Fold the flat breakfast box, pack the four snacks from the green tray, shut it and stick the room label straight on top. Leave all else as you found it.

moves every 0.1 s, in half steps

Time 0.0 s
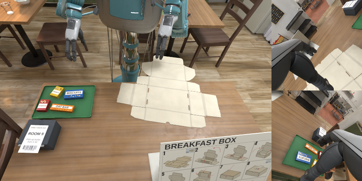C552 R438612392500600500478500402096t515488623i521606624m504606625e405600466 L532602389500600500522500598096t515512623i521394624m504394625e567610445

hold
Lm500502500
Li498500500m500519499
Li496500500m500544485
Li495500500m501555462
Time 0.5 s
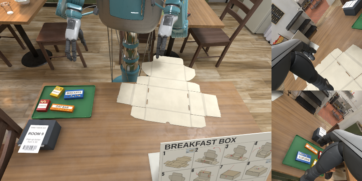C552 R438612392500600500478500402096t515488623i521606624m504606625e405600466 L532602389500600500522500598086t515512623i518395624m504427618e567610445

Lm502542456
Li498500500m502519468
Lm501505486
Lm500502493
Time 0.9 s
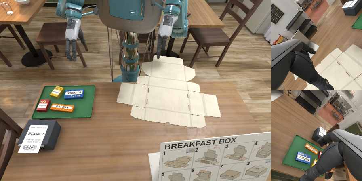C552 R438612392500600500478500402096t515488623i521606624m504606625e405600466 L532602389500600500522500598071t515512623i516395624m506456578e567610445

Lm500500495
Rm500498500
Ri498500500m500481499
Ri496500500m500456485
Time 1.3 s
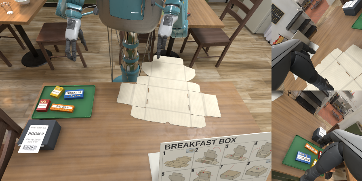C552 R438612392500600500478500402096t515488623i520606624m504595625e405600466 L532602389500600500522500598072t515512623i516394624m506456574e567610445

Ri495500500m501444462
Rm502458456
Ri498500500m502481468
hold
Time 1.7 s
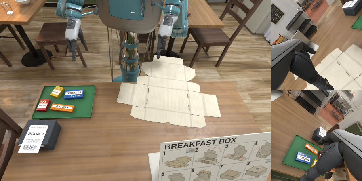C552 R438612392500600500478500402071t515488623i516604624m506544580e405600466 L532602389500600500522500598072t515512623i516394624m506456574e567610445

Rm501499493
Ri499499500m500500495
R500486500496494499500t500506501i499494501 L497486483496504502500t500494501i499506501
R499462502487488501500t500511501i500489501 L490462457488512507500t500489501i499511501
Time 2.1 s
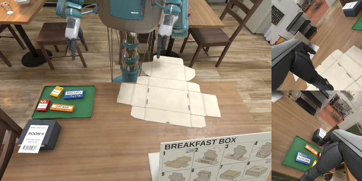C552 R439610392500600498481498402066t515491624i515601625m506544574e405600466 L532600386499600498524502597066t515509624i515398625m506456574e567609444

R494446501481482499500t500512501i500492501 L488450451483518508500t500488501i500511501
R489442498478480500500t500506500i500494500 L487452462480520508500t500494500
R485446494480480501500t500505500i500495500 L490460476482520509500t500495500i500504500
R481448489480480501500t500509501i500489501m500500499 L488468482482520509500t500491501i500510501m500500499
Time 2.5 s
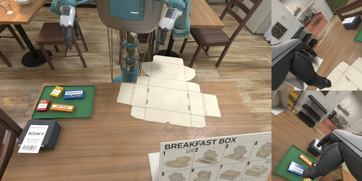C552 R436598390501599483495483402051t515501624i515591625m506544574e399598468 L529590378492599486537517591051t515499624i515408625m506456574e567606438

R474450485481480499500t500503500i500498500m500500501 L485472475482520509500t500497500i500502500m500500501
R470454484481480499500m500500501 L483476464482518509500m500500501
R466458482479480498500 L481478456482518509500
R465460481479480498500 L482480452482520509500
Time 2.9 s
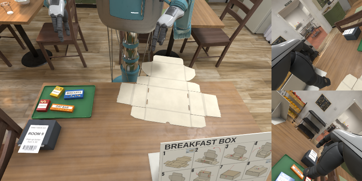C552 R431590387504596471508471405048t515504624i515590625m506544575e392594471 L526586371484596476546529584048t515496624i515410625m506456575e567605436

R463460480478482500500m500500499 L482480449480520508500
R464462478480482501500 L482480449480520508500
R472472484486486500500 L485486461486514507500
R486486493 L493494481
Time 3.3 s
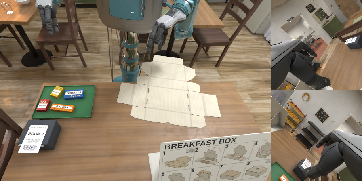C552 R424582382509591460519459411048t515503624i515590625m506544574e386590475 L522581361475591467555541573049t515497624i515409625m506456575e568604433

R497498498498498499500
R500500500
hold
B500501501
B497509504
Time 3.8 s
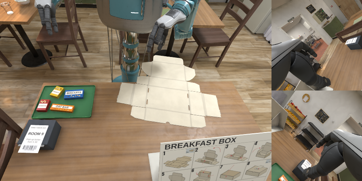C552 R423581382509591459520458411048t515503624i515590625m506544574e386590475 L521581361474591466555542572049t515497624i515409625m506456575e568604433

B493521510
B489535517
R509498501499500502500 B486546522
B483553525
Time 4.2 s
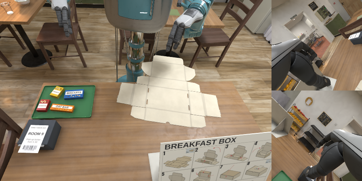C552 R443582380511591459524458413048t515503624i515590625m506544574e401590471 L542581363476591465551542575049t515497624i515409625m506456575e585604438

B482555526
B483553525
B485547523
R498500499 B488538518
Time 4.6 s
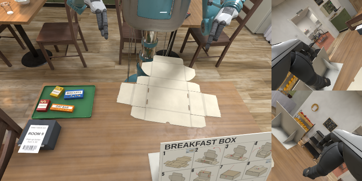C552 R477581379514591460531458415048t515503624i515590625m506544574e428590467 L577581370478591463545543578049t515497624i515409625m506456575e613604448

B492526512
B496511506
hold
hold
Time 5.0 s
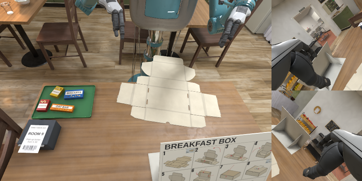C552 R487581379515591461533458415048t515503624i515590625m506544574e436590465 L587581372479591463543543579049t515497624i515409625m506456575e621604451

hold
hold
hold
hold
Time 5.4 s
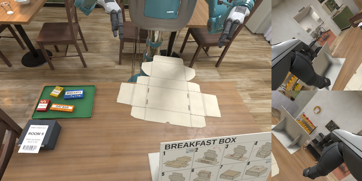C552 R486581379515591461533458415048t515503624i515590625m506544574e435590465 L586581372479591463544542579049t515497624i515409625m506456575e621604451

hold
hold
hold
hold
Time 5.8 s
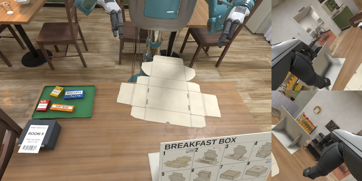C552 R486581379515591461533458415048t515503624i515590625m506544574e435590466 L586581372479591463544542579049t515497624i515409625m506456575e621604451

R500502500 L500502500
R500508500e497506501 L500508500e512506501
R500518500e494514498 L500518500e520514499
R500530500e492524497 L500530500e523524499
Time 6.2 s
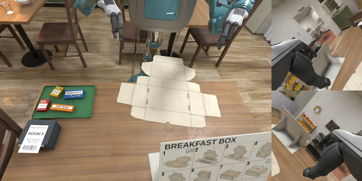C552 R486583379515591461533458415048t515503624i515590625m506544574e435592466 L586583372480591463544542580049t515497624i515409625m506456575e623605451

R499540497e492534497 L498538499e523532499
R499548497e493540500 L498548499e522540500
R500556500e493546503 L501556498e521544505
R500554500e494546501 L501554498e519544503
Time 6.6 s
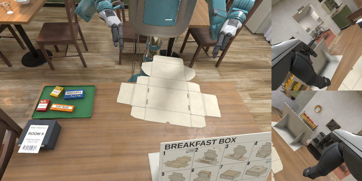C552 R486593379515591461533458415048t515503624i515590625m506544574e433600466 L586593372480591463544542579049t515497624i515409625m506456575e628613452

R500550500e496544499 L500550500e517542500
R500546500e495542497 L500546500e514542497
R500546500e495542497 L500546500e512542496
R500542500e494542494 L500542500e512540493
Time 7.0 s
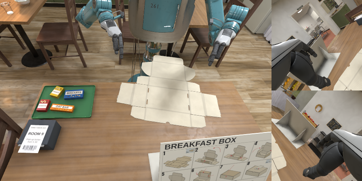C552 R486605379515591461533458415048t515503624i515590625m506544574e432609466 L586605372480591463544542579049t515497624i515409625m506456575e631622452

R500542500e494542494 L500542500502500501500e512540493
R500544500e494542494 L500544500e512540493
R500546500e496544495 L500546500e512542496
R500546500e496544495 L500546500e512542496
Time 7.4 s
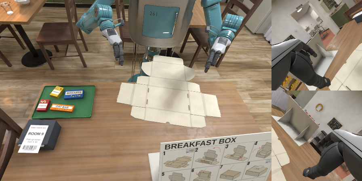C552 R486614379515591461533458415048t515503624i515590625m506544574e431618465 L586614372479591464543542580049t515497624i515409625m506456575e634631451

R500542500503500499500e494542494 L500542500e512542493
R500540500e493540493 L500542500e510540492
R500542500500500500500e494540494 L500542500e512540493
R498544499e492542497 L500544500e513540495
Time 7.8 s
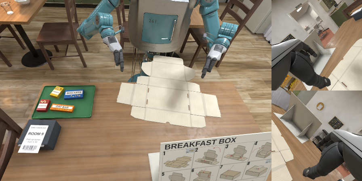C552 R486623379515591461533458415048t515503624i515590625m506544574e430627463 L586623372479591464543542580049t515497624i515409625m506456575e636640450

R500544500e493542496 L500544500e513540495
R500542500e494542494 L500542500e514540493
R500542500e493542496 L500542500e514538493
R500542500e492540494 L500542500e518536495
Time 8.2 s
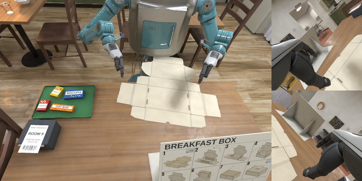C552 R486632379515591461533458415048t515503624i515590625m506544574e428636463 L586632372479591464543542580049t515497624i515409625m506456575e639648448

R500538500e490538493 L500538500e518534491
R500528500e489534488 L500530500e518530483
R502518501e492524490 L499518502498500499500e518518488
R501508503500500500500e495508497 Le516504494
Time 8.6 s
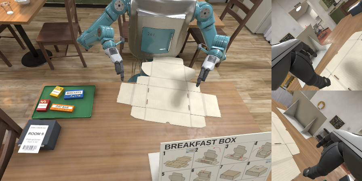C552 R486638379515591461532458415048t515503624i515590625m506544574e426643460 L586637372480591463543542579049t515497624i515409625m506456575e643654446

R501500503 L501500503
hold
R499502497500500500500
hold
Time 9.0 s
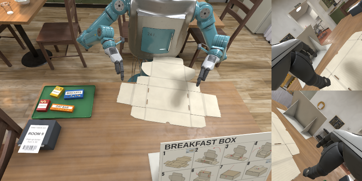C552 R486637379515591461533458415048t515503624i515590625m506544574e426643460 L586637372480591463544542579049t515497624i515409625m506456575e644654446

hold
R517510511503486502500t500505500i500494500 L515510513505516496500t500495500i500506500
R535518524508472506500t500511500i500489500 L532518524507532493500t500489500i500511500
R546520531512466508500t500512500i500487500 L540520530508540491500t500488500i500513500
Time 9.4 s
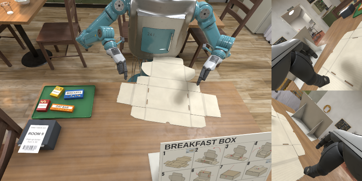C552 R491640382517592466544462419038t516510624i515583625m506544574e425642460 L590640376478592469556538573038t515490624i515417625m506456575e649651449

R549520535513464506500t500511500i500488500 L537522530510540492500t500489500i500512500
R546520539511464505500t500509500i500495500 L536522529510540492500t500491500i500505500
R547520541511466505500t500502500i500496500 L536522529510538492500t500498500i500504500e526478518
R547520544512466508500t500502500 L536522529510538492500t500498500e519482511
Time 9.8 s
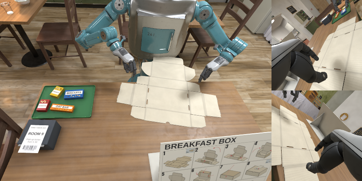C552 R501644391520596478565471430025t515519624i515574625m506543574e425641457 L598644383476595482577530557026t515481624i515425625m506456575e657645455

R547524544512466508500i500497500 L531528529510540492500i500503500m500500499e514484505
R543532544511464505500t500510498i501489498m500500498 L528536524510540492500t501489498i501512498m500500497
R538542540511464505500t500501500i500499500m500500501 L521542519508540491500t500499500i500501500m500500499
R528552526513466506500i500502500m500500501 L514548512510540490500t499500500m500500501
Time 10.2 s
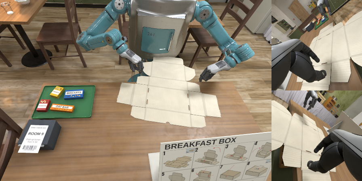C552 R510651400519598491582479447018t515523624i516569625m506543574e428642454 L603652388479598495592522533018t516477624i516431625m506456573e660642455

R518560512513468506500 L507552504510538490500t499504501
R508568506507480504500t500499500 L502562501507528493500
R503568502502492501500 L497564501505516496500
R502544501 L499544502
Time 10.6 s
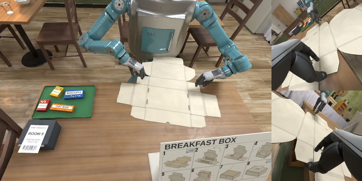C552 R511663402517599497589483457022t515521624i516573625m506543574e430645455 L604663389482598503597517518022t515480624i516428625m506456574e658643451

hold
L500502500
hold
hold
L500502500
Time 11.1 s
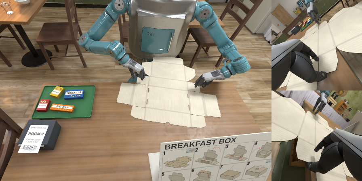C552 R511665402517598497589483457022t515521624i516573625m506543574e430645456 L604665389483598503597517518022t515480625i516428625m506456574e657644452

L498504499
L497506501
L497508501
L500508500
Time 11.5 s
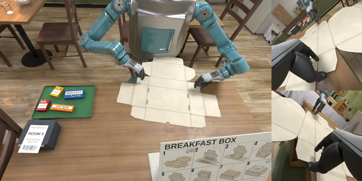C552 R511665402517598497589483457022t515521624i516573625m506543574e430645456 L603667389483598503597517518022t515480625i516428625m506456574e657644452

L500508500
L500508500
L499508502
L499508502
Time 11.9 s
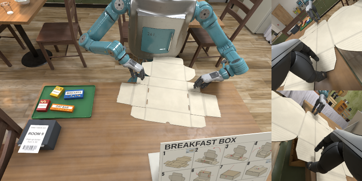C552 R511665402517598497589483457022t515521624i516573625m506543574e430645456 L603668389483598503597517518022t515480625i516428625m506456574e657645453

L498506499
L498506499
L498506499
L499506502
hold
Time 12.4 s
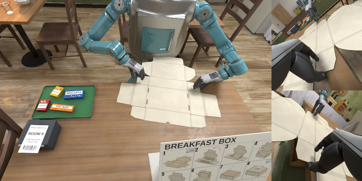C552 R511665402517598497589483457022t515521624i516573625m506543574e430645456 L603669389483598503597516518023t515480624i516428625m506456574e657645453

hold
R506516499
R511530498502502501500
R517524497 L492506502499502502500
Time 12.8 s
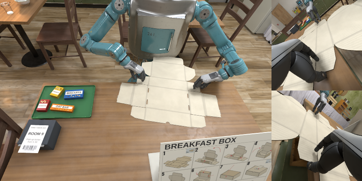C552 R512668402517599498588484456022t515521624i516573625m506543574e431647457 L603669389483599503597516518022t515480624i516428625m506456574e657645453

R518508495 L484508502
R518500495 L480508501
R515498496 L479508503500500500500t501497500
R500498493501498498500 L474508502500498500500
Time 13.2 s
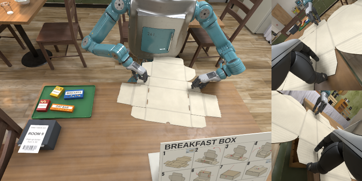C552 R516669401517599498588484456025t515518624i516573625m506543574e434648455 L600669389484599502597515517027t514484625i516428625m506456574e656645452

R481500489501496498500t500502500 L467508502501496503500t502494499
R462500484500494500500t500503500 L458508501501496503500t502492499
R456500480498494499500t501504500 L453508502501494503500t503492499
R452500477498494499500 L450508500501494503500t503491499
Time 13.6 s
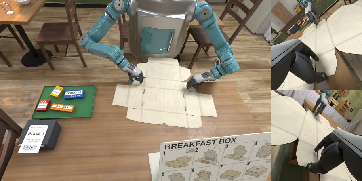C552 R509669398517598498590484459025t514518624i516573625m506543574e430645455 L593669389484599502597515520024t514481624i516428625m506456574e653648450

R451502479500494500500t501505500 L448506501499494504500
R451504479500492500500 L448508501501494503500t503492500
R453506480500492500500t501505500 L448508501501492503500
R459506482501494498500 L454508500501494503500
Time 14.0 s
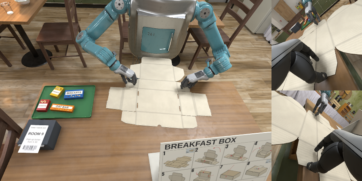C552 R498669393517599499592484464023t515520625i516573625m506543574e427641456 L582669389484599500596515525025t514482625i516428625m506456574e649650448

R467504485502496497500 L463508501501496506500t503491499
R480504491500498486500 L480506501500498517500t503490499
R488502497498500474500 L492504502501498530500
R492500502498500467500t501504499 L499500502503500536500t504489499
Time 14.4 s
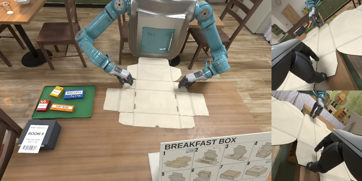C552 R494668392528596499590473466023t515520625i516573625m506543574e425641458 L580668389472596501593526527025t514482625i516428625m506456574e647652449

R493496500499500466500 L502498501503500538500t504488499
R493494500499500463500 L503496499503500538500t505488499
R494490501499500463500 L504492501501498537500t505488498
R494484501499500466500t503508499 L504484501501498534500t504488498
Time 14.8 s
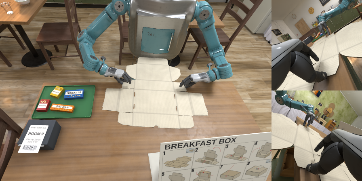C552 R493666392551586498581452466027t513516625i516573625m506543574e426644464 L580666389450587502583548527023t515481625i516428625m506456574e646655455

R497480501499500470500t504510499 L504478501500500532500t504488498
R504476501499500480500t504512499 L497474501501500520500
R512470501t504513499 L489470502
R519466501t504514498 L480466501t503489498
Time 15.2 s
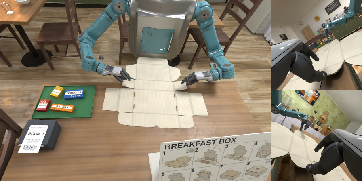C552 R493659392559581498575444466027t514516625i516573625m506543574e427645465 L580660389441581502578556528022t516479625i516428625m506456574e645656457

R529466500t505515498 L472466503501500503500
R539470500t505515498 L464470503
R546478500t504515498 L456476504
R552490499t504514498 L450486502
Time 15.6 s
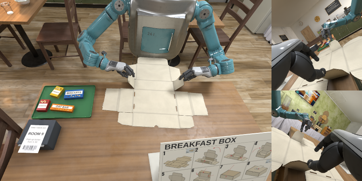C552 R498652392559581498576444466017t517526623i516573625m506543574e426644462 L575653389441581502578556527014t518472623i516428625m506456574e645655453

R554500498 L447496503t500499500e472518488
R553504497t499497502 L448502501501500503500t498506502
R550506498t497491503 L448508501t497511503
R550510498499502504500t496486504 L448514501501500496500t496515504
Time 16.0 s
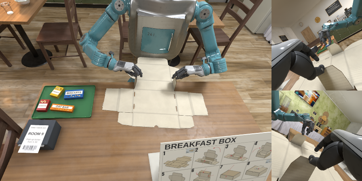C552 R509651391560580498575443466006t520537621i516573625m506543574e430646458 L565651390440580502577557528006t520463621i516428625m506456574e640658450

R550516498501500513500t495483504 L448518501499500487500t495519504
R553526497501500523500t494480504 L446522502497500479500t496514502
R554534498503500528500t494481502 L446528502497500472500t497509501
R549538499501500530500t496489500 L453536502499500470500
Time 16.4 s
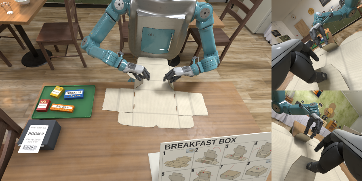C552 R520657391545589499584457466026t514517625i516573625m506543574e434647451 L553657390455589502586543527026t514483625i516428625m506456574e635658444

R537542499500500529500 L463542501497498472500
R523544499499500526500 L477546501498498474500t500501500
R513542499500500522500t500500501 L489542502499500480500t501499500
R504534501501500513500t501502500 L496532499499500487500t501498500
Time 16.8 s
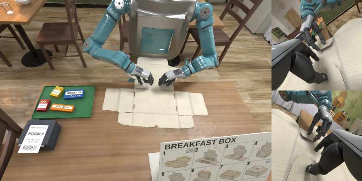C552 R524665391530595499589471466029t513514625i516573625m506543574e438647445 L549666390469595501592529527027t514484625i516428625m506456574e632658440

R500522500500500507500t501503500 L500522500500500493500t501497499
R500522500t502504500 L500522500t501497500
R503516499t502504500 L498516499
R502492501501500496500t501504500 L498492499t501498500
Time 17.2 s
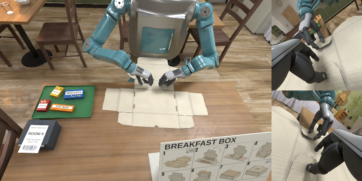C552 R523666391526597499591476466026t514517624i516573625m506543574e439646444 L550666390474597501593525527024t515481624i516428625m506456574e631657438

R497466501500500493500t502505500 L502466501501500506500
R486440500498500492500 L514440500499500509500t501498500
R472432503498500492500t501503500 L529432500499500509500
R460434502t500501500 L539434500t500499500e521480487
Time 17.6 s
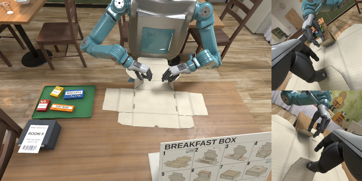C552 R521656391530595499589471466022t515521624i516573625m506543574e436643443 L553656390470595501592529527022t515479624i516428625m506456574e634655436

R458440501 L540440498e519478486
R473462501t500499500 L527462499
R490486500 Lt500501500
L501500498
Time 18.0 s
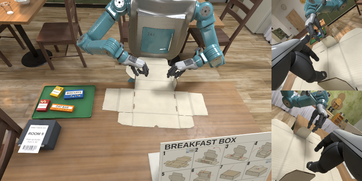C552 R515648391531595499589470466022t515521624i516573625m506543574e432639443 L558648390469595501591530527022t515479624i516428625m506456574e637652434

hold
L500500500
hold
hold
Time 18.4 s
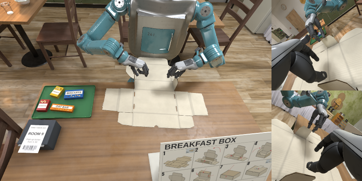C552 R515648391531595499589470466022t515521624i516573625m506543574e432639443 L558648390469595501592530527022t515480624i516428625m506456574e637652434

hold
R487498462 L506496458
R473496422 L514494418
R465498402 L521496398
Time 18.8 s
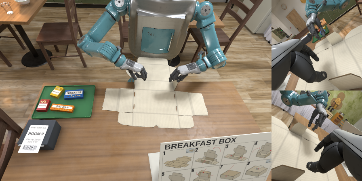C552 R511647381531595499589470466022t515521624i516573625m506543574e434638440 L560647379469595501592530527022t515480624i516428625m506456574e635649430

R461502404502502501500 L524502400
R458506409502510504500 L531506405501492496500
R457510410503516507500 L534512407503484492500
R457514410504522508500 L536514408503478492500
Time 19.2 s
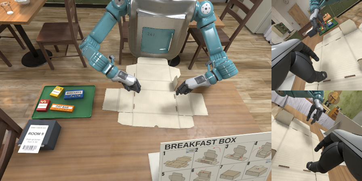C552 R503649361529596500587474459022t515521624i516573625m506543574e439634431 L567649359472596501590526534022t515480624i516428625m506456574e632643421

R456516412504524508500 L536516408504476493500
R454516411503524509500 L537516407506476492500
R454518411503524509500 L537518407504476491500
R455526414503524509500 L538526412504476491500
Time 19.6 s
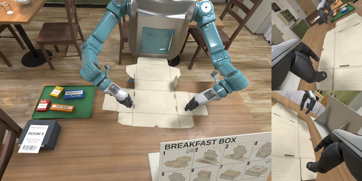C552 R493653343523597499580480444022t515521624i516573625m506543574e445628423 L575652340477597501585520549022t515480624i516428625m506456574e628636413

R458540423506524509500 L537540421504476491500
R464562446506524509500 L532562442504474491500
R470576470503522509500 L527576467504476491500
R482558488500516507500 L516556487
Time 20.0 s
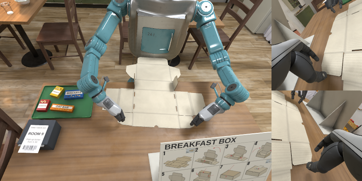C552 R486665333518598500572487431022t515521624i516573625m506543574e452626418 L581665329482598502577513563022t515480624i516428625m506456574e624633410

L505522496499494497500
L500504500498498499500
R500500500500500500500
hold
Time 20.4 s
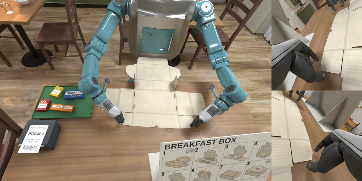C552 R486666333517599499571487430022t515521624i516573625m506543574e452627418 L581666329483599501576513564022t515480624i516428625m506456574e624634410

R500500500
R503508499 L500506500
R507520500 L497520501
R513524499 L493524500
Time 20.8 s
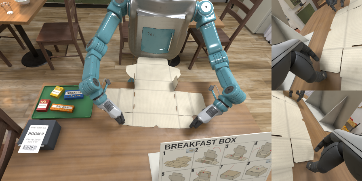C552 R487669333517598499571487430022t515521624i516573625m506543574e452627418 L581669329483599501576513564022t515480624i516428625m506456574e624635411

R517514500 L486514500
R520506499 L482506502
R521506497 L478506500499498502500t500499500
R516506498501500491500t501501500 L486504500499498509500
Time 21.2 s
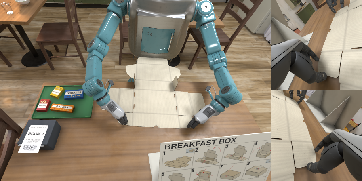C552 R490669332517599499571487430024t514519624i516573625m506543574e454628418 L578669329482598500575514564024t514481624i516428625m506456574e622636411

R506502499500500478500 L494502501501500520500
R497500501500500468500t503503500 L502500501503500531500t502497500
R494498501499500466500t504504500 L503498499503500536500t503496500
R496496502497500464500t504505500 L504496501501500537500t505495500
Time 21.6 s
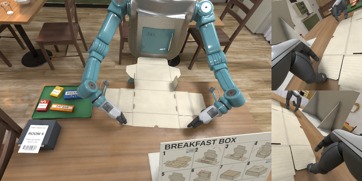C552 R490668333537593499566473430026t512517624i516573625m506543574e454629418 L578668329463593501571528565026t512483624i516428625m506456574e623637412

R497494501499500463500t505506500 L504494501500500536500
R497488501499500466500 L504488501501500534500t506493500
R497482501498500467500t506507499 L503482499502500533500
R500476500498500474500t507508499 L499476502502500526500t507491500
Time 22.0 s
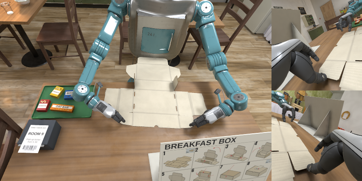C552 R489665333555584498560459431026t512517625i516573625m506543574e456629417 L579665329445583501564541565026t512483625i516428625m506456574e622638412

R507470500500500486500t507509499 L492472502
R516466498t508510499 L483468500t508490499
R524464500 L474464502t508490499
R533466498t508510499 L466466504501500503500t508489498
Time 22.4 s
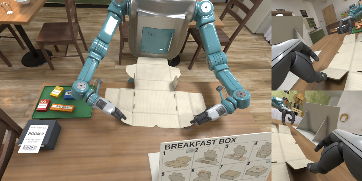C552 R491657333559581498558456431024t514519624i516573625m506543574e455628418 L577657329441581501562544565024t514481625i516428625m506456574e623637412

R543472498t507510499 L457472502
R550482498t506509499e502512504 L448482501t507491499
R553494497 L446494502501500503500
R551504496t499500501 L446504502t499499501
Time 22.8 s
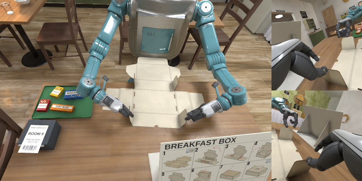C552 R500652332560580499557456431012t523531622i516573625m506543574e455629418 L568652330440580502562545565012t524469623i516428625m506456574e620638411

R551508496t495496501 L448508501t496504501
R551504496499500502500t495494501 L448506501498500499500t495506501
R547504498498500506500t495494501 L452504504498500492500t495506501
R550514498499500516500t496495501 L450512502500500483500t496506501
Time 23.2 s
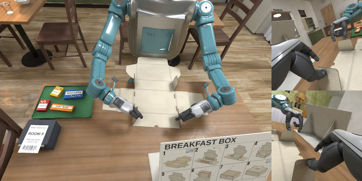C552 R510654332557582498559458431019t517524624i516573625m506543574e459631417 L558654330444583502564542565019t517476624i516428625m506456574e616639411

R553526497499500526500t497496501 L447524500498500474500t497505500
R552532499501500530500t498497500 L448534501499500470500t498504500
R542538499501500530500t499497500 L457540502499500470500t498502500
R530542499501500527500 L470542501499500473500
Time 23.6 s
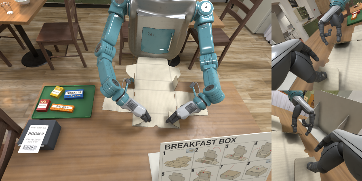C552 R519661332538592499567472431023t514520624i516573625m506543574e464630415 L549661330462592501571529564023t514480624i516428625m506456574e610638409

R517544500500500524500 L483544500499500477500t499501500
R507538500500500517500 L493538500500498483500
R503528499500502510500 L498526499500498490500
R498520499 L502520501499500494500
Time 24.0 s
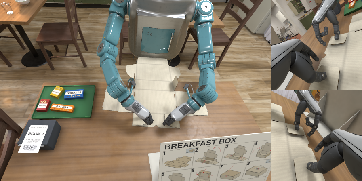C552 R520666332528596499569479430023t514520624i516573625m506543574e467630414 L548666331472596500573521565022t514479624i516428625m506456574e607637409

R498520499501500503500t500499500 L501520498t500501500
R498504499 L501504498
R497478501499500497500 L504478498501500503500t500502501
R488452499500500493500t500499501 L511450498501500506500
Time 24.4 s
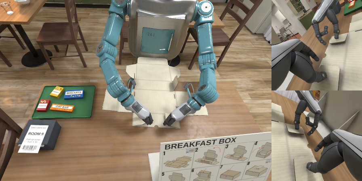C552 R519664331528596499569479430023t515520624i516573625m506543574e466629414 L548664330472596501573521565023t515480624i516428625m506456574e608637408

R474432502500500493500 L524432500500500507500
R466432501499500494500 L535434502
R458436501e465470498 L543436498t500499500
R466450501t500501499e472474498 L536450497
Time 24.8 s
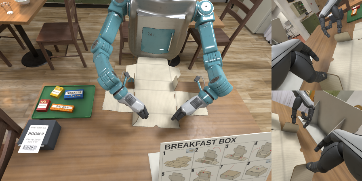C552 R512650332531595499568477430023t515520625i516573625m506543574e460625414 L556650330469595501573523565023t515481625i516428625m506456574e613633407

R482474502 L517474500
hold
L501500498
hold
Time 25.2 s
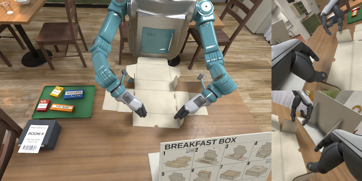C552 R511648332531595499568477430022t515521624i516573625m506543574e458623414 L557648330469595501573523564023t515480625i516428625m506456574e614632406

R500500500
hold
hold
R516500533498486506500t500496500i499504500 L532498524497512498500t500502500i499497500
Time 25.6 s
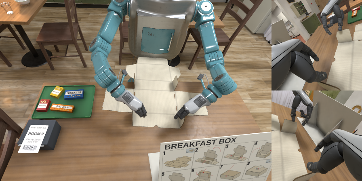C552 R511648332531595499568477430022t515521624i516573625m506543574e458623414 L557648330469595501573523564023t515480625i516428625m506456574e614632406

R532500567497472512500 L563496545493526496500t500507500i499492500
R539502585496464517500i500504500 L581496555492532494500i500493500
R539502585496464517500 L580500557493532493500
R538506583496464517500 L581506555494532491500
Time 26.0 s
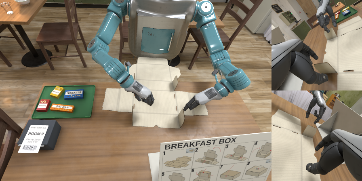C552 R519649349519598502586484451028t515517624i515577625m506543574e455627417 L574648342474597501586522545033t515487625i515420625m506456574e626634411

R536508582495464514500 L582514553494532491500
R534528574497462515500 L582522551493534493500
R527550560497464515500 L580528549493534493500
R519568537497466515500 L580532547493532493500
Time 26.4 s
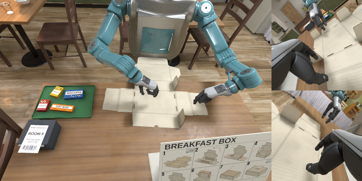C552 R524654362509600502596491472028t515517624i515577625m506543574e454630419 L589652351479598501595520526033t515487625i515420625m506456574e637636417

R509576516495468514500 L575540546494532491500
R504566505497472512500 L559558535494532491500
R502552501499480509500 L538572523494530494500
R501534498499490504500 L517552511498520496500
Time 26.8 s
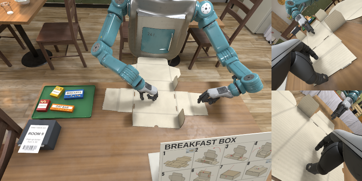C552 R525669365500600501600500492028t515517624i515577625m506543574e459633419 L602665359485599500599515501034t515487625i515420625m506456574e642637423

R500524500 L505520503
R498518499 L500502500
R497524501
R497526501
Rt500500501i499501501
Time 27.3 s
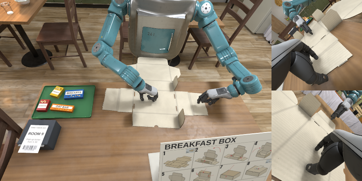C552 R526669364500600500600500493029t515516624i515576625m506543574e459633419 L602666359486599500599514500033t515487625i515420625m506456574e642638423

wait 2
Rt501501501
hold
Ri499502500 L499502494
hold
Rt501501500i499503500
hold
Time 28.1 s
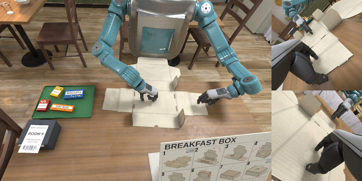C552 R526669364500600500600500493028t515516625i515576625m506543574e460633418 L602666359486599500599514500033t515487625i515420625m506456574e641638422

L499500497
Ri499503501
L497508498
L492524497
L487528498
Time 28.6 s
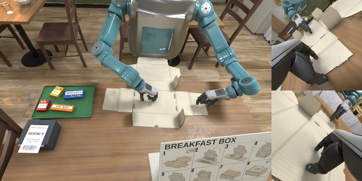C552 R525669364501600500600499493028t515516625i515576626m506543574e459633419 L601668359486599500599514500033t515487625i515420625m506456574e641638423

Ri499504500 L484516499
Rt502501500 L481508499499500497500
L477508499t501497500
L482506498500500507500
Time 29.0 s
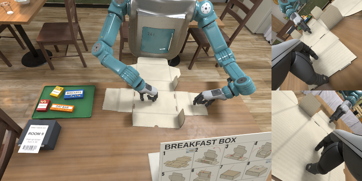C552 R525669364500600500600500493028t515516624i515577625m506543574e459633419 L597669359487599499599513500038t514491625i515420625m506456574e640639423

Ri499504500 L495500497501500523500t501495499
L504496498502500533500t501493499
L506494499501500537500t501493499
L506492499500500536500t501493500
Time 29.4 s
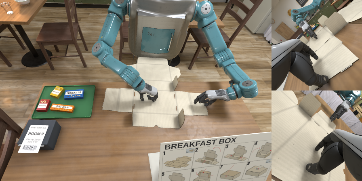C552 R525669364500600500600500493029t515516624i515577625m506543574e459633419 L598667359466594500594534500037t514490624i515420625m506456574e640641424

L506488499500502536500
Ri499505501 L507484497501502534500t502491500
L507480497502500533500t502490500
L502474497500500524500t502489500
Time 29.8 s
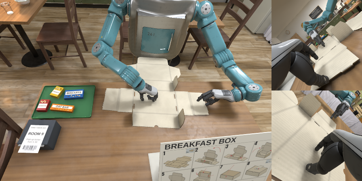C552 R525669364500600500600500494029t515516624i515576625m506543574e459633419 L599663359446584500584554500037t515491624i515420625m506456574e639642424

L496470499500500514500t502488500
Rt502501500 L487466498t502488500
L478466500t502487499
L470464499t502487499
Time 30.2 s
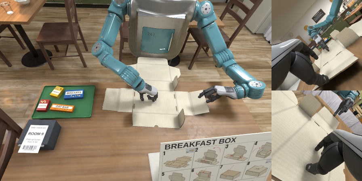C552 R525669364501600500600499494029t515516624i515576625m506543574e459633419 L597655359444583499583556500036t514490625i515420625m506456574e639642424

Ri499506500 L460466499t502487499
L460474499t502487499
L467488499t502487499
L497504498e504498501
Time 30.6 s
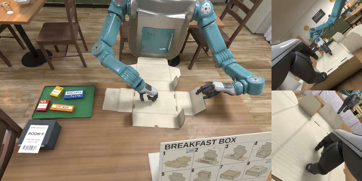C552 R525669364501600500600499493029t515516624i515577625m506543574e459633419 L592649359444583499583556500028t515481624i515420625m506456574e638641423

Rt503501501i499506501 L541516496
L568534496502500501500t502499500
L567552494501500496500t500507501
L539564495t499510501
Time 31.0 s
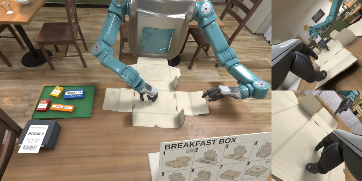C552 R525669364501600500600499494028t515517625i515577626m506543574e459633419 L603657359445583500583555500026t517480624i515420625m506456574e641639423

L512564496501500496500
L482548498500500500500t499505500
L452524499500500507500
Ri498506500 L432506500499500512500
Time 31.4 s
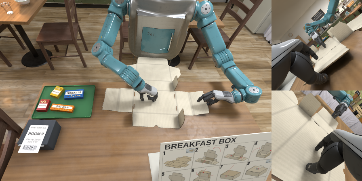C552 R525669364500600500600500494028t515517625i515577626m506543574e459633419 L598665359442582500582558500033t516486624i515420625m506456574e638642424

Rt502500500 L427498501500500510500
L434484501
L450466500501500498500
L458452498500500490500
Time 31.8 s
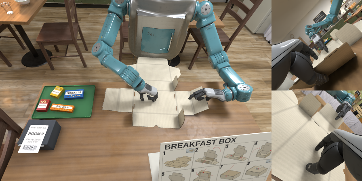C552 R525669364500600500600500494028t515517624i515577625m506543574e459633419 L586660360441581500581559500035t515488624i515420625m506456574e634646425

L457446500499500480500
L450448500501500474500
L440454500501500470500t500496500
Rt503500501 L431462499500500468500t500495500
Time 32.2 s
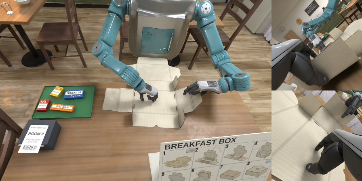C552 R525669364500600500600500494028t515516624i515577625m506543574e459633419 L577650360456590500590544500037t515490624i515420625m506456574e633642421

L422472501500500468500t500494500
L433484498501500474500t500492500
L460498499
Ri499505500 L509506497501500503500t501490501
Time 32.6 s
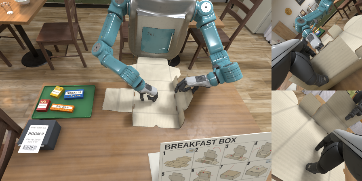C552 R525669364500600500600500493028t515517625i515578625m506543574e460633419 L566645360473596500596527500037t515490624i515420625m506456574e628637414

L562506494500500517500m500501500
Rt502499500 L587500493501500520500t501493500
Ri500504500 L578492495502500518500
Rt502499500 L564490495502500516500t500498499
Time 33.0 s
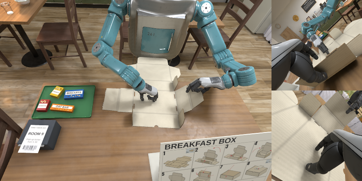C552 R525669364500600500600500493029t516517624i515578625m506543574e459633419 L581644360461592500592539500028t515481625i515420625m506457574e635638418

L558488493501500513500t500501500
Ri500503500 L544492496500500507500t500504500
Ri500503501 L522496496t500505500
Ri500503501
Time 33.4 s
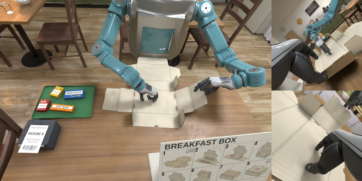C552 R525669364500600499600500493029t516516624i515578625m506543574e459633419 L588642359457590499590543500031t515485624i515420625m506457574e638637420

L499502497
R496526502502500501500t501499500
Ri500502500
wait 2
Rt500499501
Rt500502500i501498500
Rt500506500i501493500m500500498 L501504498
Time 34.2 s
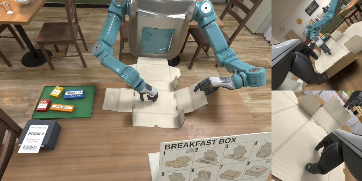C552 R525669364500600499600500493029t516516624i515578625m506543574e459633419 L588642359457590500590543500033t515486624i515420625m506457574e638637420

Rt500510499i501490499m500500497
Rm500500497
R496526502t500509499m500500497
R494520501m500500497 L501498498t500503500i500498500
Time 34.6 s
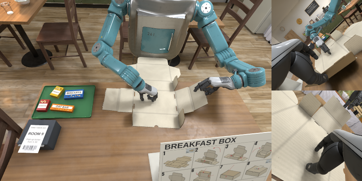C552 R525669364500600499600500493026t516517624i515573625m506544570e459633419 L588643360457590500590543500033t515486624i515420625m506457574e638637420

R482488502t500506500i500498500m500500499 L508476503502502497500t500508500i500492500
R464454503503502499500t500501500i500502500m500500503e467478499 L513452509506502492500t500513500i500487500
R454430500506510494500t500494501i500506501m500500505 L499440512505502489500t500514500i500486500
R450434502514518493500i500506501 L475444512505502489500
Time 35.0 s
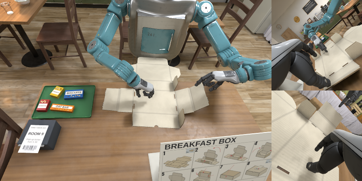C552 R518660365502600503599499489026t516518624i515576625m506543573e454630419 L589633362462593503593538500054t515500624i515406626m506457574e640633417

R448454499526528491500 L451464505506502487500
R445470496532536488500 L436482502506502487500
R442484497535542485500 L430498503505500489500
R441490498536544483500 L428508502507500490500
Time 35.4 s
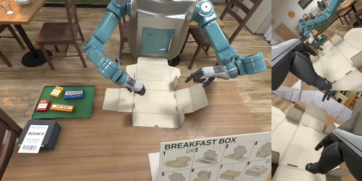C552 R507654365515596523592495462029t516516625i515578626m506544574e447628421 L576630362470595507596530501058t515503624i515404625m506457574e634630412

R441494498537542484500 L428514502507502490500
R439496497536542486500 L431518502505502489500
R439496497536542486500 L431518502505502489500
R439496497535542485500 L430518503505502489500
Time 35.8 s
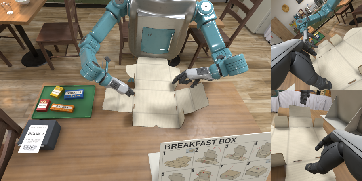C552 R495652365535585540576499435029t516516625i515578626m506544574e441629426 L562633363479597512598521500058t515503624i515404625m506457574e625629408

R440498496535542485500 L431520502505500489500
R443496488535542485500 L434524501505500489500
R453496473536542486500 L441534501505502489500
R466498460536542486500 L448544501505502489500
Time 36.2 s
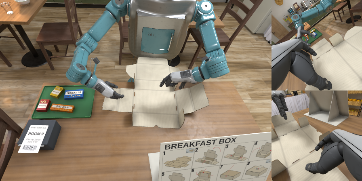C552 R485650362557568546553512416029t516516625i515578626m506544574e437629429 L549639364487598516599513500058t515503624i515404625m506457574e615628404

R483500450536542486500 L464558500505500489500
R495500446535542485500 L480566501505500489500
R504500445535542485500 L493570500505502489500
R507502447535542485500 L497570498505502489500
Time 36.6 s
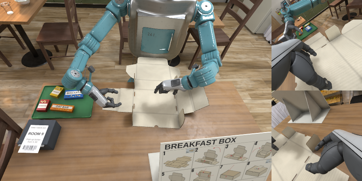C552 R484650352575551542532528409029t516516625i515578626m506544574e441627425 L545651364494598520600506500058t515503624i515404625m506457574e610630405

R507502447536542486500 L498566499505502489500
R506502448535544488500 L497560501504502491500
R509500448533544486500 L498550499503500492500
R508502450535542485500 L498540499503500492500
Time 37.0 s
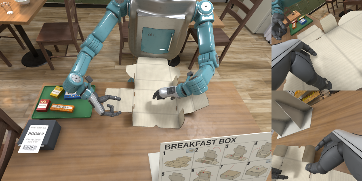C552 R486649340590534527508549413029t516516625i515578626m506544574e446625421 L545664364501597523600499499058t515503624i515404625m506457574e607633406

R510502449535542485500 L499532502502500494500
R519502450532540488500 L500528500501500496500
R544504453520526492500 L500526500
R569510459 L500524500
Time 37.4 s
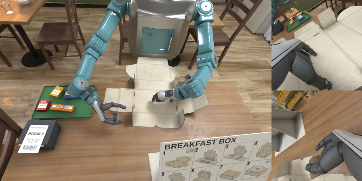C552 R494649328598520509493567426029t516516625i515578626m506544574e452623416 L544669364504597524600496499057t515503624i516405626m506457574e605633406

R573526489e529510493 L502530501
R560540514e494540520 L502538501i499498500
R533534520e484538523 L501538503
hold
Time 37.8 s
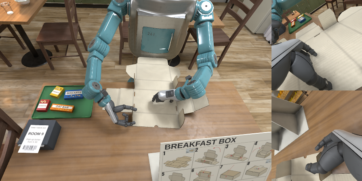C552 R504655330597521508492567426029t516516625i515578626m506544574e455627417 L544670363500597523600500498058t515504624i517406626m506457574e606634407

R499502497 Li498496499
hold
Li497495498
hold
Lt499498500i496494498
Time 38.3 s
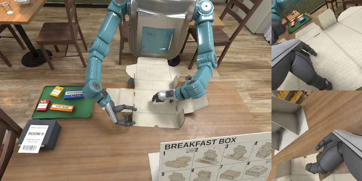C552 R504655330597521508492567426029t516516625i515578626m506544574e455628417 L544670363500597523600500498058t515504624i516405625m506457574e606634407

R497504493
Lt499498501
Li496494499
Li496493499
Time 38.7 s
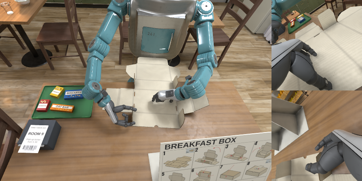C552 R504655330597521508492566426029t516516625i515578626m506544574e455627417 L544670363501597523600500498058t515504625i516405626m506457574e606634407

Lt500498500
Lt499500500i497494498
R498504499 Lt500496501i499502500m500500499
R499504509 Lt501489502i500510501m500500497
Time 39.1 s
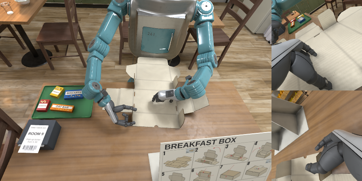C552 R504655330597521508492567426029t516516625i515578626m506544574e455628417 L544670363500597523600500498058t515504625i516406626m506457574e606634407

R498504521498502499500 Lt500484502i500514501
R499498526489504498500 Lt500485502m500500497
R501494527483504496500 Lm500500497
R502494526480504494500 Li499511501m500500497
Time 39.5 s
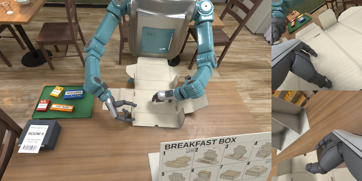C552 R504653336598520504491560420031t516516625i516580626m506544574e448634425 L544670363501597523600500498053t516501626i517408626m506457570e605634407

R503494524477504492500 Lt499490501i499509501m500500497
R502496526476506493500i498497499 Lt499491501i499508501m500500497
R504496527476506493500i498496499 Lm500500497
R504498529475504490500i498495499 Li499509501m500500497
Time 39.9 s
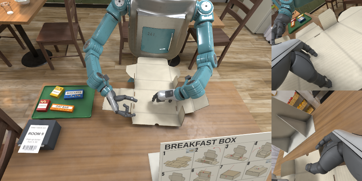C552 R505651340599516497490546412032t516516625i516582625m506544574e442641434 L544669363501597523600500498053t516500626i517408627m506457566e605634407

R503502531473504489500i499493500 Lt499490501i499510501m500500497
R505506532471504490500 Lt499489501i499511501m500499498
R503508538472502491500i499492500
R502510550475500495500i498492500 Lt499488501i499512501m500499499
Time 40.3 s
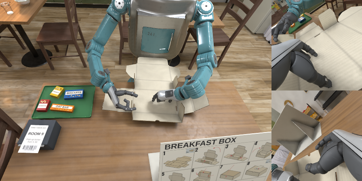C552 R505649348599507491490524403031t516516625i516580625m506544574e442649444 L544669363501597523600500498053t516500626i517408627m506456563e605634407

R503514560479496498500
R505520564491494499500i498493499
R503526560499492497500 Li499513500
R503532553503492499500 L505540503504500491500t500487500
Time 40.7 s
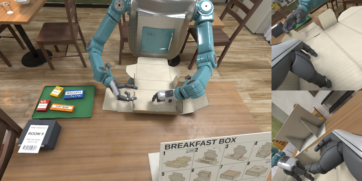C552 R506651361600505494494515401027t516516625i516572625m506544574e439653456 L544669363501597523600500498054t516500626i517408626m506455563e605634407

R501534542504492501500i497500500
R501530527i497503500 Lt499489501i499511501
R502518508i497506501 Lt499493500i499507501
R500498486i497508501 Lt499496500i499504501
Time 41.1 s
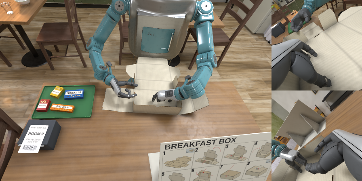C552 R506653367600505497496516401026t516516625i515571625m506544574e438655461 L544669363501597523600499498052t516498625i516408626m506455563e605634406

R497482464503502499500i497509500 Lt499498500i499502500
R496476449503506499500i498508500 Lt499500500i499500500m500500502
R498476453501504503500i498506500e497482462 Lt499501500i499499500m500500503
R497482479492500509500i499505500e492484480 Lt499502500m500501504
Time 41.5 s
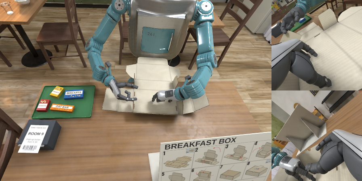C552 R506647359600507495494515401031t516516625i513581625m506544574e438652454 L544669363501597523600499498052t516498625i517407626m506455565e605634406

R497486505483496515500i500502500 Li499498500m500501504
R496486517478494519500i501500500 Lt498503499m500501504
R497488515480494515500i502497500 Li498497499m500500504
R498496506
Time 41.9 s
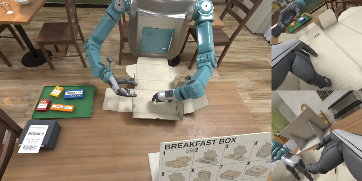C552 R505645362599517496496501400031t516516625i514581625m506544574e436650455 L544670363501597523600500498051t517498625i517407626m506457569e605634406

Ri501497500 Lt499504499m500500502
R498502496500500500500 Lt499504500m500500502
hold
R499504497
R504500527486498507500
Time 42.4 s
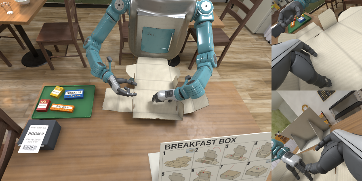C552 R505645363598517497497500400030t516516625i515578625m506544574e436650456 L544670363501597523600499498052t516499625i516407626m506456572e605633406

R507496565465498515500
R509494590455496520500
R509494593454496522500
R510494592452494521500 Lm500500501
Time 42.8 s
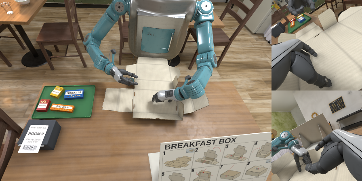C552 R506644379595529492500471404030t516516625i515578625m506544574e432652471 L544670363501597523600499498052t516499625i516407626m506456572e605633406

R512494593452494521500
R512506590452494521500
R510524582454494522500
R506556548467496514500
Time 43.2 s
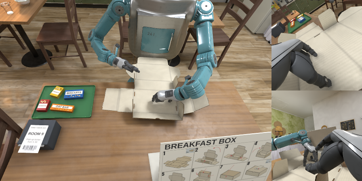C552 R508645398590539483510441420030t516516625i515578625m506544574e437656490 L544670363501597523600499498052t516499625i516407626m506456573e605633406

R502584511484496506500
R500564476503496499500
R499520456517494497500
R498492453522492496500
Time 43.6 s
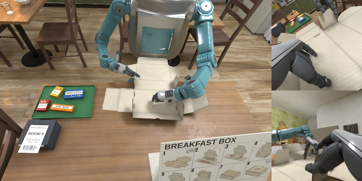C552 R509656398590540483513438423030t516515625i515578625m506544574e444661490 L544670363501597523600499498052t516499625i516407626m506456573e605633406

R499490463522494496500t497501499
R499492470521496495500t495503499
R499492470522496493500t494505499
R499492463524494492500t493507499e476484453
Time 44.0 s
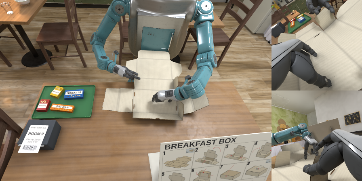C552 R509653392592538495515452414036t519510624i515578625m506544574e439658481 L544670363501597523600499498052t516499625i516407626m506456573e605633406

R498494457528494490500t493509500
R496494452525494488500t492511500
R496494452518494488500
R498496450510498490500t492512499
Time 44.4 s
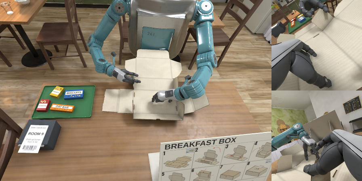C552 R509651386595531505516465408036t518510625i515578625m506544574e437656471 L544670363501597523600499498053t516499625i515406626m506456573e605634406

R495500446504504491500t491513499
R493508442502512494500t490514498
R492516441499516497500t488513498
R492524444499516502500t486511498
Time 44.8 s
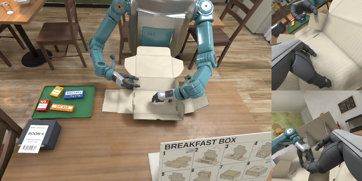C552 R508649375597526500509468406027t521519624i515578625m506544574e440657465 L544670363501597523600499499053t516499625i514406626m506456573e605634406

R493528449499516502500
R498530460498516499500t484499499
R500530468498514499500t484494500
R500526478t485489500
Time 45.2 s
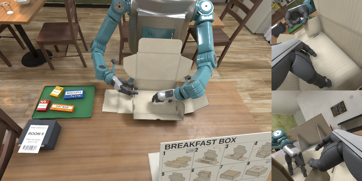C552 R507651367596526491500468405015t517531623i515578625m506544574e442658462 L544670363501597523600499499053t516499625i514406626m506456573e605634406

R501522491499504502500t487485500
Rt489482500
Rt490479500
Rt490477500
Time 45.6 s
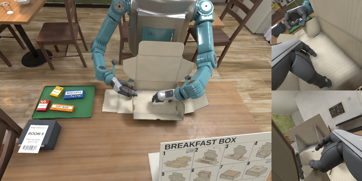C552 R506651364596526488497467405017t513528623i515578625m506544574e443658461 L544670363501597523600499499053t516499625i515406626m506456573e605634406

Rt491475500
R507520504t491475499
Rt490475498
Rt489475497
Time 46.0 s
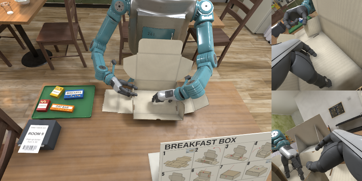C552 R506651364596526488497468405024t517521624i515578625m506544574e442657461 L544670363501597523600499499053t516499625i515406626m506456573e605634406

Rt486476497
Rt483478497
Rt481481496
Rt479482496
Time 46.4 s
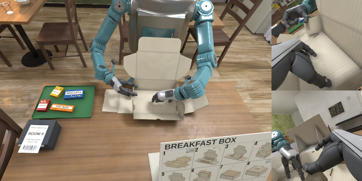C552 R506650364596526488497469405032t522513625i515578625m506544574e442657461 L544670363501597523600499499053t516499625i514406626m506456573e605634406

Rt478483495
Rt478485495
Rt477486495
Rt477488495
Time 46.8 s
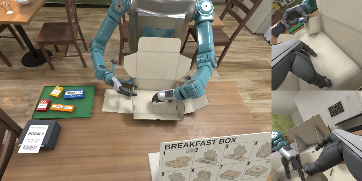C552 R506650364596526488497469405032t521514624i515578625m506544574e441657461 L544670363501597523600499499053t516499625i514406626m506456573e605634406

Rt476490495
Rt476492495
Rt475490495
Rt477488496
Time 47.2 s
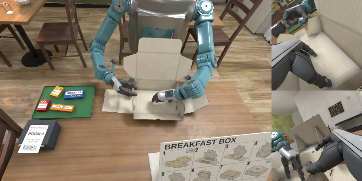C552 R506650364596526488497469405025t517521622i515578625m506544574e441657461 L544670363501597523600499499053t516499625i514406626m506456573e605634406

hold
hold
hold
Rt481484497 L507506504t499500499i501503500
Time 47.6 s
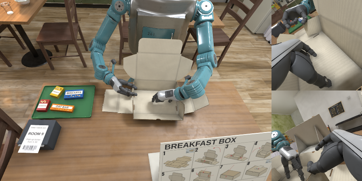C552 R506650364596526488497469405024t516522622i515578625m506544574e441657460 L544670363501597523600499499054t516500625i514406625m506456573e605634406

L507474504504498491500t499494500i501508501m500500499e510486492
L502450501507482493500t500487500i502516501m500500497e516482491
L502440494511466495500t500484500i501516500
Rt491491498 L503448485512456496500t500486499i500513499m500500497
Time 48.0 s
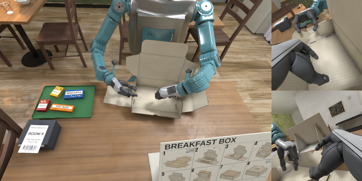C552 R506652365596527488497468405033t505513621i515578625m506544574e442658461 L545660363501596529599494515033t516487625i516421626m506456571e608631405

Rt495492499 L505456472512454496500t499503499i499496499m500500504
Rt497493499 L505468460512452496500t499502500i499498500m500500504
Rt499493499 L505478453514452497500t500498500i500503500
Rt500494499 L506486448512454496500t500489500i500512500
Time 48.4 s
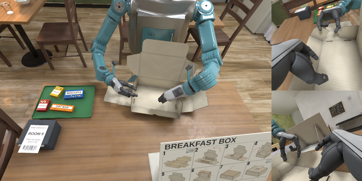C552 R507653365596527488498468405036t506509621i515578625m506544574e443658461 L546653355492593537588489547030t515485625i515423626m506456574e609628404

Rt506497502 L505490446512454496500t500488500i500512500
Rt508505503 L505490446511454498500t500488500i500506500
Rt506498503i500499500m500500499 L508490445511454498500t500496500i500506500
L507490447511454495500t500496500
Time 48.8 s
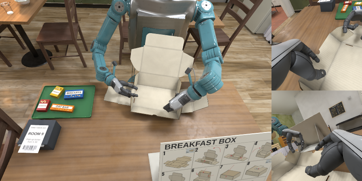C552 R507653365596527488497467405036t514509624i515578625m506544574e443659462 L547650344481589541567482572014t515474625i515433626m506456574e607623401

Rt501498501m500500498 L507490447511452495500t500496499i500507499
Rt501500500i500499500 L507492447511452498500t501489497i501512497m500500497
L507490447511454498500t500499500i500499500m500500501
Rt500504500i500501500m500500502 L506490448511454495500i500496501m500500501
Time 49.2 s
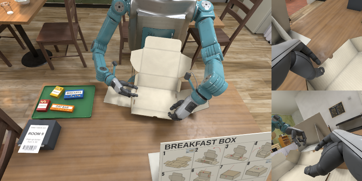C552 R507653365596526488497467405036t515509625i515577625m506544572e444659462 L548648333469586540539473588005t515468624i516439625m506457573e602616399

Rt500505500 L506496448511454495500
Rt500505500 L505516460509460497500
Rt501500500 L504538476506470499500
Rt500500499i500499500m500500499 L503554499503484499500
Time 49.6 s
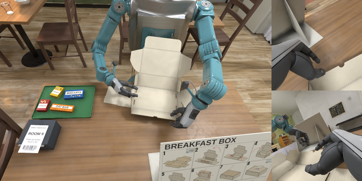C552 R507653365596526488497467405033t515512625i515578625m506544574e444659462 L548652326460584536515467593010t515471624i516436626m506456574e597611398

Rt500502500i500501500m500500499 L501556520
Rt500502500i500499500 L500546529
Rt500503500i500501500m500500501 L501534527t500496500i500503500
Rm500500501 L500518517t500494500i500506500
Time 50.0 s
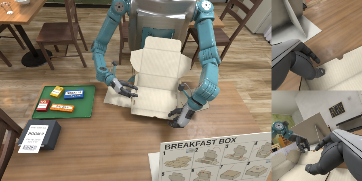C552 R507653365596526488497467405031t515514624i515578625m506544574e444659462 L548660330460584536514467593009t515470624i516436626m506456574e602622401

hold
Lt500495500i500506500
Lt500495500i501506500
Lt500495500i500501500
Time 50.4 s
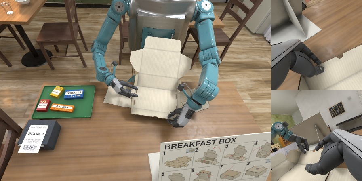C552 R507653365596526488497467405031t515515624i515579625m506544574e444659462 L549661331460584536514467593000t515464625i516442626m506456574e603623401

Lt500495500i500500499
Lt500498500i500501499
Lt500495498i501510498m500500499
Lt501490496i503516495m500500497
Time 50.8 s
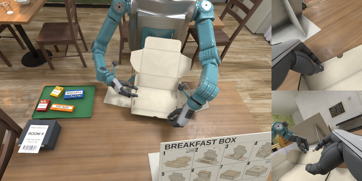C552 R507653365596526488497467405031t515515624i515579625m506544574e444659462 L549661331460584536515467593000t515460625i516443626m506456574e603623401

Lt501486494i503519493
Lm500500497
Lt501485494m500500497
Lm500500497
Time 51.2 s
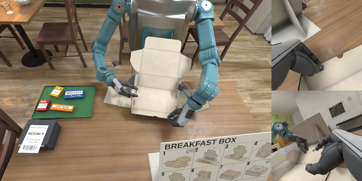C552 R507653365596526488497467405031t515515624i515579625m506544574e444659462 L549660331460584536515467593000t516460624i516446625m506456570e603623401

Lm500500497
hold
Lt500486495m500500497
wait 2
Lm500500497
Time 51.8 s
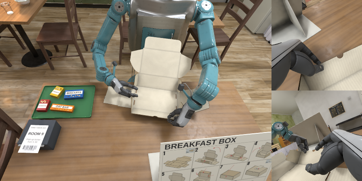C552 R507654365596526488497467405031t515515624i515579625m506544574e444659462 L549660331460584536515467593000t516460624i516446625m506456566e603623401

hold
hold
Lm500499499
hold
hold
L500500500
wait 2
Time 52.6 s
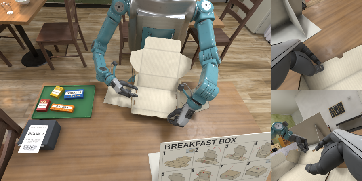C552 R507654365596526488497467405031t515515624i515579625m506544574e444659462 L549660331460584536515467593000t516460624i516446625m506455563e603623401

Le511492498
Le521484495
Le523478494
Le522476493
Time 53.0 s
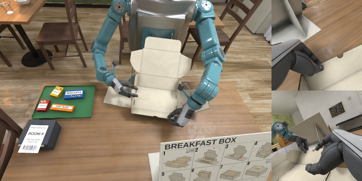C552 R507654365596526488497467405031t515515624i515579625m506544574e444659462 L548660331460584536514467593000t516460624i516446625m506455563e606620400

Le519474493
Le518472495
Le516470494
Le513470495
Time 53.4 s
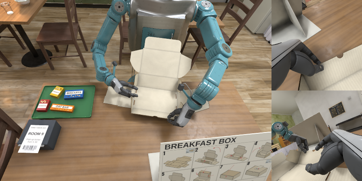C552 R507653365596526488497467405031t515515624i515579625m506544574e444659462 L548660331460584536515467593000t516460624i516446625m506455563e609614399

Le511472495
hold
hold
hold
L502504501498500499500
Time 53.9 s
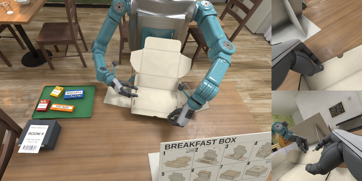C552 R507654365596526488497467405031t515515624i515579625m506544574e444659462 L549660331460584536515467593000t516460624i516446625m506455563e611610398

L502506501497498498500
L503500509488498499500
L503490524477500501500
L502484533473500504500
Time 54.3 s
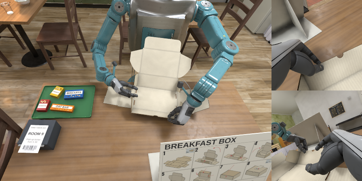C552 R507654365596526488497467405031t515515624i515579625m506544574e444659462 L549660333460587528514475596000t516459624i516446626m506455563e618611399

L501486537473500504500
L499486538473502504500
L499490540475502505500t499487495i503517493
L499494540474502506500e548506523
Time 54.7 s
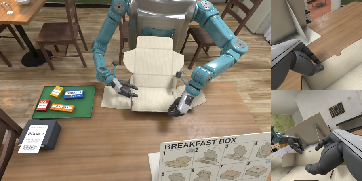C552 R507654365596526488497467406031t515515624i515578625m506544574e444659462 L549657340458590511514494599000t516459624i516446626m506455563e631612404

L499498538475500505500
L500502524484500502500
L500504510
hold
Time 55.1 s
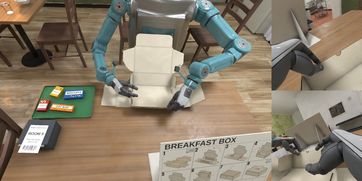C552 R507654365596526488497467405031t515515624i515579625m506544574e444659462 L549656344456590500514507599000t516459624i516446626m506455563e636613407

hold
R501470503
R499440509500498500500e461474493
R495438528500494500500e453470505
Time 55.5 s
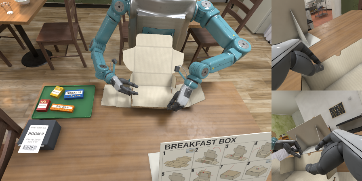C552 R507648366596527488498467405031t515515624i515579625m506544574e440656461 L549656345456590501514506599000t516459624i516446626m506455563e636614407

R494456549500488500500e460478519
R492474565501484498500e471486536 L500504500500500500500
R492486572501482498500 Lt497487495
R493494575498482499500
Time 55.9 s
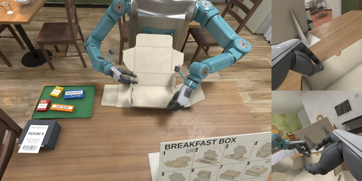C552 R505641379596526498507468405031t515515624i515579625m506544574e433652468 L549656345456590500514506599000t516459624i516446626m506455563e637614407

R493504570498482499500
R495528554500486500500
R495548533500490500500
R496546502500496500500
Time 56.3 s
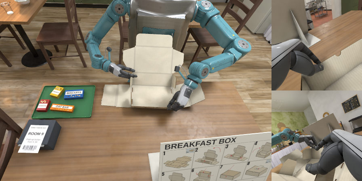C552 R504646391596526507516467407031t515515624i515579625m506544574e433654477 L549656345456590500514506599000t516459624i516446626m506455563e637614407

R497532476500502500500
R499516463500508500500
R500512461500510500500
R501514462500512500500t495500500
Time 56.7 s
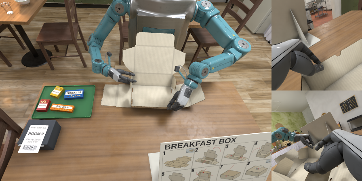C552 R504650386597526504513467406031t520515624i515579625m506544574e437656474 L549656345456590500514506599000t516459624i516446626m506455563e636614407

R502516465502512501500
R502518468501512503500t492499500
R503520471499512502500t491498500
R504520473497512501500t490496500
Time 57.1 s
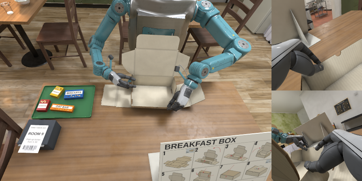C552 R504651378597526497505468405027t522519624i515579625m506544574e439657471 L549656345456590500514506599000t516459624i516446626m506455563e636614407

R505518479499512502500t488494500
R503514488t487493500
Rt486493500
Rt485494499
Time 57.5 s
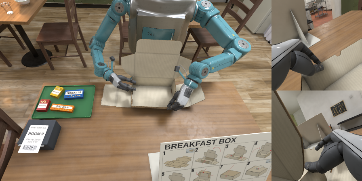C552 R504653375596526491500468405029t520517625i515579625m506544574e440658470 L549656345456590500514507599000t516459624i516446626m506455563e636614407

Rt484494499
hold
Rt483494498 L500504500506502499500
R503514499497500501500t483494498 L499504502516502498500
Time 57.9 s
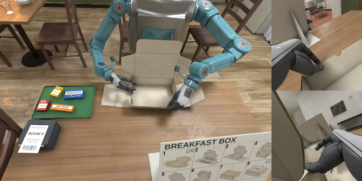C552 R504652374596526491500469405030t519516625i515579625m506544574e439658470 L549656345456590501514506599000t516459624i516446626m506455563e636613407

Rt482494498 L499506502521502497500
Rt482494498 L499508504524502497500
Rt481494498 L500508510
L500506517501500498500
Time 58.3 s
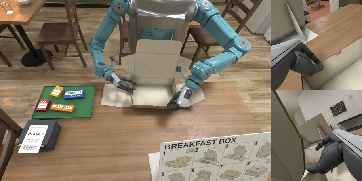C552 R504652374596526491500469405030t518516624i515579625m506544574e440658470 L549656346457589514515492599000t516458624i516446626m506455563e634611405

Rt480494498 L500508522493500500500t497489496i504518493
Rt480494497 L501508523488500499500
Rt480494497 L500508524487500501500
Rt480494497 L498506525486502503500t496485494i490514494
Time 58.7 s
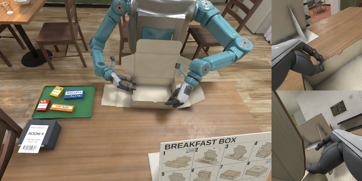C552 R504652375596526491500469405030t517516624i515579625m506544574e439658470 L550655350457590507514499599000t517462625i529448626m506455563e638613408

Rt479494497 L497508519489502502500e515506510
Lt499483494i493514494
Rt479493497 Lt502487495i501517492
Rt479493497
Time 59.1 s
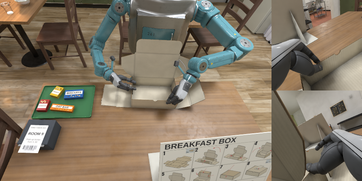C552 R504652375596525491499469405030t516516624i515579625m506544574e439658470 L549655353455589501515506599000t514458623i517445626m506455563e640613409

L501508498
R498520499499500502500t478490497i500502500
R499522497506500494500
R499524494514498490500t478489496
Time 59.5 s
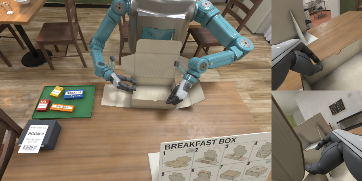C552 R504652374597523492498473404032t516514625i515580625m506544574e439658470 L549655353455589501515506599000t515458623i517445626m506455563e640613409

R499526494519496486500t478490496
R499526497519498486500
R499526497519498486500t478491496e501502498
R499526497521496487500
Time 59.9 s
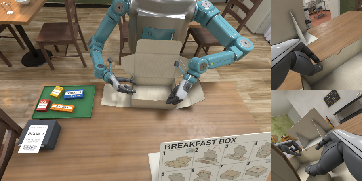C552 R504653373599513497498489401035t515512624i515580625m506544574e438657468 L549655353455589501515506599000t515458623i517445626m506455563e640613409

R499526497519496486500
R498526499519498486500
Rt480494496
Rt488494498i500499500
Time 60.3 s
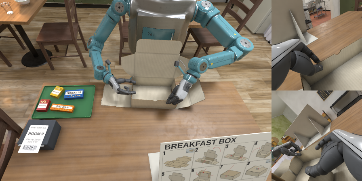C552 R504654373600505499499501400037t513510624i516580625m506544574e438656467 L549655353455589501515506599000t515458623i517446626m506455563e640613409

Rt498498500m500500499 Lt502488496i502517493
Rt501499500
Rm500500498
R502514501500500500500t498500500
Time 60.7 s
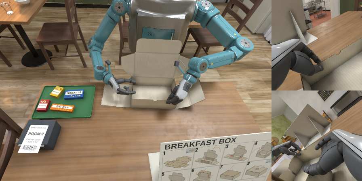C552 R504655373600506499499500400036t519510624i517579626m506544573e438657467 L549655353455589501515506599000t515459624i519446625m506455563e640613409

hold
R500512500 Lt501493498i500509497
L501506498t500499500i499500500
L501504498t500501500i500499500
L499502497t500502500i501499500
L499500497t500503500i501499500
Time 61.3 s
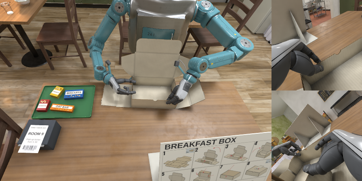C552 R504655373600505499499499400036t520510625i517579626m506544572e439657467 L549655353455590502515506599000t515461624i518444626m506455563e640613409

L499498497t500503500i500498500
L509478501t500504500i500496499m500500501
L523444506t500509500i498491499m500501505
L542434514496510502500t500514500i498486500m500500506
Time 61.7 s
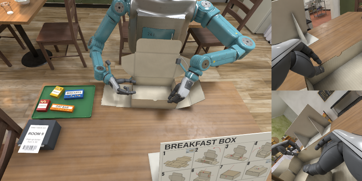C552 R504655373600505499499499400036t520510625i517579626m506544572e439657467 L551650354456590502515506599003t515466624i518440625m506455565e643611410

L562454523489526502500t500518500i498483500m500500506
L576478527486538503500i498488500m500500506
L580488528482546505500m500501505
R499512497 L579492527481548507500
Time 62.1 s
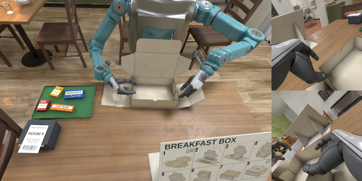C552 R504655373600505499499499400036t520510625i517579626m506544572e439657467 L566643360455589504538516591027t515483624i516424625m506456573e657606421

L577494526481548507500
L576494523482546505500
R499512497 L579494522481548504500
R501512496 L579494522479550505500
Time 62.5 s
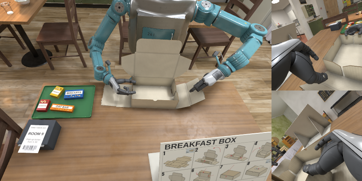C552 R504655373600505499499499400036t520510625i517578626m506544572e439657467 L582641365454588507565529570029t515484624i515423625m506456574e666606433

L580496521481550507500
L581498519481550507500
L581502519481550507500
L575516517481548507500
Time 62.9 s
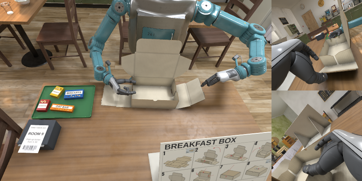C552 R504655372600505499499499400036t520509625i517578626m506544572e439657467 L599640370453588510583541539029t515484624i515423625m506456574e668609437

L562542515482546505500
L544568510486536503500
L521590505494520501500
L504586501
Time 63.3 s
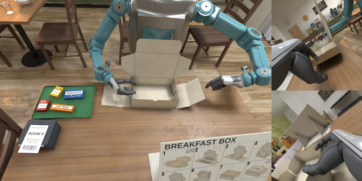C552 R504655372600505499499499400036t520509625i517578626m506544572e439657467 L608652373453587512588546513029t515484624i515423625m506456574e665615435

L500550500
hold
hold
L499502497
Rt495503500i498501500 L498502496
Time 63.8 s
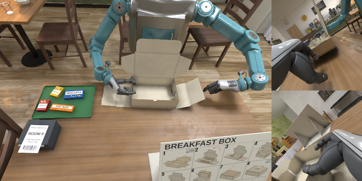C552 R504655372600505499499499400036t520509625i517577626m506544572e439657467 L608658373453587513588545513029t515484624i515423625m506456574e664617434

Rt496504500i499500500m500500499 L485510497501500503500
Rm500500498 L469516496500498507500
Ri498501500 L456500497499498509500
L452474499500498507500e499494497
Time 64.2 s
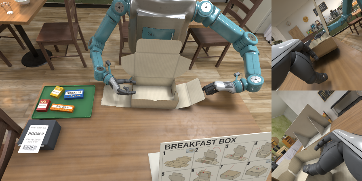C552 R504655372600505499499499400035t520510625i517577626m506544571e439657467 L604660372450586513587548513029t515484624i515423625m506456574e663619434

Ri498502500 L448456501500500507500
Rt495502500 L448456501500500507500
Ri498502500m500500501 L445466499500498507500
L441476498500498507500
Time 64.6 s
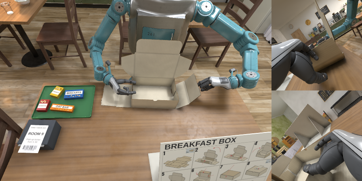C552 R504655372600505499499499400034t519511625i517577626m506544571e439657467 L593652373446583512584552514029t515484624i515423625m506456574e663618433

Ri498503500 L438484499500498507500i500499500
Rm500500501 L437486501499500509500
L428494502499498509500e483512482
Rm500500501 L417504502499498509500e479516478
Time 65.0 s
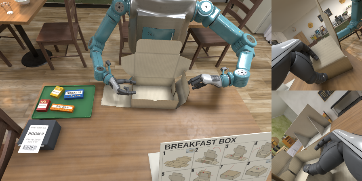C552 R504655372600505499499499400035t519511625i517578626m506544572e439657467 L578648373441580511580558514029t515484624i515424625m506456574e660620430

L420514501e472520476
L430522501501500503500e470520477
L447526500501500498500t500495500i500504500
L460526499501502491500t501490499i501508499m500500497
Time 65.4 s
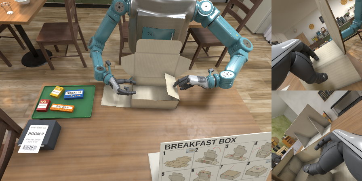C552 R504655372600505499499499400035t519511625i517578626m506544572e439657467 L565650373439578511579560515028t515484624i515424625m506456574e654624425

L472522498502504479500t501481497i502517497
L483518496501506470500t501478495i502520495m500500497
L491514496501506462500t500488497i501512497m500500497
L493514496503506461500t500494499i500502500m500500497
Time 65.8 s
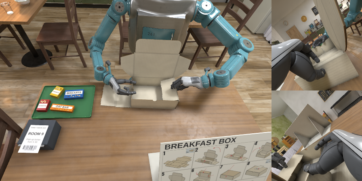C552 R504655372600505499499499400034t519512625i517579626m506544573e439657467 L560654373455588514589543512009t516471623i516436623m506456570e651619419

L496512495503506461500t499503501i499495502
L496514495503506461500
L499512494501508460500i500498501m500500501e469458464
L501510496501508460500m500500502e466456465
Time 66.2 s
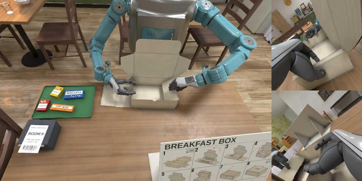C552 R504655372600505499499499400034t519512625i517579626m506544573e439657467 L560656373481597516598518508015t515473624i516431625m506456568e645612412

R500510500 L501508496501506462500t500496499i500506499
R500508500 L498510496502504465500
L498508496501504477500
hold
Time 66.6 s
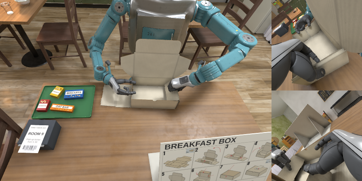C552 R504655372600505499499499400034t519512625i517579626m506544573e439657467 L560657372504598518600495504011t516471623i516434625m507457570e638606406

Lt500498500
R501500498500500500500 L501502498
hold
Lt500498500i500504499
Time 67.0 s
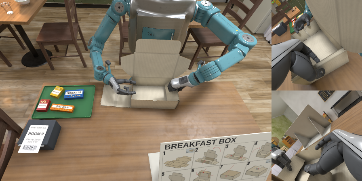C552 R504654372600505499499499400035t517512625i516580626m506544573e439657466 L560657372505598518600494504010t516471623i516434625m507457570e637605406

R500506500t498500500 Lt500497500
hold
Rt498503499i499497499 L501502498501500498500
R502512501503500499500t499507499i500493499m500500498 L499506497500502486500t500496499i501506499
R502516504t499509499i500491499m500500497 L497510498501502474500t500495499i501507499m500500499
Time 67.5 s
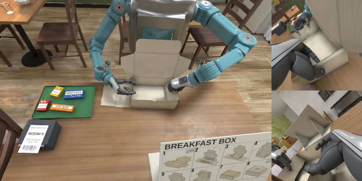C552 R504654372600505499499499400032t518513624i516578625m506544572e439657467 L561657372509598518599490503009t516469623i516435624m507457570e636605405

R502516504504500501500t498505500i500496500m500500497 L495512497502504468500i501507499
Ri499500500m500500497 L495512497502504468500t500494499i501506499
Rt496500500i498502500m500500497 L494514498500506468500t500493498i500506499
Rt496500500i498502500m500500499 L496514499500506471500t500491498i500506499
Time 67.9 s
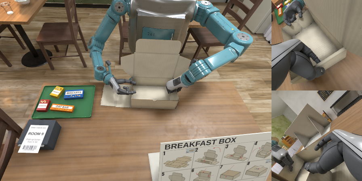C552 R504655373600505499499500400028t519516624i517576625m506544569e439657467 L560659372529594519596471500004t516468623i517440624m507457569e626601400

Rt496499500i498502500m500500501 L498512499502504482500t500489497i500506499
Rm500500502 Lt501487496
Rt496499500m500500502 Lt501486496i501506498m500500499
Rt496499500i498502500m500500502 Lt501485496i501507498
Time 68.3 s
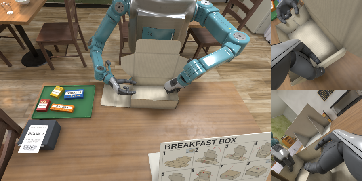C552 R504655373600505499499500400030t519516625i517578626m506544569e439657467 L560659372538590518592461498003t516468623i516442624m507457569e622600399

Rm500500502 Lt501485495i501508497
Rt496499500m500500502 L503508499t501484494i502509497
Lt501483494i502510497
Rm500500501 L503508499499500502500t501482494i502511496m500499499
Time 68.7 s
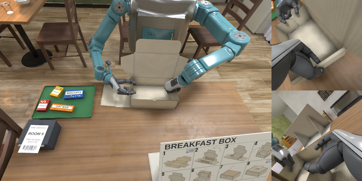C552 R504655373600505499499500400031t519515625i517578626m506544572e439657467 L560659372538591518592461498002t516467623i517442624m507457568e623600399

Rt496499500m500500501 L506504499499498512500i501512496
L507502500501496520500t501481493i501513495
L508500498500494524500t501479492i502516494m500500499
L508498498499496526500t502479492i503518493e545510519
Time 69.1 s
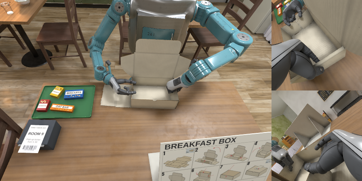C552 R504655373600505499499500400031t519515625i517578626m506544572e439657467 L561659372529594519596470500001t516465623i516441624m507456567e629602401

L508496498498496528500
Rt496499500 L507494497498494528500t502479491i504521491m500500499
L507492497498494528500t503479491i505524490
L506494499499496526500t503478491i504525489m500500499
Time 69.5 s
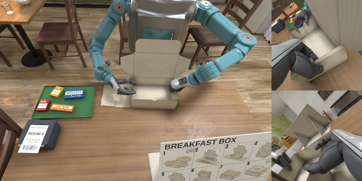C552 R504655373600505499499500400031t519515625i517578626m506544573e439657467 L562658372508598518600491505000t515462622i516440625m507455566e637605406

L504496498499498516500t503478491i505527488m500500499
L503498499500498507500t504477490i506528487
L501498498t504476489i506529486
Lt504476489i506530485m500500499
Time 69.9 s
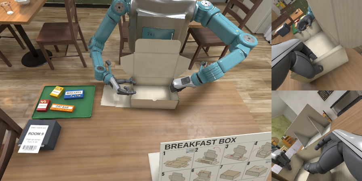C552 R504655373600505499499500400031t519515625i517578626m506544573e439657467 L562658372500598517600499506000t515461622i516440625m507455565e640607408

Lt504475488i506531484
hold
Lt504473487i506533483m500500499
L500506500500500507500t504476489i505530486
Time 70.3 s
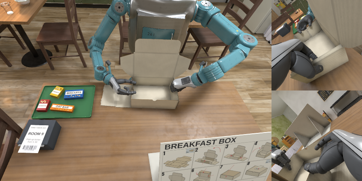C552 R504655373600505499499500400031t519515625i517578626m506544573e439657467 L562658372500598517600499506000t515460622i516440625m507455564e640607408

R500514500 L502516501499498516500t503478490i504527487
R500516500 L502520501499498516500t503480491i504526488
R500518500 L499520502t503481492i504524489
L496526502i503524489
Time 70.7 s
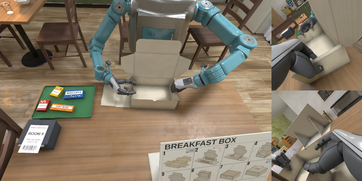C552 R504655373600505499499500400031t520515625i517578626m506544573e439657467 L562659372491598516599508507000t516461622i516441625m507455563e643610410

L497532501t503482493i504523490
L499534502503500499500t502481493
Lt502481493i504521491
hold
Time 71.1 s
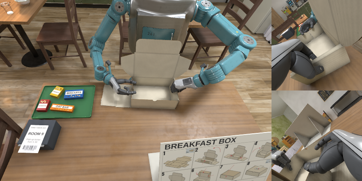C552 R504655373600505499499499400031t520515625i517579626m506544573e439657467 L562659372491598516599508507000t516463623i516443625m507454561e643611410

Li504520491
hold
Lt502483494i503517493
Lt501487495i501514494
Lt501489497i501511496
Lt501491497i501509496
Lt500492498i501508497
Lt501492498i501507498
Lt500493498i500506498
hold
Lt501493498i501505498
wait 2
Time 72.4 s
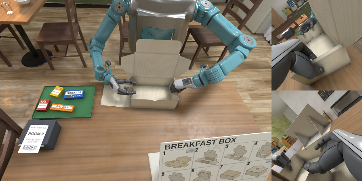C552 R504655373600505499499499400031t520515625i517579626m506544573e439657467 L561659372490598515599509507002t516465623i517443624m507454560e643611410

L502532501t500494499i500504499
L502534501t500495499i500503499
Lt500496499m500501504
L503534502t500496499i500501500m500501505
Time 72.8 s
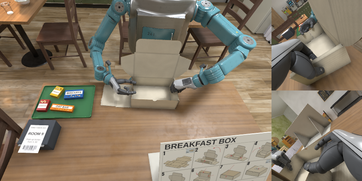C552 R504655373600505499499499400031t520515625i517579626m506544573e439657467 L561660372490598515599509507002t515467624i516443624m507455559e643611410

Lm499501506
Lt500496499
Lm499501507
Li500501500
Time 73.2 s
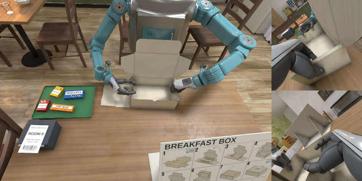C552 R504655373600505499499499400031t520515625i517579626m506544573e439657467 L561660372490598515599509507003t515467624i516442625m506455560e643611410

Lm500501508
hold
Lt500497499
hold
L503534502t501493498i501505498
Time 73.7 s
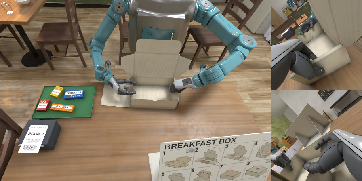C552 R504655373600505499499499400031t520515625i517579626m506544573e439657467 L561660372490598515599509507003t515467624i516441625m507455561e643611410

L503536502t501487497i502510496m500500506
Lt501485495i502513495m500500504
Lm500500503
hold
Lm500501503
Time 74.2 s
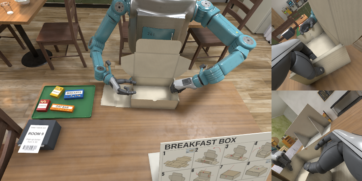C552 R504655373600505499499499400031t520515625i517579626m506544573e439657467 L561660372490598514599509507002t515466624i516444624m507454560e643611410

Li502510496
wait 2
R501514498
R501512498
R501510498
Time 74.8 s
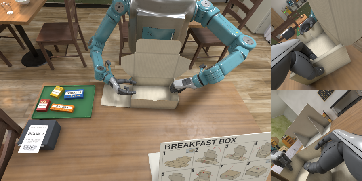C552 R504655373600505499499500400031t520515625i517579626m506544573e439657467 L561660372491598515599508507002t515466624i517444624m507454560e643611410

R501508498
hold
hold
R499510497
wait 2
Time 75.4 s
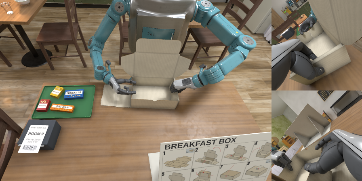C552 R504655373600505499499500400031t519515625i516579626m506544573e439657467 L561660372491598515599508507002t515466624i517444624m507455560e643611410

hold
L503528502
L502520501
R501508498 L502514501
R501506498 L500506500
L498500499
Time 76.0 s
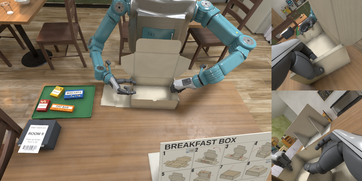C552 R504654373600505499499500400032t519514625i516579626m506544573e438657467 L561660372491598516599508507002t515466623i517444624m507455561e642611410

R500504500 L498494499
L497494498m500500501
R500506500 Lt502485496i501508497
hold
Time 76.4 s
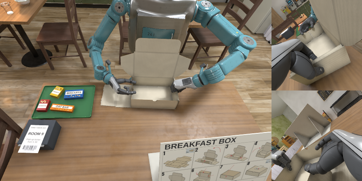C552 R504654373600505499499500400033t518514625i516580626m506544573e438656467 L561659372492598516599507507000t515466623i517446623m507455562e642610409

hold
hold
hold
hold
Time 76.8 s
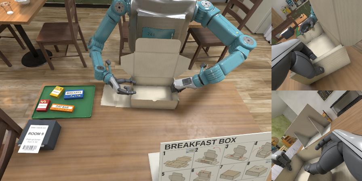C552 R504654373600505499499500400033t518514625i516580626m506544573e438656467 L561659372492598517599507507000t515465624i517446623m507455562e642610409

L498508499t503482494i502510496
L497514498t503479492i502514494
L497516498t503478491i502515493e497500498
L498518499t504476490i503516493
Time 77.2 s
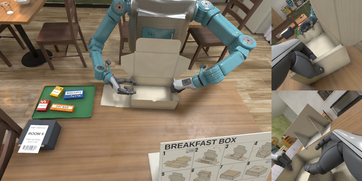C552 R504654373600505499499500400033t518514625i516580626m506544573e438656467 L561660371491598516599508507000t515465624i517447623m507454561e642610409

L499522497i503515494
L499526497t503476491
L499528502t501477491i498515493
hold
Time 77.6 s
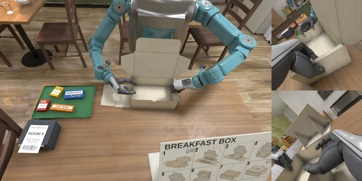C552 R504654373600505499499500400033t518514625i516580626m506544573e438656467 L561660371491598516599508507000t516466624i518448623m507454560e642610409

hold
hold
L500528500t501480493i502511495
L500530500t501483494i501509496
Lt501485495i501507497
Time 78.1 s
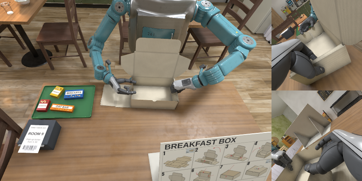C552 R504654373600505499499500400033t518514625i516580626m506544573e438656467 L561660371491598516599508507000t516466624i517448623m507454560e642610409

Lt501486496i501506498
Lt501487496i501505498
Lt500488497i500504499
hold
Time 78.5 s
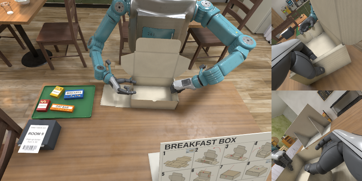C552 R504654373600505499499500400033t518514625i516580626m506544573e438656467 L560660371491598516599508507001t516467624i517447623m507454560e641610409

Lt500488497i500503499
Lt500488497
hold
Lt500488497
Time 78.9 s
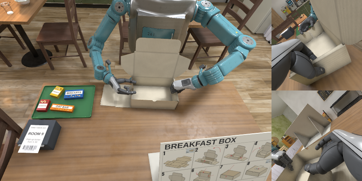C552 R504654373600505499499500400033t518514625i516580626m506544573e438656467 L560660371491598516599508507002t516467625i517447624m507454560e641610409

hold
Li500502499
Lt500490497i500501499
hold
Lt500491498i500501500m499501503
Li500500501
Lt500492498m500501504
hold
Li500500499m500501505
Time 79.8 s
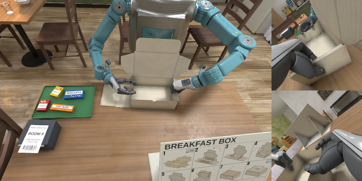C552 R504654373600505499499500400033t518514625i516580626m506544573e438656467 L560660371491598515599508507002t516468625i517446624m507454560e642610409

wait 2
Lm500501505
hold
R499504497 Lt500493498m500500503
R501490498 L502520501t500494499i500498501m500503505
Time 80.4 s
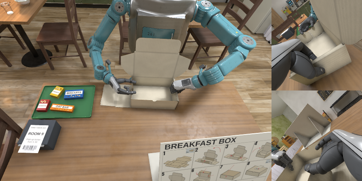C552 R504654373600505499499500400033t518514625i516580626m506544573e438656467 L560660371491598515599508507002t516468625i517446624m507454560e642610409

R497474498499498502500 L502514501t500498499i499495501m499501507
R479466495489490509500m500500501 L502506501t499500500i499493502m499502512
R460468495480482518500 L502500501t500501500i499493501m499501510
R455476496474476524500t500499500m500500502 L501492503t499503500i499494501m500500509
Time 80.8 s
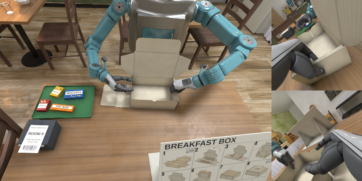C552 R500648373599512505506494400033t515514625i515580626m506543573e435653464 L561659371491598516599508507005t515469625i516439625m506457568e642610409

R457484495469472528500m500500501 L499478502t500502500i500498500m500499507
R460488495468470529500 L487446501504502498500t500506500i500494500m500499506
R460492495467468531500 L470420499504504493500t500511500i500489500m500499503
R460496495467468531500 L437436501506504492500t500513500i499487500m500500501e444458465
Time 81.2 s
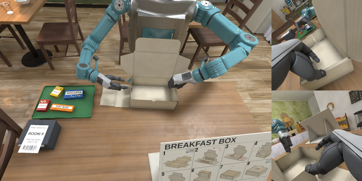C552 R491646372591535520530475408033t515513625i515580626m506543574e433648455 L558649371493598518600506506015t515475625i516432626m506456575e639605407

R462498496467470531500 L412476501506504492500m500500499e423472460
R462500496468470529500 L417532502506506492500
R462500496468470529500 L440572500504504493500t500501500
R465500495469470532500 L468592500504504493500
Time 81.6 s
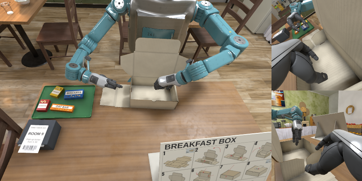C552 R482647372574562527558463427033t515513625i515580626m506543574e432641445 L541655372501597523600499502029t515484625i515423626m506456575e624605400

R466502496469470532500 L490590500502504494500
R463502497467470531500 L499574502501502496500
R465504498467470531500 L500556500502502497500
R467508499467470531500 L500536500
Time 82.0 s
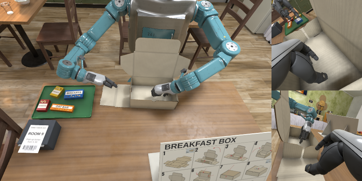C552 R474648371552582524580464451033t515513625i515580626m506543574e432634438 L541669372504597525600496500029t515483625i515423626m506456575e619613400

R467514499469470532500 L500524500
R470518501469470532500 L500522500e497502501
R476524500467470531500 L503526499
R481532499468470529500 L504526501
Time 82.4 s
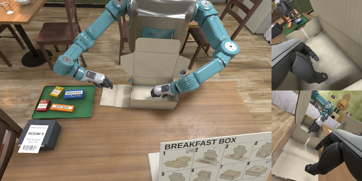C552 R467653371528595511594475478033t515513625i515580626m506543574e431630435 L540669371502597524600498500027t515484625i516426625m506456575e618613400

R486540500471470529500 L506526502i499496501
R490558500478478521500 Li499495501
R494572501487488513500 Li499494501
R498554499
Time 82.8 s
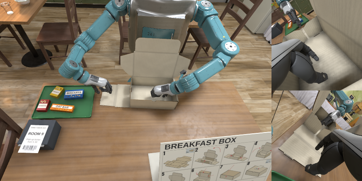C552 R464665371514599500599486494033t515513625i515580626m506543574e431632437 L540669371502597524600498500027t515484625i516426625m506456575e618613400

R499522497499498502500 Li499493501
Lt500500499
Li498492501
Li498491501
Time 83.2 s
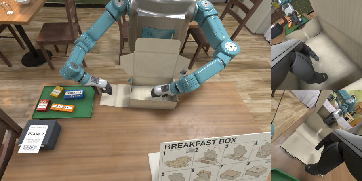C552 R464666371514599500599486495033t515513625i515580626m506543574e432633437 L540669371502597524600498500027t515483624i516426625m506456575e619613400

hold
Li498490501
R501500498
Li498489501
hold
Li498488501
Li497488501
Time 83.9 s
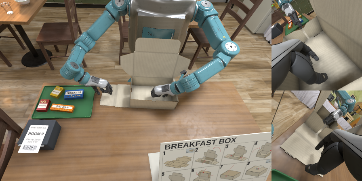C552 R465666371514599500599486495033t515513625i515580626m506543574e431633437 L540669371501597524600499500028t515483624i516425625m506456575e619613400

hold
R499510497 Lt500500501i497487501
R501524496499500502500e499502504
R505528496 Li498486501
R511516498500502500500
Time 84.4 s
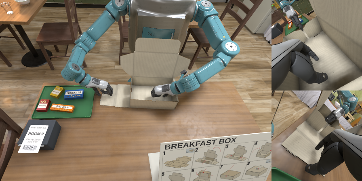C552 R465669371513599499599487495033t515513625i515580626m506543574e432633438 L541669372501597524600499500028t515484625i515425625m506456575e619613400

R518508498
R522508496t500502500 Li497486500
R517506497500500493500 Li497485500
R507502497499500477500t500504500
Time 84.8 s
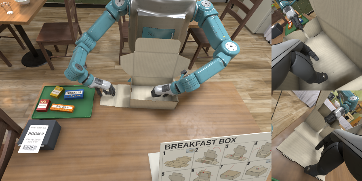C552 R468669371513599499599487494037t515510625i515580626m506543574e432634438 L541669372501597524600499500028t515483625i515425626m506456575e619613400

R497498498498500467500t500506500
R492496497499498463500t500507500 Li498484500
R491494499499498463500t500506500
R494490498497500464500t500507500
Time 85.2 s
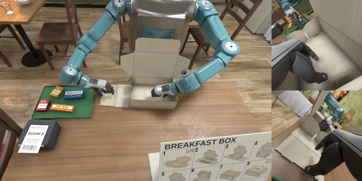C552 R468667371537593498593463495036t515510625i515580626m506543574e433636439 L541669372501597524600499500028t515483625i515425626m506456575e619613400

R494486498499500466500t500508499 Li497483500
R492480497498500467500
R497476498498498474500t501510499
R501472498 Li497482499
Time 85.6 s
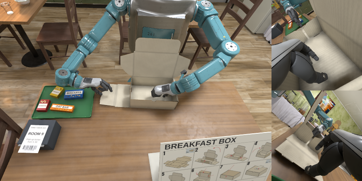C552 R466662371555583496583445495037t515510624i515580626m506543574e434637438 L541669372501597524600499500028t515483625i515425626m506456575e619613400

R512466496t501511499
R521462497t501511499
R529464496t501512499 Li497482500
R537468496 Li497482500
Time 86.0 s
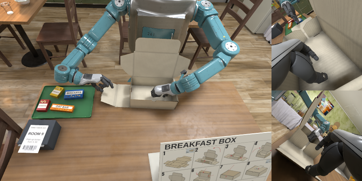C552 R469654371556583496583444495036t515511624i515580626m506543574e434636438 L541669372502597524600498500028t515483625i515424625m506456575e619613400

R538474497501500496500t501512500 Li497481500
R531486497
R501502496t501511500 Li497481499
R456516497t502507500
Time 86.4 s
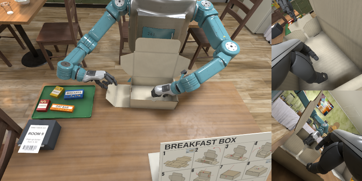C552 R473649371556583496583444495027t515520624i515580626m506543574e434636438 L541669372501597524600498500029t515483625i515423625m506456575e619613400

R433534498501500498500t501503500
R435554500502500504500t500494500
R460566499501500506500t499491500
R485564497499500504500
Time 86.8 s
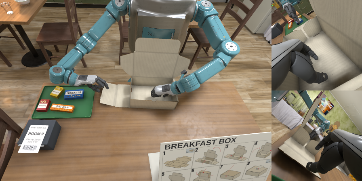C552 R462657371555583497583445495026t516520624i515580626m506543574e434634437 L541669372502597524600498500030t515483625i515421625m506456575e619613400

R517548497500500500500t500495500e508512503 Li498485500
R547524495500500493500 Lt500500499
R565506496501500488500
R573498496501500488500 Li498486500
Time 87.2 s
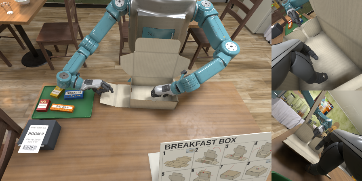C552 R468665371557582496582443495033t515514624i515580626m506543574e436638438 L541669371501597524600499500029t515483624i515421625m506456575e619613400

R564484495
R549466495499500502500
R541452496499500512500
R543448498501500520500 Li498486500
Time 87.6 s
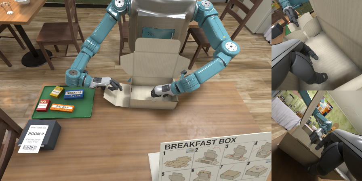C552 R480660371558581496581442495035t515512624i515580626m506543574e437641439 L541669371501597524600499500029t515483624i515422625m506456575e619613400

R551450496502500526500 Lt500500501
R558454496504500529500t500505501
R567462494503500531500 Li498487500
R575474496502500533500t500507501e514472461
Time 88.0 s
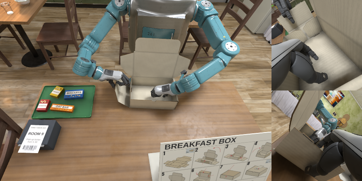C552 R492648370538592498592462495038t514509625i515580626m506544574e437636434 L541669371501597524600499500029t515484625i515422625m506456575e619613400

R564486495502500526500t501508500
R537496496t501509500
R488500497501500496500t501508500
R436502498500500483500 Li497488501
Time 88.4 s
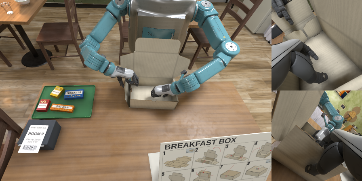C552 R499646370528596498596472494033t515513625i515580626m506544574e439633430 L541669371501597524600499500029t515483625i515422625m506456575e619613400

R413498499499500480500t501506499
R421492499500500483500t501503499
R435490500499500487500t501501499
R441488498499500487500t500498500
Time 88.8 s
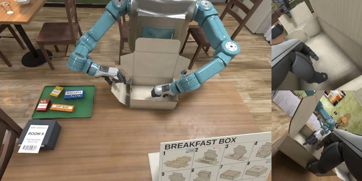C552 R483644371540592497592460495028t516518624i515580626m506544574e434633435 L541669371501597524600499500029t515483625i515423626m506456574e619613400

R434488501502500489500t499501500i500498500
R425490507509502494500t500505500i501494500m500500499 Li498488499
R416492510511502498500t500509499i501490499m500500497
R413496511513502499500t500497500i500499500m500500501
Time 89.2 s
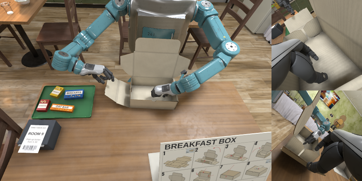C552 R468641373545590501589456492022t516522624i516574625m506544573e430629437 L541669371501597524600499500029t515483625i515422626m506456575e619613400

R424516509513502499500m500500501
R442548507513502499500
R460572502513502499500
R478584500513504499500t500499500
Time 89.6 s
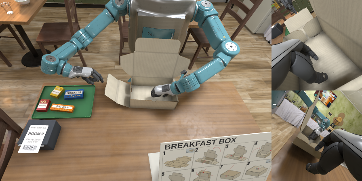C552 R456647375546589507588455487028t515517624i515576626m506544574e429628437 L541669372501597524600499500029t515483625i515422625m506456575e619613400

R492570497510502500500
R498538496
hold
R499502497500500500500 Lt499500499
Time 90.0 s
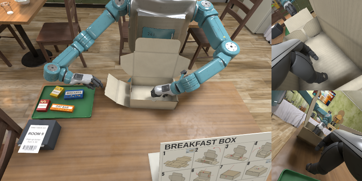C552 R455658375547588511588455484029t515516624i515577626m506544574e431630436 L541669371501597524600499500029t515483625i515422625m506456575e619613400

Li498489500
R501506498
R512514496501502496500
R528518495501504491500 Lt500500501
R542498495500502490500e502516511
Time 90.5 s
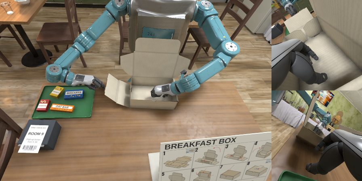C552 R458660375549586510586453483029t515516624i515577626m506544574e432632437 L540669371501597524600499500029t515483624i515422625m506456575e619613400

R548472496498502492500
R550458498500502493500 Lt501500500i499489500
R551458496501502491500
R555468494500500493500i500501500
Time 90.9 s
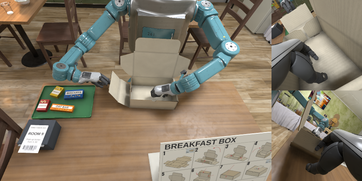C552 R468652374554584509583448482029t515516624i515577626m506544574e431634439 L541669371502597524600498500029t515483624i515422625m506456575e619613400

R558480496498500492500 Li498490501
R560486497498502492500
R561488495501502491500
R572496493501502491500
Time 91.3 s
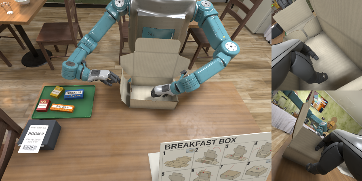C552 R481648374559581509580444482029t515516624i515577626m506544574e434638439 L540669371501597524600499500029t515483624i515423625m506456575e619613400

R581506495498502492500
R580516496499500494500e524524500
R568522496t500501500i500499500e521518497
R551528496501500503500
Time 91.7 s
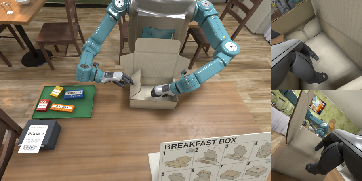C552 R496649374562578508578440482029t515516624i515576625m506544574e439642438 L540669371501597524600499500029t515483624i515423625m506456575e619613400

R538528497502498508500t500503500i500498500
R525524495503496521500t500503500i500497500
R514518493505494532500t501510499i501490499m500500498
R507514493504494537500t501513498i501486498m500500497
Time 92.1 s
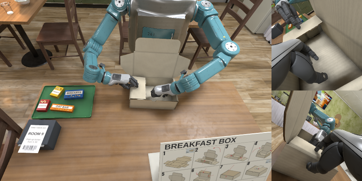C552 R503654373551586511586451483022t516520624i516572625m506544574e441641435 L540669371501597524600499500029t515483624i515423625m506456575e619613400

R502512494503494538500t500506499i500493499m500500497
R499510494505494539500t499501500i500497499m500500497
R499510494506494538500m500500499
R502508494504494537500t499503500i500495499
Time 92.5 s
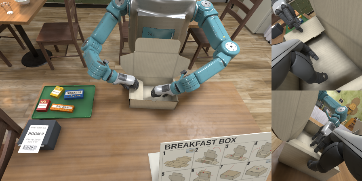C552 R502655373528595514595474486017t516524624i516569625m506544570e442635429 L540669371501597524600499500029t515483624i515423625m506456575e619613400

R501508496503494538500
R501508496504494537500 Li498490500
R502510494505494535500
R503512495504494534500
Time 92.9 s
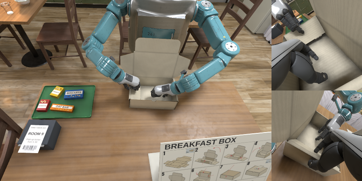C552 R502656373502598517599500490013t515527624i515567624m506543570e446629422 L541669371501597524600499500029t515483624i515422625m506456575e619613400

R503514495504494534500
R503514495503494531500t500502500i500496500
R505512496502496526500
R501510498
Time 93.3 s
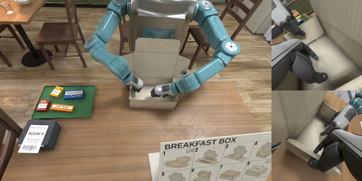C552 R502658372476595519597525494010t515528624i516564624m506543570e452625417 L540669371501597524600499500029t515483624i515422625m506456575e619613400

hold
R499502497t500502499 L499502497500500500500i498491501
R499502497
Rt500504500i500497500
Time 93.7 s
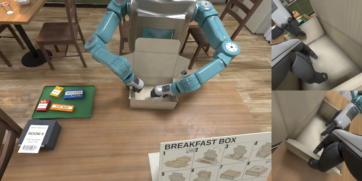C552 R502658372475595519596527495010t515528623i516563624m506543570e452624417 L540669371500597524600500500032t515483624i514415626m506456575e620614400

Rt500506499i500496499 Li500501500
Ri501495499 Li501503500
Rt501508498i501493498 Li501504499
Rt501509498i501492498m500500499 Li502505499
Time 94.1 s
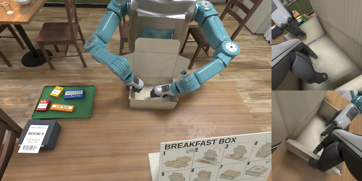C552 R502658372475595519596526495009t515529624i516562624m506543570e452624417 L540669371500597524600500500032t515484624i514416626m506456575e619614400

Rt501510498i501491498 Li502506499
Rt501511498i501491498m500500498 Li501506500
Rt501512497i501490497m500500497 L500504500501500498500t500495500i501505500
R501506503501498503500t501514496i502488496 L502512501501500496500t501487498i501512499m500500497
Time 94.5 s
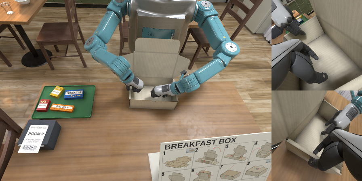C552 R502658372475595519596526495007t515530624i516561624m506543569e452624417 L540669371501597524600499500029t515483624i515422625m506456575e619614400

R502510504502496511500t501515496i502487496m500501498 L503518502502500494500t501483497i501516498
R505514503503494521500t501516496i502487496 L508526503501500491500t499505500i499500500m500500501
R506516502503496524500t502517495i502486495 L509530504501500491500m500500502
R502516501503498517500t502519494i502486495 L511530502i499494501
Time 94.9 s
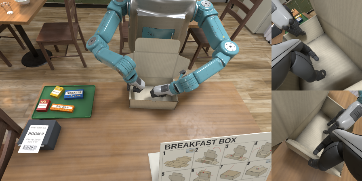C552 R503659372464592519593537497008t515528624i516559624m506544566e456622415 L540669371503597524600497500022t515478624i516426624m506456574e618613400

Rt503522493
R494514501t503524492i503486495 Li499495501
Rt503525491i503485494 L508530503
R493514503 Li499494502
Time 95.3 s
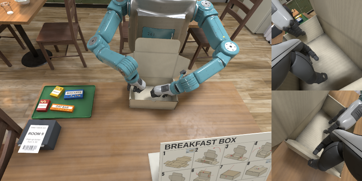C552 R503659372463591519593538498008t516528624i517559624m506544566e456622414 L540669371502597524600498500027t515483624i516425624m506456574e618613400

Rt502527490i502483493
Lt501501500i499494502
R492514502503500499500t503528490i503481493m500500499 Li498493501
R490510500501502491500t504529489i504480492
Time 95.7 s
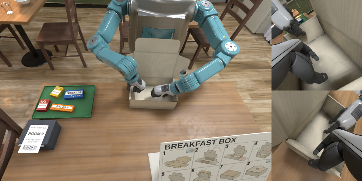C552 R503659372464591518593537498008t515529624i516559624m507544566e456623415 L540669371502597524600498500028t515484624i516425625m506456574e619613400

R489508502500504483500 Li498492501
R489506502500504478500t504529488i504477490
R491502503500504476500i501476489m500500499
R492500504501504474500t503528489i501474488 Li498491501
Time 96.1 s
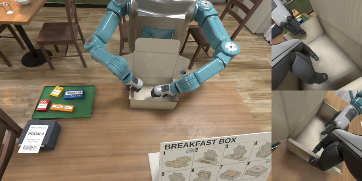C552 R502658372480596518598521494004t515533623i519560625m507544565e450626418 L540669371502597524600498500028t515484624i515425625m506456574e619614400

R493498503501504474500t504527488i502473487
R493496503499504473500t505527488i503472486 Li498490501
R494496501499504477500t506529487i505469484m500500499
R497498501499502487500 Li498489501
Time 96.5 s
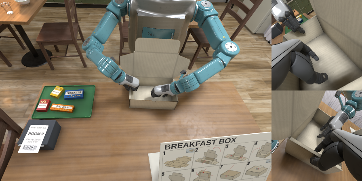C552 R501658373497598518599505491001t514535622i516560625m507544564e446630423 L540669371502597524600498500028t515484624i515425625m506456574e619614400

Rt507529487i506469484m500501499
R501498498
Rt507529487i506473486 Li497488501
hold
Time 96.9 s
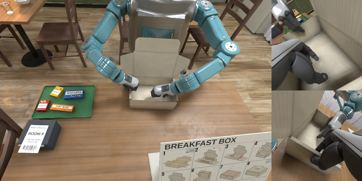C552 R501658373500599517600502490000t514537622i517555623m507545563e445630423 L540669371502597524600498500029t515484624i515425625m506456574e619613400

hold
R501510498500500490500 Li498487500
R498520499498502482500t507526488i505475487
R498526499500502486500t506524489i504478489
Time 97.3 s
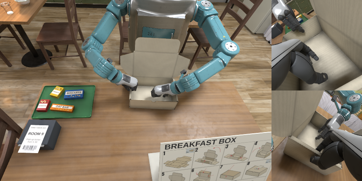C552 R501658373508598516599494489000t515538623i516555624m507545563e445631425 L541669371502597523600498500029t515484624i515424625m506456574e619613400

R500530500t506522491i504479490
R503536499t503520492i504479490 Li498487500
R502540501503500499500t503519492i503480490
Rt502519492i503481491
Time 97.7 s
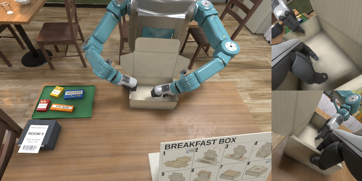C552 R501659372510598516599492489000t515537623i516554624m507545563e444632426 L541669372502597523600498500029t515484624i515423625m506456574e619613400

Ri503482492
R500534500
Rt502519493i500483492
hold
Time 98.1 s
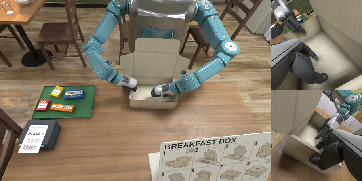C552 R501660372510598515599492489000t516536622i519554624m507546562e444633426 L541669372502597523600498500029t515484624i515423625m506456574e619614400

R501528503t501510497i499491496 L503510499i498487501
R500522500t501500500i505499500 L503470499
R499514502t501499500i504500500 L498428499e503452492
R498506503m500500501 L497398498i501505500e504438491
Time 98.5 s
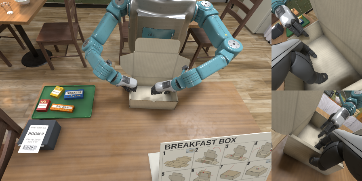C552 R501660372509598516599492489001t516534623i522555624m507546562e444633426 L541663372505597524600495500035t515484624i513411626m506456574e620609399

R498498503i501501500 L500396500498494499500i502511499e514442497
R499486502t501500500i501502500 L506402502493486503500e531450504
R499458502t500494501i499509501m500500502 L523414506488480507500i501506499e556454517
R493424503t500491501i496511501m500498508 L549432509486476510500t499499500e585464531
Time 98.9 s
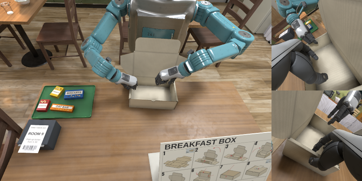C552 R500654373509598517599493489007t516531623i522561625m507546564e444631425 L544640372500598518599498511030t516484624i515422625m506456574e626598400

R483412508496506499500t499493501i494509501 L570452514484472513500
R468426515492516497500i496504501m500500506 L585476517482470512500
R456446519491524496500i497501500m500500505 L591488518483472510500
R448462520489530495500i498500500 L591492518483472510500
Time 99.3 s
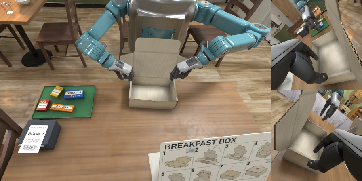C552 R493639376513599509597490477015t515526624i517567626m507544572e436627428 L561634375489599504595509531029t515484624i515423625m506456574e649595413

R447470522486534495500 L591492518483472510500
R445472523485534494500 L591492518483472510500
R445472523485534494500 L572494515487478508500
R447472522485534494500e443484577 L536498507
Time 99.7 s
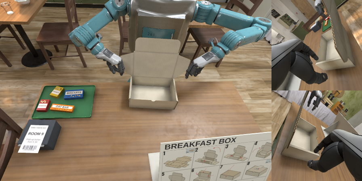C552 R482633380517598494588482455015t515526624i515568626m507544574e424626443 L578633378483598490587520546029t515484624i515423625m506456574e666596431

R458480515489526495500 L507502500499498502500
R478492507 Le500494500
R494498501
R500500500
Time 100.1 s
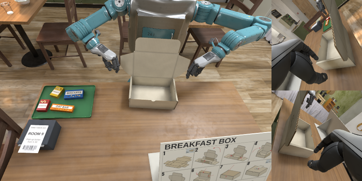C552 R478631381518598489583479449015t515526624i515568626m507544574e418624451 L578633378482598490586520546029t515484624i515423625m506456574e667596433

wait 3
R500502500
R499502502
R499502502500502500500
hold
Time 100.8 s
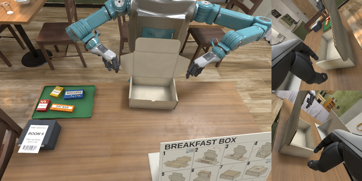C552 R478631381518598489583479449015t515526624i515568626m507544574e418624451 L578633378482598490586520546029t515484624i515423625m506456574e667596433

hold
hold
L503500499
B500498501
L504500501 B500497501
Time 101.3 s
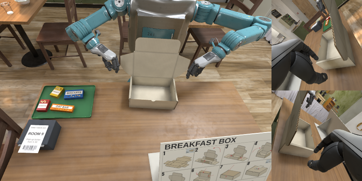C552 R478631381518598489583479448015t515526624i515568626m507544574e418624451 L578633378482598490586520546029t515484624i515423625m506456574e667596433

L504500501 B501496502
L507500500 B501495502
L508502498 B501494502
L507502500500502500500 B501493503
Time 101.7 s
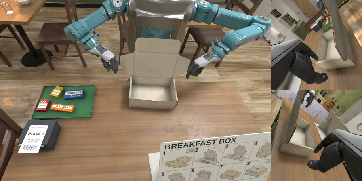C552 R476631381518598489583479449015t515526624i515568626m507544574e416624450 L578633378482598490586520547029t515484624i515423625m506456574e665596435

L510500500 B501492504
L513500499500502500500 B502491504
L514500500 B502490504
L514502500501502498500 B502489504
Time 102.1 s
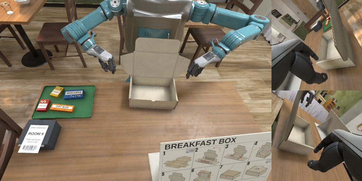C552 R473631379518598489584479450015t515526624i515568626m507544574e413624448 L578633378482598490586520546029t515484624i515423625m506456574e663596437

L514500500 B502489505
L517500500500502500500 B502488505
L518500498 B502487505
L518500498500504500500 B502486506
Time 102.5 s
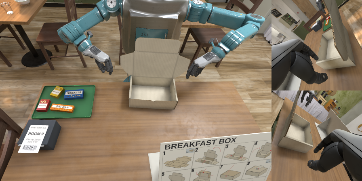C552 R470631378518598490585479451015t515526624i515568626m507544574e408624446 L578633378483598490586520547029t515484624i515423625m506456574e660596441

L517500500 B502485506
L522500500500502500500 B503485506
L522500500500502500500 B503485506
L523500499500504500500 B503484507
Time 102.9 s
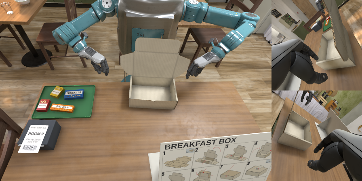C552 R466631376518598490586479453015t515526624i515568626m507544574e402624442 L578633378482598490586520546029t515484624i515423625m506456574e655597445

L522500500 B502484507
L522500500500502500500 B502484507
L523502499500502500500 B503484507
L523502499500504500500 B503483507
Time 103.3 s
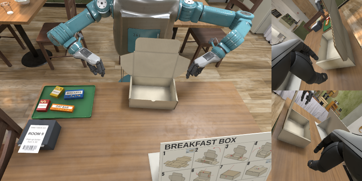C552 R461631374519598490587479455015t515526624i515568626m507544574e396624439 L578633378482598490586520547029t515484624i515423625m506456574e650597449

L521500497 B503483507
L522498500500502500500 B503483507
L522500500501504498500 B503484507
L523502499 B503484507
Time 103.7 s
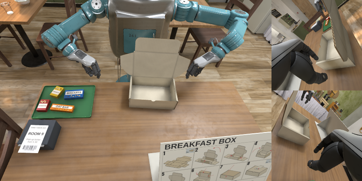C552 R456631371519598491588479457015t515526624i515568626m507544574e390624435 L577633378483598491587520546029t515484624i515423625m506456574e644597452

L523500499500502500500 B502484506
L522500500500502500500 B502484506
L520500499500502500500 B503485506
L520500499500504500500 B503485507
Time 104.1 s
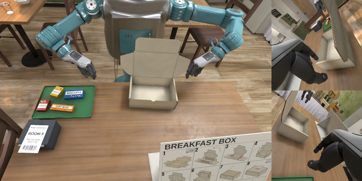C552 R452631368519598491588479458015t515526624i515568626m507544574e385624431 L577633378483598490586520546029t515484624i515423625m506456574e638597455

L520500499 B502486506
L519500501500502500500 B502487506
L516500501500502500500 B502487505
L516502498 B502488505
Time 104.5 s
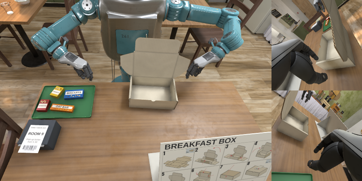C552 R448631366519598492589479460015t515526624i515568626m507544574e380624427 L577633378482598490586520546029t515484624i515423625m506456574e633597457

L516500498500502500500 B502489505
L514500500500502500500 B502489505
L514500500 B502490504
L510500500500502500500 B501491503
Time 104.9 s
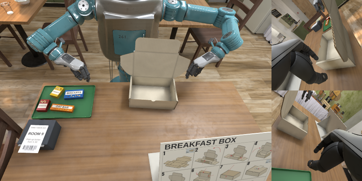C552 R445631364519598492590479461015t515526624i515568626m507544574e376624425 L577633378483598490586520547029t515484624i515423625m506456574e629597458

L510500500 B501493503
L510500500 B501494503
L510500500 B501494502
L507500500 B501495502
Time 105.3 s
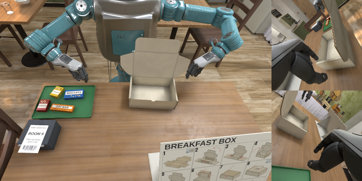C552 R443631363519598492590479462015t515526624i515568626m507544574e374624423 L577633378482598490586520547029t515484624i515423625m506456574e627597459

L504500501501502498500 B501497502
B500498501
hold
hold
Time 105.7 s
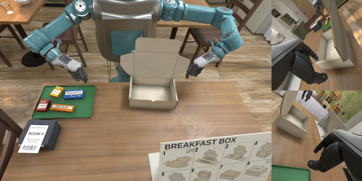C552 R443631363519598492590479462015t515526624i515568626m507544574e373624422 L577633378483598491587519546029t515484624i515423625m506456574e626597459

hold
hold
R469512510503506499500t500494500i500506500
R440524520504514501500t500489500i500511500
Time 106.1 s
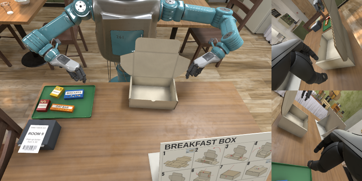C552 R441632364519598492590479461016t515525624i515569626m507544574e371623425 L577633378483598491587519546029t515484624i515423625m506456574e626597459

R438526521508528498500t500484500i500516500
R454520515511542498500t500487500i500513500
R464520510516550498500
R467522509516550498500t500496500
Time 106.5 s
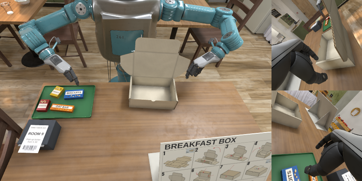C552 R429637368518598496572483433040t515509624i515585626m507544574e362617438 L577633378483598491587520546029t515484624i515423625m506456574e626597459

R470528509516550498500
R474532509516550498500
R479536505514550497500
R483538503514550497500
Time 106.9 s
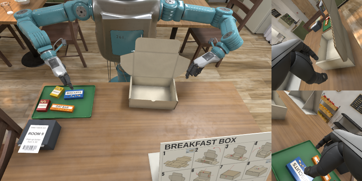C552 R424644369519598499543491410042t515508624i515586626m507544574e358607446 L577633378483598491587519546029t515484624i515423625m506456574e626597459

R489540502514550497500
R493540503514548497500
R497540501511536498500
R499536502507522500500
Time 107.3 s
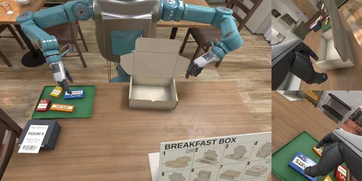C552 R423651370521598502517498401042t515508624i515586626m507544574e359611446 L577633378483598491587519546029t515484624i515423625m506456574e626597459

R499524502504510501500
R500510500
hold
hold
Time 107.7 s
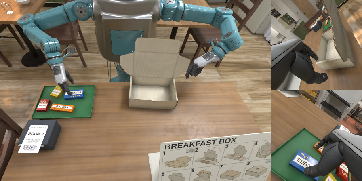C552 R423655370521598503512500401042t515508624i515586626m507544574e360614446 L577633378483598491587519546029t515484624i515423625m506456574e626597459

hold
hold
hold
R500498500
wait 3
R499534502500502500500
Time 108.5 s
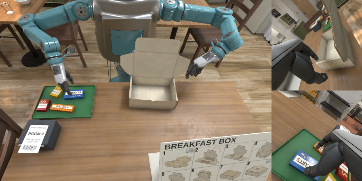C552 R423654370521598503512500401042t515508624i515586626m507544574e360613446 L577633378483598491587519546029t515484624i515423625m506456574e626597459

R498568503
R498572503500502500500
R499552502
R500528500
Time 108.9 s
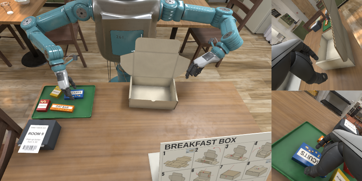C552 R422667370521598502511500401042t515508624i515586626m507544574e361619448 L577633378483598491587519546029t515484624i515423625m506456574e626597459

hold
hold
Rt500504500i499498500
Rt500506500i499496500
Rt500506500i500496500
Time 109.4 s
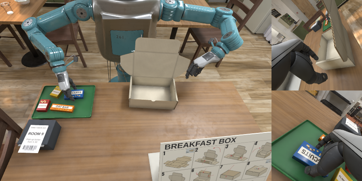C552 R423668370521598502511500401039t515510624i515584626m507544574e361620448 L577633378483598491587519546029t515484624i515423625m506456574e626597459

Ri500496500
Rt500504500i500496500
Rt500501500i500499500
Rt501506500i501494500m500500499
Rt501511499i501489499m500500497
R500498500t501512499i501487499
R500486500t501514498i501486498m500500497
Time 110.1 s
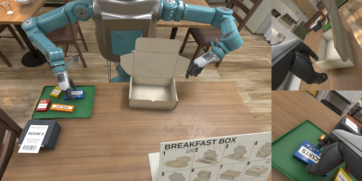C552 R423668370521598502511500401033t515514624i515580626m507544571e361619448 L577633378483598491587519546029t515484624i515423625m506456574e626597459

R500466500t501514498m500500497
R500436500m500500497
R500416500i501486498m500500497
R500436500
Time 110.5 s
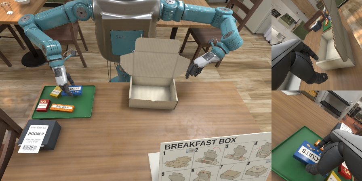C552 R423656370521598502511500401032t515515624i515580626m507544568e359613446 L577633378483598491587519546029t515484624i515423625m506456574e626597459

Rm500500497
hold
hold
Rt500514498m500501498
R503494502500496500500
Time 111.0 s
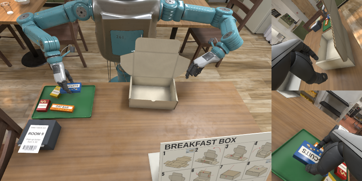C552 R422653370521598502511500401032t515514624i515580625m507544565e359612446 L577633378483598491587519546029t515484624i515423625m506456574e626597459

R517460500500480500500
R537430499498464499500
R568440500500454500500
R594468501500450500500
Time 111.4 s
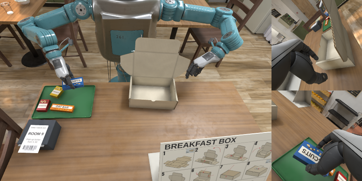C552 R430643370520598506532500405033t515515624i515580625m507545563e362617439 L577633378483598491587519546029t515484624i515423625m506456574e626597459

R611488500500448500500
R614496500500450500500
R614498503500452500500
R613500501500452500500
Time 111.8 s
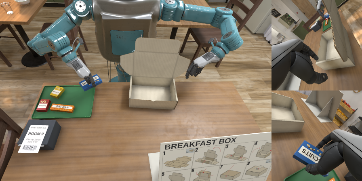C552 R453642371516598513564500423033t515515624i515580625m507545563e377628419 L577633378483598491587519546029t515484624i515423625m506456574e626597459

R613500501498452499500
R614500500498452499500
R613498501500452500500
R613498501501452498500
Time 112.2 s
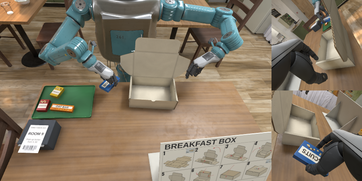C552 R477642371510598518587500451033t515515624i515580625m507545563e397631404 L577633378483598491587519546029t515484624i515423625m506456574e626597459

R613500501499452497500
R613500501498452499500
R613498501498454499500
R613498501500458500500
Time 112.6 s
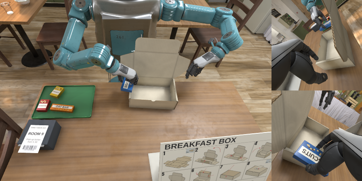C552 R500641372503598520599500484033t515515624i515580625m507545563e420628394 L577633378483598491587519546029t515484624i515423625m506456574e626597459

R611500503500474500500
R611502503
R609510504
R603524502e575482503
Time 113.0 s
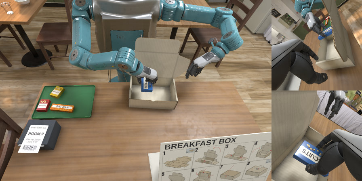C552 R524642373500598521600500496033t515515624i515580625m507545563e441623392 L577633378483598491587519546029t515484624i515423625m506456574e626597459

R577558501e544486503
R546584500e513496502
R518594498e494508501
R503588495e487514501
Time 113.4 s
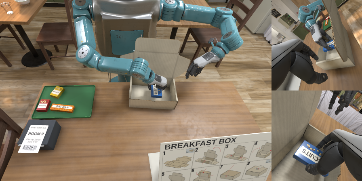C552 R535657373500598521600501496033t515515624i515580625m507545563e448621392 L577633378483598491587519546029t515484624i515423625m506456574e626597459

R498572496e489516505
R498550499t500511499i501490499m500500499
R499526502t500504500i500496500m500500499
R500510500t500499500i500501500m500500501
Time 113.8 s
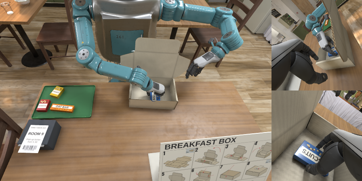C552 R535668373501598521600500495033t515514624i515580625m507545563e447624393 L577633378483598491587519546029t515484624i515423625m506456574e626597459

Rt500499500i500501500m500500501
Rt500498500i500502500
Rt500498500i500502500
Rt500498500i500502500
Rt500498500
Rm500499505
Rm500498507
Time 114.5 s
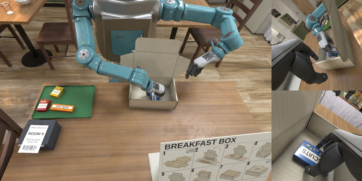C552 R535668373501598521600500495039t515510624i515584626m507545565e447624393 L577633378483598491587519546029t515484624i515423625m506456574e626597459

Rm500499508
Rm500500506
hold
Ri501500500
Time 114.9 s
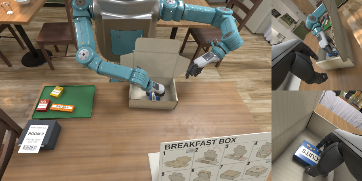C552 R535668373501598521600500495039t515510624i515584626m507544573e447624393 L577633378483598491587519546029t515484624i515423625m506456574e626597459

R500478500t501505500i501495500
R500436500
R496402499t500504500i500495500
R491394499t500504500i500496500
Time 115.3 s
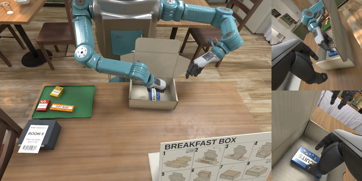C552 R535657373501598520600500495032t515514624i515579626m507544574e446619391 L577633378483598491587519546029t515484624i515423625m506456574e626597459

R472404495t500501500i500498500
R445422489t500506499i500493499m500500499
R419446484500508500500t500499500i500499500m500500501e424478487
R404474481500524500500t500504500i500495500m499500500e401494493
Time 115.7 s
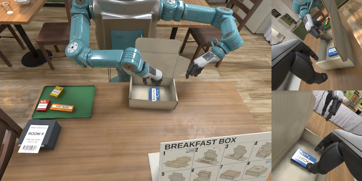C552 R525640371502598520600500493026t515518624i515574625m507544573e437613388 L577633378483598491587520546029t515484624i515423625m506456574e626597459

R396490478500536500500t500499500i500503500m500500501e387506503
R394498479502542501500e386510515
R394500479503544499500t500499500e391506522
R395502480503544499500
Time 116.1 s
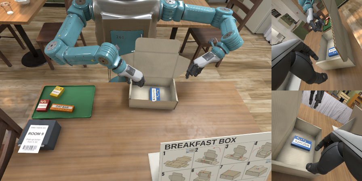C552 R503639366508598519593499464028t515517624i515576625m507544574e413614391 L577633378483598491587520546029t515484624i515423625m506456574e626597459

R394500479502544501500
R394500479500546500500
R394500479500546500500
R395500480500544500500
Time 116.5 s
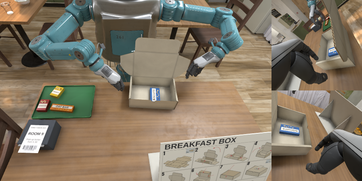C552 R483639362514598516579499439028t515517624i515577625m507544574e393614399 L577633378483598491587520546029t515484624i515423625m506456574e626597459

R395500480502544501500
R395500480502544501500
R394502479502544501500
R394500479499544502500e442478557
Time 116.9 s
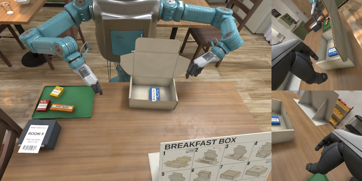C552 R462639357518598511556499417028t515517624i515577625m507544574e378612410 L577633378483598491587520546029t515484624i515423625m506456574e626597459

R394500481499546502500
R394500481500546500500
R395502480502544501500
R396500478502544501500
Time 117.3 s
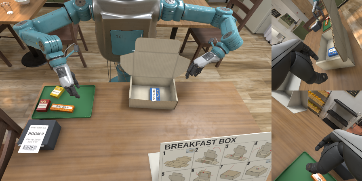C552 R439639353521598505525499403028t515517624i515577625m507544574e368608422 L577633378483598491587520546029t515484624i515423625m506456574e626597459

R397508481500544500500
R399522482500546500500
R417540483500536500500
R447556489
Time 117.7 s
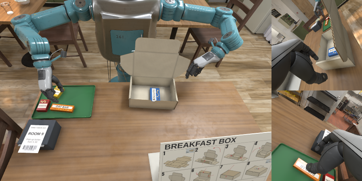C552 R416643348522598498491500400028t515517624i515577625m507544574e363606431 L577633378483598491587519546029t515484624i515423625m506456574e626597459

R472562495499504502500
R487552498
R496534499
R501516498
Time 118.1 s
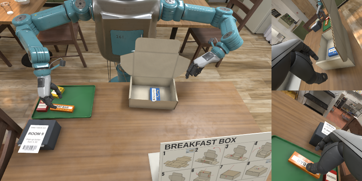C552 R412653347521598497489499401028t515517624i515577625m507544574e362608433 L577633378483598491587519546029t515484624i515423625m506456574e626597459

R503504499
hold
hold
R499534502502498501500
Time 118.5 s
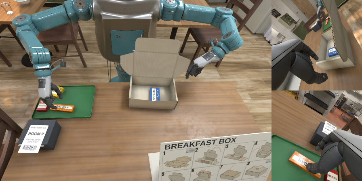C552 R413655347521598497489499401028t515517624i515577625m507544574e363608433 L577633378483598491587519546029t515484624i515423625m506456574e626597459

R499566504
R499572504
R499552502
R500528500
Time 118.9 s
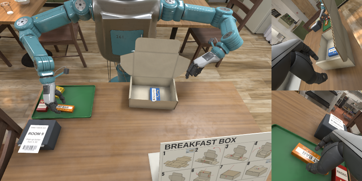C552 R412666348520598498490500400028t515517624i515577625m507544574e363612433 L577633378483598491587519546029t515484624i515423625m506456574e626597459

hold
hold
Rt500503500i500498500
Rt500505500i500496500
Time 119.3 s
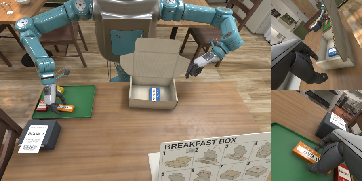C552 R413668348520598498490500400027t515518624i515576625m507544574e363612433 L577633378483598491587519546029t515484624i515423625m506456574e626597459

Rt500505500i500496500
Rt500504500i500496500
Rt500504500i500496500
Ri500496500
Rt499500500i499500500
Rt500505499i500496499m500500499
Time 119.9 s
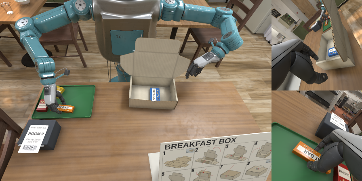C552 R413668348520598498490500400020t515523624i515572625m507544574e363612433 L577633378483598491587519546029t515484624i515423625m506456574e626597459

Rt500510498i501491498m500500497
Rt501512497i502488497
R500498500m500500497
R500484500t501512497i501487497m500500497
R500466500i501488498m500500497e496482499
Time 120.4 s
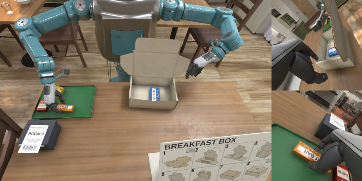C552 R413666348520598498490500400018t515524624i515570625m507544570e363612433 L577633378483598491587519546029t515484624i515423625m506456574e626597459

R500436500m500500497
R500416500
R500436500m500500497
hold
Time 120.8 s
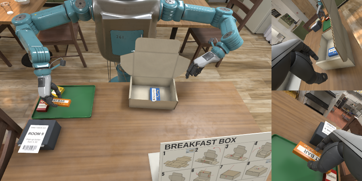C552 R413653348520598498490500400017t515525624i515570625m507544567e362607433 L577633378483598491587519546029t515484624i515423625m506456574e626597459

Rm500500497
R500500500
Rm500501498
R509478501500488500500
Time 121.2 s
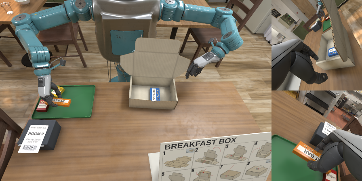C552 R413653348520598498490500400018t515525624i515570625m507544564e362607433 L577633378483598491587519546029t515484624i515423625m506456574e626597459

R522442503500468500500
R549432506500454500500
R579452512501448498500
R599480518501446498500
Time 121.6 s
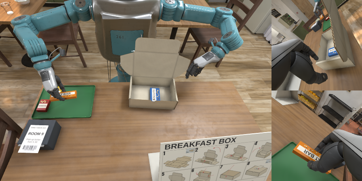C552 R422642350520598504519500402018t515525624i515570625m507545563e364606429 L577633378483598491587519546029t515484624i515423625m506456574e626597459

R605492520500448500500
R607498520500448500500e538518444
R609500521500448500500e543514440
R607500520501448498500
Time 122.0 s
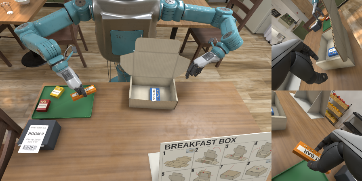C552 R447642355516598512558500419018t515525624i515570625m507545563e372610418 L577633378483598491587519546029t515484624i515423625m506456574e626597459

R607500520501448498500
R607500520501448498500
R609498521500448500500
R607500520500448500500
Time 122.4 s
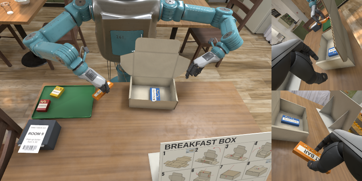C552 R467641359512598518582501443018t515525624i515570625m507545563e385614404 L577633378483598491587519546029t515484624i515423625m506456574e626597459

R607500520498450499500
R606500521499450497500
R608498522501448498500e600496452
R609498521500454500500e606490458
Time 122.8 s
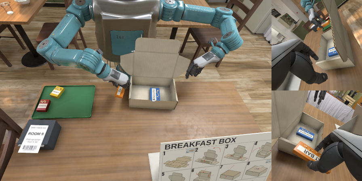C552 R492641364504598521598500481018t515525624i515570625m507545563e405615393 L577633378483598491587519546029t515484624i515423625m506456574e626597459

R609500521498464499500e603490469
R606500521498476499500
R605500523
R606502521500498500500
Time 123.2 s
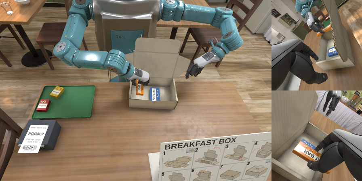C552 R515642369501598521600500496018t515525624i515570625m507545563e426613388 L577633378483598491587519546029t515484624i515423625m506456574e626597459

R606504521
R596522519
R578552517
R551574510
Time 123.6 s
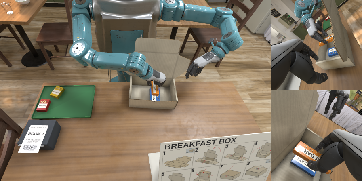C552 R533649373501598522600500496018t515525624i515570625m507545563e444614389 L577633378483598491587519546029t515484624i515423625m506456574e626597459

R525580505
R507572500e503532509
R500558500e497522508
R498538499t501506499i501493499e497516505
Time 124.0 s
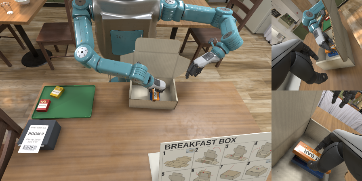C552 R535662373501598521600500496018t515525624i515570625m507545563e446620392 L577633378483598491587519546029t515484624i515423625m506456574e626597459

Rt500501500i500499500
R498504499t500499500i500501500
Rt500498500i500502500
Rt500498500i500502500
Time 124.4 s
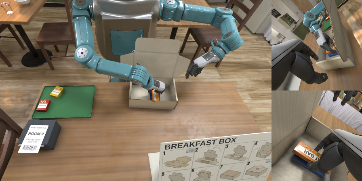C552 R535664373501598521600500496021t515523624i515572626m507545563e446622392 L577633378483598491587519546029t515484624i515423625m506456574e626597459

hold
hold
Rt500499500m500499505
Rt500498500m500498507
Rm500498507
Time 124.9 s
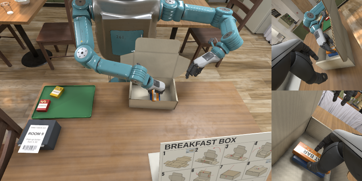C552 R535663373501598521600500496022t515521624i515574626m507543569e446622392 L577633378483598491587519546029t515484624i515423625m506456574e626597459

Rm499500506
hold
hold
R500456500t500494500i500505500m500500501
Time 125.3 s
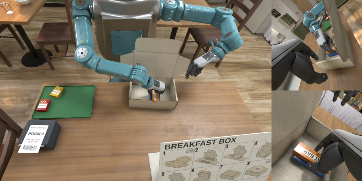C552 R535663373501598521600500496023t515520624i515574626m506543573e446622392 L577633378483598491587519546029t515484624i515423625m506456574e626597459

R497412501t500491500i500509500m500500501
R480394501
R456406501t500495500
R428432499
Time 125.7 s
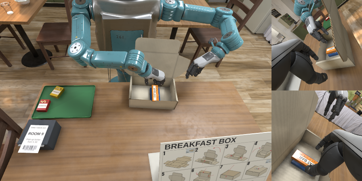C552 R531644373501598521600500495036t515512624i515582626m506543574e442613389 L577633378483598491587520546029t515484624i515423625m506456574e626597459

R406462499e414488492
R393484500502502501500
R388496501503504499500
R386502500504506501500
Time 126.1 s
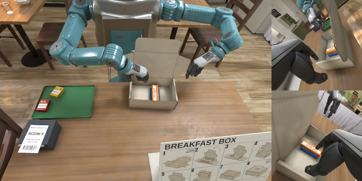C552 R510639373502598521600499494037t515511624i515583626m506543574e422613389 L577633378483598491587520546029t515484624i515423625m506456574e626597459

R386502500504506501500
R389500500504506501500
R389502500504506501500
R387502499504506501500e409496542
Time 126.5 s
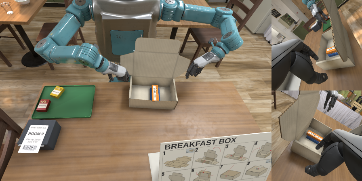C552 R486639373503597523599499489037t515511624i515583626m506543574e402616395 L577633378483598491587520546029t515484624i515423625m506456574e626597459

R386502500503506499500
R388502501502506501500
R389502500503506502500
R389500500504508501500
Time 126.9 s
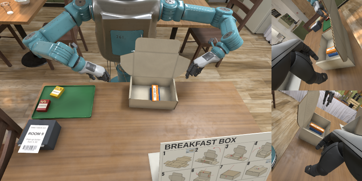C552 R460639373505597524599499483037t515511624i515583626m506543574e384614406 L577633378483598491587520546029t515484624i515423625m506456574e626597459

R389500500504508501500
R388500501503506499500
R389500500503506499500
R389500500503506502500
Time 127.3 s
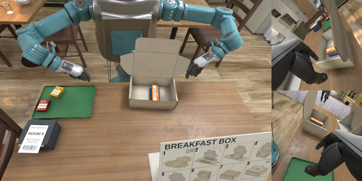C552 R436639373507596526598499478037t515511624i515583626m506543574e372612418 L577633378483598491587520546029t515484624i515423625m506456574e626597459

R389502500503506502500e462474549
R389500500503506499500
R389502500503508499500
R391512501503508502500
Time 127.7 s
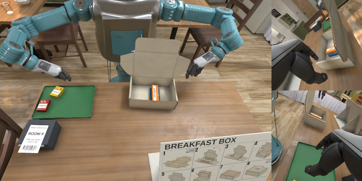C552 R413640373509596527596499473037t515511624i515583626m506543574e364607428 L577633378483598491587520546029t515484624i515423625m506456574e626597459

R398526501503506502500
R423548499
R452564499
R478562500
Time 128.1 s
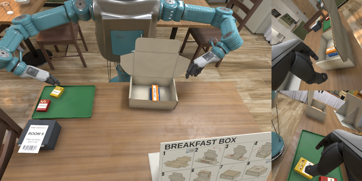C552 R399648373509596528596500471037t515511624i515583626m506543574e362607433 L577633378483598491587519546029t515484624i515423625m506456574e626597459

R493546500
R500526500
hold
hold
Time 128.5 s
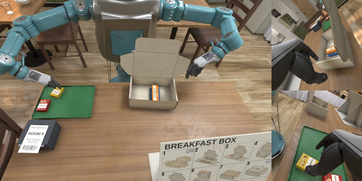C552 R398655373508596528596500471037t515511624i515583626m506543574e363609433 L577633378483598491587519546029t515484624i515423625m506456574e626597459

hold
R498534499
R498566499498498499500
R499570502
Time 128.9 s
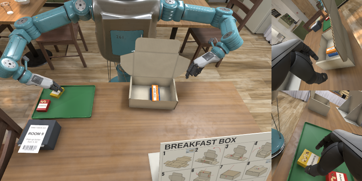C552 R398663373509596528596500472037t515511624i515583626m506543574e363611433 L577633378483598491587519546029t515484624i515423625m506456574e626597459

R500550500
R500526500
hold
hold
Rt500504500i500498500
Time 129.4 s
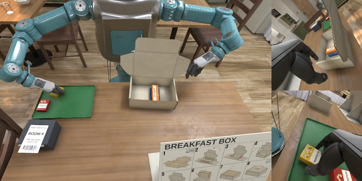C552 R398668373508596528596500472037t515511624i515583626m506543574e364613432 L577633378483598491587519546029t515484624i515423625m506456574e626597459

Rt500507500i500495500
hold
Ri500495500
Rt500503500i500495500
Rt500503500i500494500
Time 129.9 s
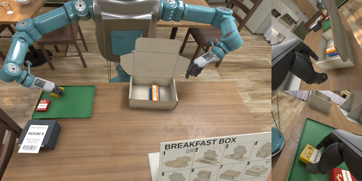C552 R398668373508596528596500472028t515517624i515577626m506543574e364613432 L577633378483598491587519546029t515484624i515423625m506456574e626597459

Rt500499500i500499500
Rt501504500i501495499m500500499
Rt501509499i501490498m500500497
Rt501514498i501487498
R500498500m500500497
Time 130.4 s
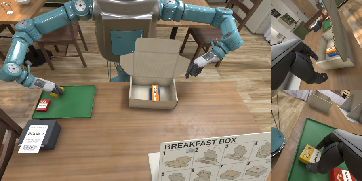C552 R398668373508596528596500472026t515518624i515574625m506543572e364613432 L577633378483598491587519546029t515484624i515423625m506456574e626597459

R500486500t501514498i501487498m500500497
R500468500m500500497
R500436500m500500497e493472503
R500414500m500500497
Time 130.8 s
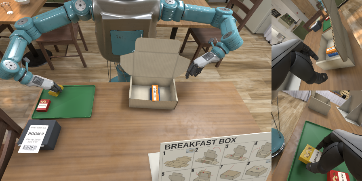C552 R398661373508596527596499472025t515519624i515574625m506543568e363611433 L577633378483598491587519546029t515484624i515423625m506456574e626597459

R499436502
Rm500500497
hold
hold
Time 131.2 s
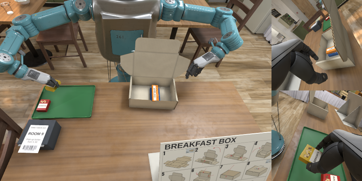C552 R398653373508596528596500472025t515519624i515574625m506544564e362608433 L577633378483598491587519546029t515484624i515423625m506456574e626597459

Rm500501498
R510480500500498500500
R526442501500494500500
R551430503502492501500
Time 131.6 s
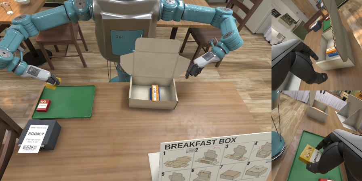C552 R400648373508596528597500474026t515519624i515574625m506544563e363607432 L577633378483598491587519546029t515484624i515423625m506456574e626597459

R580452506502492501500
R599480507500492500500
R606494507501494498500
R609498506501494498500
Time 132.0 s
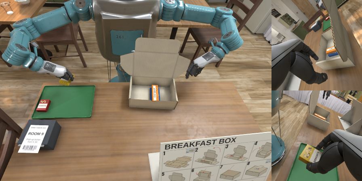C552 R422642375506596529598500480026t515519624i515574625m506545563e366609427 L577633378483598491587519546029t515484624i515423625m506456574e626597459

R611500507500492500500e528518459
R610500509498492499500e531512454
R608500508499492497500
R606500507501492498500
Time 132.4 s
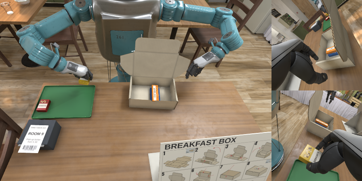C552 R445642376504596529599500486026t515519624i515574625m506545563e373613417 L577633378483598491587519546029t515484624i515423625m506456574e626597459

R608500508501492498500
R608500508500494500500
R608500508500494500500
R609500506498492499500
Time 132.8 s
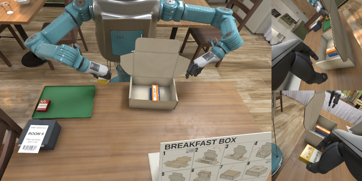C552 R468642378502595530600501491026t515519624i515574625m506545563e386616405 L577633378483598491587519546029t515484624i515423625m506456574e626597459

R609500506498492499500e574504451
R608500508498494499500e576500455
R608498508501496498500e581500458
R608500508501496498500
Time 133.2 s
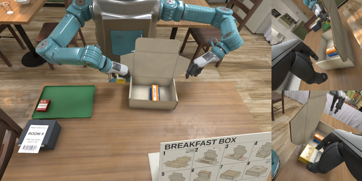C552 R488642380501595530600500495026t515519624i515574625m506545563e403617395 L577633378483598491587519546029t515484624i515423625m506456574e626597459

R608500508
R605506509
R601520508
R583546506
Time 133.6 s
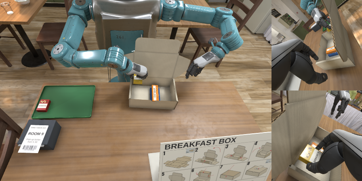C552 R512644382501595530600500497026t515519624i515574625m506545563e421617390 L577633378483598491587519546029t515484624i515423625m506456574e626597459

R555576504
R528592502
R509590501e502538516
R500576500
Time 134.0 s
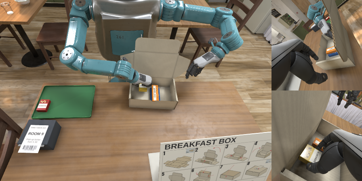C552 R518660382501595530600500496026t515519624i515574625m506545563e428625392 L577633378483598491587519546029t515484624i515423625m506456574e626597459

R498558499
R498538499t500507499i501493499
Rt500501500i500499500
Rt500499500i500501500
Rt500498500i500502500
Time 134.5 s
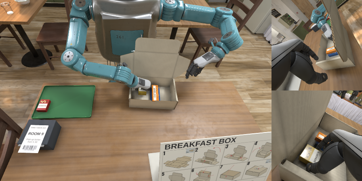C552 R518668382501595530600500496027t515518624i515575626m506545563e427629394 L577633378483598491587519546029t515484624i515423625m506456574e626597459

Rt500498500i500502500
Rt500497500i500502500
Rt500496500i500504500m500499504
Rt500497500m500499507
Rm500498507
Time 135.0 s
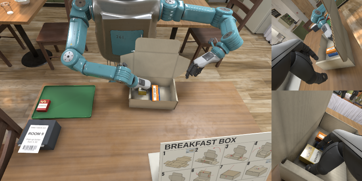C552 R518669382501595530600500496033t515513624i515580626m506543566e427629394 L577633378483598491587519546029t515484624i515423625m506456574e626597459

Rm500500506
Rm500500505
hold
hold
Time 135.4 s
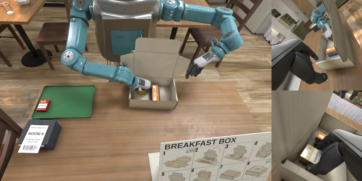C552 R518669382501595530600500496034t515513624i515581625m506543574e427629394 L577633378483598491587519546029t515484624i515423625m506456574e626597459

R500454500t500498500i500502500
R500408500
R494388498i500502500
R481394497
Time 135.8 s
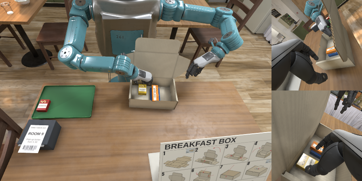C552 R517651382501596530600500496036t515511624i515582625m506543574e427622391 L577633378483598491587519546029t515484624i515423625m506456574e626597459

R452412489
R425434483500500500500e439464497
R404464478497500501500
R393486476493498500500
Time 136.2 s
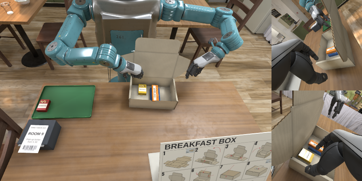C552 R500639378501596528600500496037t514511624i515583625m506543574e416615390 L577633378483598491587520546029t515484624i515423625m506456574e626597459

R390498476492498502500
R391500475492498502500
R391500475492498502500
R391500475492498502500
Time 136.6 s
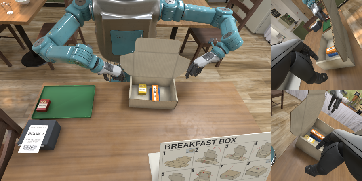C552 R477639372501598521600500497037t514511624i515583625m506543574e398615396 L577633378483598491587520546029t515484624i515423625m506456574e626597459

R390500476490498500500
R390500476490498500500e433486542
R390500476492498502500
R391500475492500502500
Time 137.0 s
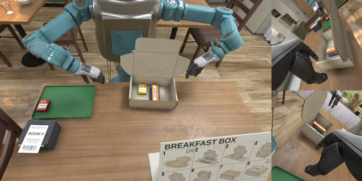C552 R454639367501599514600499498037t514511624i515583625m506543574e384613405 L577633378483598491587520546029t515484624i515423625m506456574e626597459

R391500475490500500500
R391500475490498500500
R391500475492498502500
R390500476492498502500
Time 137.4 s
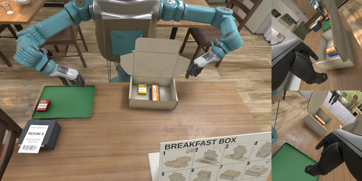C552 R431639361501600507600499499037t514511624i515583625m506543574e375611413 L577633378483598491587520546029t515484624i515423625m506456574e626597459

R390500476489498502500
R390500476489498502500e476482525
R391500475492500502500e483482518
R391500475492500502500
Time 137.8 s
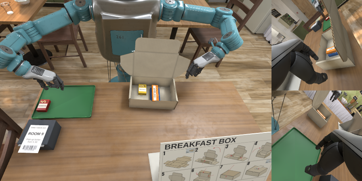C552 R408639356501600500600499500037t514511624i515583625m506543574e370608419 L577633378483598491587519546029t515484624i515423625m506456574e626597459

R393510476489498502500
R399526478489498502500
R423548482
R453564487
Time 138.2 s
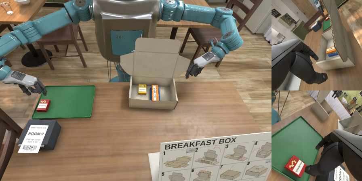C552 R390646352501600495600499501037t514511624i515583625m506543574e370608419 L577633378483598491587519546029t515484624i515423625m506456574e626597459

R478562493
R492548497
R500528500
hold
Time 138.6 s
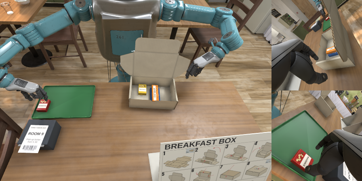C552 R388655351500600495600500501037t514511624i515583625m506543574e371612419 L577633378483598491587519546029t515484624i515423625m506456574e626597459

hold
hold
R500534500
R501566498
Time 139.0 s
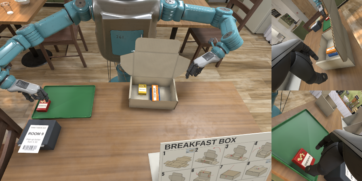C552 R388657351500600494600500501037t514511624i515583625m506543574e371612419 L577633378483598491587519546029t515484624i515423625m506456574e626597459

R501570498
R500550500
R499528502
hold
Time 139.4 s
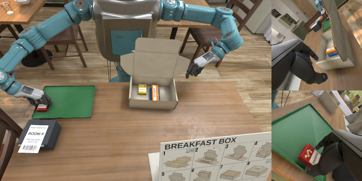C552 R388667351500600494600500501037t514511624i515583625m506543574e373616419 L577633378483598491587520546029t515484624i515423625m506456574e626597459

Rt501505500i500495500
hold
Ri500495500
R500510500t501505500i500495500
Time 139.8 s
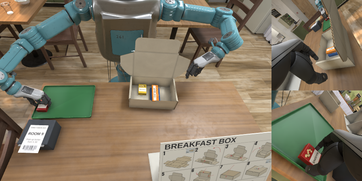C552 R388667351499600494600501501034t514512624i515578626m506543574e372616419 L577633378483598491587519546029t515484624i515423625m506456574e626597459

Ri500495500
Rt501500500i500494500
Ri500494500
Ri500494500
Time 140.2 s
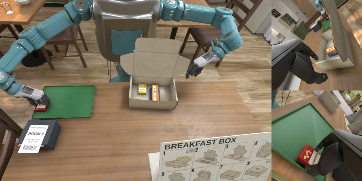C552 R388667351499600494600501501031t515511624i515572626m506543574e373616419 L577633378483598491587520546029t515484624i515423625m506456574e626597459

Ri500494500
Rt500503500i500497499
Rt501509500i501493498m500501499
Rt501514499i502489497m500500497
R500502500t501516499i502488497e498494499
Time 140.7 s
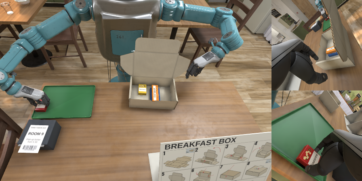C552 R388667351499600494600501501029t515512624i516568625m506544573e373616419 L577633378483598491587520546029t515484624i515423625m506456574e626597459

R500488500m500500497
R500458500i501488497m500500497
R502418501t501515498m500500497
R502420501m500500497
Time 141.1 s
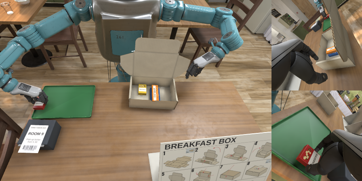C552 R388661351500600494600500501028t515513624i516569625m506543569e371613419 L577633378483598491587519546029t515484624i515423625m506456574e626597459

R500456500
Rm500500497
hold
Rm500500497
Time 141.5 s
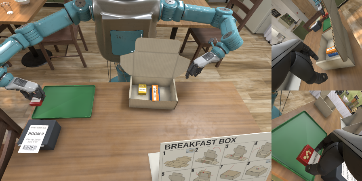C552 R388653351500600494600500501028t515513624i515569625m506543565e371611419 L577633378483598491587519546029t515484624i515423625m506456574e626597459

R503494502
R516464501
R534434504m500501499
R565440508
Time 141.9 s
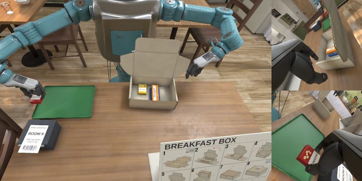C552 R391646351500600494600500501028t515513624i515569625m506544564e371609419 L577633378483598491587519546029t515484624i515423625m506456574e626597459

R591466511500502500500e495492504
R604488510
R606496511501502498500
R608502512
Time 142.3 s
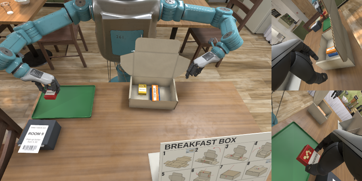C552 R412641354499600495600501500028t515513624i515569625m506544563e371609419 L577633378483598491587519546029t515484624i515423625m506456574e626597459

R609502511
R608500512499502497500
R608500512
R608500512
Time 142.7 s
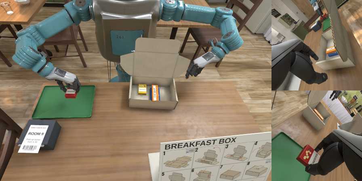C552 R434642356500600495600500498028t515513624i515569625m506544563e375612414 L577633378483598491587519546029t515484624i515423625m506456574e626597459

R608500512500502500500e535506463
R606500511
R606498511
R608498512
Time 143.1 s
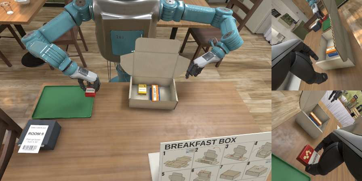C552 R457642359499600495600501498028t515513624i515569625m506544563e384614405 L577633378483598491587519546029t515484624i515423625m506456574e626597459

R608500512501502498500
R606500511
R606498511498502499500
R608500512e571496463
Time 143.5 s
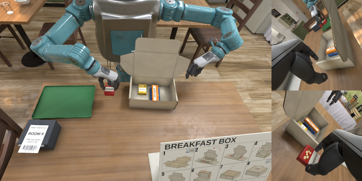C552 R479642361499600495600500496028t515513624i515569625m506544563e398616397 L577633378483598491587519546029t515484624i515423625m506456574e626597459

R608500512
R606498511
R606502511
R601514511
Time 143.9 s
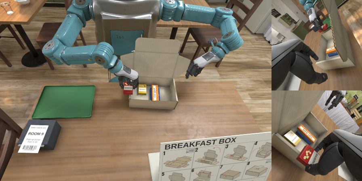C552 R502642364499600495600500496028t515513624i515569625m506544563e415615390 L577633378483598491587519546029t515484624i515423625m506456574e626597459

R593532512
R567562509
R538586504
R513592502
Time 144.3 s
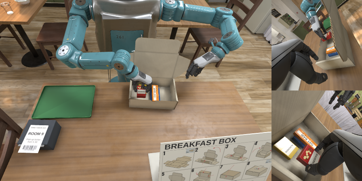C552 R516651366499600495600500496028t515513624i515569625m506544563e427620390 L577633378483598491587519546029t515484624i515423625m506456574e626597459

R503584499
R500564500e495526511
R500548500t501511499i501491498
R497526501t500504500i500497500
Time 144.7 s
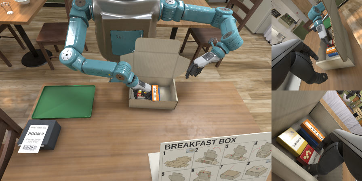C552 R517666366500600495600500496028t515513624i515569625m506544563e427626392 L577633378483598491587519546029t515484624i515423625m506456574e626597459

Rt500499500i500501500
R497508501t500499500i500501500
Rt500498500i500501500
Rt500497500i500502500
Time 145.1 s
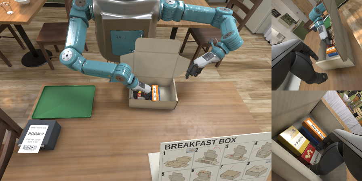C552 R517669366500600495600500496031t515512624i515571625m506544563e427627393 L577633378483598491587519546029t515484624i515423625m506456574e626597459

Rt500495500i500506500m500500502
Rt500497500i500509500m500499506
Rt500501500m500498507
Rt500504500i500504500m500499507
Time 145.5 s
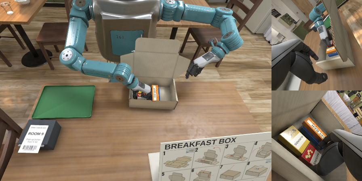C552 R517669366500600495600500496038t514508624i515580626m506543568e427627393 L577633378483598491587519546029t515484624i515423625m506456574e626597459

Rm500500505
Rm500501504
hold
hold
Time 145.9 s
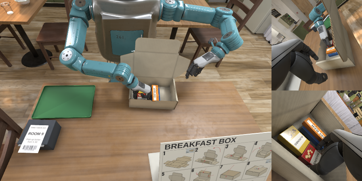C552 R517669366500600495600500496035t515512624i515581626m506543574e427627393 L577633378483598491587519546029t515484624i515423625m506456574e626597459

R500458500t500505500i500495500
R500416500
R496396499i500495500
R487400501503502499500t500504500i500496500
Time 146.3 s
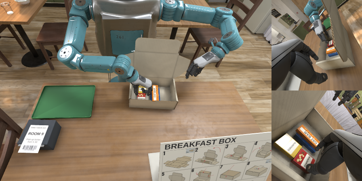C552 R516655366500600494600500496029t515516624i515576626m506544574e426621390 L577633378483598491587519546029t515484624i515423625m506456574e626597459

R462414503506508494500t500504500
R436428505510516490500t501500500i500499500
R415446505516526484500t501503499i501495499e406496518
R403460507522534479500t500501500i500499500e391506532
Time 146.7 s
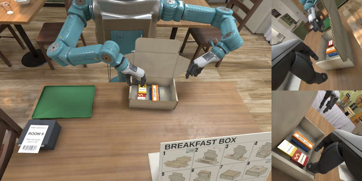C552 R507640367505600499599495488025t515518624i515574626m506544574e414616391 L577633378483598491587520546029t515484624i515423625m506456574e626597459

R401466508524536475500t500503500i500496500
R406470507523534477500t500507499i500493499m500500498
R441482506515522486500t500501500i500501500m500500501
R479494503m500500501
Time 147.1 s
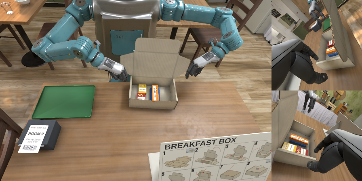C552 R487633369524597511590482461017t515524624i516568625m506543573e394619400 L577633378483598491587519546029t515484624i515423625m506456574e626597459

R500500500t500497501
R501500498
hold
hold
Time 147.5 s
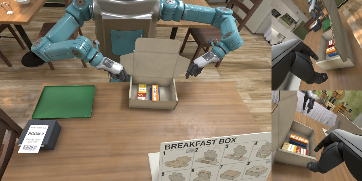C552 R487633369524596512590483461022t515521624i515573625m506543574e394619400 L577633378483598491587519546029t515484624i515423625m506456574e626597459

R499500497 B499501499
R499500494 L498500499 B498502499
R499500494 L497500498 B498503498
R499500494 L498500496500498500500 B497504497
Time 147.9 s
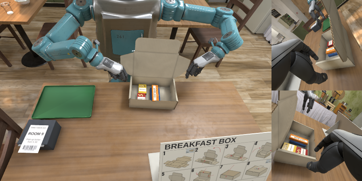C552 R487633369524596512590483460022t515521624i515573625m506543574e395619401 L577633378483598491587519546029t515484624i515423625m506456574e626597459

R497500491501498498500 L497500493 B496505496
R497500491 L496500495500498500500 B496505496
R496500488500498500500 L496500495 B495506495
R496500485 L494500494500498500500 B494507494
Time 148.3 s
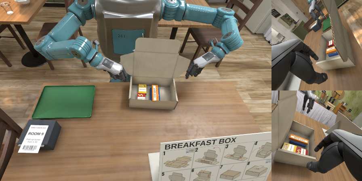C552 R487633368524596512590482460022t515521624i515573625m506543574e396619404 L577633378483598491587519546029t515484624i515423625m506456574e628597458

R496500485500498500500 L494500494 B493508494
R494500484500496500500 L493500493500496500500 B493509494
R493500481 L494500491 B493510493
R495500479500496500500 L492500490500496500500 B492510492
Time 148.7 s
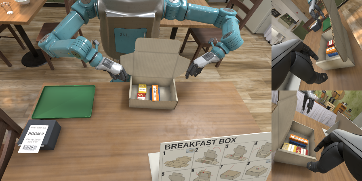C552 R487633368524596512590482460022t515521624i515573625m506543574e399618408 L577633378483598491587519546029t515484624i515423625m506456574e630597457

R495500479 L492500490 B491511492
R493500478500496500500 L491500492500496500500 B491511492
R494500477 L492500490500496500500 B491512491
R492500476499496502500 L492500487500496500500 B491512490
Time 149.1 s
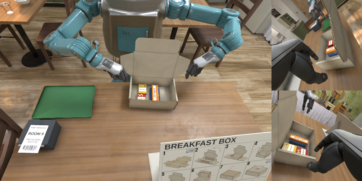C552 R487633368524596512590483460022t515521624i515573625m506543574e403618414 L577633378483598491587519546029t515484624i515423625m506456574e634597456

R492500476 L492500487500496500500 B490513490
R492500476500496500500 L491500489500496500500 B490513491
R494500477500496500500 L491500489500496500500 B490513491
R492500476500496500500 L492500487500496500500 B490513490
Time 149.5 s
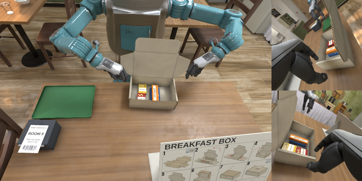C552 R487633368524596512590483461022t515521624i515573625m506543574e409617419 L577633378483598491587519546029t515484624i515423625m506456574e637598455

R491500474500496500500 L491500489500496500500 B489513490
R492500476500496500500 L491500489498496499500 B489513490
R492500476498496499500 L491500489497496501500 B490513490
R491500474498496499500 L489500488499496502500 B490513490
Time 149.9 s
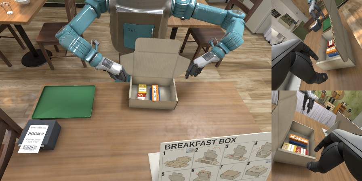C552 R487633368525596512590482460022t515521624i515573625m506543574e415616425 L577633378483598491587520546029t515484624i515423625m506456574e640598453

R492500476500496500500 L491500489500496500500 B490512491
R494498477499496502500 L492500490500496500500 B490512491
R494500477499496502500 L491500489500496500500 B491512491
R493502478 L492500487500496500500 B491512491
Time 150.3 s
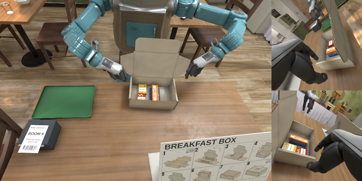C552 R487633368524596512590482461022t515521624i515573625m506543574e422614429 L577633378483598491587519546029t515484624i515423625m506456574e643598452

R493500478500498500500 L493500488500496500500 B491511492
R493498481500496500500 L491500492500496500500 B492510492
R493500481 L491500492 B492510492
R493502481500498500500 L492500490500498500500 B493509493
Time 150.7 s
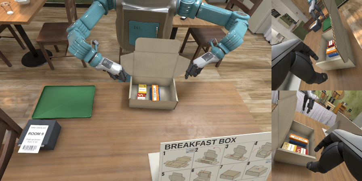C552 R487633368524596512590482460022t515521624i515573625m506543574e429612433 L576633377483598491587519546029t515484624i515423625m506456574e645598450

R496500485500498500500 L496500492 B494508494
R496498485 L494498494500496500500 B494507495
R496500485500498500500 L494500494 B494507495
R496500488 L496500495 B495506495
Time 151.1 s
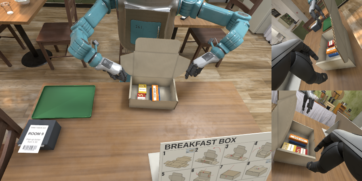C552 R487633368524596512590482460022t515521624i515573625m506543574e434610435 L577633378483598491587519546029t515484624i515423625m506456574e647598449

R497500491499498502500 L496500495 B496505496
R497502493 L496500495500498500500 B497504497
R499500494 B498503498
R498500496 B498502498
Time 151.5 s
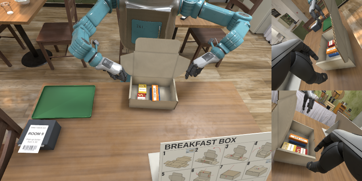C552 R487633368524596512590483460022t515521624i515573625m506543574e437609436 L577633377483598491587519546029t515484624i515423625m506456574e648598448

L498500499
hold
hold
R501500498
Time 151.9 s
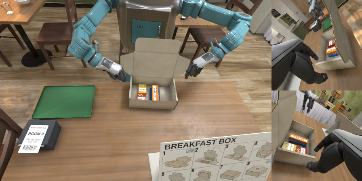C552 R486633368524596512590483460022t515521624i515573625m506543574e437609436 L576633377483598491587519546029t515484624i515423625m506456574e648598448

hold
hold
hold
R502466526500504500500t500505500i500496500 L520490506513488513500t500496500i500504500
R504430551503510499500i500497499m500500499 L541480511524474526500
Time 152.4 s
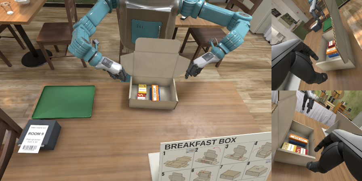C552 R487631370524596512590483459021t515522625i515572625m506543574e435609437 L577632378480598494585521549028t515483624i515424625m506456574e648598449

R504412565507526497500t500509499i500493499m500500498 L549474516529468532500t501485498i501515498m500500498
R507414565511540495500t500501500i499500500m500501500 L548476518529468532500t500498500i500501500m500501500
R508418563513548495500t500504499i500497500m500500499 L542480524528468533500t501490498i501510498m500500499
R514418565513548495500t500498500i500500501m500500501 L535484534528468533500t500506501i500494501m500500501
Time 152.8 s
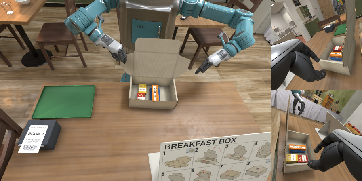C552 R488615381528596510579484441014t515527624i515569625m506544573e422607444 L586627381460592505568526569016t515475623i516431624m506457573e654598459

R524418565512548493500t500502500i500497500e463460523 L526492544529468532500t500505501
R532422563512550493500t500498500i499500500 L517498550531468533500
R543428561514550493500 L510504553531468533500
R556432557514550493500t500498500i500501500 L505508554529470532500
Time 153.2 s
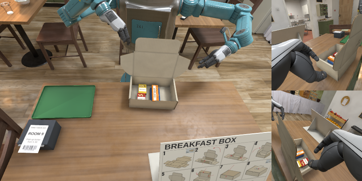C552 R494596396535593507548488413013t515527624i515568625m506543574e417597447 L589625392435575511540521589022t515479624i516427625m506456574e659596474

R574446548513548495500 L502510554529470532500
R589462533513548495500 L499514552529468532500
R598480516513550495500 L492520548528468533500
R601496504512548493500 L479524541528470531500
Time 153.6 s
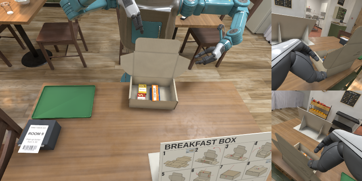C552 R509588403540592503519494402014t515526624i515568625m506544574e428585440 L589627402420559508517510598023t515480624i516427625m506456574e661593488

R594510496508536496500 L449510528520480521500
R579518493505524496500 L427494516509492508500
R556522492 L442490507502498504500
R535526495
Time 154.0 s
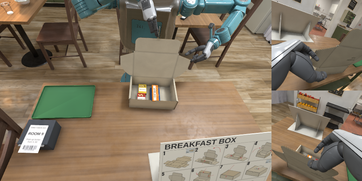C552 R529591402542591498495500400015t515526624i515568625m506544574e444580434 L577628407412547504505500600023t515480624i516427625m506456574e661591487

R517518497500500500500
L500498500
hold
R500500500
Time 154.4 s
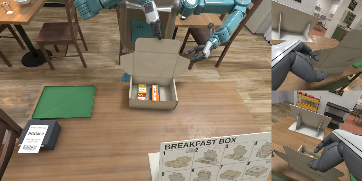C552 R531593402542591498495500400015t515526624i515568625m506544574e446582433 L576627407412547504504500600023t515480624i516427625m506456574e661591487

hold
R500508500t500504500i500495500
R499524497e492506502
R499534494i500495500e490514500
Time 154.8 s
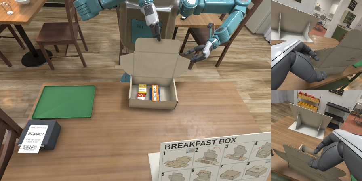C552 R531596401542591498495500400009t515529624i515564625m506544574e445582434 L576627407412547504504500600023t515480624i516427625m506456574e661591487

R497538493t500499500i500499500
R499532494t500507499i501492498m500500499
Rt500500501i500499500m500500501
Rt500503499i500496499m499500500
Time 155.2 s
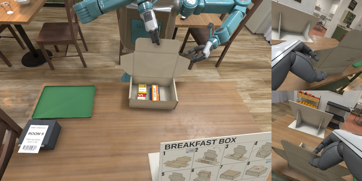C552 R531601401542591498496500400005t515532624i516560625m506543574e444586433 L576627407412547504504500600023t515480624i516427625m506456574e661591487

Rt501510497i502490497m500500498
Rt500504500i500497500m500500501
Rt500501501i500500501m500500501
Rt499499501i499502501m500500501
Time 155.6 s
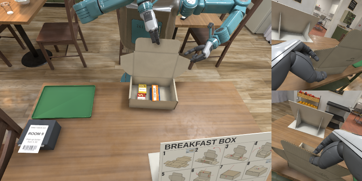C552 R531601401542591498495500400000t516536624i516556625m506543574e444586433 L576627407412547504504500600023t515480624i516427625m506456574e661591487

Rt501515494i502485494m500500497
Rt503528487i505473486
Rt500497501i499504501m500500501
Rt501509497i501493497m500500501
Rt503521491i504482491m500500498
Rt504530485i506473484
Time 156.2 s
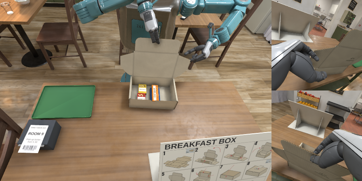C552 R531601401542591498495500400000t515540623i517552623m506544572e444586433 L576627407412547504504500600023t515480624i516427625m506456574e661591487

Rm500500497
Ri506474485m500500497
Rm500500497
Rm500500497
Rm500500497
R500504500 L499500497
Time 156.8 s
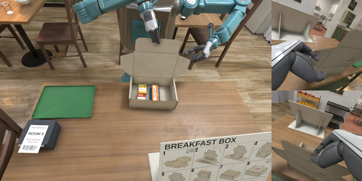C552 R531601401542591498495500400000t515540623i517552623m506544567e444586433 L576627407412547504504500600023t515480624i516427625m506456574e661591487

R501510498m500500497
R499514497
R499520497
R499522497m500501498 L500500493
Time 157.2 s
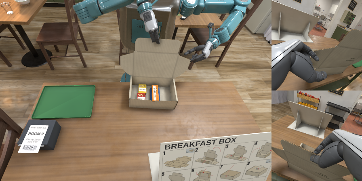C552 R531601400543590497495499400000t516540623i517552623m506544564e443586433 L576627407412547504504500600023t515480624i516427625m506456574e661591487

L498498484
L501496474
L500496468
L499494463i499500500
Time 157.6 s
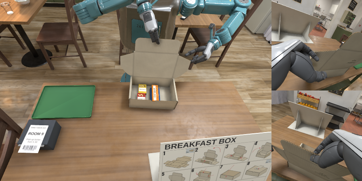C552 R531601400543590497495499400000t516540623i517552623m506545563e443587433 L576627404412547504504500600022t515480624i516427625m506456574e661593483

L495494461
L488494458
L476494460i500498501
L469492464
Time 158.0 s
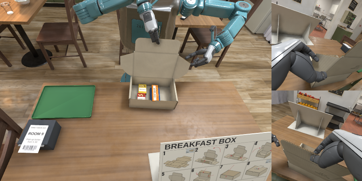C552 R531601400543590497495499400000t516540623i517552623m506545563e443587433 L575625396412547504505500600022t515480624i515429625m506456574e659597476

L462492474i500497501
L459492482i500498500
L458492491
L460494499
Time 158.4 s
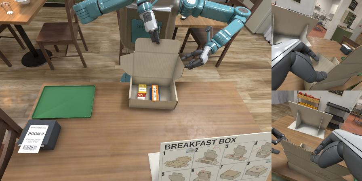C552 R531601400543590497495499400000t516540623i517552623m506545563e443587433 L566623391412547504504500600023t515480624i515426626m506456574e657601468

L464496507
L468498512
L473500515
L476500518i501503500
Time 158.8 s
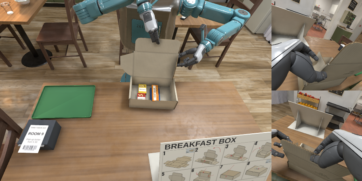C552 R531601400543590497495499400000t516540623i517551623m506545563e443587433 L560623393412547504504500600024t515480624i514424626m506456574e656602465

L478502519
L479502517i502505499
L480502518500502500500
L485504519i501506499
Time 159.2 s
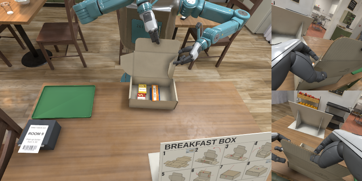C552 R531602401543590497495499400000t516540623i517551623m506545563e443587433 L556623397412547504504500600024t515480624i515424625m506456574e656603465

L489504519i501506500
L494504515i501507500
hold
L501502498t500499500i500503499
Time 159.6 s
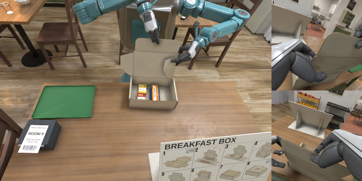C552 R531602401543590497496499400000t516540623i517551623m506545563e443587433 L554623400412547504505500600024t515480624i516425626m506456574e656603466

L501502491t500492498i500509498m500500499e497492493
L502502487t501483496i501517496m500500497e499496494
L502500487t502473492i503528492e496498492
L501502491m500500497e498502496
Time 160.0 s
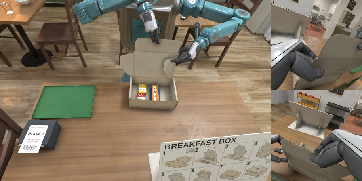C552 R531602401543590497496499400000t516540623i517551623m506545563e443587433 L554623398412547504505500600002t516464621i516437623m506456571e656602464

L500502493t502482493i503522491m500500497
L500502493m500500497
L501502491t502486494i503517492m500500497
L501502491t502479491i504523490m500500497
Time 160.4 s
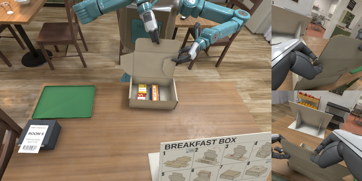C552 R531602401543590497495499400000t516540623i517551623m506545563e443587433 L554623397412547504505500600000t516459620i516443622m507456568e656602464

L500502490m500500497
L500502490t503477490i505524489m500500497
L498504489t503476489i504525488m500500497
Lt502475488i504526487m500499498
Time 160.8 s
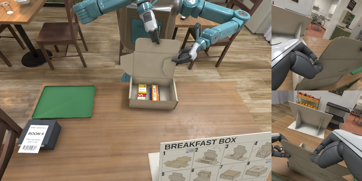C552 R531601400543590497495499400000t516540623i517552623m506545563e443587433 L554623396412547504505500600000t517459621i516444623m507456564e655603463

L497504493t503474487i505525487
hold
hold
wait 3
L498508496t502477489i504523489m500499499
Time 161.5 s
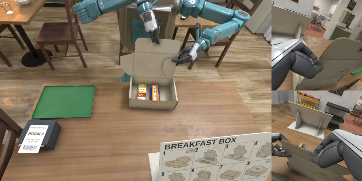C552 R531601400543590497495499400000t516540623i517552623m506545563e443587433 L554623396412547504505500600000t517459621i517444623m507455563e655603463

L499512497t502478490i504521490
L504512498t501489496i502511496
L512512493t499500500i500501500m500501501
L522512489t499500500i500499500
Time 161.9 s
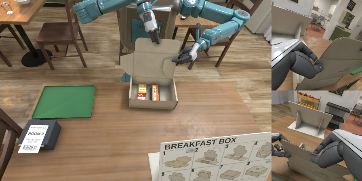C552 R531601401543590497495499400000t516540623i517551623m506545563e443587433 L555623396411546504505501600000t518461622i517444624m507455562e655602463

L533510486t499500499
L529504489t499499499i500498500
L517500492i500500499
hold
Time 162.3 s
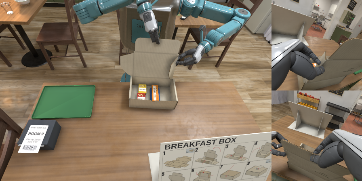C552 R531601400543590497495499400000t516540623i517551623m506545563e443587433 L560624394412547504505500600002t517465623i516441624m507456563e657601466

Lt500495498
hold
Lt500494497
Lt499504502i499496502m499501511
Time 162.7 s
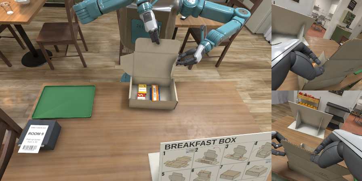C552 R531601400543590497495499400000t516540623i517551623m506545563e443587433 L560624394412547504505500600002t516465622i516441623m507456563e657601466

L505502496t499502501i499495501m500501508
L528502495t499503501i499495501m500500506
L549504492t500504501i500497501m500500502
L540502491t500505501i500497501m500500502
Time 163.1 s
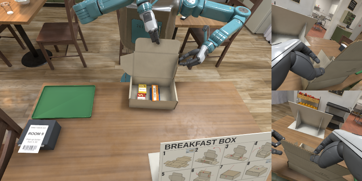C552 R531601400543590497495499400000t516540623i517551623m506545563e443587433 L564624394412547504505500600007t515468623i515436625m507457571e658600470

Lm500500502
Lm500499502
L500502500
Lt500501500
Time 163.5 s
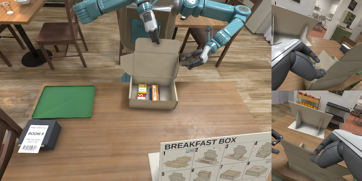C552 R531601400543590497495499400000t516540623i517551623m506545563e443587433 L568624393412547504505500600012t515472624i516433626m507456574e658599471

hold
R502518497t502515494i503486494 L503488492t500502500i500499500
R502512497t500501500i500499500 L512462482
R501506498t499499500i498501500 L516440477499500494500
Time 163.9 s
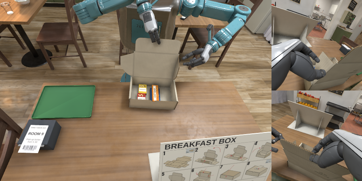C552 R530602400543590497495499400000t518539623i522552624m506545563e443587433 L569621392412547504505500600014t515474624i516432626m506456574e658599470

R503500499t498499500i495502500 L517432478500500486500
R500480500t499501499i499500499 L512428486499500480500
R500450500t500500499i500500499 L502426497499500477500
R480440501t500493500i499507500m500500502 L490430510499500477500
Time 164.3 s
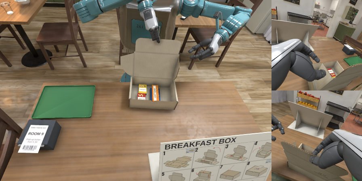C552 R531597400542591498495500400000t516537623i517554623m506545563e445584433 L571606389418558504505500600015t515474624i516432626m506456574e657597466

R443456502t499490501i498512502m500499505 L482434524499498477500
R412484508500500493500i498512502m500497506 L471442531499498477500e486476467
R400508519499500480500t499489501i499513501m500499506 L464448539499500477500e481474460
R400524526499500473500t500491501 L456454540499502477500
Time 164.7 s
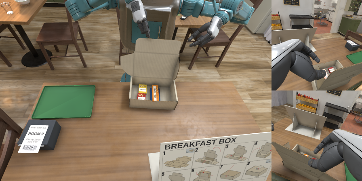C552 R516592402548588497495500400012t515527624i515567625m507543569e430586439 L567594395429570503504500600015t515474624i516432626m506456574e654593459

R400530529500500468500m500501504e382572577 L448462537500500476500
R402532528500500468500m500500504e386568597 L439470529500500476500
R400532529500498468500t500499500i500501501 L432480522500500478500
R406538528500498468500 L428490514500500478500
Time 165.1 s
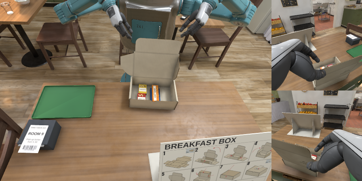C552 R495598408567574497495500400022t515521625i515573625m507543573e406601458 L555588401442581502504500600015t515474624i516432626m506456574e645587445

R414550524500500468500 L425498507499500477500
R430568518500500468500 L426504503499502477500
R452588511499500470500 L431508502499502480500
R472600505499500473500 L442512500500500486500
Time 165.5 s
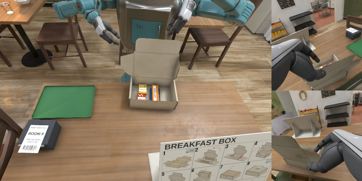C552 R481611412582558496496500400022t515521625i515573626m507543574e394609486 L540588402455589502505500600015t515474624i516432626m506456574e629579431

R481604504500500476500 L455516499
R504584501500500483500 L468518498
R544548496 L478520497
R558516493e518540456 L488516497
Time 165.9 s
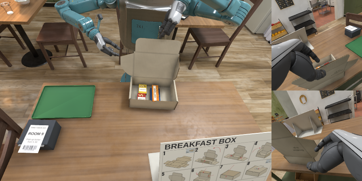C552 R483627412588547496496500400022t515521625i515573626m507543574e393614492 L533592402458591502504500600015t515474624i516432626m506456574e622578427

R533502494 L496510499
R508500498 L499502502
hold
hold
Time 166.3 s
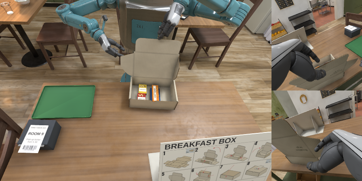C552 R487627412588547496496500400022t515521625i515573626m507543574e395616488 L532593402458591502504500600015t515474624i516432626m506456574e621578427

hold
hold
L501516496t500495500i500506500e508504503
L501532488
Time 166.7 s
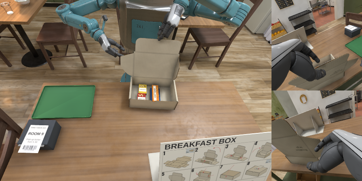C552 R487627412588547496496500400022t515521625i515573626m507543574e395616488 L532595401458591502504500600012t515472624i516435626m506456574e622579427

L502540487t500495500
L501536488t501492499i501508498m500500499
L500522493t500499500i500501500m500501500
hold
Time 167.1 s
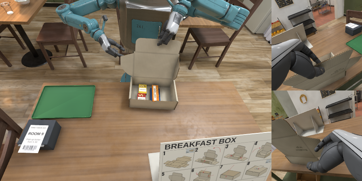C552 R487627411588547496496500400022t515521625i515573626m507543574e395616488 L532601399458591502504500600003t516467624i516440625m507456574e623582427

Li499497501
L500500500t500498500i500502500
Lt500495500i501506500
Li501506500
Lt500495500i501506500
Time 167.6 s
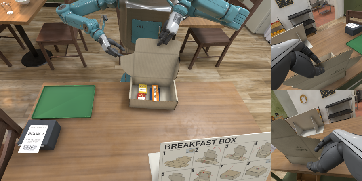C552 R487627411588547496496500400022t515521625i515573626m507543574e395616488 L532601399458591502504500600000t516465624i516443626m507457574e623583427

Lt499496500i500506500
Lt499496500
Lt500499499i500502499
Lt502487495i503514494m500500498
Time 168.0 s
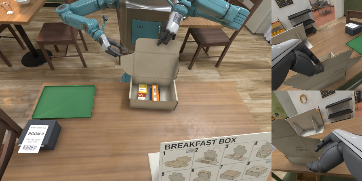C552 R487627411588547496496500400022t515521625i515573626m507543574e395616488 L532601399458591502504500600000t515462625i516447626m507457574e623582427

Lt503474488i505526487m500500497
R501500498 Lt505466482i507533480m500500497
R501498496 Lm500500497
R501498496 L500504500m500500497
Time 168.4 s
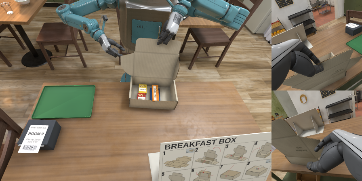C552 R488627411588547496496500400022t515521625i515573626m507543574e395617488 L532601399458591502504500600000t515461624i517449625m507457571e623583427

R501500496 L500510500m500500497
R501500496 L499516497m500500497
R500500493 L499520497
R500498486 L499520497i507531481m500500497
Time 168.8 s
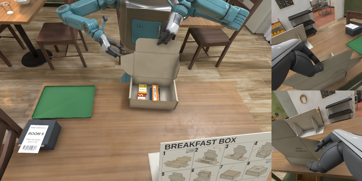C552 R488627410588547496496500400022t515521625i515573626m507543574e395617487 L532601399457590501504501600000t516460624i517449625m507457568e624583427

R497498479
R496498471 L499520497m500500497
R496496466
R500494461
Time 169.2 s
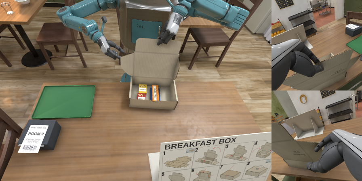C552 R487626405588547496496500400022t515521625i515572626m507543574e397619483 L532601399457590501504501600000t516460624i517449625m507457564e624583427

R506494458 Lt504468483i507532481m500499499
R515494457
R524494458
R531492465i500502499
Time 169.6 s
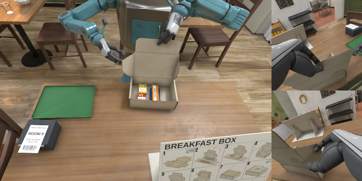C552 R490625397588547496496500400021t515521625i515571626m507543574e401622475 L532601399457590501504501600000t516461624i517450625m507456563e624583427

R537492474i500503499
R540492484
R542494492
R539496500i500502501
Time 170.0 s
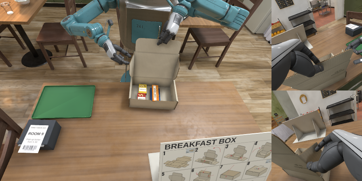C552 R497623393588547496496500400023t515521625i515574624m507543574e406624468 L532601399457590501504501600000t516461624i517450625m507456563e624583427

R535496505
R529498510
R527498514i501498500
R523500516i501496500
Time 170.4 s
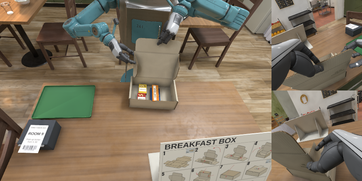C552 R504623395588547496495500400024t515521625i514577626m507543574e409627465 L532601399457590501504501600000t516461624i517450625m507456563e624583427

R522500517
R520502516i501494500
R518504517
R512506518i501493500
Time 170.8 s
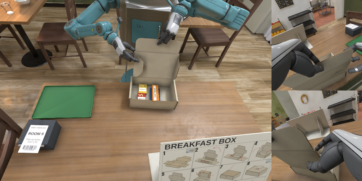C552 R508623399588547496495500400024t515521625i515576626m507543574e411628464 L532601399457590501504501600000t516461624i517450625m507456563e624583427

R509504518i501493499
R507504512i501492499
R502502504t500502500i500495499
R499502494t500506499i500492499
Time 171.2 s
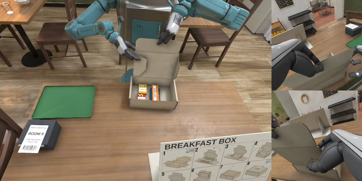C552 R509623401588547496495500400023t515521625i515575626m507543574e411629465 L532601399457590501504501600000t516461624i517450625m507456563e624583427

R498500489t501514497i501485497m500500497
R498502489t502523493i503475493
R497502491t502523493i504474492m500500497
R498502492t502519493i504476491m500500497
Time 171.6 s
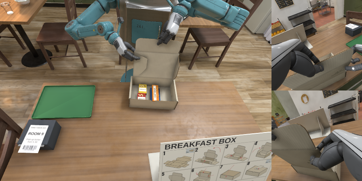C552 R509623399588547496496500400000t517541619i517559622m507543571e411629464 L532602399457590501504501600000t516461624i517450625m507456563e624583427

R498500492t501510496i502485493m500500497
R498500492t502514493i503482491m500500497
R498500492m500500497
R498500492t502521491i502476489m500500497e497492498
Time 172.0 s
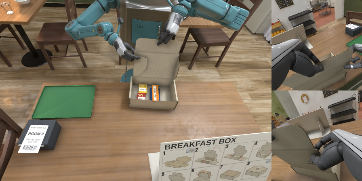C552 R509623398588547496496500400000t517541620i522556622m507543568e412629463 L532601399457590501504501600000t516461624i517450625m507456563e624583427

R501500491t502522490i496479490m500500497
R500500490t502524489m500500497
R500504490t505526487i501478489m500501498
hold
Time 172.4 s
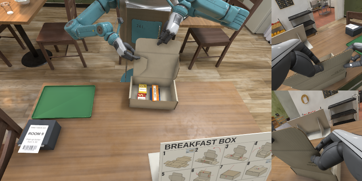C552 R509622397588547496496500400000t515540621i518555622m507544564e412628463 L532601399457590501504501600000t516461624i517450625m507456563e624583427

hold
hold
R499508494
Rt507527486m500501499
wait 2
R499512497t507527487i503480490
R497514498t507523490i503482492
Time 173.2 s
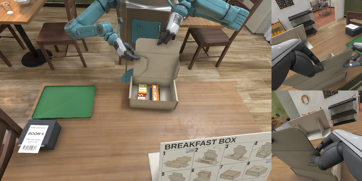C552 R509622397588547496496499400000t515540621i518554622m507545562e412628463 L532601399457590501504501600000t516461624i517450625m507456563e624583427

R491514496t506516494i501489496
R481514492t504509497i501494498
R471512490t500504499i501498499
R462508489t496501499i501500500
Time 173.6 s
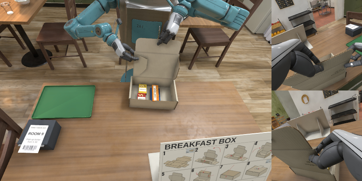C552 R506624397588547496496500400000t520538622i517555623m507545562e410627465 L532601399457590501504501600000t516461624i517450625m507456563e624583427

R470504491t496501499i500502500
R485502494t497501498
hold
Rt499504498
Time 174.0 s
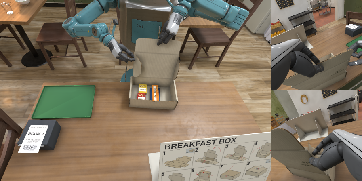C552 R502624396588547496496500400002t516534622i517557623m507545562e408626467 L532601399457590501504501600000t516461624i517450625m507456563e624583427

hold
Rt500505498
hold
R495502497t501503499i501502500
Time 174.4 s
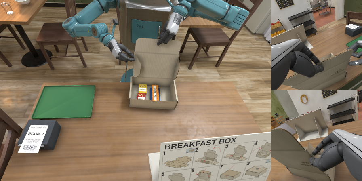C552 R502624396588547496496500400001t515535622i517557623m507545562e408626467 L532601399457590501504501600000t516461624i517450625m507456563e624583427

R472502495t501503499i501503500
R450502495t501502499
R459502496t500496501i499503501m500499503
R482502498t500492503i498504502m500498507
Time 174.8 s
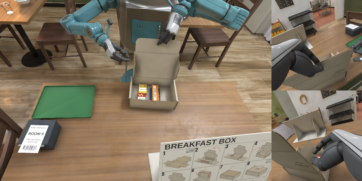C552 R495624396588547496496500400001t516537621i518560623m507545563e404623471 L532601399457590501504501600000t516461624i517450625m507456563e624583427

Rt500491503i498504502m500499508
Ri498504501m500499507
Rt500496501m500500502
Ri499502500m500500502
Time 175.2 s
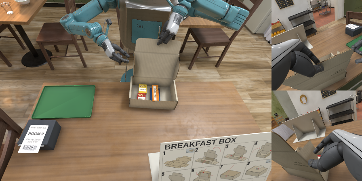C552 R495624396588547496496500400011t515528624i515566625m507543571e404623471 L532601399457590501504501600000t516461624i517450625m507456563e624583427

Rm499500502
R501504496
Rm500500502
R501504496
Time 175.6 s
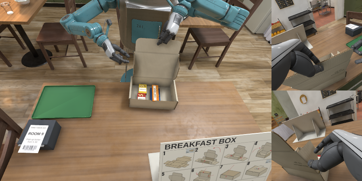C552 R495624395588547496496500400013t515527624i515567625m506543574e404623471 L532601399457590501504501600000t516461624i517450625m507456563e624583427

Rm500501501
hold
hold
R478516468499488494500t500494500i500506500
R456528436497478486500t500488500i500511500
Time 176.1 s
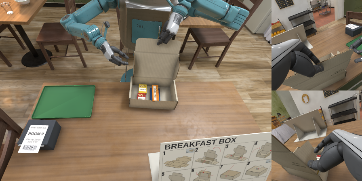C552 R494625393589546499499500400015t515526624i515568625m506544574e404623471 L532601399457590501504501600000t516461624i517450625m507456563e624583427

R449538415493474481500
R464546410492472480500
R499556420492470480500
R539564432492470480500i500501500
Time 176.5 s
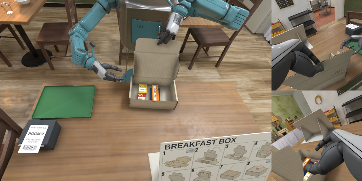C552 R487634377593534516519494402030t515515624i515578625m506544574e417633460 L532601399457590501504501600000t516461624i517450625m507456563e624583427

R561566449493474486500
R562564462495480489500
R547554476497488493500
R535544488
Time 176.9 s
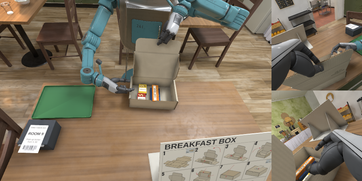C552 R500647369592525530534488407031t515515624i515578625m506544574e437637448 L532601399457590501504501600000t516461624i517450625m507456563e624583427

R521534495
R507528497
R499526497
R499524497
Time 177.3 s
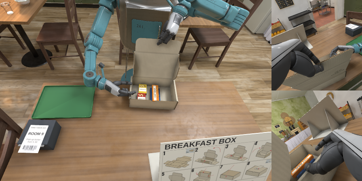C552 R502652369592525530533488407030t520515624i515578625m506544574e441638447 L532601399457590501504501600000t516461624i517450625m507456563e624583427

R501522498t496500500
Rt492500500
Rt489500500
Rt488500500
Rt486499500
Rt485499500 Lt502472487i506527485m500499500
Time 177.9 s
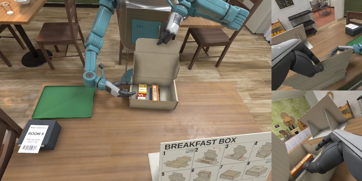C552 R502652369592525530534488407030t523516624i515578625m506544574e442638447 L532601399457590501504501600000t516461624i517450625m507456563e624583427

Rt483499500 Lt501480492i503515492m500501505
Rt482500499 Lt499505502i499487503m499500528
Rt481500499 Lt499530503i500460503m498477553
Rt481500498 Lt497547500i501450500m498441554
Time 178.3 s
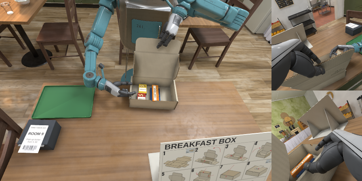C552 R502652369592525530534489407030t520515625i515578625m506544574e442638447 L532601399457590501504501600019t515476627i516426629m506457591e624584427

Rt480500498 Lt500539499i504463498m497436539
Rt480500498 Lt501524497i505479496m499437529
Lt502512497i504490498m500447524
Rt481498498 Lm500448520
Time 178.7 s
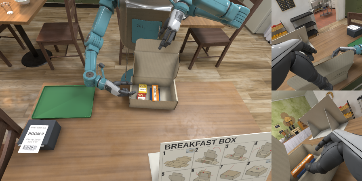C552 R502651369592525530534489407030t518516625i515578625m506544574e442638447 L534599399458591499503503600084t515508624i521396625m505422614e624582427

Rt480499497 Lm499457509
Lm499494499
Rt478501497 L500492500t500492502i500504501m499511501
Rt478501497 L499478497499500497500t500486501i500510500m500520501
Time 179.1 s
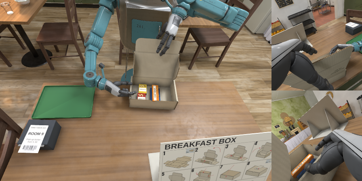C552 R502651369592524530533489406031t518515624i515578625m506544574e441638447 L532603399458591502504500600096t515508624i521399626m504392625e623584427

Rt478501497 L499462497499500494500t500485501i500511500m500517501
Rt477502496 L496456499500500493500t500489500m500512500
Rt477502496 L492458504502500494500t500491499i500508499m500512500
Rt477502496 L484468513500500493500t499497500i500505500m500511500
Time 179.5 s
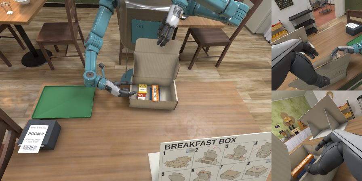C552 R502651369592524530534489406031t517514624i515578625m506544574e441638447 L531594400462593502504500600067t516493624i521411625m504410625e620578426

Rt476502497 L478480521500500493500t500497500i500506500m500505500
L473492530500500493500i500502500m500499500
L470498533500500493500t500492500i500505500m500501500e466470496
Rt476503496 L469500532500500493500t500499500i500501500m500503500
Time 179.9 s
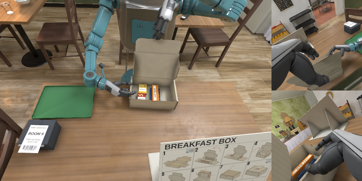C552 R502651369592524530534489406031t517515625i515578625m506544574e441638447 L526592407467594501504500600059t515489624i521416625m504413625e613572424

L469500532500500493500t500494500i500505500
Rt477502496 L470500530t500503500i500499500
L471506529501500496500
L474516524500500493500
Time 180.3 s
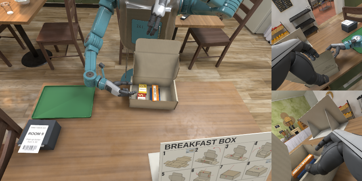C552 R502651369592524530534489406031t516515624i515578625m506544574e441638447 L520592414471596501504500600059t515490625i521416625m504416625e605568424

Rt478503497 L479528517500500493500
L487538505500500493500
L495540497502500494500
Rt479502497 L499526494
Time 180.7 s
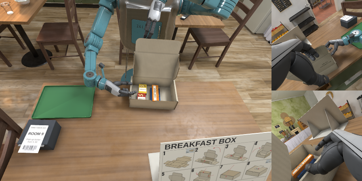C552 R502651369592524530534489406031t516515625i515578625m506544574e441638447 L518599416476597501504500600060t515491624i521416625m504416625e600568422

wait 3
Rt479502497
L500502493
Rt480502497
L500502493
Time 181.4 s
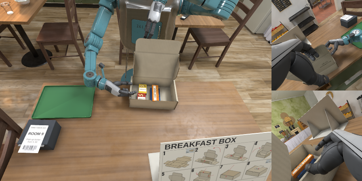C552 R502651369592524530534489406031t517515625i515578625m506544574e441638447 L518600415476597501504500600060t515491624i521416625m504416625e600569422

hold
hold
Rt481502497 L499502487
L498500474
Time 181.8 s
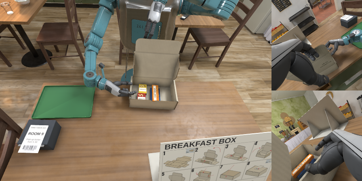C552 R502651369592524530534489406031t517515624i515578625m506544574e441638447 L518600415476597501504500600060t515491624i521416625m504416625e600569422

L498498450500500500500
L496496427
L496498413e502510497
L496504410m500499500
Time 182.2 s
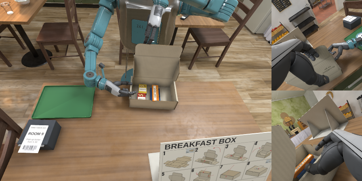C552 R502651369592524530534489406031t517515624i515578625m506544574e441638447 L517599402476597502504499600060t515491624i521416625m504416625e601571421

L495510412
L495518415
L495526415
L496532417m500498500
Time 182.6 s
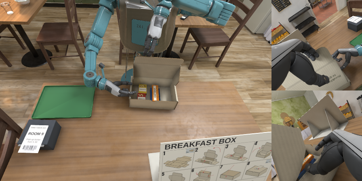C552 R502651369592524530534489406031t517515624i515578625m506544574e441638447 L516602384476597502504499600060t515491624i521416625m504417625e599576419

Rt481502498 L496540420e488522492
L497544423
L498552428
Rt481502498 L497554433m500498500
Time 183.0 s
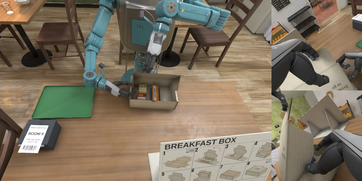C552 R502651369592524530534489406031t517515624i515578625m506544574e441638447 L516609370476597502504499600060t515491624i521416625m504416625e596581417

L497554445m500498500
L498550457
L499548473
L500548483m500497501
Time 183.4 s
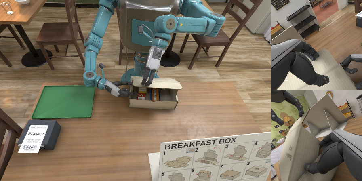C552 R502652369592524530533490406031t519515625i514579625m506544574e441638447 L515620360476597501504500600059t515491624i521416625m504417624e593587416

L500550493503500499500
R500516500i502498500 L500552500508500498500m499496502e498516499
L500550507510500500500
Rt478502497 L499546512509500501500
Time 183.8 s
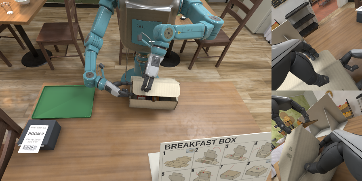C552 R502652369592524530533490406031t519515625i514579625m506544574e441638447 L515628360476597503504498600061t515491624i521416625m504415625e593590416

Ri502498501 L500542517510500500500
L501534523511500498500
Rt478502497i502497500 L503526528510500500500m500501500
L502520533509500501500t500499500i500501500m500500499
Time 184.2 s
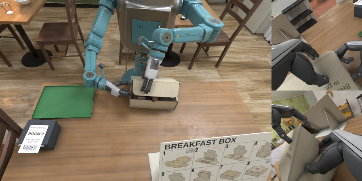C552 R502652369592524530533490406031t519515625i515579626m506544574e441638447 L516634364476597508504493600063t515491624i521415625m504411626e595593416

L502514533t500495500i500504500m500502499
Rt478502497 L501514530t500493500i500506500m500503500
Rt478503497 L501510520
Ri499501500 L499508509t500503500i499501500m500505500
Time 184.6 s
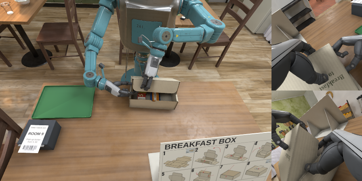C552 R502651369592524530534489406030t518515625i517576625m506544574e441638447 L516636369476597510504491600056t515485625i522415625m504412625e597594416

Ri499502500
Ri499502500 Lm500504500
Lm500504500
R497520501496506502500 L501506503500500500500
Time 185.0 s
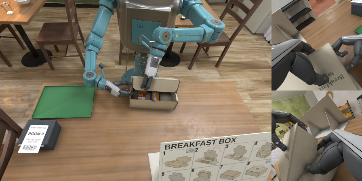C552 R502651369592524530534489406031t518515625i516578625m506544574e441638447 L516636370476597510504491599060t515490625i521415625m504414625e597594416

R494520501496514502500 L499508504494500498500t500501500m500504500
R492520502496520502500 L499508504488500499500i500501501m500504500
R493520503498522503500 L499508502487500501500m500504500
R493520503498522503500 L499510502489500502500
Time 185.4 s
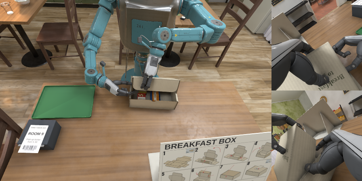C552 R501651369595524521524489404031t518515625i515578625m506544574e436642453 L516636370476597504504497600061t515491625i521415626m504415625e598595416

R493522503496522502500e473522537 L499512502490500500500i501502500e506500502
R493522503496524502500 L498518499
R493522503498524503500 L499524494500500500500
R493522503498524503500 L500532490506500499500t499498500m500505499
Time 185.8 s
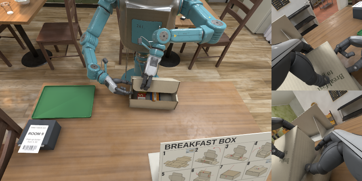C552 R500651369597525506509489401031t517515625i515578625m506544574e430645459 L516638369475597498504503600062t516492624i521415626m504415626e599596416

R495522504496522502500 L499534487511500498500
R495522504496522502500 L499534487511500498500
R495522504498522503500 L499534487508500498500t498496500i499502499
R498520503498518503500 L497532486508500498500
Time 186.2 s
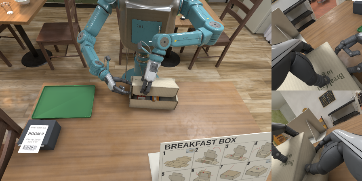C552 R498651369597524491493489401032t517514625i515579625m506544574e425645464 L516642367476597505504496600063t517493624i522415626m504415626e597597416

L498530482513500499500t497495500i499503499
R502512501t480504496 L499524477507500500500m500505499
R500496500 L497516472493500500500t497493501i500502500
R486482500t481503497 L499512473480498501500t497490500
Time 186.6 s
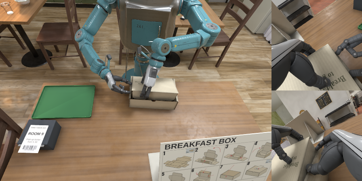C552 R498650370596525485488490401030t513516624i515579625m506544574e422643464 L515645363476596511505490599067t516499624i521417625m504417625e594599416

R460474499 L500514478473498501500t497486500i500500501m500503499
R438466502t490502499 L500518493471500500500t498488500e515508503
R427454504t510498502 L499516504468500500500t500493500i500499500m500497500
R437462503t515498503 L500512517474500502500m500496501
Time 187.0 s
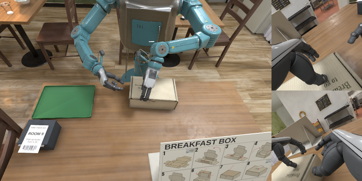C552 R487643370595526485487488402028t501518622i515579625m506544574e416639467 L515648360476597492504509599053t513486624i521417626m504419624e596601416

R467482502t514498502 L501512527486500503500t501498500i500499500
L501512527499500502500t501502501
L499514519512500501500t501505501
L499516512520500499500t501508501
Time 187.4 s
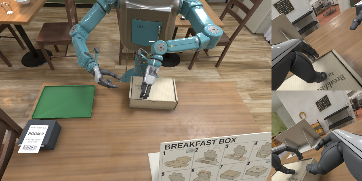C552 R483641370595526485487488402030t514516624i515579625m506544574e415638468 L516649364475596489504513599049t514480624i521415626m504416625e599603417

L499518509524500497500t501512501
L499518509518500498500t501514500
L499516509510500500500t500517500
Lt500518500
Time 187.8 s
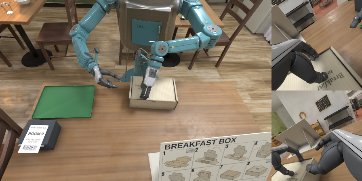C552 R483641370595526485487488402030t514516624i515579625m506544574e415638468 L516650365476597500504501600054t516485624i521415626m504415625e597602416

Lt499515500
hold
Lt498511499
Lt497509499
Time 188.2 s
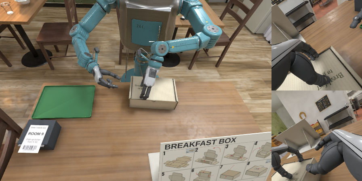C552 R483641370595526485487488402030t514516624i515579625m506544574e415638468 L516650365476597500504501600062t517492625i521415626m504415625e597602416

hold
Lt497504500
R497492505498496511500t501505500i500495500 L506494506t497503500
R494478515494490527500 L519456508t496502500e521468502
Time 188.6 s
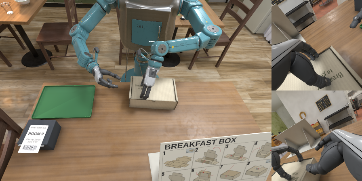C552 R483640370595528486489487401029t514516624i515578625m506544574e414637468 L516650366476597501504500600068t515498624i521415626m504415625e598602416

R492468523492486540500t501505500i500495500 L537432506498506499500t499497500m500502501
R493464529491486545500t500504500i500495500e460430495 L555440508496516495500t501493500m500500501
R491466528491484545500t500499500i500499500e467434495 L564464509494526491500m500499500
R491466528492484543500t501508499i501491499m500500499 L565476508492532490500m500500499
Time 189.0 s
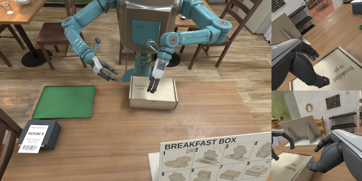C552 R481635375585551491501480402021t515521624i515572625m506544574e406624467 L525640367478598500511502599063t514494624i521415626m504416626e609595419

R493466529492484543500t500501500i500498500m500499500 L562480508491534489500t501498500
R493466529491484545500t500507499i500493499m500500499 L561480510492534487500
R493474522495488535500t501515496i501485496m500500497 L561480510492534487500
R496488509498494518500t499499500i499502500m500500501 L562480508491534489500
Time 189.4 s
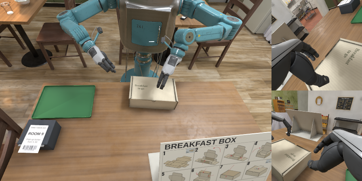C552 R478629382565576496520478405009t516529623i516563624m506544573e404615466 L540635369488599497539507592060t515491624i521415626m504416625e621593424

R501498503 L562482508491534489500
Rt499491502m500500502 L562482508492536487500
L548484508494528491500e535488526
R500500500 L524492504496514495500
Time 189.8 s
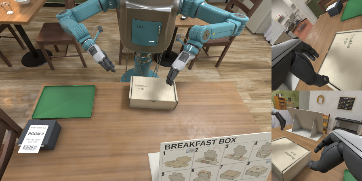C552 R478628382563578496521478405017t515524624i515569625m506543574e404614466 L552631371494600493560509580060t515491624i521415626m504416625e632592431

hold
hold
hold
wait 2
R500500500 L501500503
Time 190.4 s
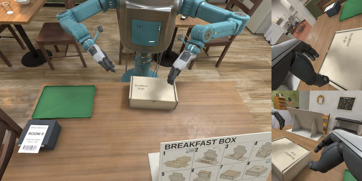C552 R478628382563577496521478405017t515524624i515570625m506543574e404614466 L553631371495600493561509579060t515491624i521415626m504416625e632591432

R501498503
L501500503
hold
L500500500
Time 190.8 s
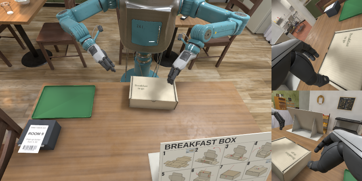C552 R478628382563577496521478405017t515524624i515570625m506543574e403614466 L553631371495600493561509579060t515491624i521415626m504416625e632591432

hold
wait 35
B500498502
B502493507
B504484515
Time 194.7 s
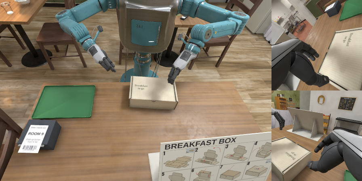C552 R478628381563578497523478405017t515524624i515570625m506543574e403614465 L553630372495600492560509580060t515491624i521415626m504416625e632591433

B507474525
B510465533
B512458540
B514452547
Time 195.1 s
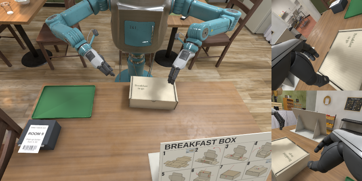C552 R477628374563578504533478408017t515524624i515570625m506543574e394614451 L552631372496600492551509586060t515491624i521415626m504416625e625591440

B515446553
B517442557
B519438560
B520436562
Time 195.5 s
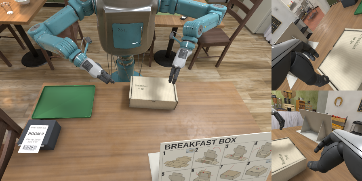C552 R477628361561578515549478415017t515524624i515570625m506543574e382614423 L552630373497600491535509593060t515491624i521415626m504416625e612591453

B520435564
B520436564
B519437562
B518439559
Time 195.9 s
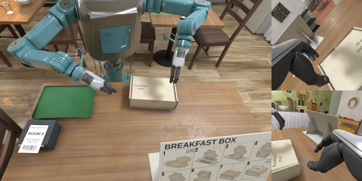C552 R480628350558577526562478425017t515524624i515570625m506543574e375614390 L551630374499600491518509598060t515491624i521415626m504416625e595591464

B517443555
B515449551
B513455545
B511462538
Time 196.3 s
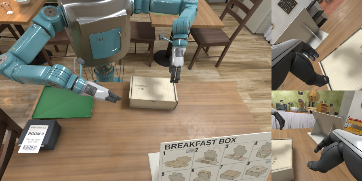C552 R484628339553577535574478437017t515524624i515570625m506543574e374614363 L551631375500600491501509600060t515491624i521415626m504416625e579591470

B508469530
B506477521
B503486513
hold
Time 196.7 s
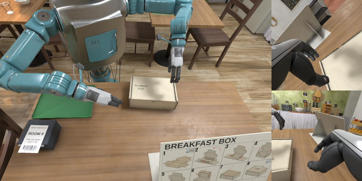C552 R486628335551577538578478441017t515524624i515570625m506543574e375614351 L550631375501600491495509599060t515491624i521415626m504416625e572591472

hold
hold
hold
hold
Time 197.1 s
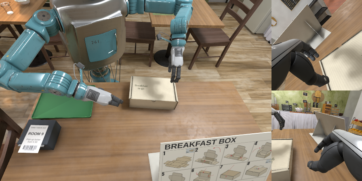C552 R486628335551577538578478441017t515524624i515570625m506543574e375614351 L550631375501600491496509599060t515491624i521415626m504416625e572591473

hold
hold
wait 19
R493500496502502501500
R462502474511512505500
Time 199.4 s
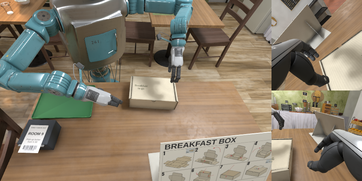C552 R486628335551577538578478441017t515524624i515570625m506543574e375614351 L550631375501600491495509599060t515491624i521415626m504416625e572591473

R425506450522524510500t501509499i501492499m500500499
R404506438528530512500t500502500i500499500m500500501
R403508437528532512500t501506499i501494499m500500499
R404506438528532512500t501516496i502485496m500500497
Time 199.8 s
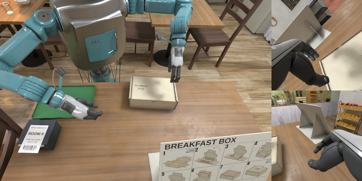C552 R466629322553574542563499422010t515529623i516565624m506543574e364611354 L550630375501600491496509599060t515491624i521415626m504416625e572591473

R404506438528530512500t500502500i500498500m500501500
R404506435528530512500t501508498i501493498m500500499
R406508436530530513500t499490503i498510503m500500502
R404508438530530513500e482478509
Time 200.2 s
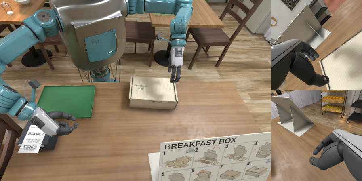C552 R446631308557569545544521413004t516533623i516562624m506543573e357607358 L550631375501600491495509599060t515491624i521415626m504416625e572591473

R404506438527532514500t499491502
R403506437527532514500m500500501
R404508438527530514500
R406506436528530512500
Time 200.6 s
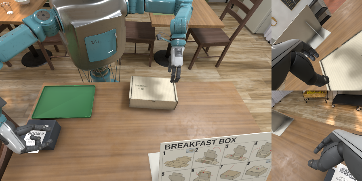C552 R426632295561565546521542412013t515527624i515566626m506544574e356604358 L550631375501600491495509599060t515491624i521415626m504416625e572591473

R406506436527530514500
R404512438525528512500
R411520442521524512500
R430542460514516507500
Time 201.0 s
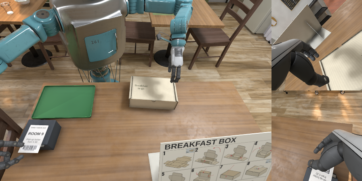C552 R407635283565561545501558419013t515527624i515567626m506544574e364602353 L550631375501600491495509599060t515491624i521415626m504416625e572591473

R456562480
R477564494
R493552500
R501528503
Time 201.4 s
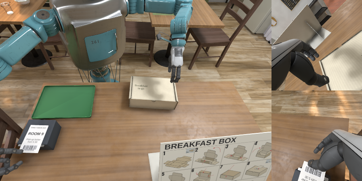C552 R402647282565561545499559419013t515527624i515567626m506544574e367605352 L550630375501600491496509599060t515491624i521415626m504416625e572591473

hold
hold
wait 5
Li500499500
Lt500504501i499494501m500511496
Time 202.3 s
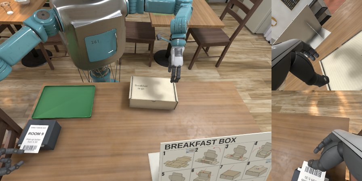C552 R403647282565562545499559419013t515527624i515567626m506544574e366606352 L550631375501600491495509599060t515491624i521415626m504416625e572591473

Lt500511501i497487501m501529482
Lt500517499i495485499m501536465
Lt500517498i496486497m501526459
Lm501513472
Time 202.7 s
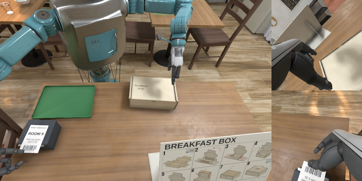C552 R403647282565562545499559419013t515527624i515567626m506544574e366606352 L550631375501600491495509599064t515504625i517401626m505449599e572591473

Li499494498m501504488
Lm501502493
hold
R499508502 Lm500500496
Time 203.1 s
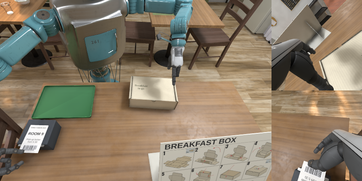C552 R403647282565562545499559419013t515527624i515567626m506544574e366606352 L550631375501600491495509599072t515512623i516395624m506457576e572591473

R496524509
R494532520
R494526530
R498514535e447496532
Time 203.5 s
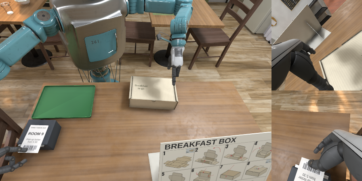C552 R402651284565562545499559419013t515527624i515567626m506544574e360609356 L550631375501600491496509599072t515512623i516395624m506456575e572591473

R499506533500502500500
R499502526
R500500514500500500500
hold
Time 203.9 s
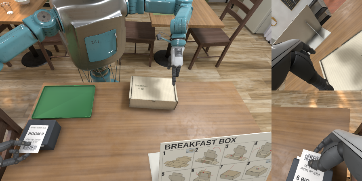C552 R402653291565562544498559419013t515527624i515567626m506544574e353607360 L550630375501600491496509599072t515512623i516395624m506456575e572591473

hold
Rt500506500i500494500
hold
Rt500506500i501493500
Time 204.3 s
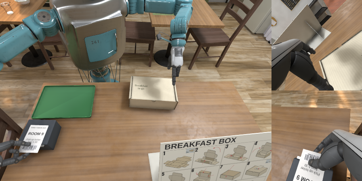C552 R402653291565562544499559419007t515531625i515563626m506544574e353607360 L550630375501600491495509599072t515512623i516395624m506456575e572591473

Rt500505500i501493500
Rt500504500i501493500
Rt500505500i501493500
Rt500505500i501494499
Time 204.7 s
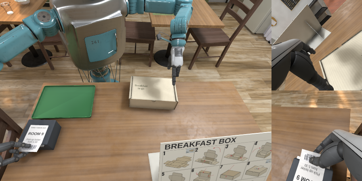C552 R402653291565562544499559419000t515535625i516556626m506544574e353607360 L550631375501600491495509599072t515512623i516395624m506456575e572591473

Rt500504499i501493498
Rt502518493i503481492m500500498
Rt504530485i506471484m500500497
Rt504535481i506469481m500500497
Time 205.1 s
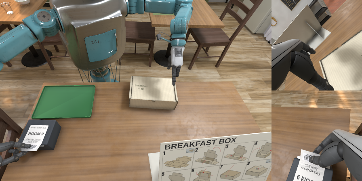C552 R402652291565562544499559419000t516537624i518550625m506544573e353607360 L550630375501600491495509599072t515512623i516395624m506456575e572591473

Rt504535481m500500497
Rt504534482m500500497
Rm500500497
Rm500500497
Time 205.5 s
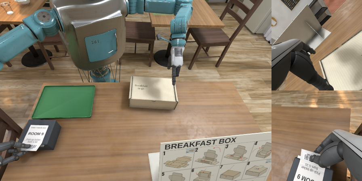C552 R402652291565562544499559419000t516539624i517549624m506544569e353607360 L550630375501600491495509599072t515512623i516395624m506456575e572591473

Rm500500497
hold
Rm500500497
hold
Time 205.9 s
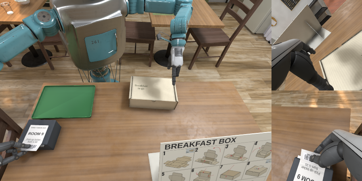C552 R402652291565562544499559419000t516539624i517549624m506544565e353607360 L550630375501600491495509599072t515512623i516395624m506456575e572591473

hold
R499498497m500501498
R499488497
R498472499
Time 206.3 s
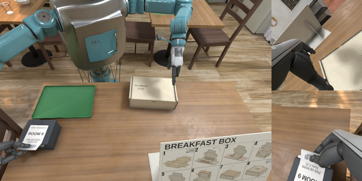C552 R402651291565562544499559419000t516540623i517549624m506545563e353606360 L550631375501600491495509599072t515512623i516395624m506456575e572591473

R499452502
R499436512t504527487i505476487
R501420520t503520492i503483492m500501498
R500406522t503514495i502489495
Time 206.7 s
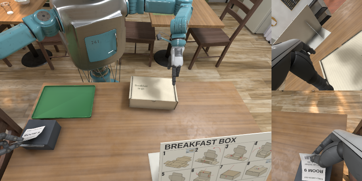C552 R402636294565562544499559419000t514540623i517549624m506545562e350603362 L550630375501600491495509599072t515512623i516395624m506456575e572591473

R501398523m500500499
R501414520m500500501
R499454512t504518492i503485493
Rt504518493
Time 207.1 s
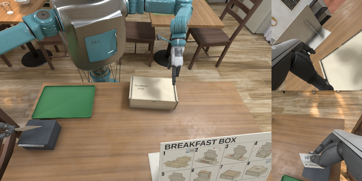C552 R402622297565562544498558419000t514540623i517549624m506545562e349599363 L550630375501600491495509599072t515512623i516395624m506456575e572591473

Rt504515494i502488495
hold
R505500503 L502500501500502500500t500493502i500502501
R536500517502502501500 L504504508497512498500t500488502i499507502
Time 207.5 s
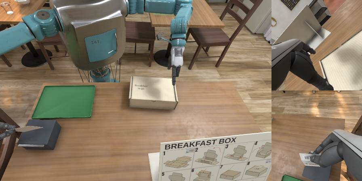C552 R402622297565562544499559419000t514540623i517549625m506546562e349599363 L550630375501600491496509600071t515511623i516395624m506456575e572591473

R573500538503504502500 L510508514494522494500t500485501i499511501
R594500550504504505500 L514510519494528494500t500489500i500512501
R598500552504506505500t505518492i503485493 L513508521494530494500t500491500i500511500
R596500551502506504500t505522490i504481491 L514508519496530492500t500490500i500511500
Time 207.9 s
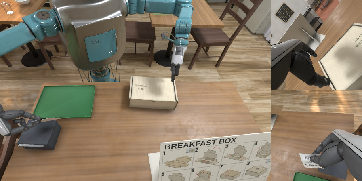C552 R422622308564563543493561421000t514540623i517549625m506546562e349600362 L553632379504599486518513598046t515495625i515411626m506456575e573593478

R595500552503506502500t506525489i505478489e521502483 L514510519494530491500t500487500i500511500
R596500551503504502500i504479489e530502477 L514510519493530493500t500489500i500511500
R598500552505504503500t506525488i504479489 L513510521494532494500t500491500i500511500
R596500551505506503500t505519492i503484493 L514510519496532492500t500501500i500504500
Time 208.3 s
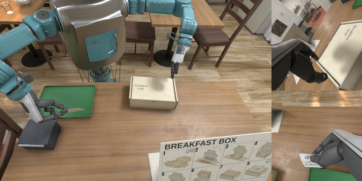C552 R442622319564564542489562423000t514540623i517549625m506546562e355601358 L556634383505598481540515590026t515482625i515424626m506457575e573596483

R596500551503506502500t505516493i502487494 L514510519496530492500t501493499i501509499m500500499
R596498551502504504500t505514494i502489495 L513510521494530494500t500500499i500503500
R596500551504506505500 L513510521494530494500t500496500i500504500
R598500552504506505500 L513512521494530491500t500494499i500507499
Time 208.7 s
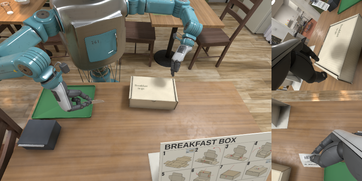C552 R462622329564565541484564425000t515540623i519550625m506546562e369602351 L558636387506597476559516579022t515480624i515428626m506457574e573599487

R598500552504506505500t505518493i502485493e584496472 L510512521494532491500t501481496i502519495m500500497
R596498551502504504500t505521491i502481491 L507510522494532494500t499500500i500501500m500500501
R596500551503504502500t506525489i504478489 L506512523494530494500t499504501i499493501
R596502551503506502500t506528486i505475487 L503512521494530491500
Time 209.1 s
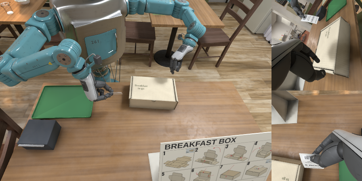C552 R482622340564566540479565427000t515540623i517549625m506546562e387602346 L560639391505595470576516563016t515475624i516432625m506457574e573601489

R596500551503506502500t507531484i506473484 L497512519494530491500
R596498551504506505500t507532482i506471482 L489510519496530492500
R596500551504506505500t508532482e602484506 L486510517496530492500e500500500
R596500551502506504500i506472483e599480514 L482508512494532494500e501498496
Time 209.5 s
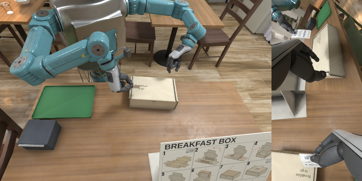C552 R503622351563567539474566430000t514541623i517549625m506546562e409600346 L557641395504594465589513544019t514477624i515429625m506457575e573602490

R596500551502506504500 L479506510494532494500
R595498552 L477504506496530492500
R595500552502502501500 L476504503496530492500
R596500551 L476504503494530494500
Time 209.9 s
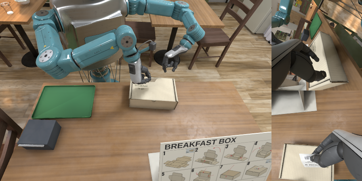C552 R520622360562568539471566431000t514541623i517549625m506546562e430597352 L553641396501592462596510525019t514477624i515429625m506457575e573603487

R594504550 L477504501494528494500
R585512546 L484502502496518495500
R571522538e556488543 L494500501499508497500
R545532523e529486525 L500500500500502500500
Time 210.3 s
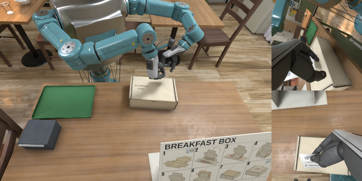C552 R539626371562568539471566431000t514541623i517549625m506546562e446595363 L550642396498591459599507511019t514477624i515429625m506457575e573603485

R520534509e507492507
R504524501e497500498
Rt508526487i505477488
Rt507520491i503484492m500500499
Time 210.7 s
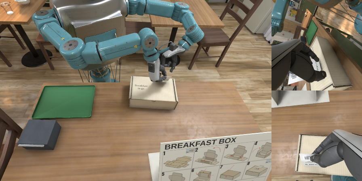C552 R541630371563568539471566431000t515541623i517549625m506546562e447594364 L550642396498591459599507511019t514477624i515429625m506457575e573603485

Rt507514494i502489495
hold
R499504502t506510496i501492497
R498508503t505507498i501494498m500500501
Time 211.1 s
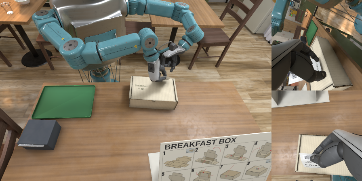C552 R541630371563568539471566431000t515540623i517550625m506546562e447594363 L550642396498591459599507511019t514477624i515429625m506457575e573603485

R496512502t504505499i501496499
R497512501t503504499i501497499m500499501
R500512493t502503499i500498499m500499502
R500514483503500499500t501502499m500499503
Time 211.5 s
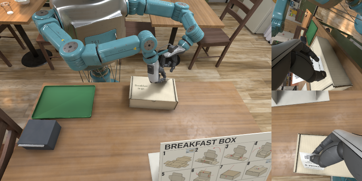C552 R540633371563568539471567431000t516539624i517551625m506545563e446595363 L550642396498591459599507511019t514477624i515429625m506457575e573603485

R498520474506500499500i500498499m500499503 L492502490
R497526472507500500500m500499503 L478510465
R497530472507500500500 L467516446
R499530473506500499500m500500502 L464518442
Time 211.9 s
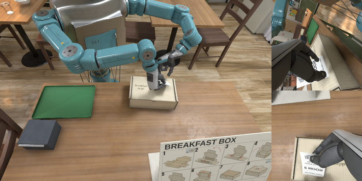C552 R540638365563565542471570435000t516539623i517551625m506544567e445599362 L545644388498591460599507511019t514477624i515429625m506457575e572605479

R499532477506500499500 L468522451e492504451
R500534483506500499500 L479528467
R498536484506500499500 L489530481
R500538486506500499500 L496526492
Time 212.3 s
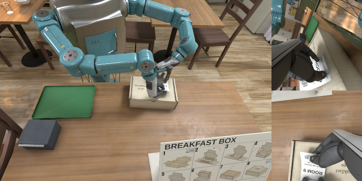C552 R540645361563563545472573438000t516539624i517552625m506544568e444603362 L541650382498591459599507511019t514477624i515429625m506457575e571607471

R500530490504500501500 L498518499t501500500
R501516496t499502500i500497499
L501508498
L500496493t505501501
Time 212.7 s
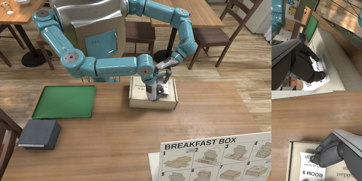C552 R540648360563563546472574439000t515539624i517551625m506544568e444606362 L541650382499591459599507512019t513477624i515429625m506457575e571607471

Rt500502499 L500486478t505501501
L499480456
L499486448t500499500
L498504460t499500500
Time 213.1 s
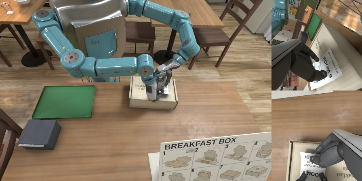C552 R540648360563563546472574439000t515539624i517551625m506544568e444606362 L541647373498591459599507511020t517478625i515429625m506457575e569606464

L499522480
L500532493
L499528497
L500524500
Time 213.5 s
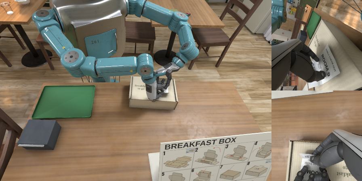C552 R540648361563563546472574438000t515539623i517552625m506544568e444606362 L541650372499591459599507512019t513477624i515429625m506457575e568608461

R502500497t500501500i500498500
R504494501t501500500i500499500
R507492504t500499500i500501500 Lt504502500
R507494504t500498500i500501499
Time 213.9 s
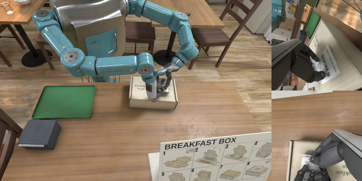C552 R540647361563563546471573439000t515538624i516552626m506544568e445605362 L541650372499591459599506512019t512477624i515429625m506457575e568608461

R505494503t500501500i500499500 Lt505502501
R503494502t501501500i500501500
R503494502t501496500i499509500 Lt505498501i501504500m500500498
Rt501488500i498518499m500500503 Lt505497500i501505499m500500497
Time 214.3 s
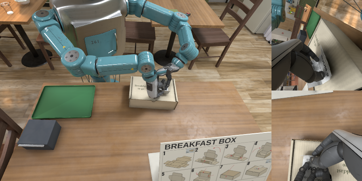C552 R540646362563563546472574439000t515535624i516557626m506544568e445605362 L541651371499591458599506512018t511476624i515430625m506457574e568608461

Rt500489500i499517497m500500505 Lt505496500m500500497
Rt500494500i499514496 Lt505497500m500500497
Rt500499500i499509497 Lt505499501i500500501m500500497
Ri499504499m500500502 Lt505504501i499495501m500500502
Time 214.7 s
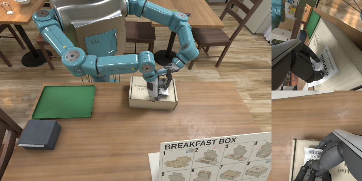C552 R541646362563562546472574438016t515527624i515572622m506544572e445604363 L541651371499591458599506512013t510474623i516434625m506456570e568608461

Ri499501501 L499516502t506505502i499494501m500500502
Ri499499502m500500503 Lt508505502i499493501
Ri500495502 Lt508505502m500500502
Ri501493502m500500501 Lt510505502i499500500m500500502
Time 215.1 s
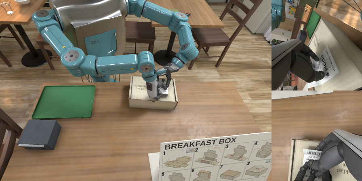C552 R540646362563563546472574439015t515527624i515571624m507543575e445604362 L540651371499591458599506511018t510475624i515427626m506457573e568608461

Lt511505502i500502500
hold
Ri500498500m499500499 Lt512506501
R502502494 Lt513506501
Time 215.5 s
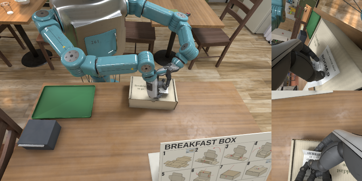C552 R540646362563563546472574439012t515527624i515567625m506543575e445605362 L540650371499591458599506511018t511476624i515429626m506457574e568608461

R501502484
R501498474 Lt514506501
R501496470 Lt514506501
R501494470 Lt514507501
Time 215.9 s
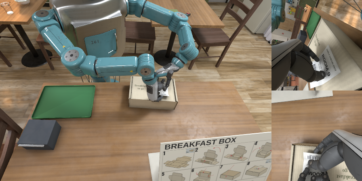C552 R540645357563563546472574439012t515527624i515566625m506543574e445604363 L540650371499591458599506511018t513476624i515429626m506457574e568608461

R500494468 Lt515507501
R500494476
hold
Lt515507501
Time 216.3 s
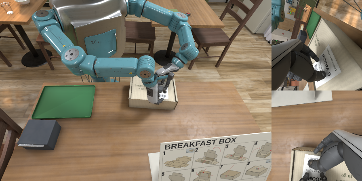C552 R540644353563563546472574439012t515527624i515566625m506543574e446603363 L540650371499591458599506511019t514477624i515429626m506457574e568608461

R503502499
Lt516507500
R499502502496500499500
R484502509482498495500e463498473
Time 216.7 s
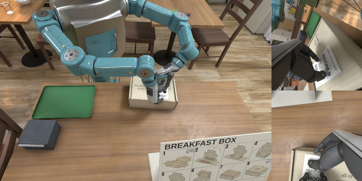C552 R540644353563563545472573438012t515527624i515566625m506543574e445603363 L540650371499591458599506511019t514477624i515429626m506457574e567608461

R469502518467494492500
R460502524461492490500 Lt516507501
R462504525459492489500
R461508522459492489500
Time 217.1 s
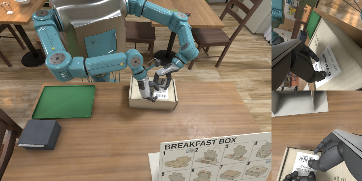C552 R531645357567569528481553417012t515527624i515566625m506543574e434603355 L540650371499591458599506511019t514477624i515429626m506457574e567608461

R461512522459492489500 Lt517507501
R459514521459492489500
R464518517463492490500
R481524511477494494500e485510494 L504516508
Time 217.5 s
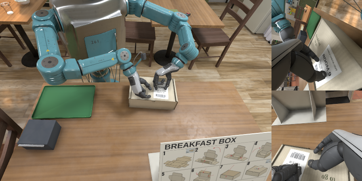C552 R523648361571569513489529405012t515527624i515566625m506543574e426605351 L540650371499591458599506511020t515478624i515429626m506457574e567608461

R495528504e497508498 L505514503
R502520501500500500500 L504514491
L501516477e489500473
L501518467t512505501
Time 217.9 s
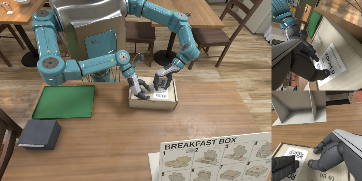C552 R523650361572569512490527404012t515527624i516565625m506543574e425606351 L540649368499591459599506511022t526480624i515429626m506457574e567607458

R503508499 L501522462t508504501
Ri499501500 L503524461t504503501
L501528467t497503501
L502528494t494502501
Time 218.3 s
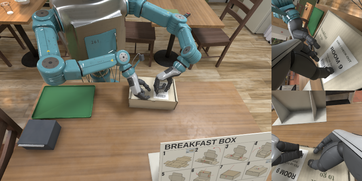C552 R523650361572569512490527404011t515527624i516565625m506543574e425606351 L540648362500592460599506512023t535481624i515429626m506457574e563606451

Ri498501500 L503528524t491501501
Ri498502501 L505526539t491501501
L505524547t494501501
L505518549t496502501
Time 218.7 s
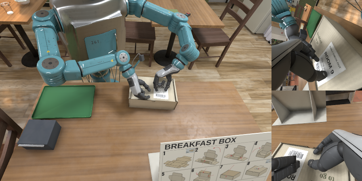C552 R523650361572569512490527404010t515527624i515563625m506543574e425606351 L540650368499591459599506511020t516478625i515429626m506457574e566608458

Ri498505501 L506514552t498501501
L504514551t501501500e517500550
Ri498506501 L502512550
L502510550t507501500
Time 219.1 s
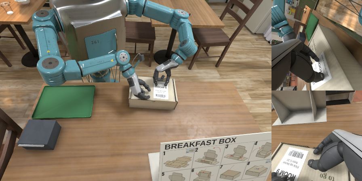C552 R523650361572569512490527404011t516528624i515563625m506543574e425606351 L541650379499591458599506511020t508478624i515429626m506457574e570607468

R502504501i498507501 L503504546
R500486500 L503488531t509500501
R496466499 L505466513t510500501
R470444499i500502500 L522440500
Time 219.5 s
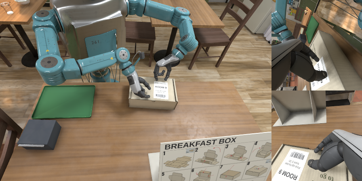C552 R522646361571569512490528405014t516528624i514569626m506543574e425604351 L542646384498591459599507511020t517478625i515429626m506457574e572606474

R445436503i501498499e455460481 L543424498t500499500
R440448503i501497499 L567428497t497499500
R446462502 L587440496e498468482
R450470502i500499500 L600452495e495470475
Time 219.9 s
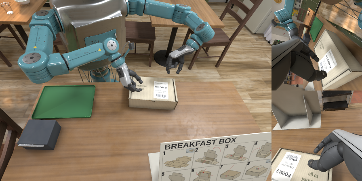C552 R510635361572569512490528405012t515527624i515566625m506543574e415598347 L557631384498591459599508511020t515477625i515429626m506457574e572600472

R446470502i500499500 L594462496e494474467
R426468503 L557480498
R416470503 L521494497
R440482503
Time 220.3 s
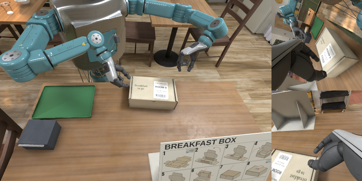C552 R495629362572569512489528405012t515527624i516566625m506543574e402594345 L567627383498591459599508511019t515477625i515429626m506457574e571597467

hold
hold
hold
hold
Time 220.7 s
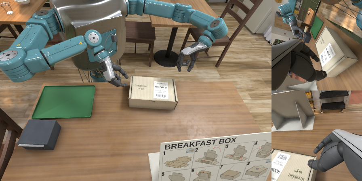C552 R494629362571569512490528405012t515527624i516566625m506543574e400594345 L567628383498591459599507511019t515477625i515429626m506457574e571597467

hold
hold
hold
hold
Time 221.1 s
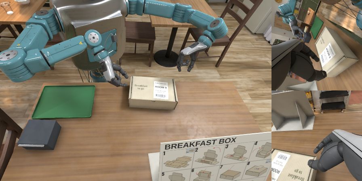C552 R494629362571569512490528405012t515527624i516566625m506543574e400594345 L567628383498591459599507511019t515477625i515429626m506457574e571597467

hold
hold
hold
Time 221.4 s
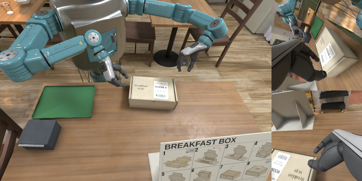C552 R494629362571569512490528405012t515527624i516566625m506543574e400594345 L567628383498591459599507511019t515477625i515429626m506457574e571597467

hold
hold
hold
hold
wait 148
done
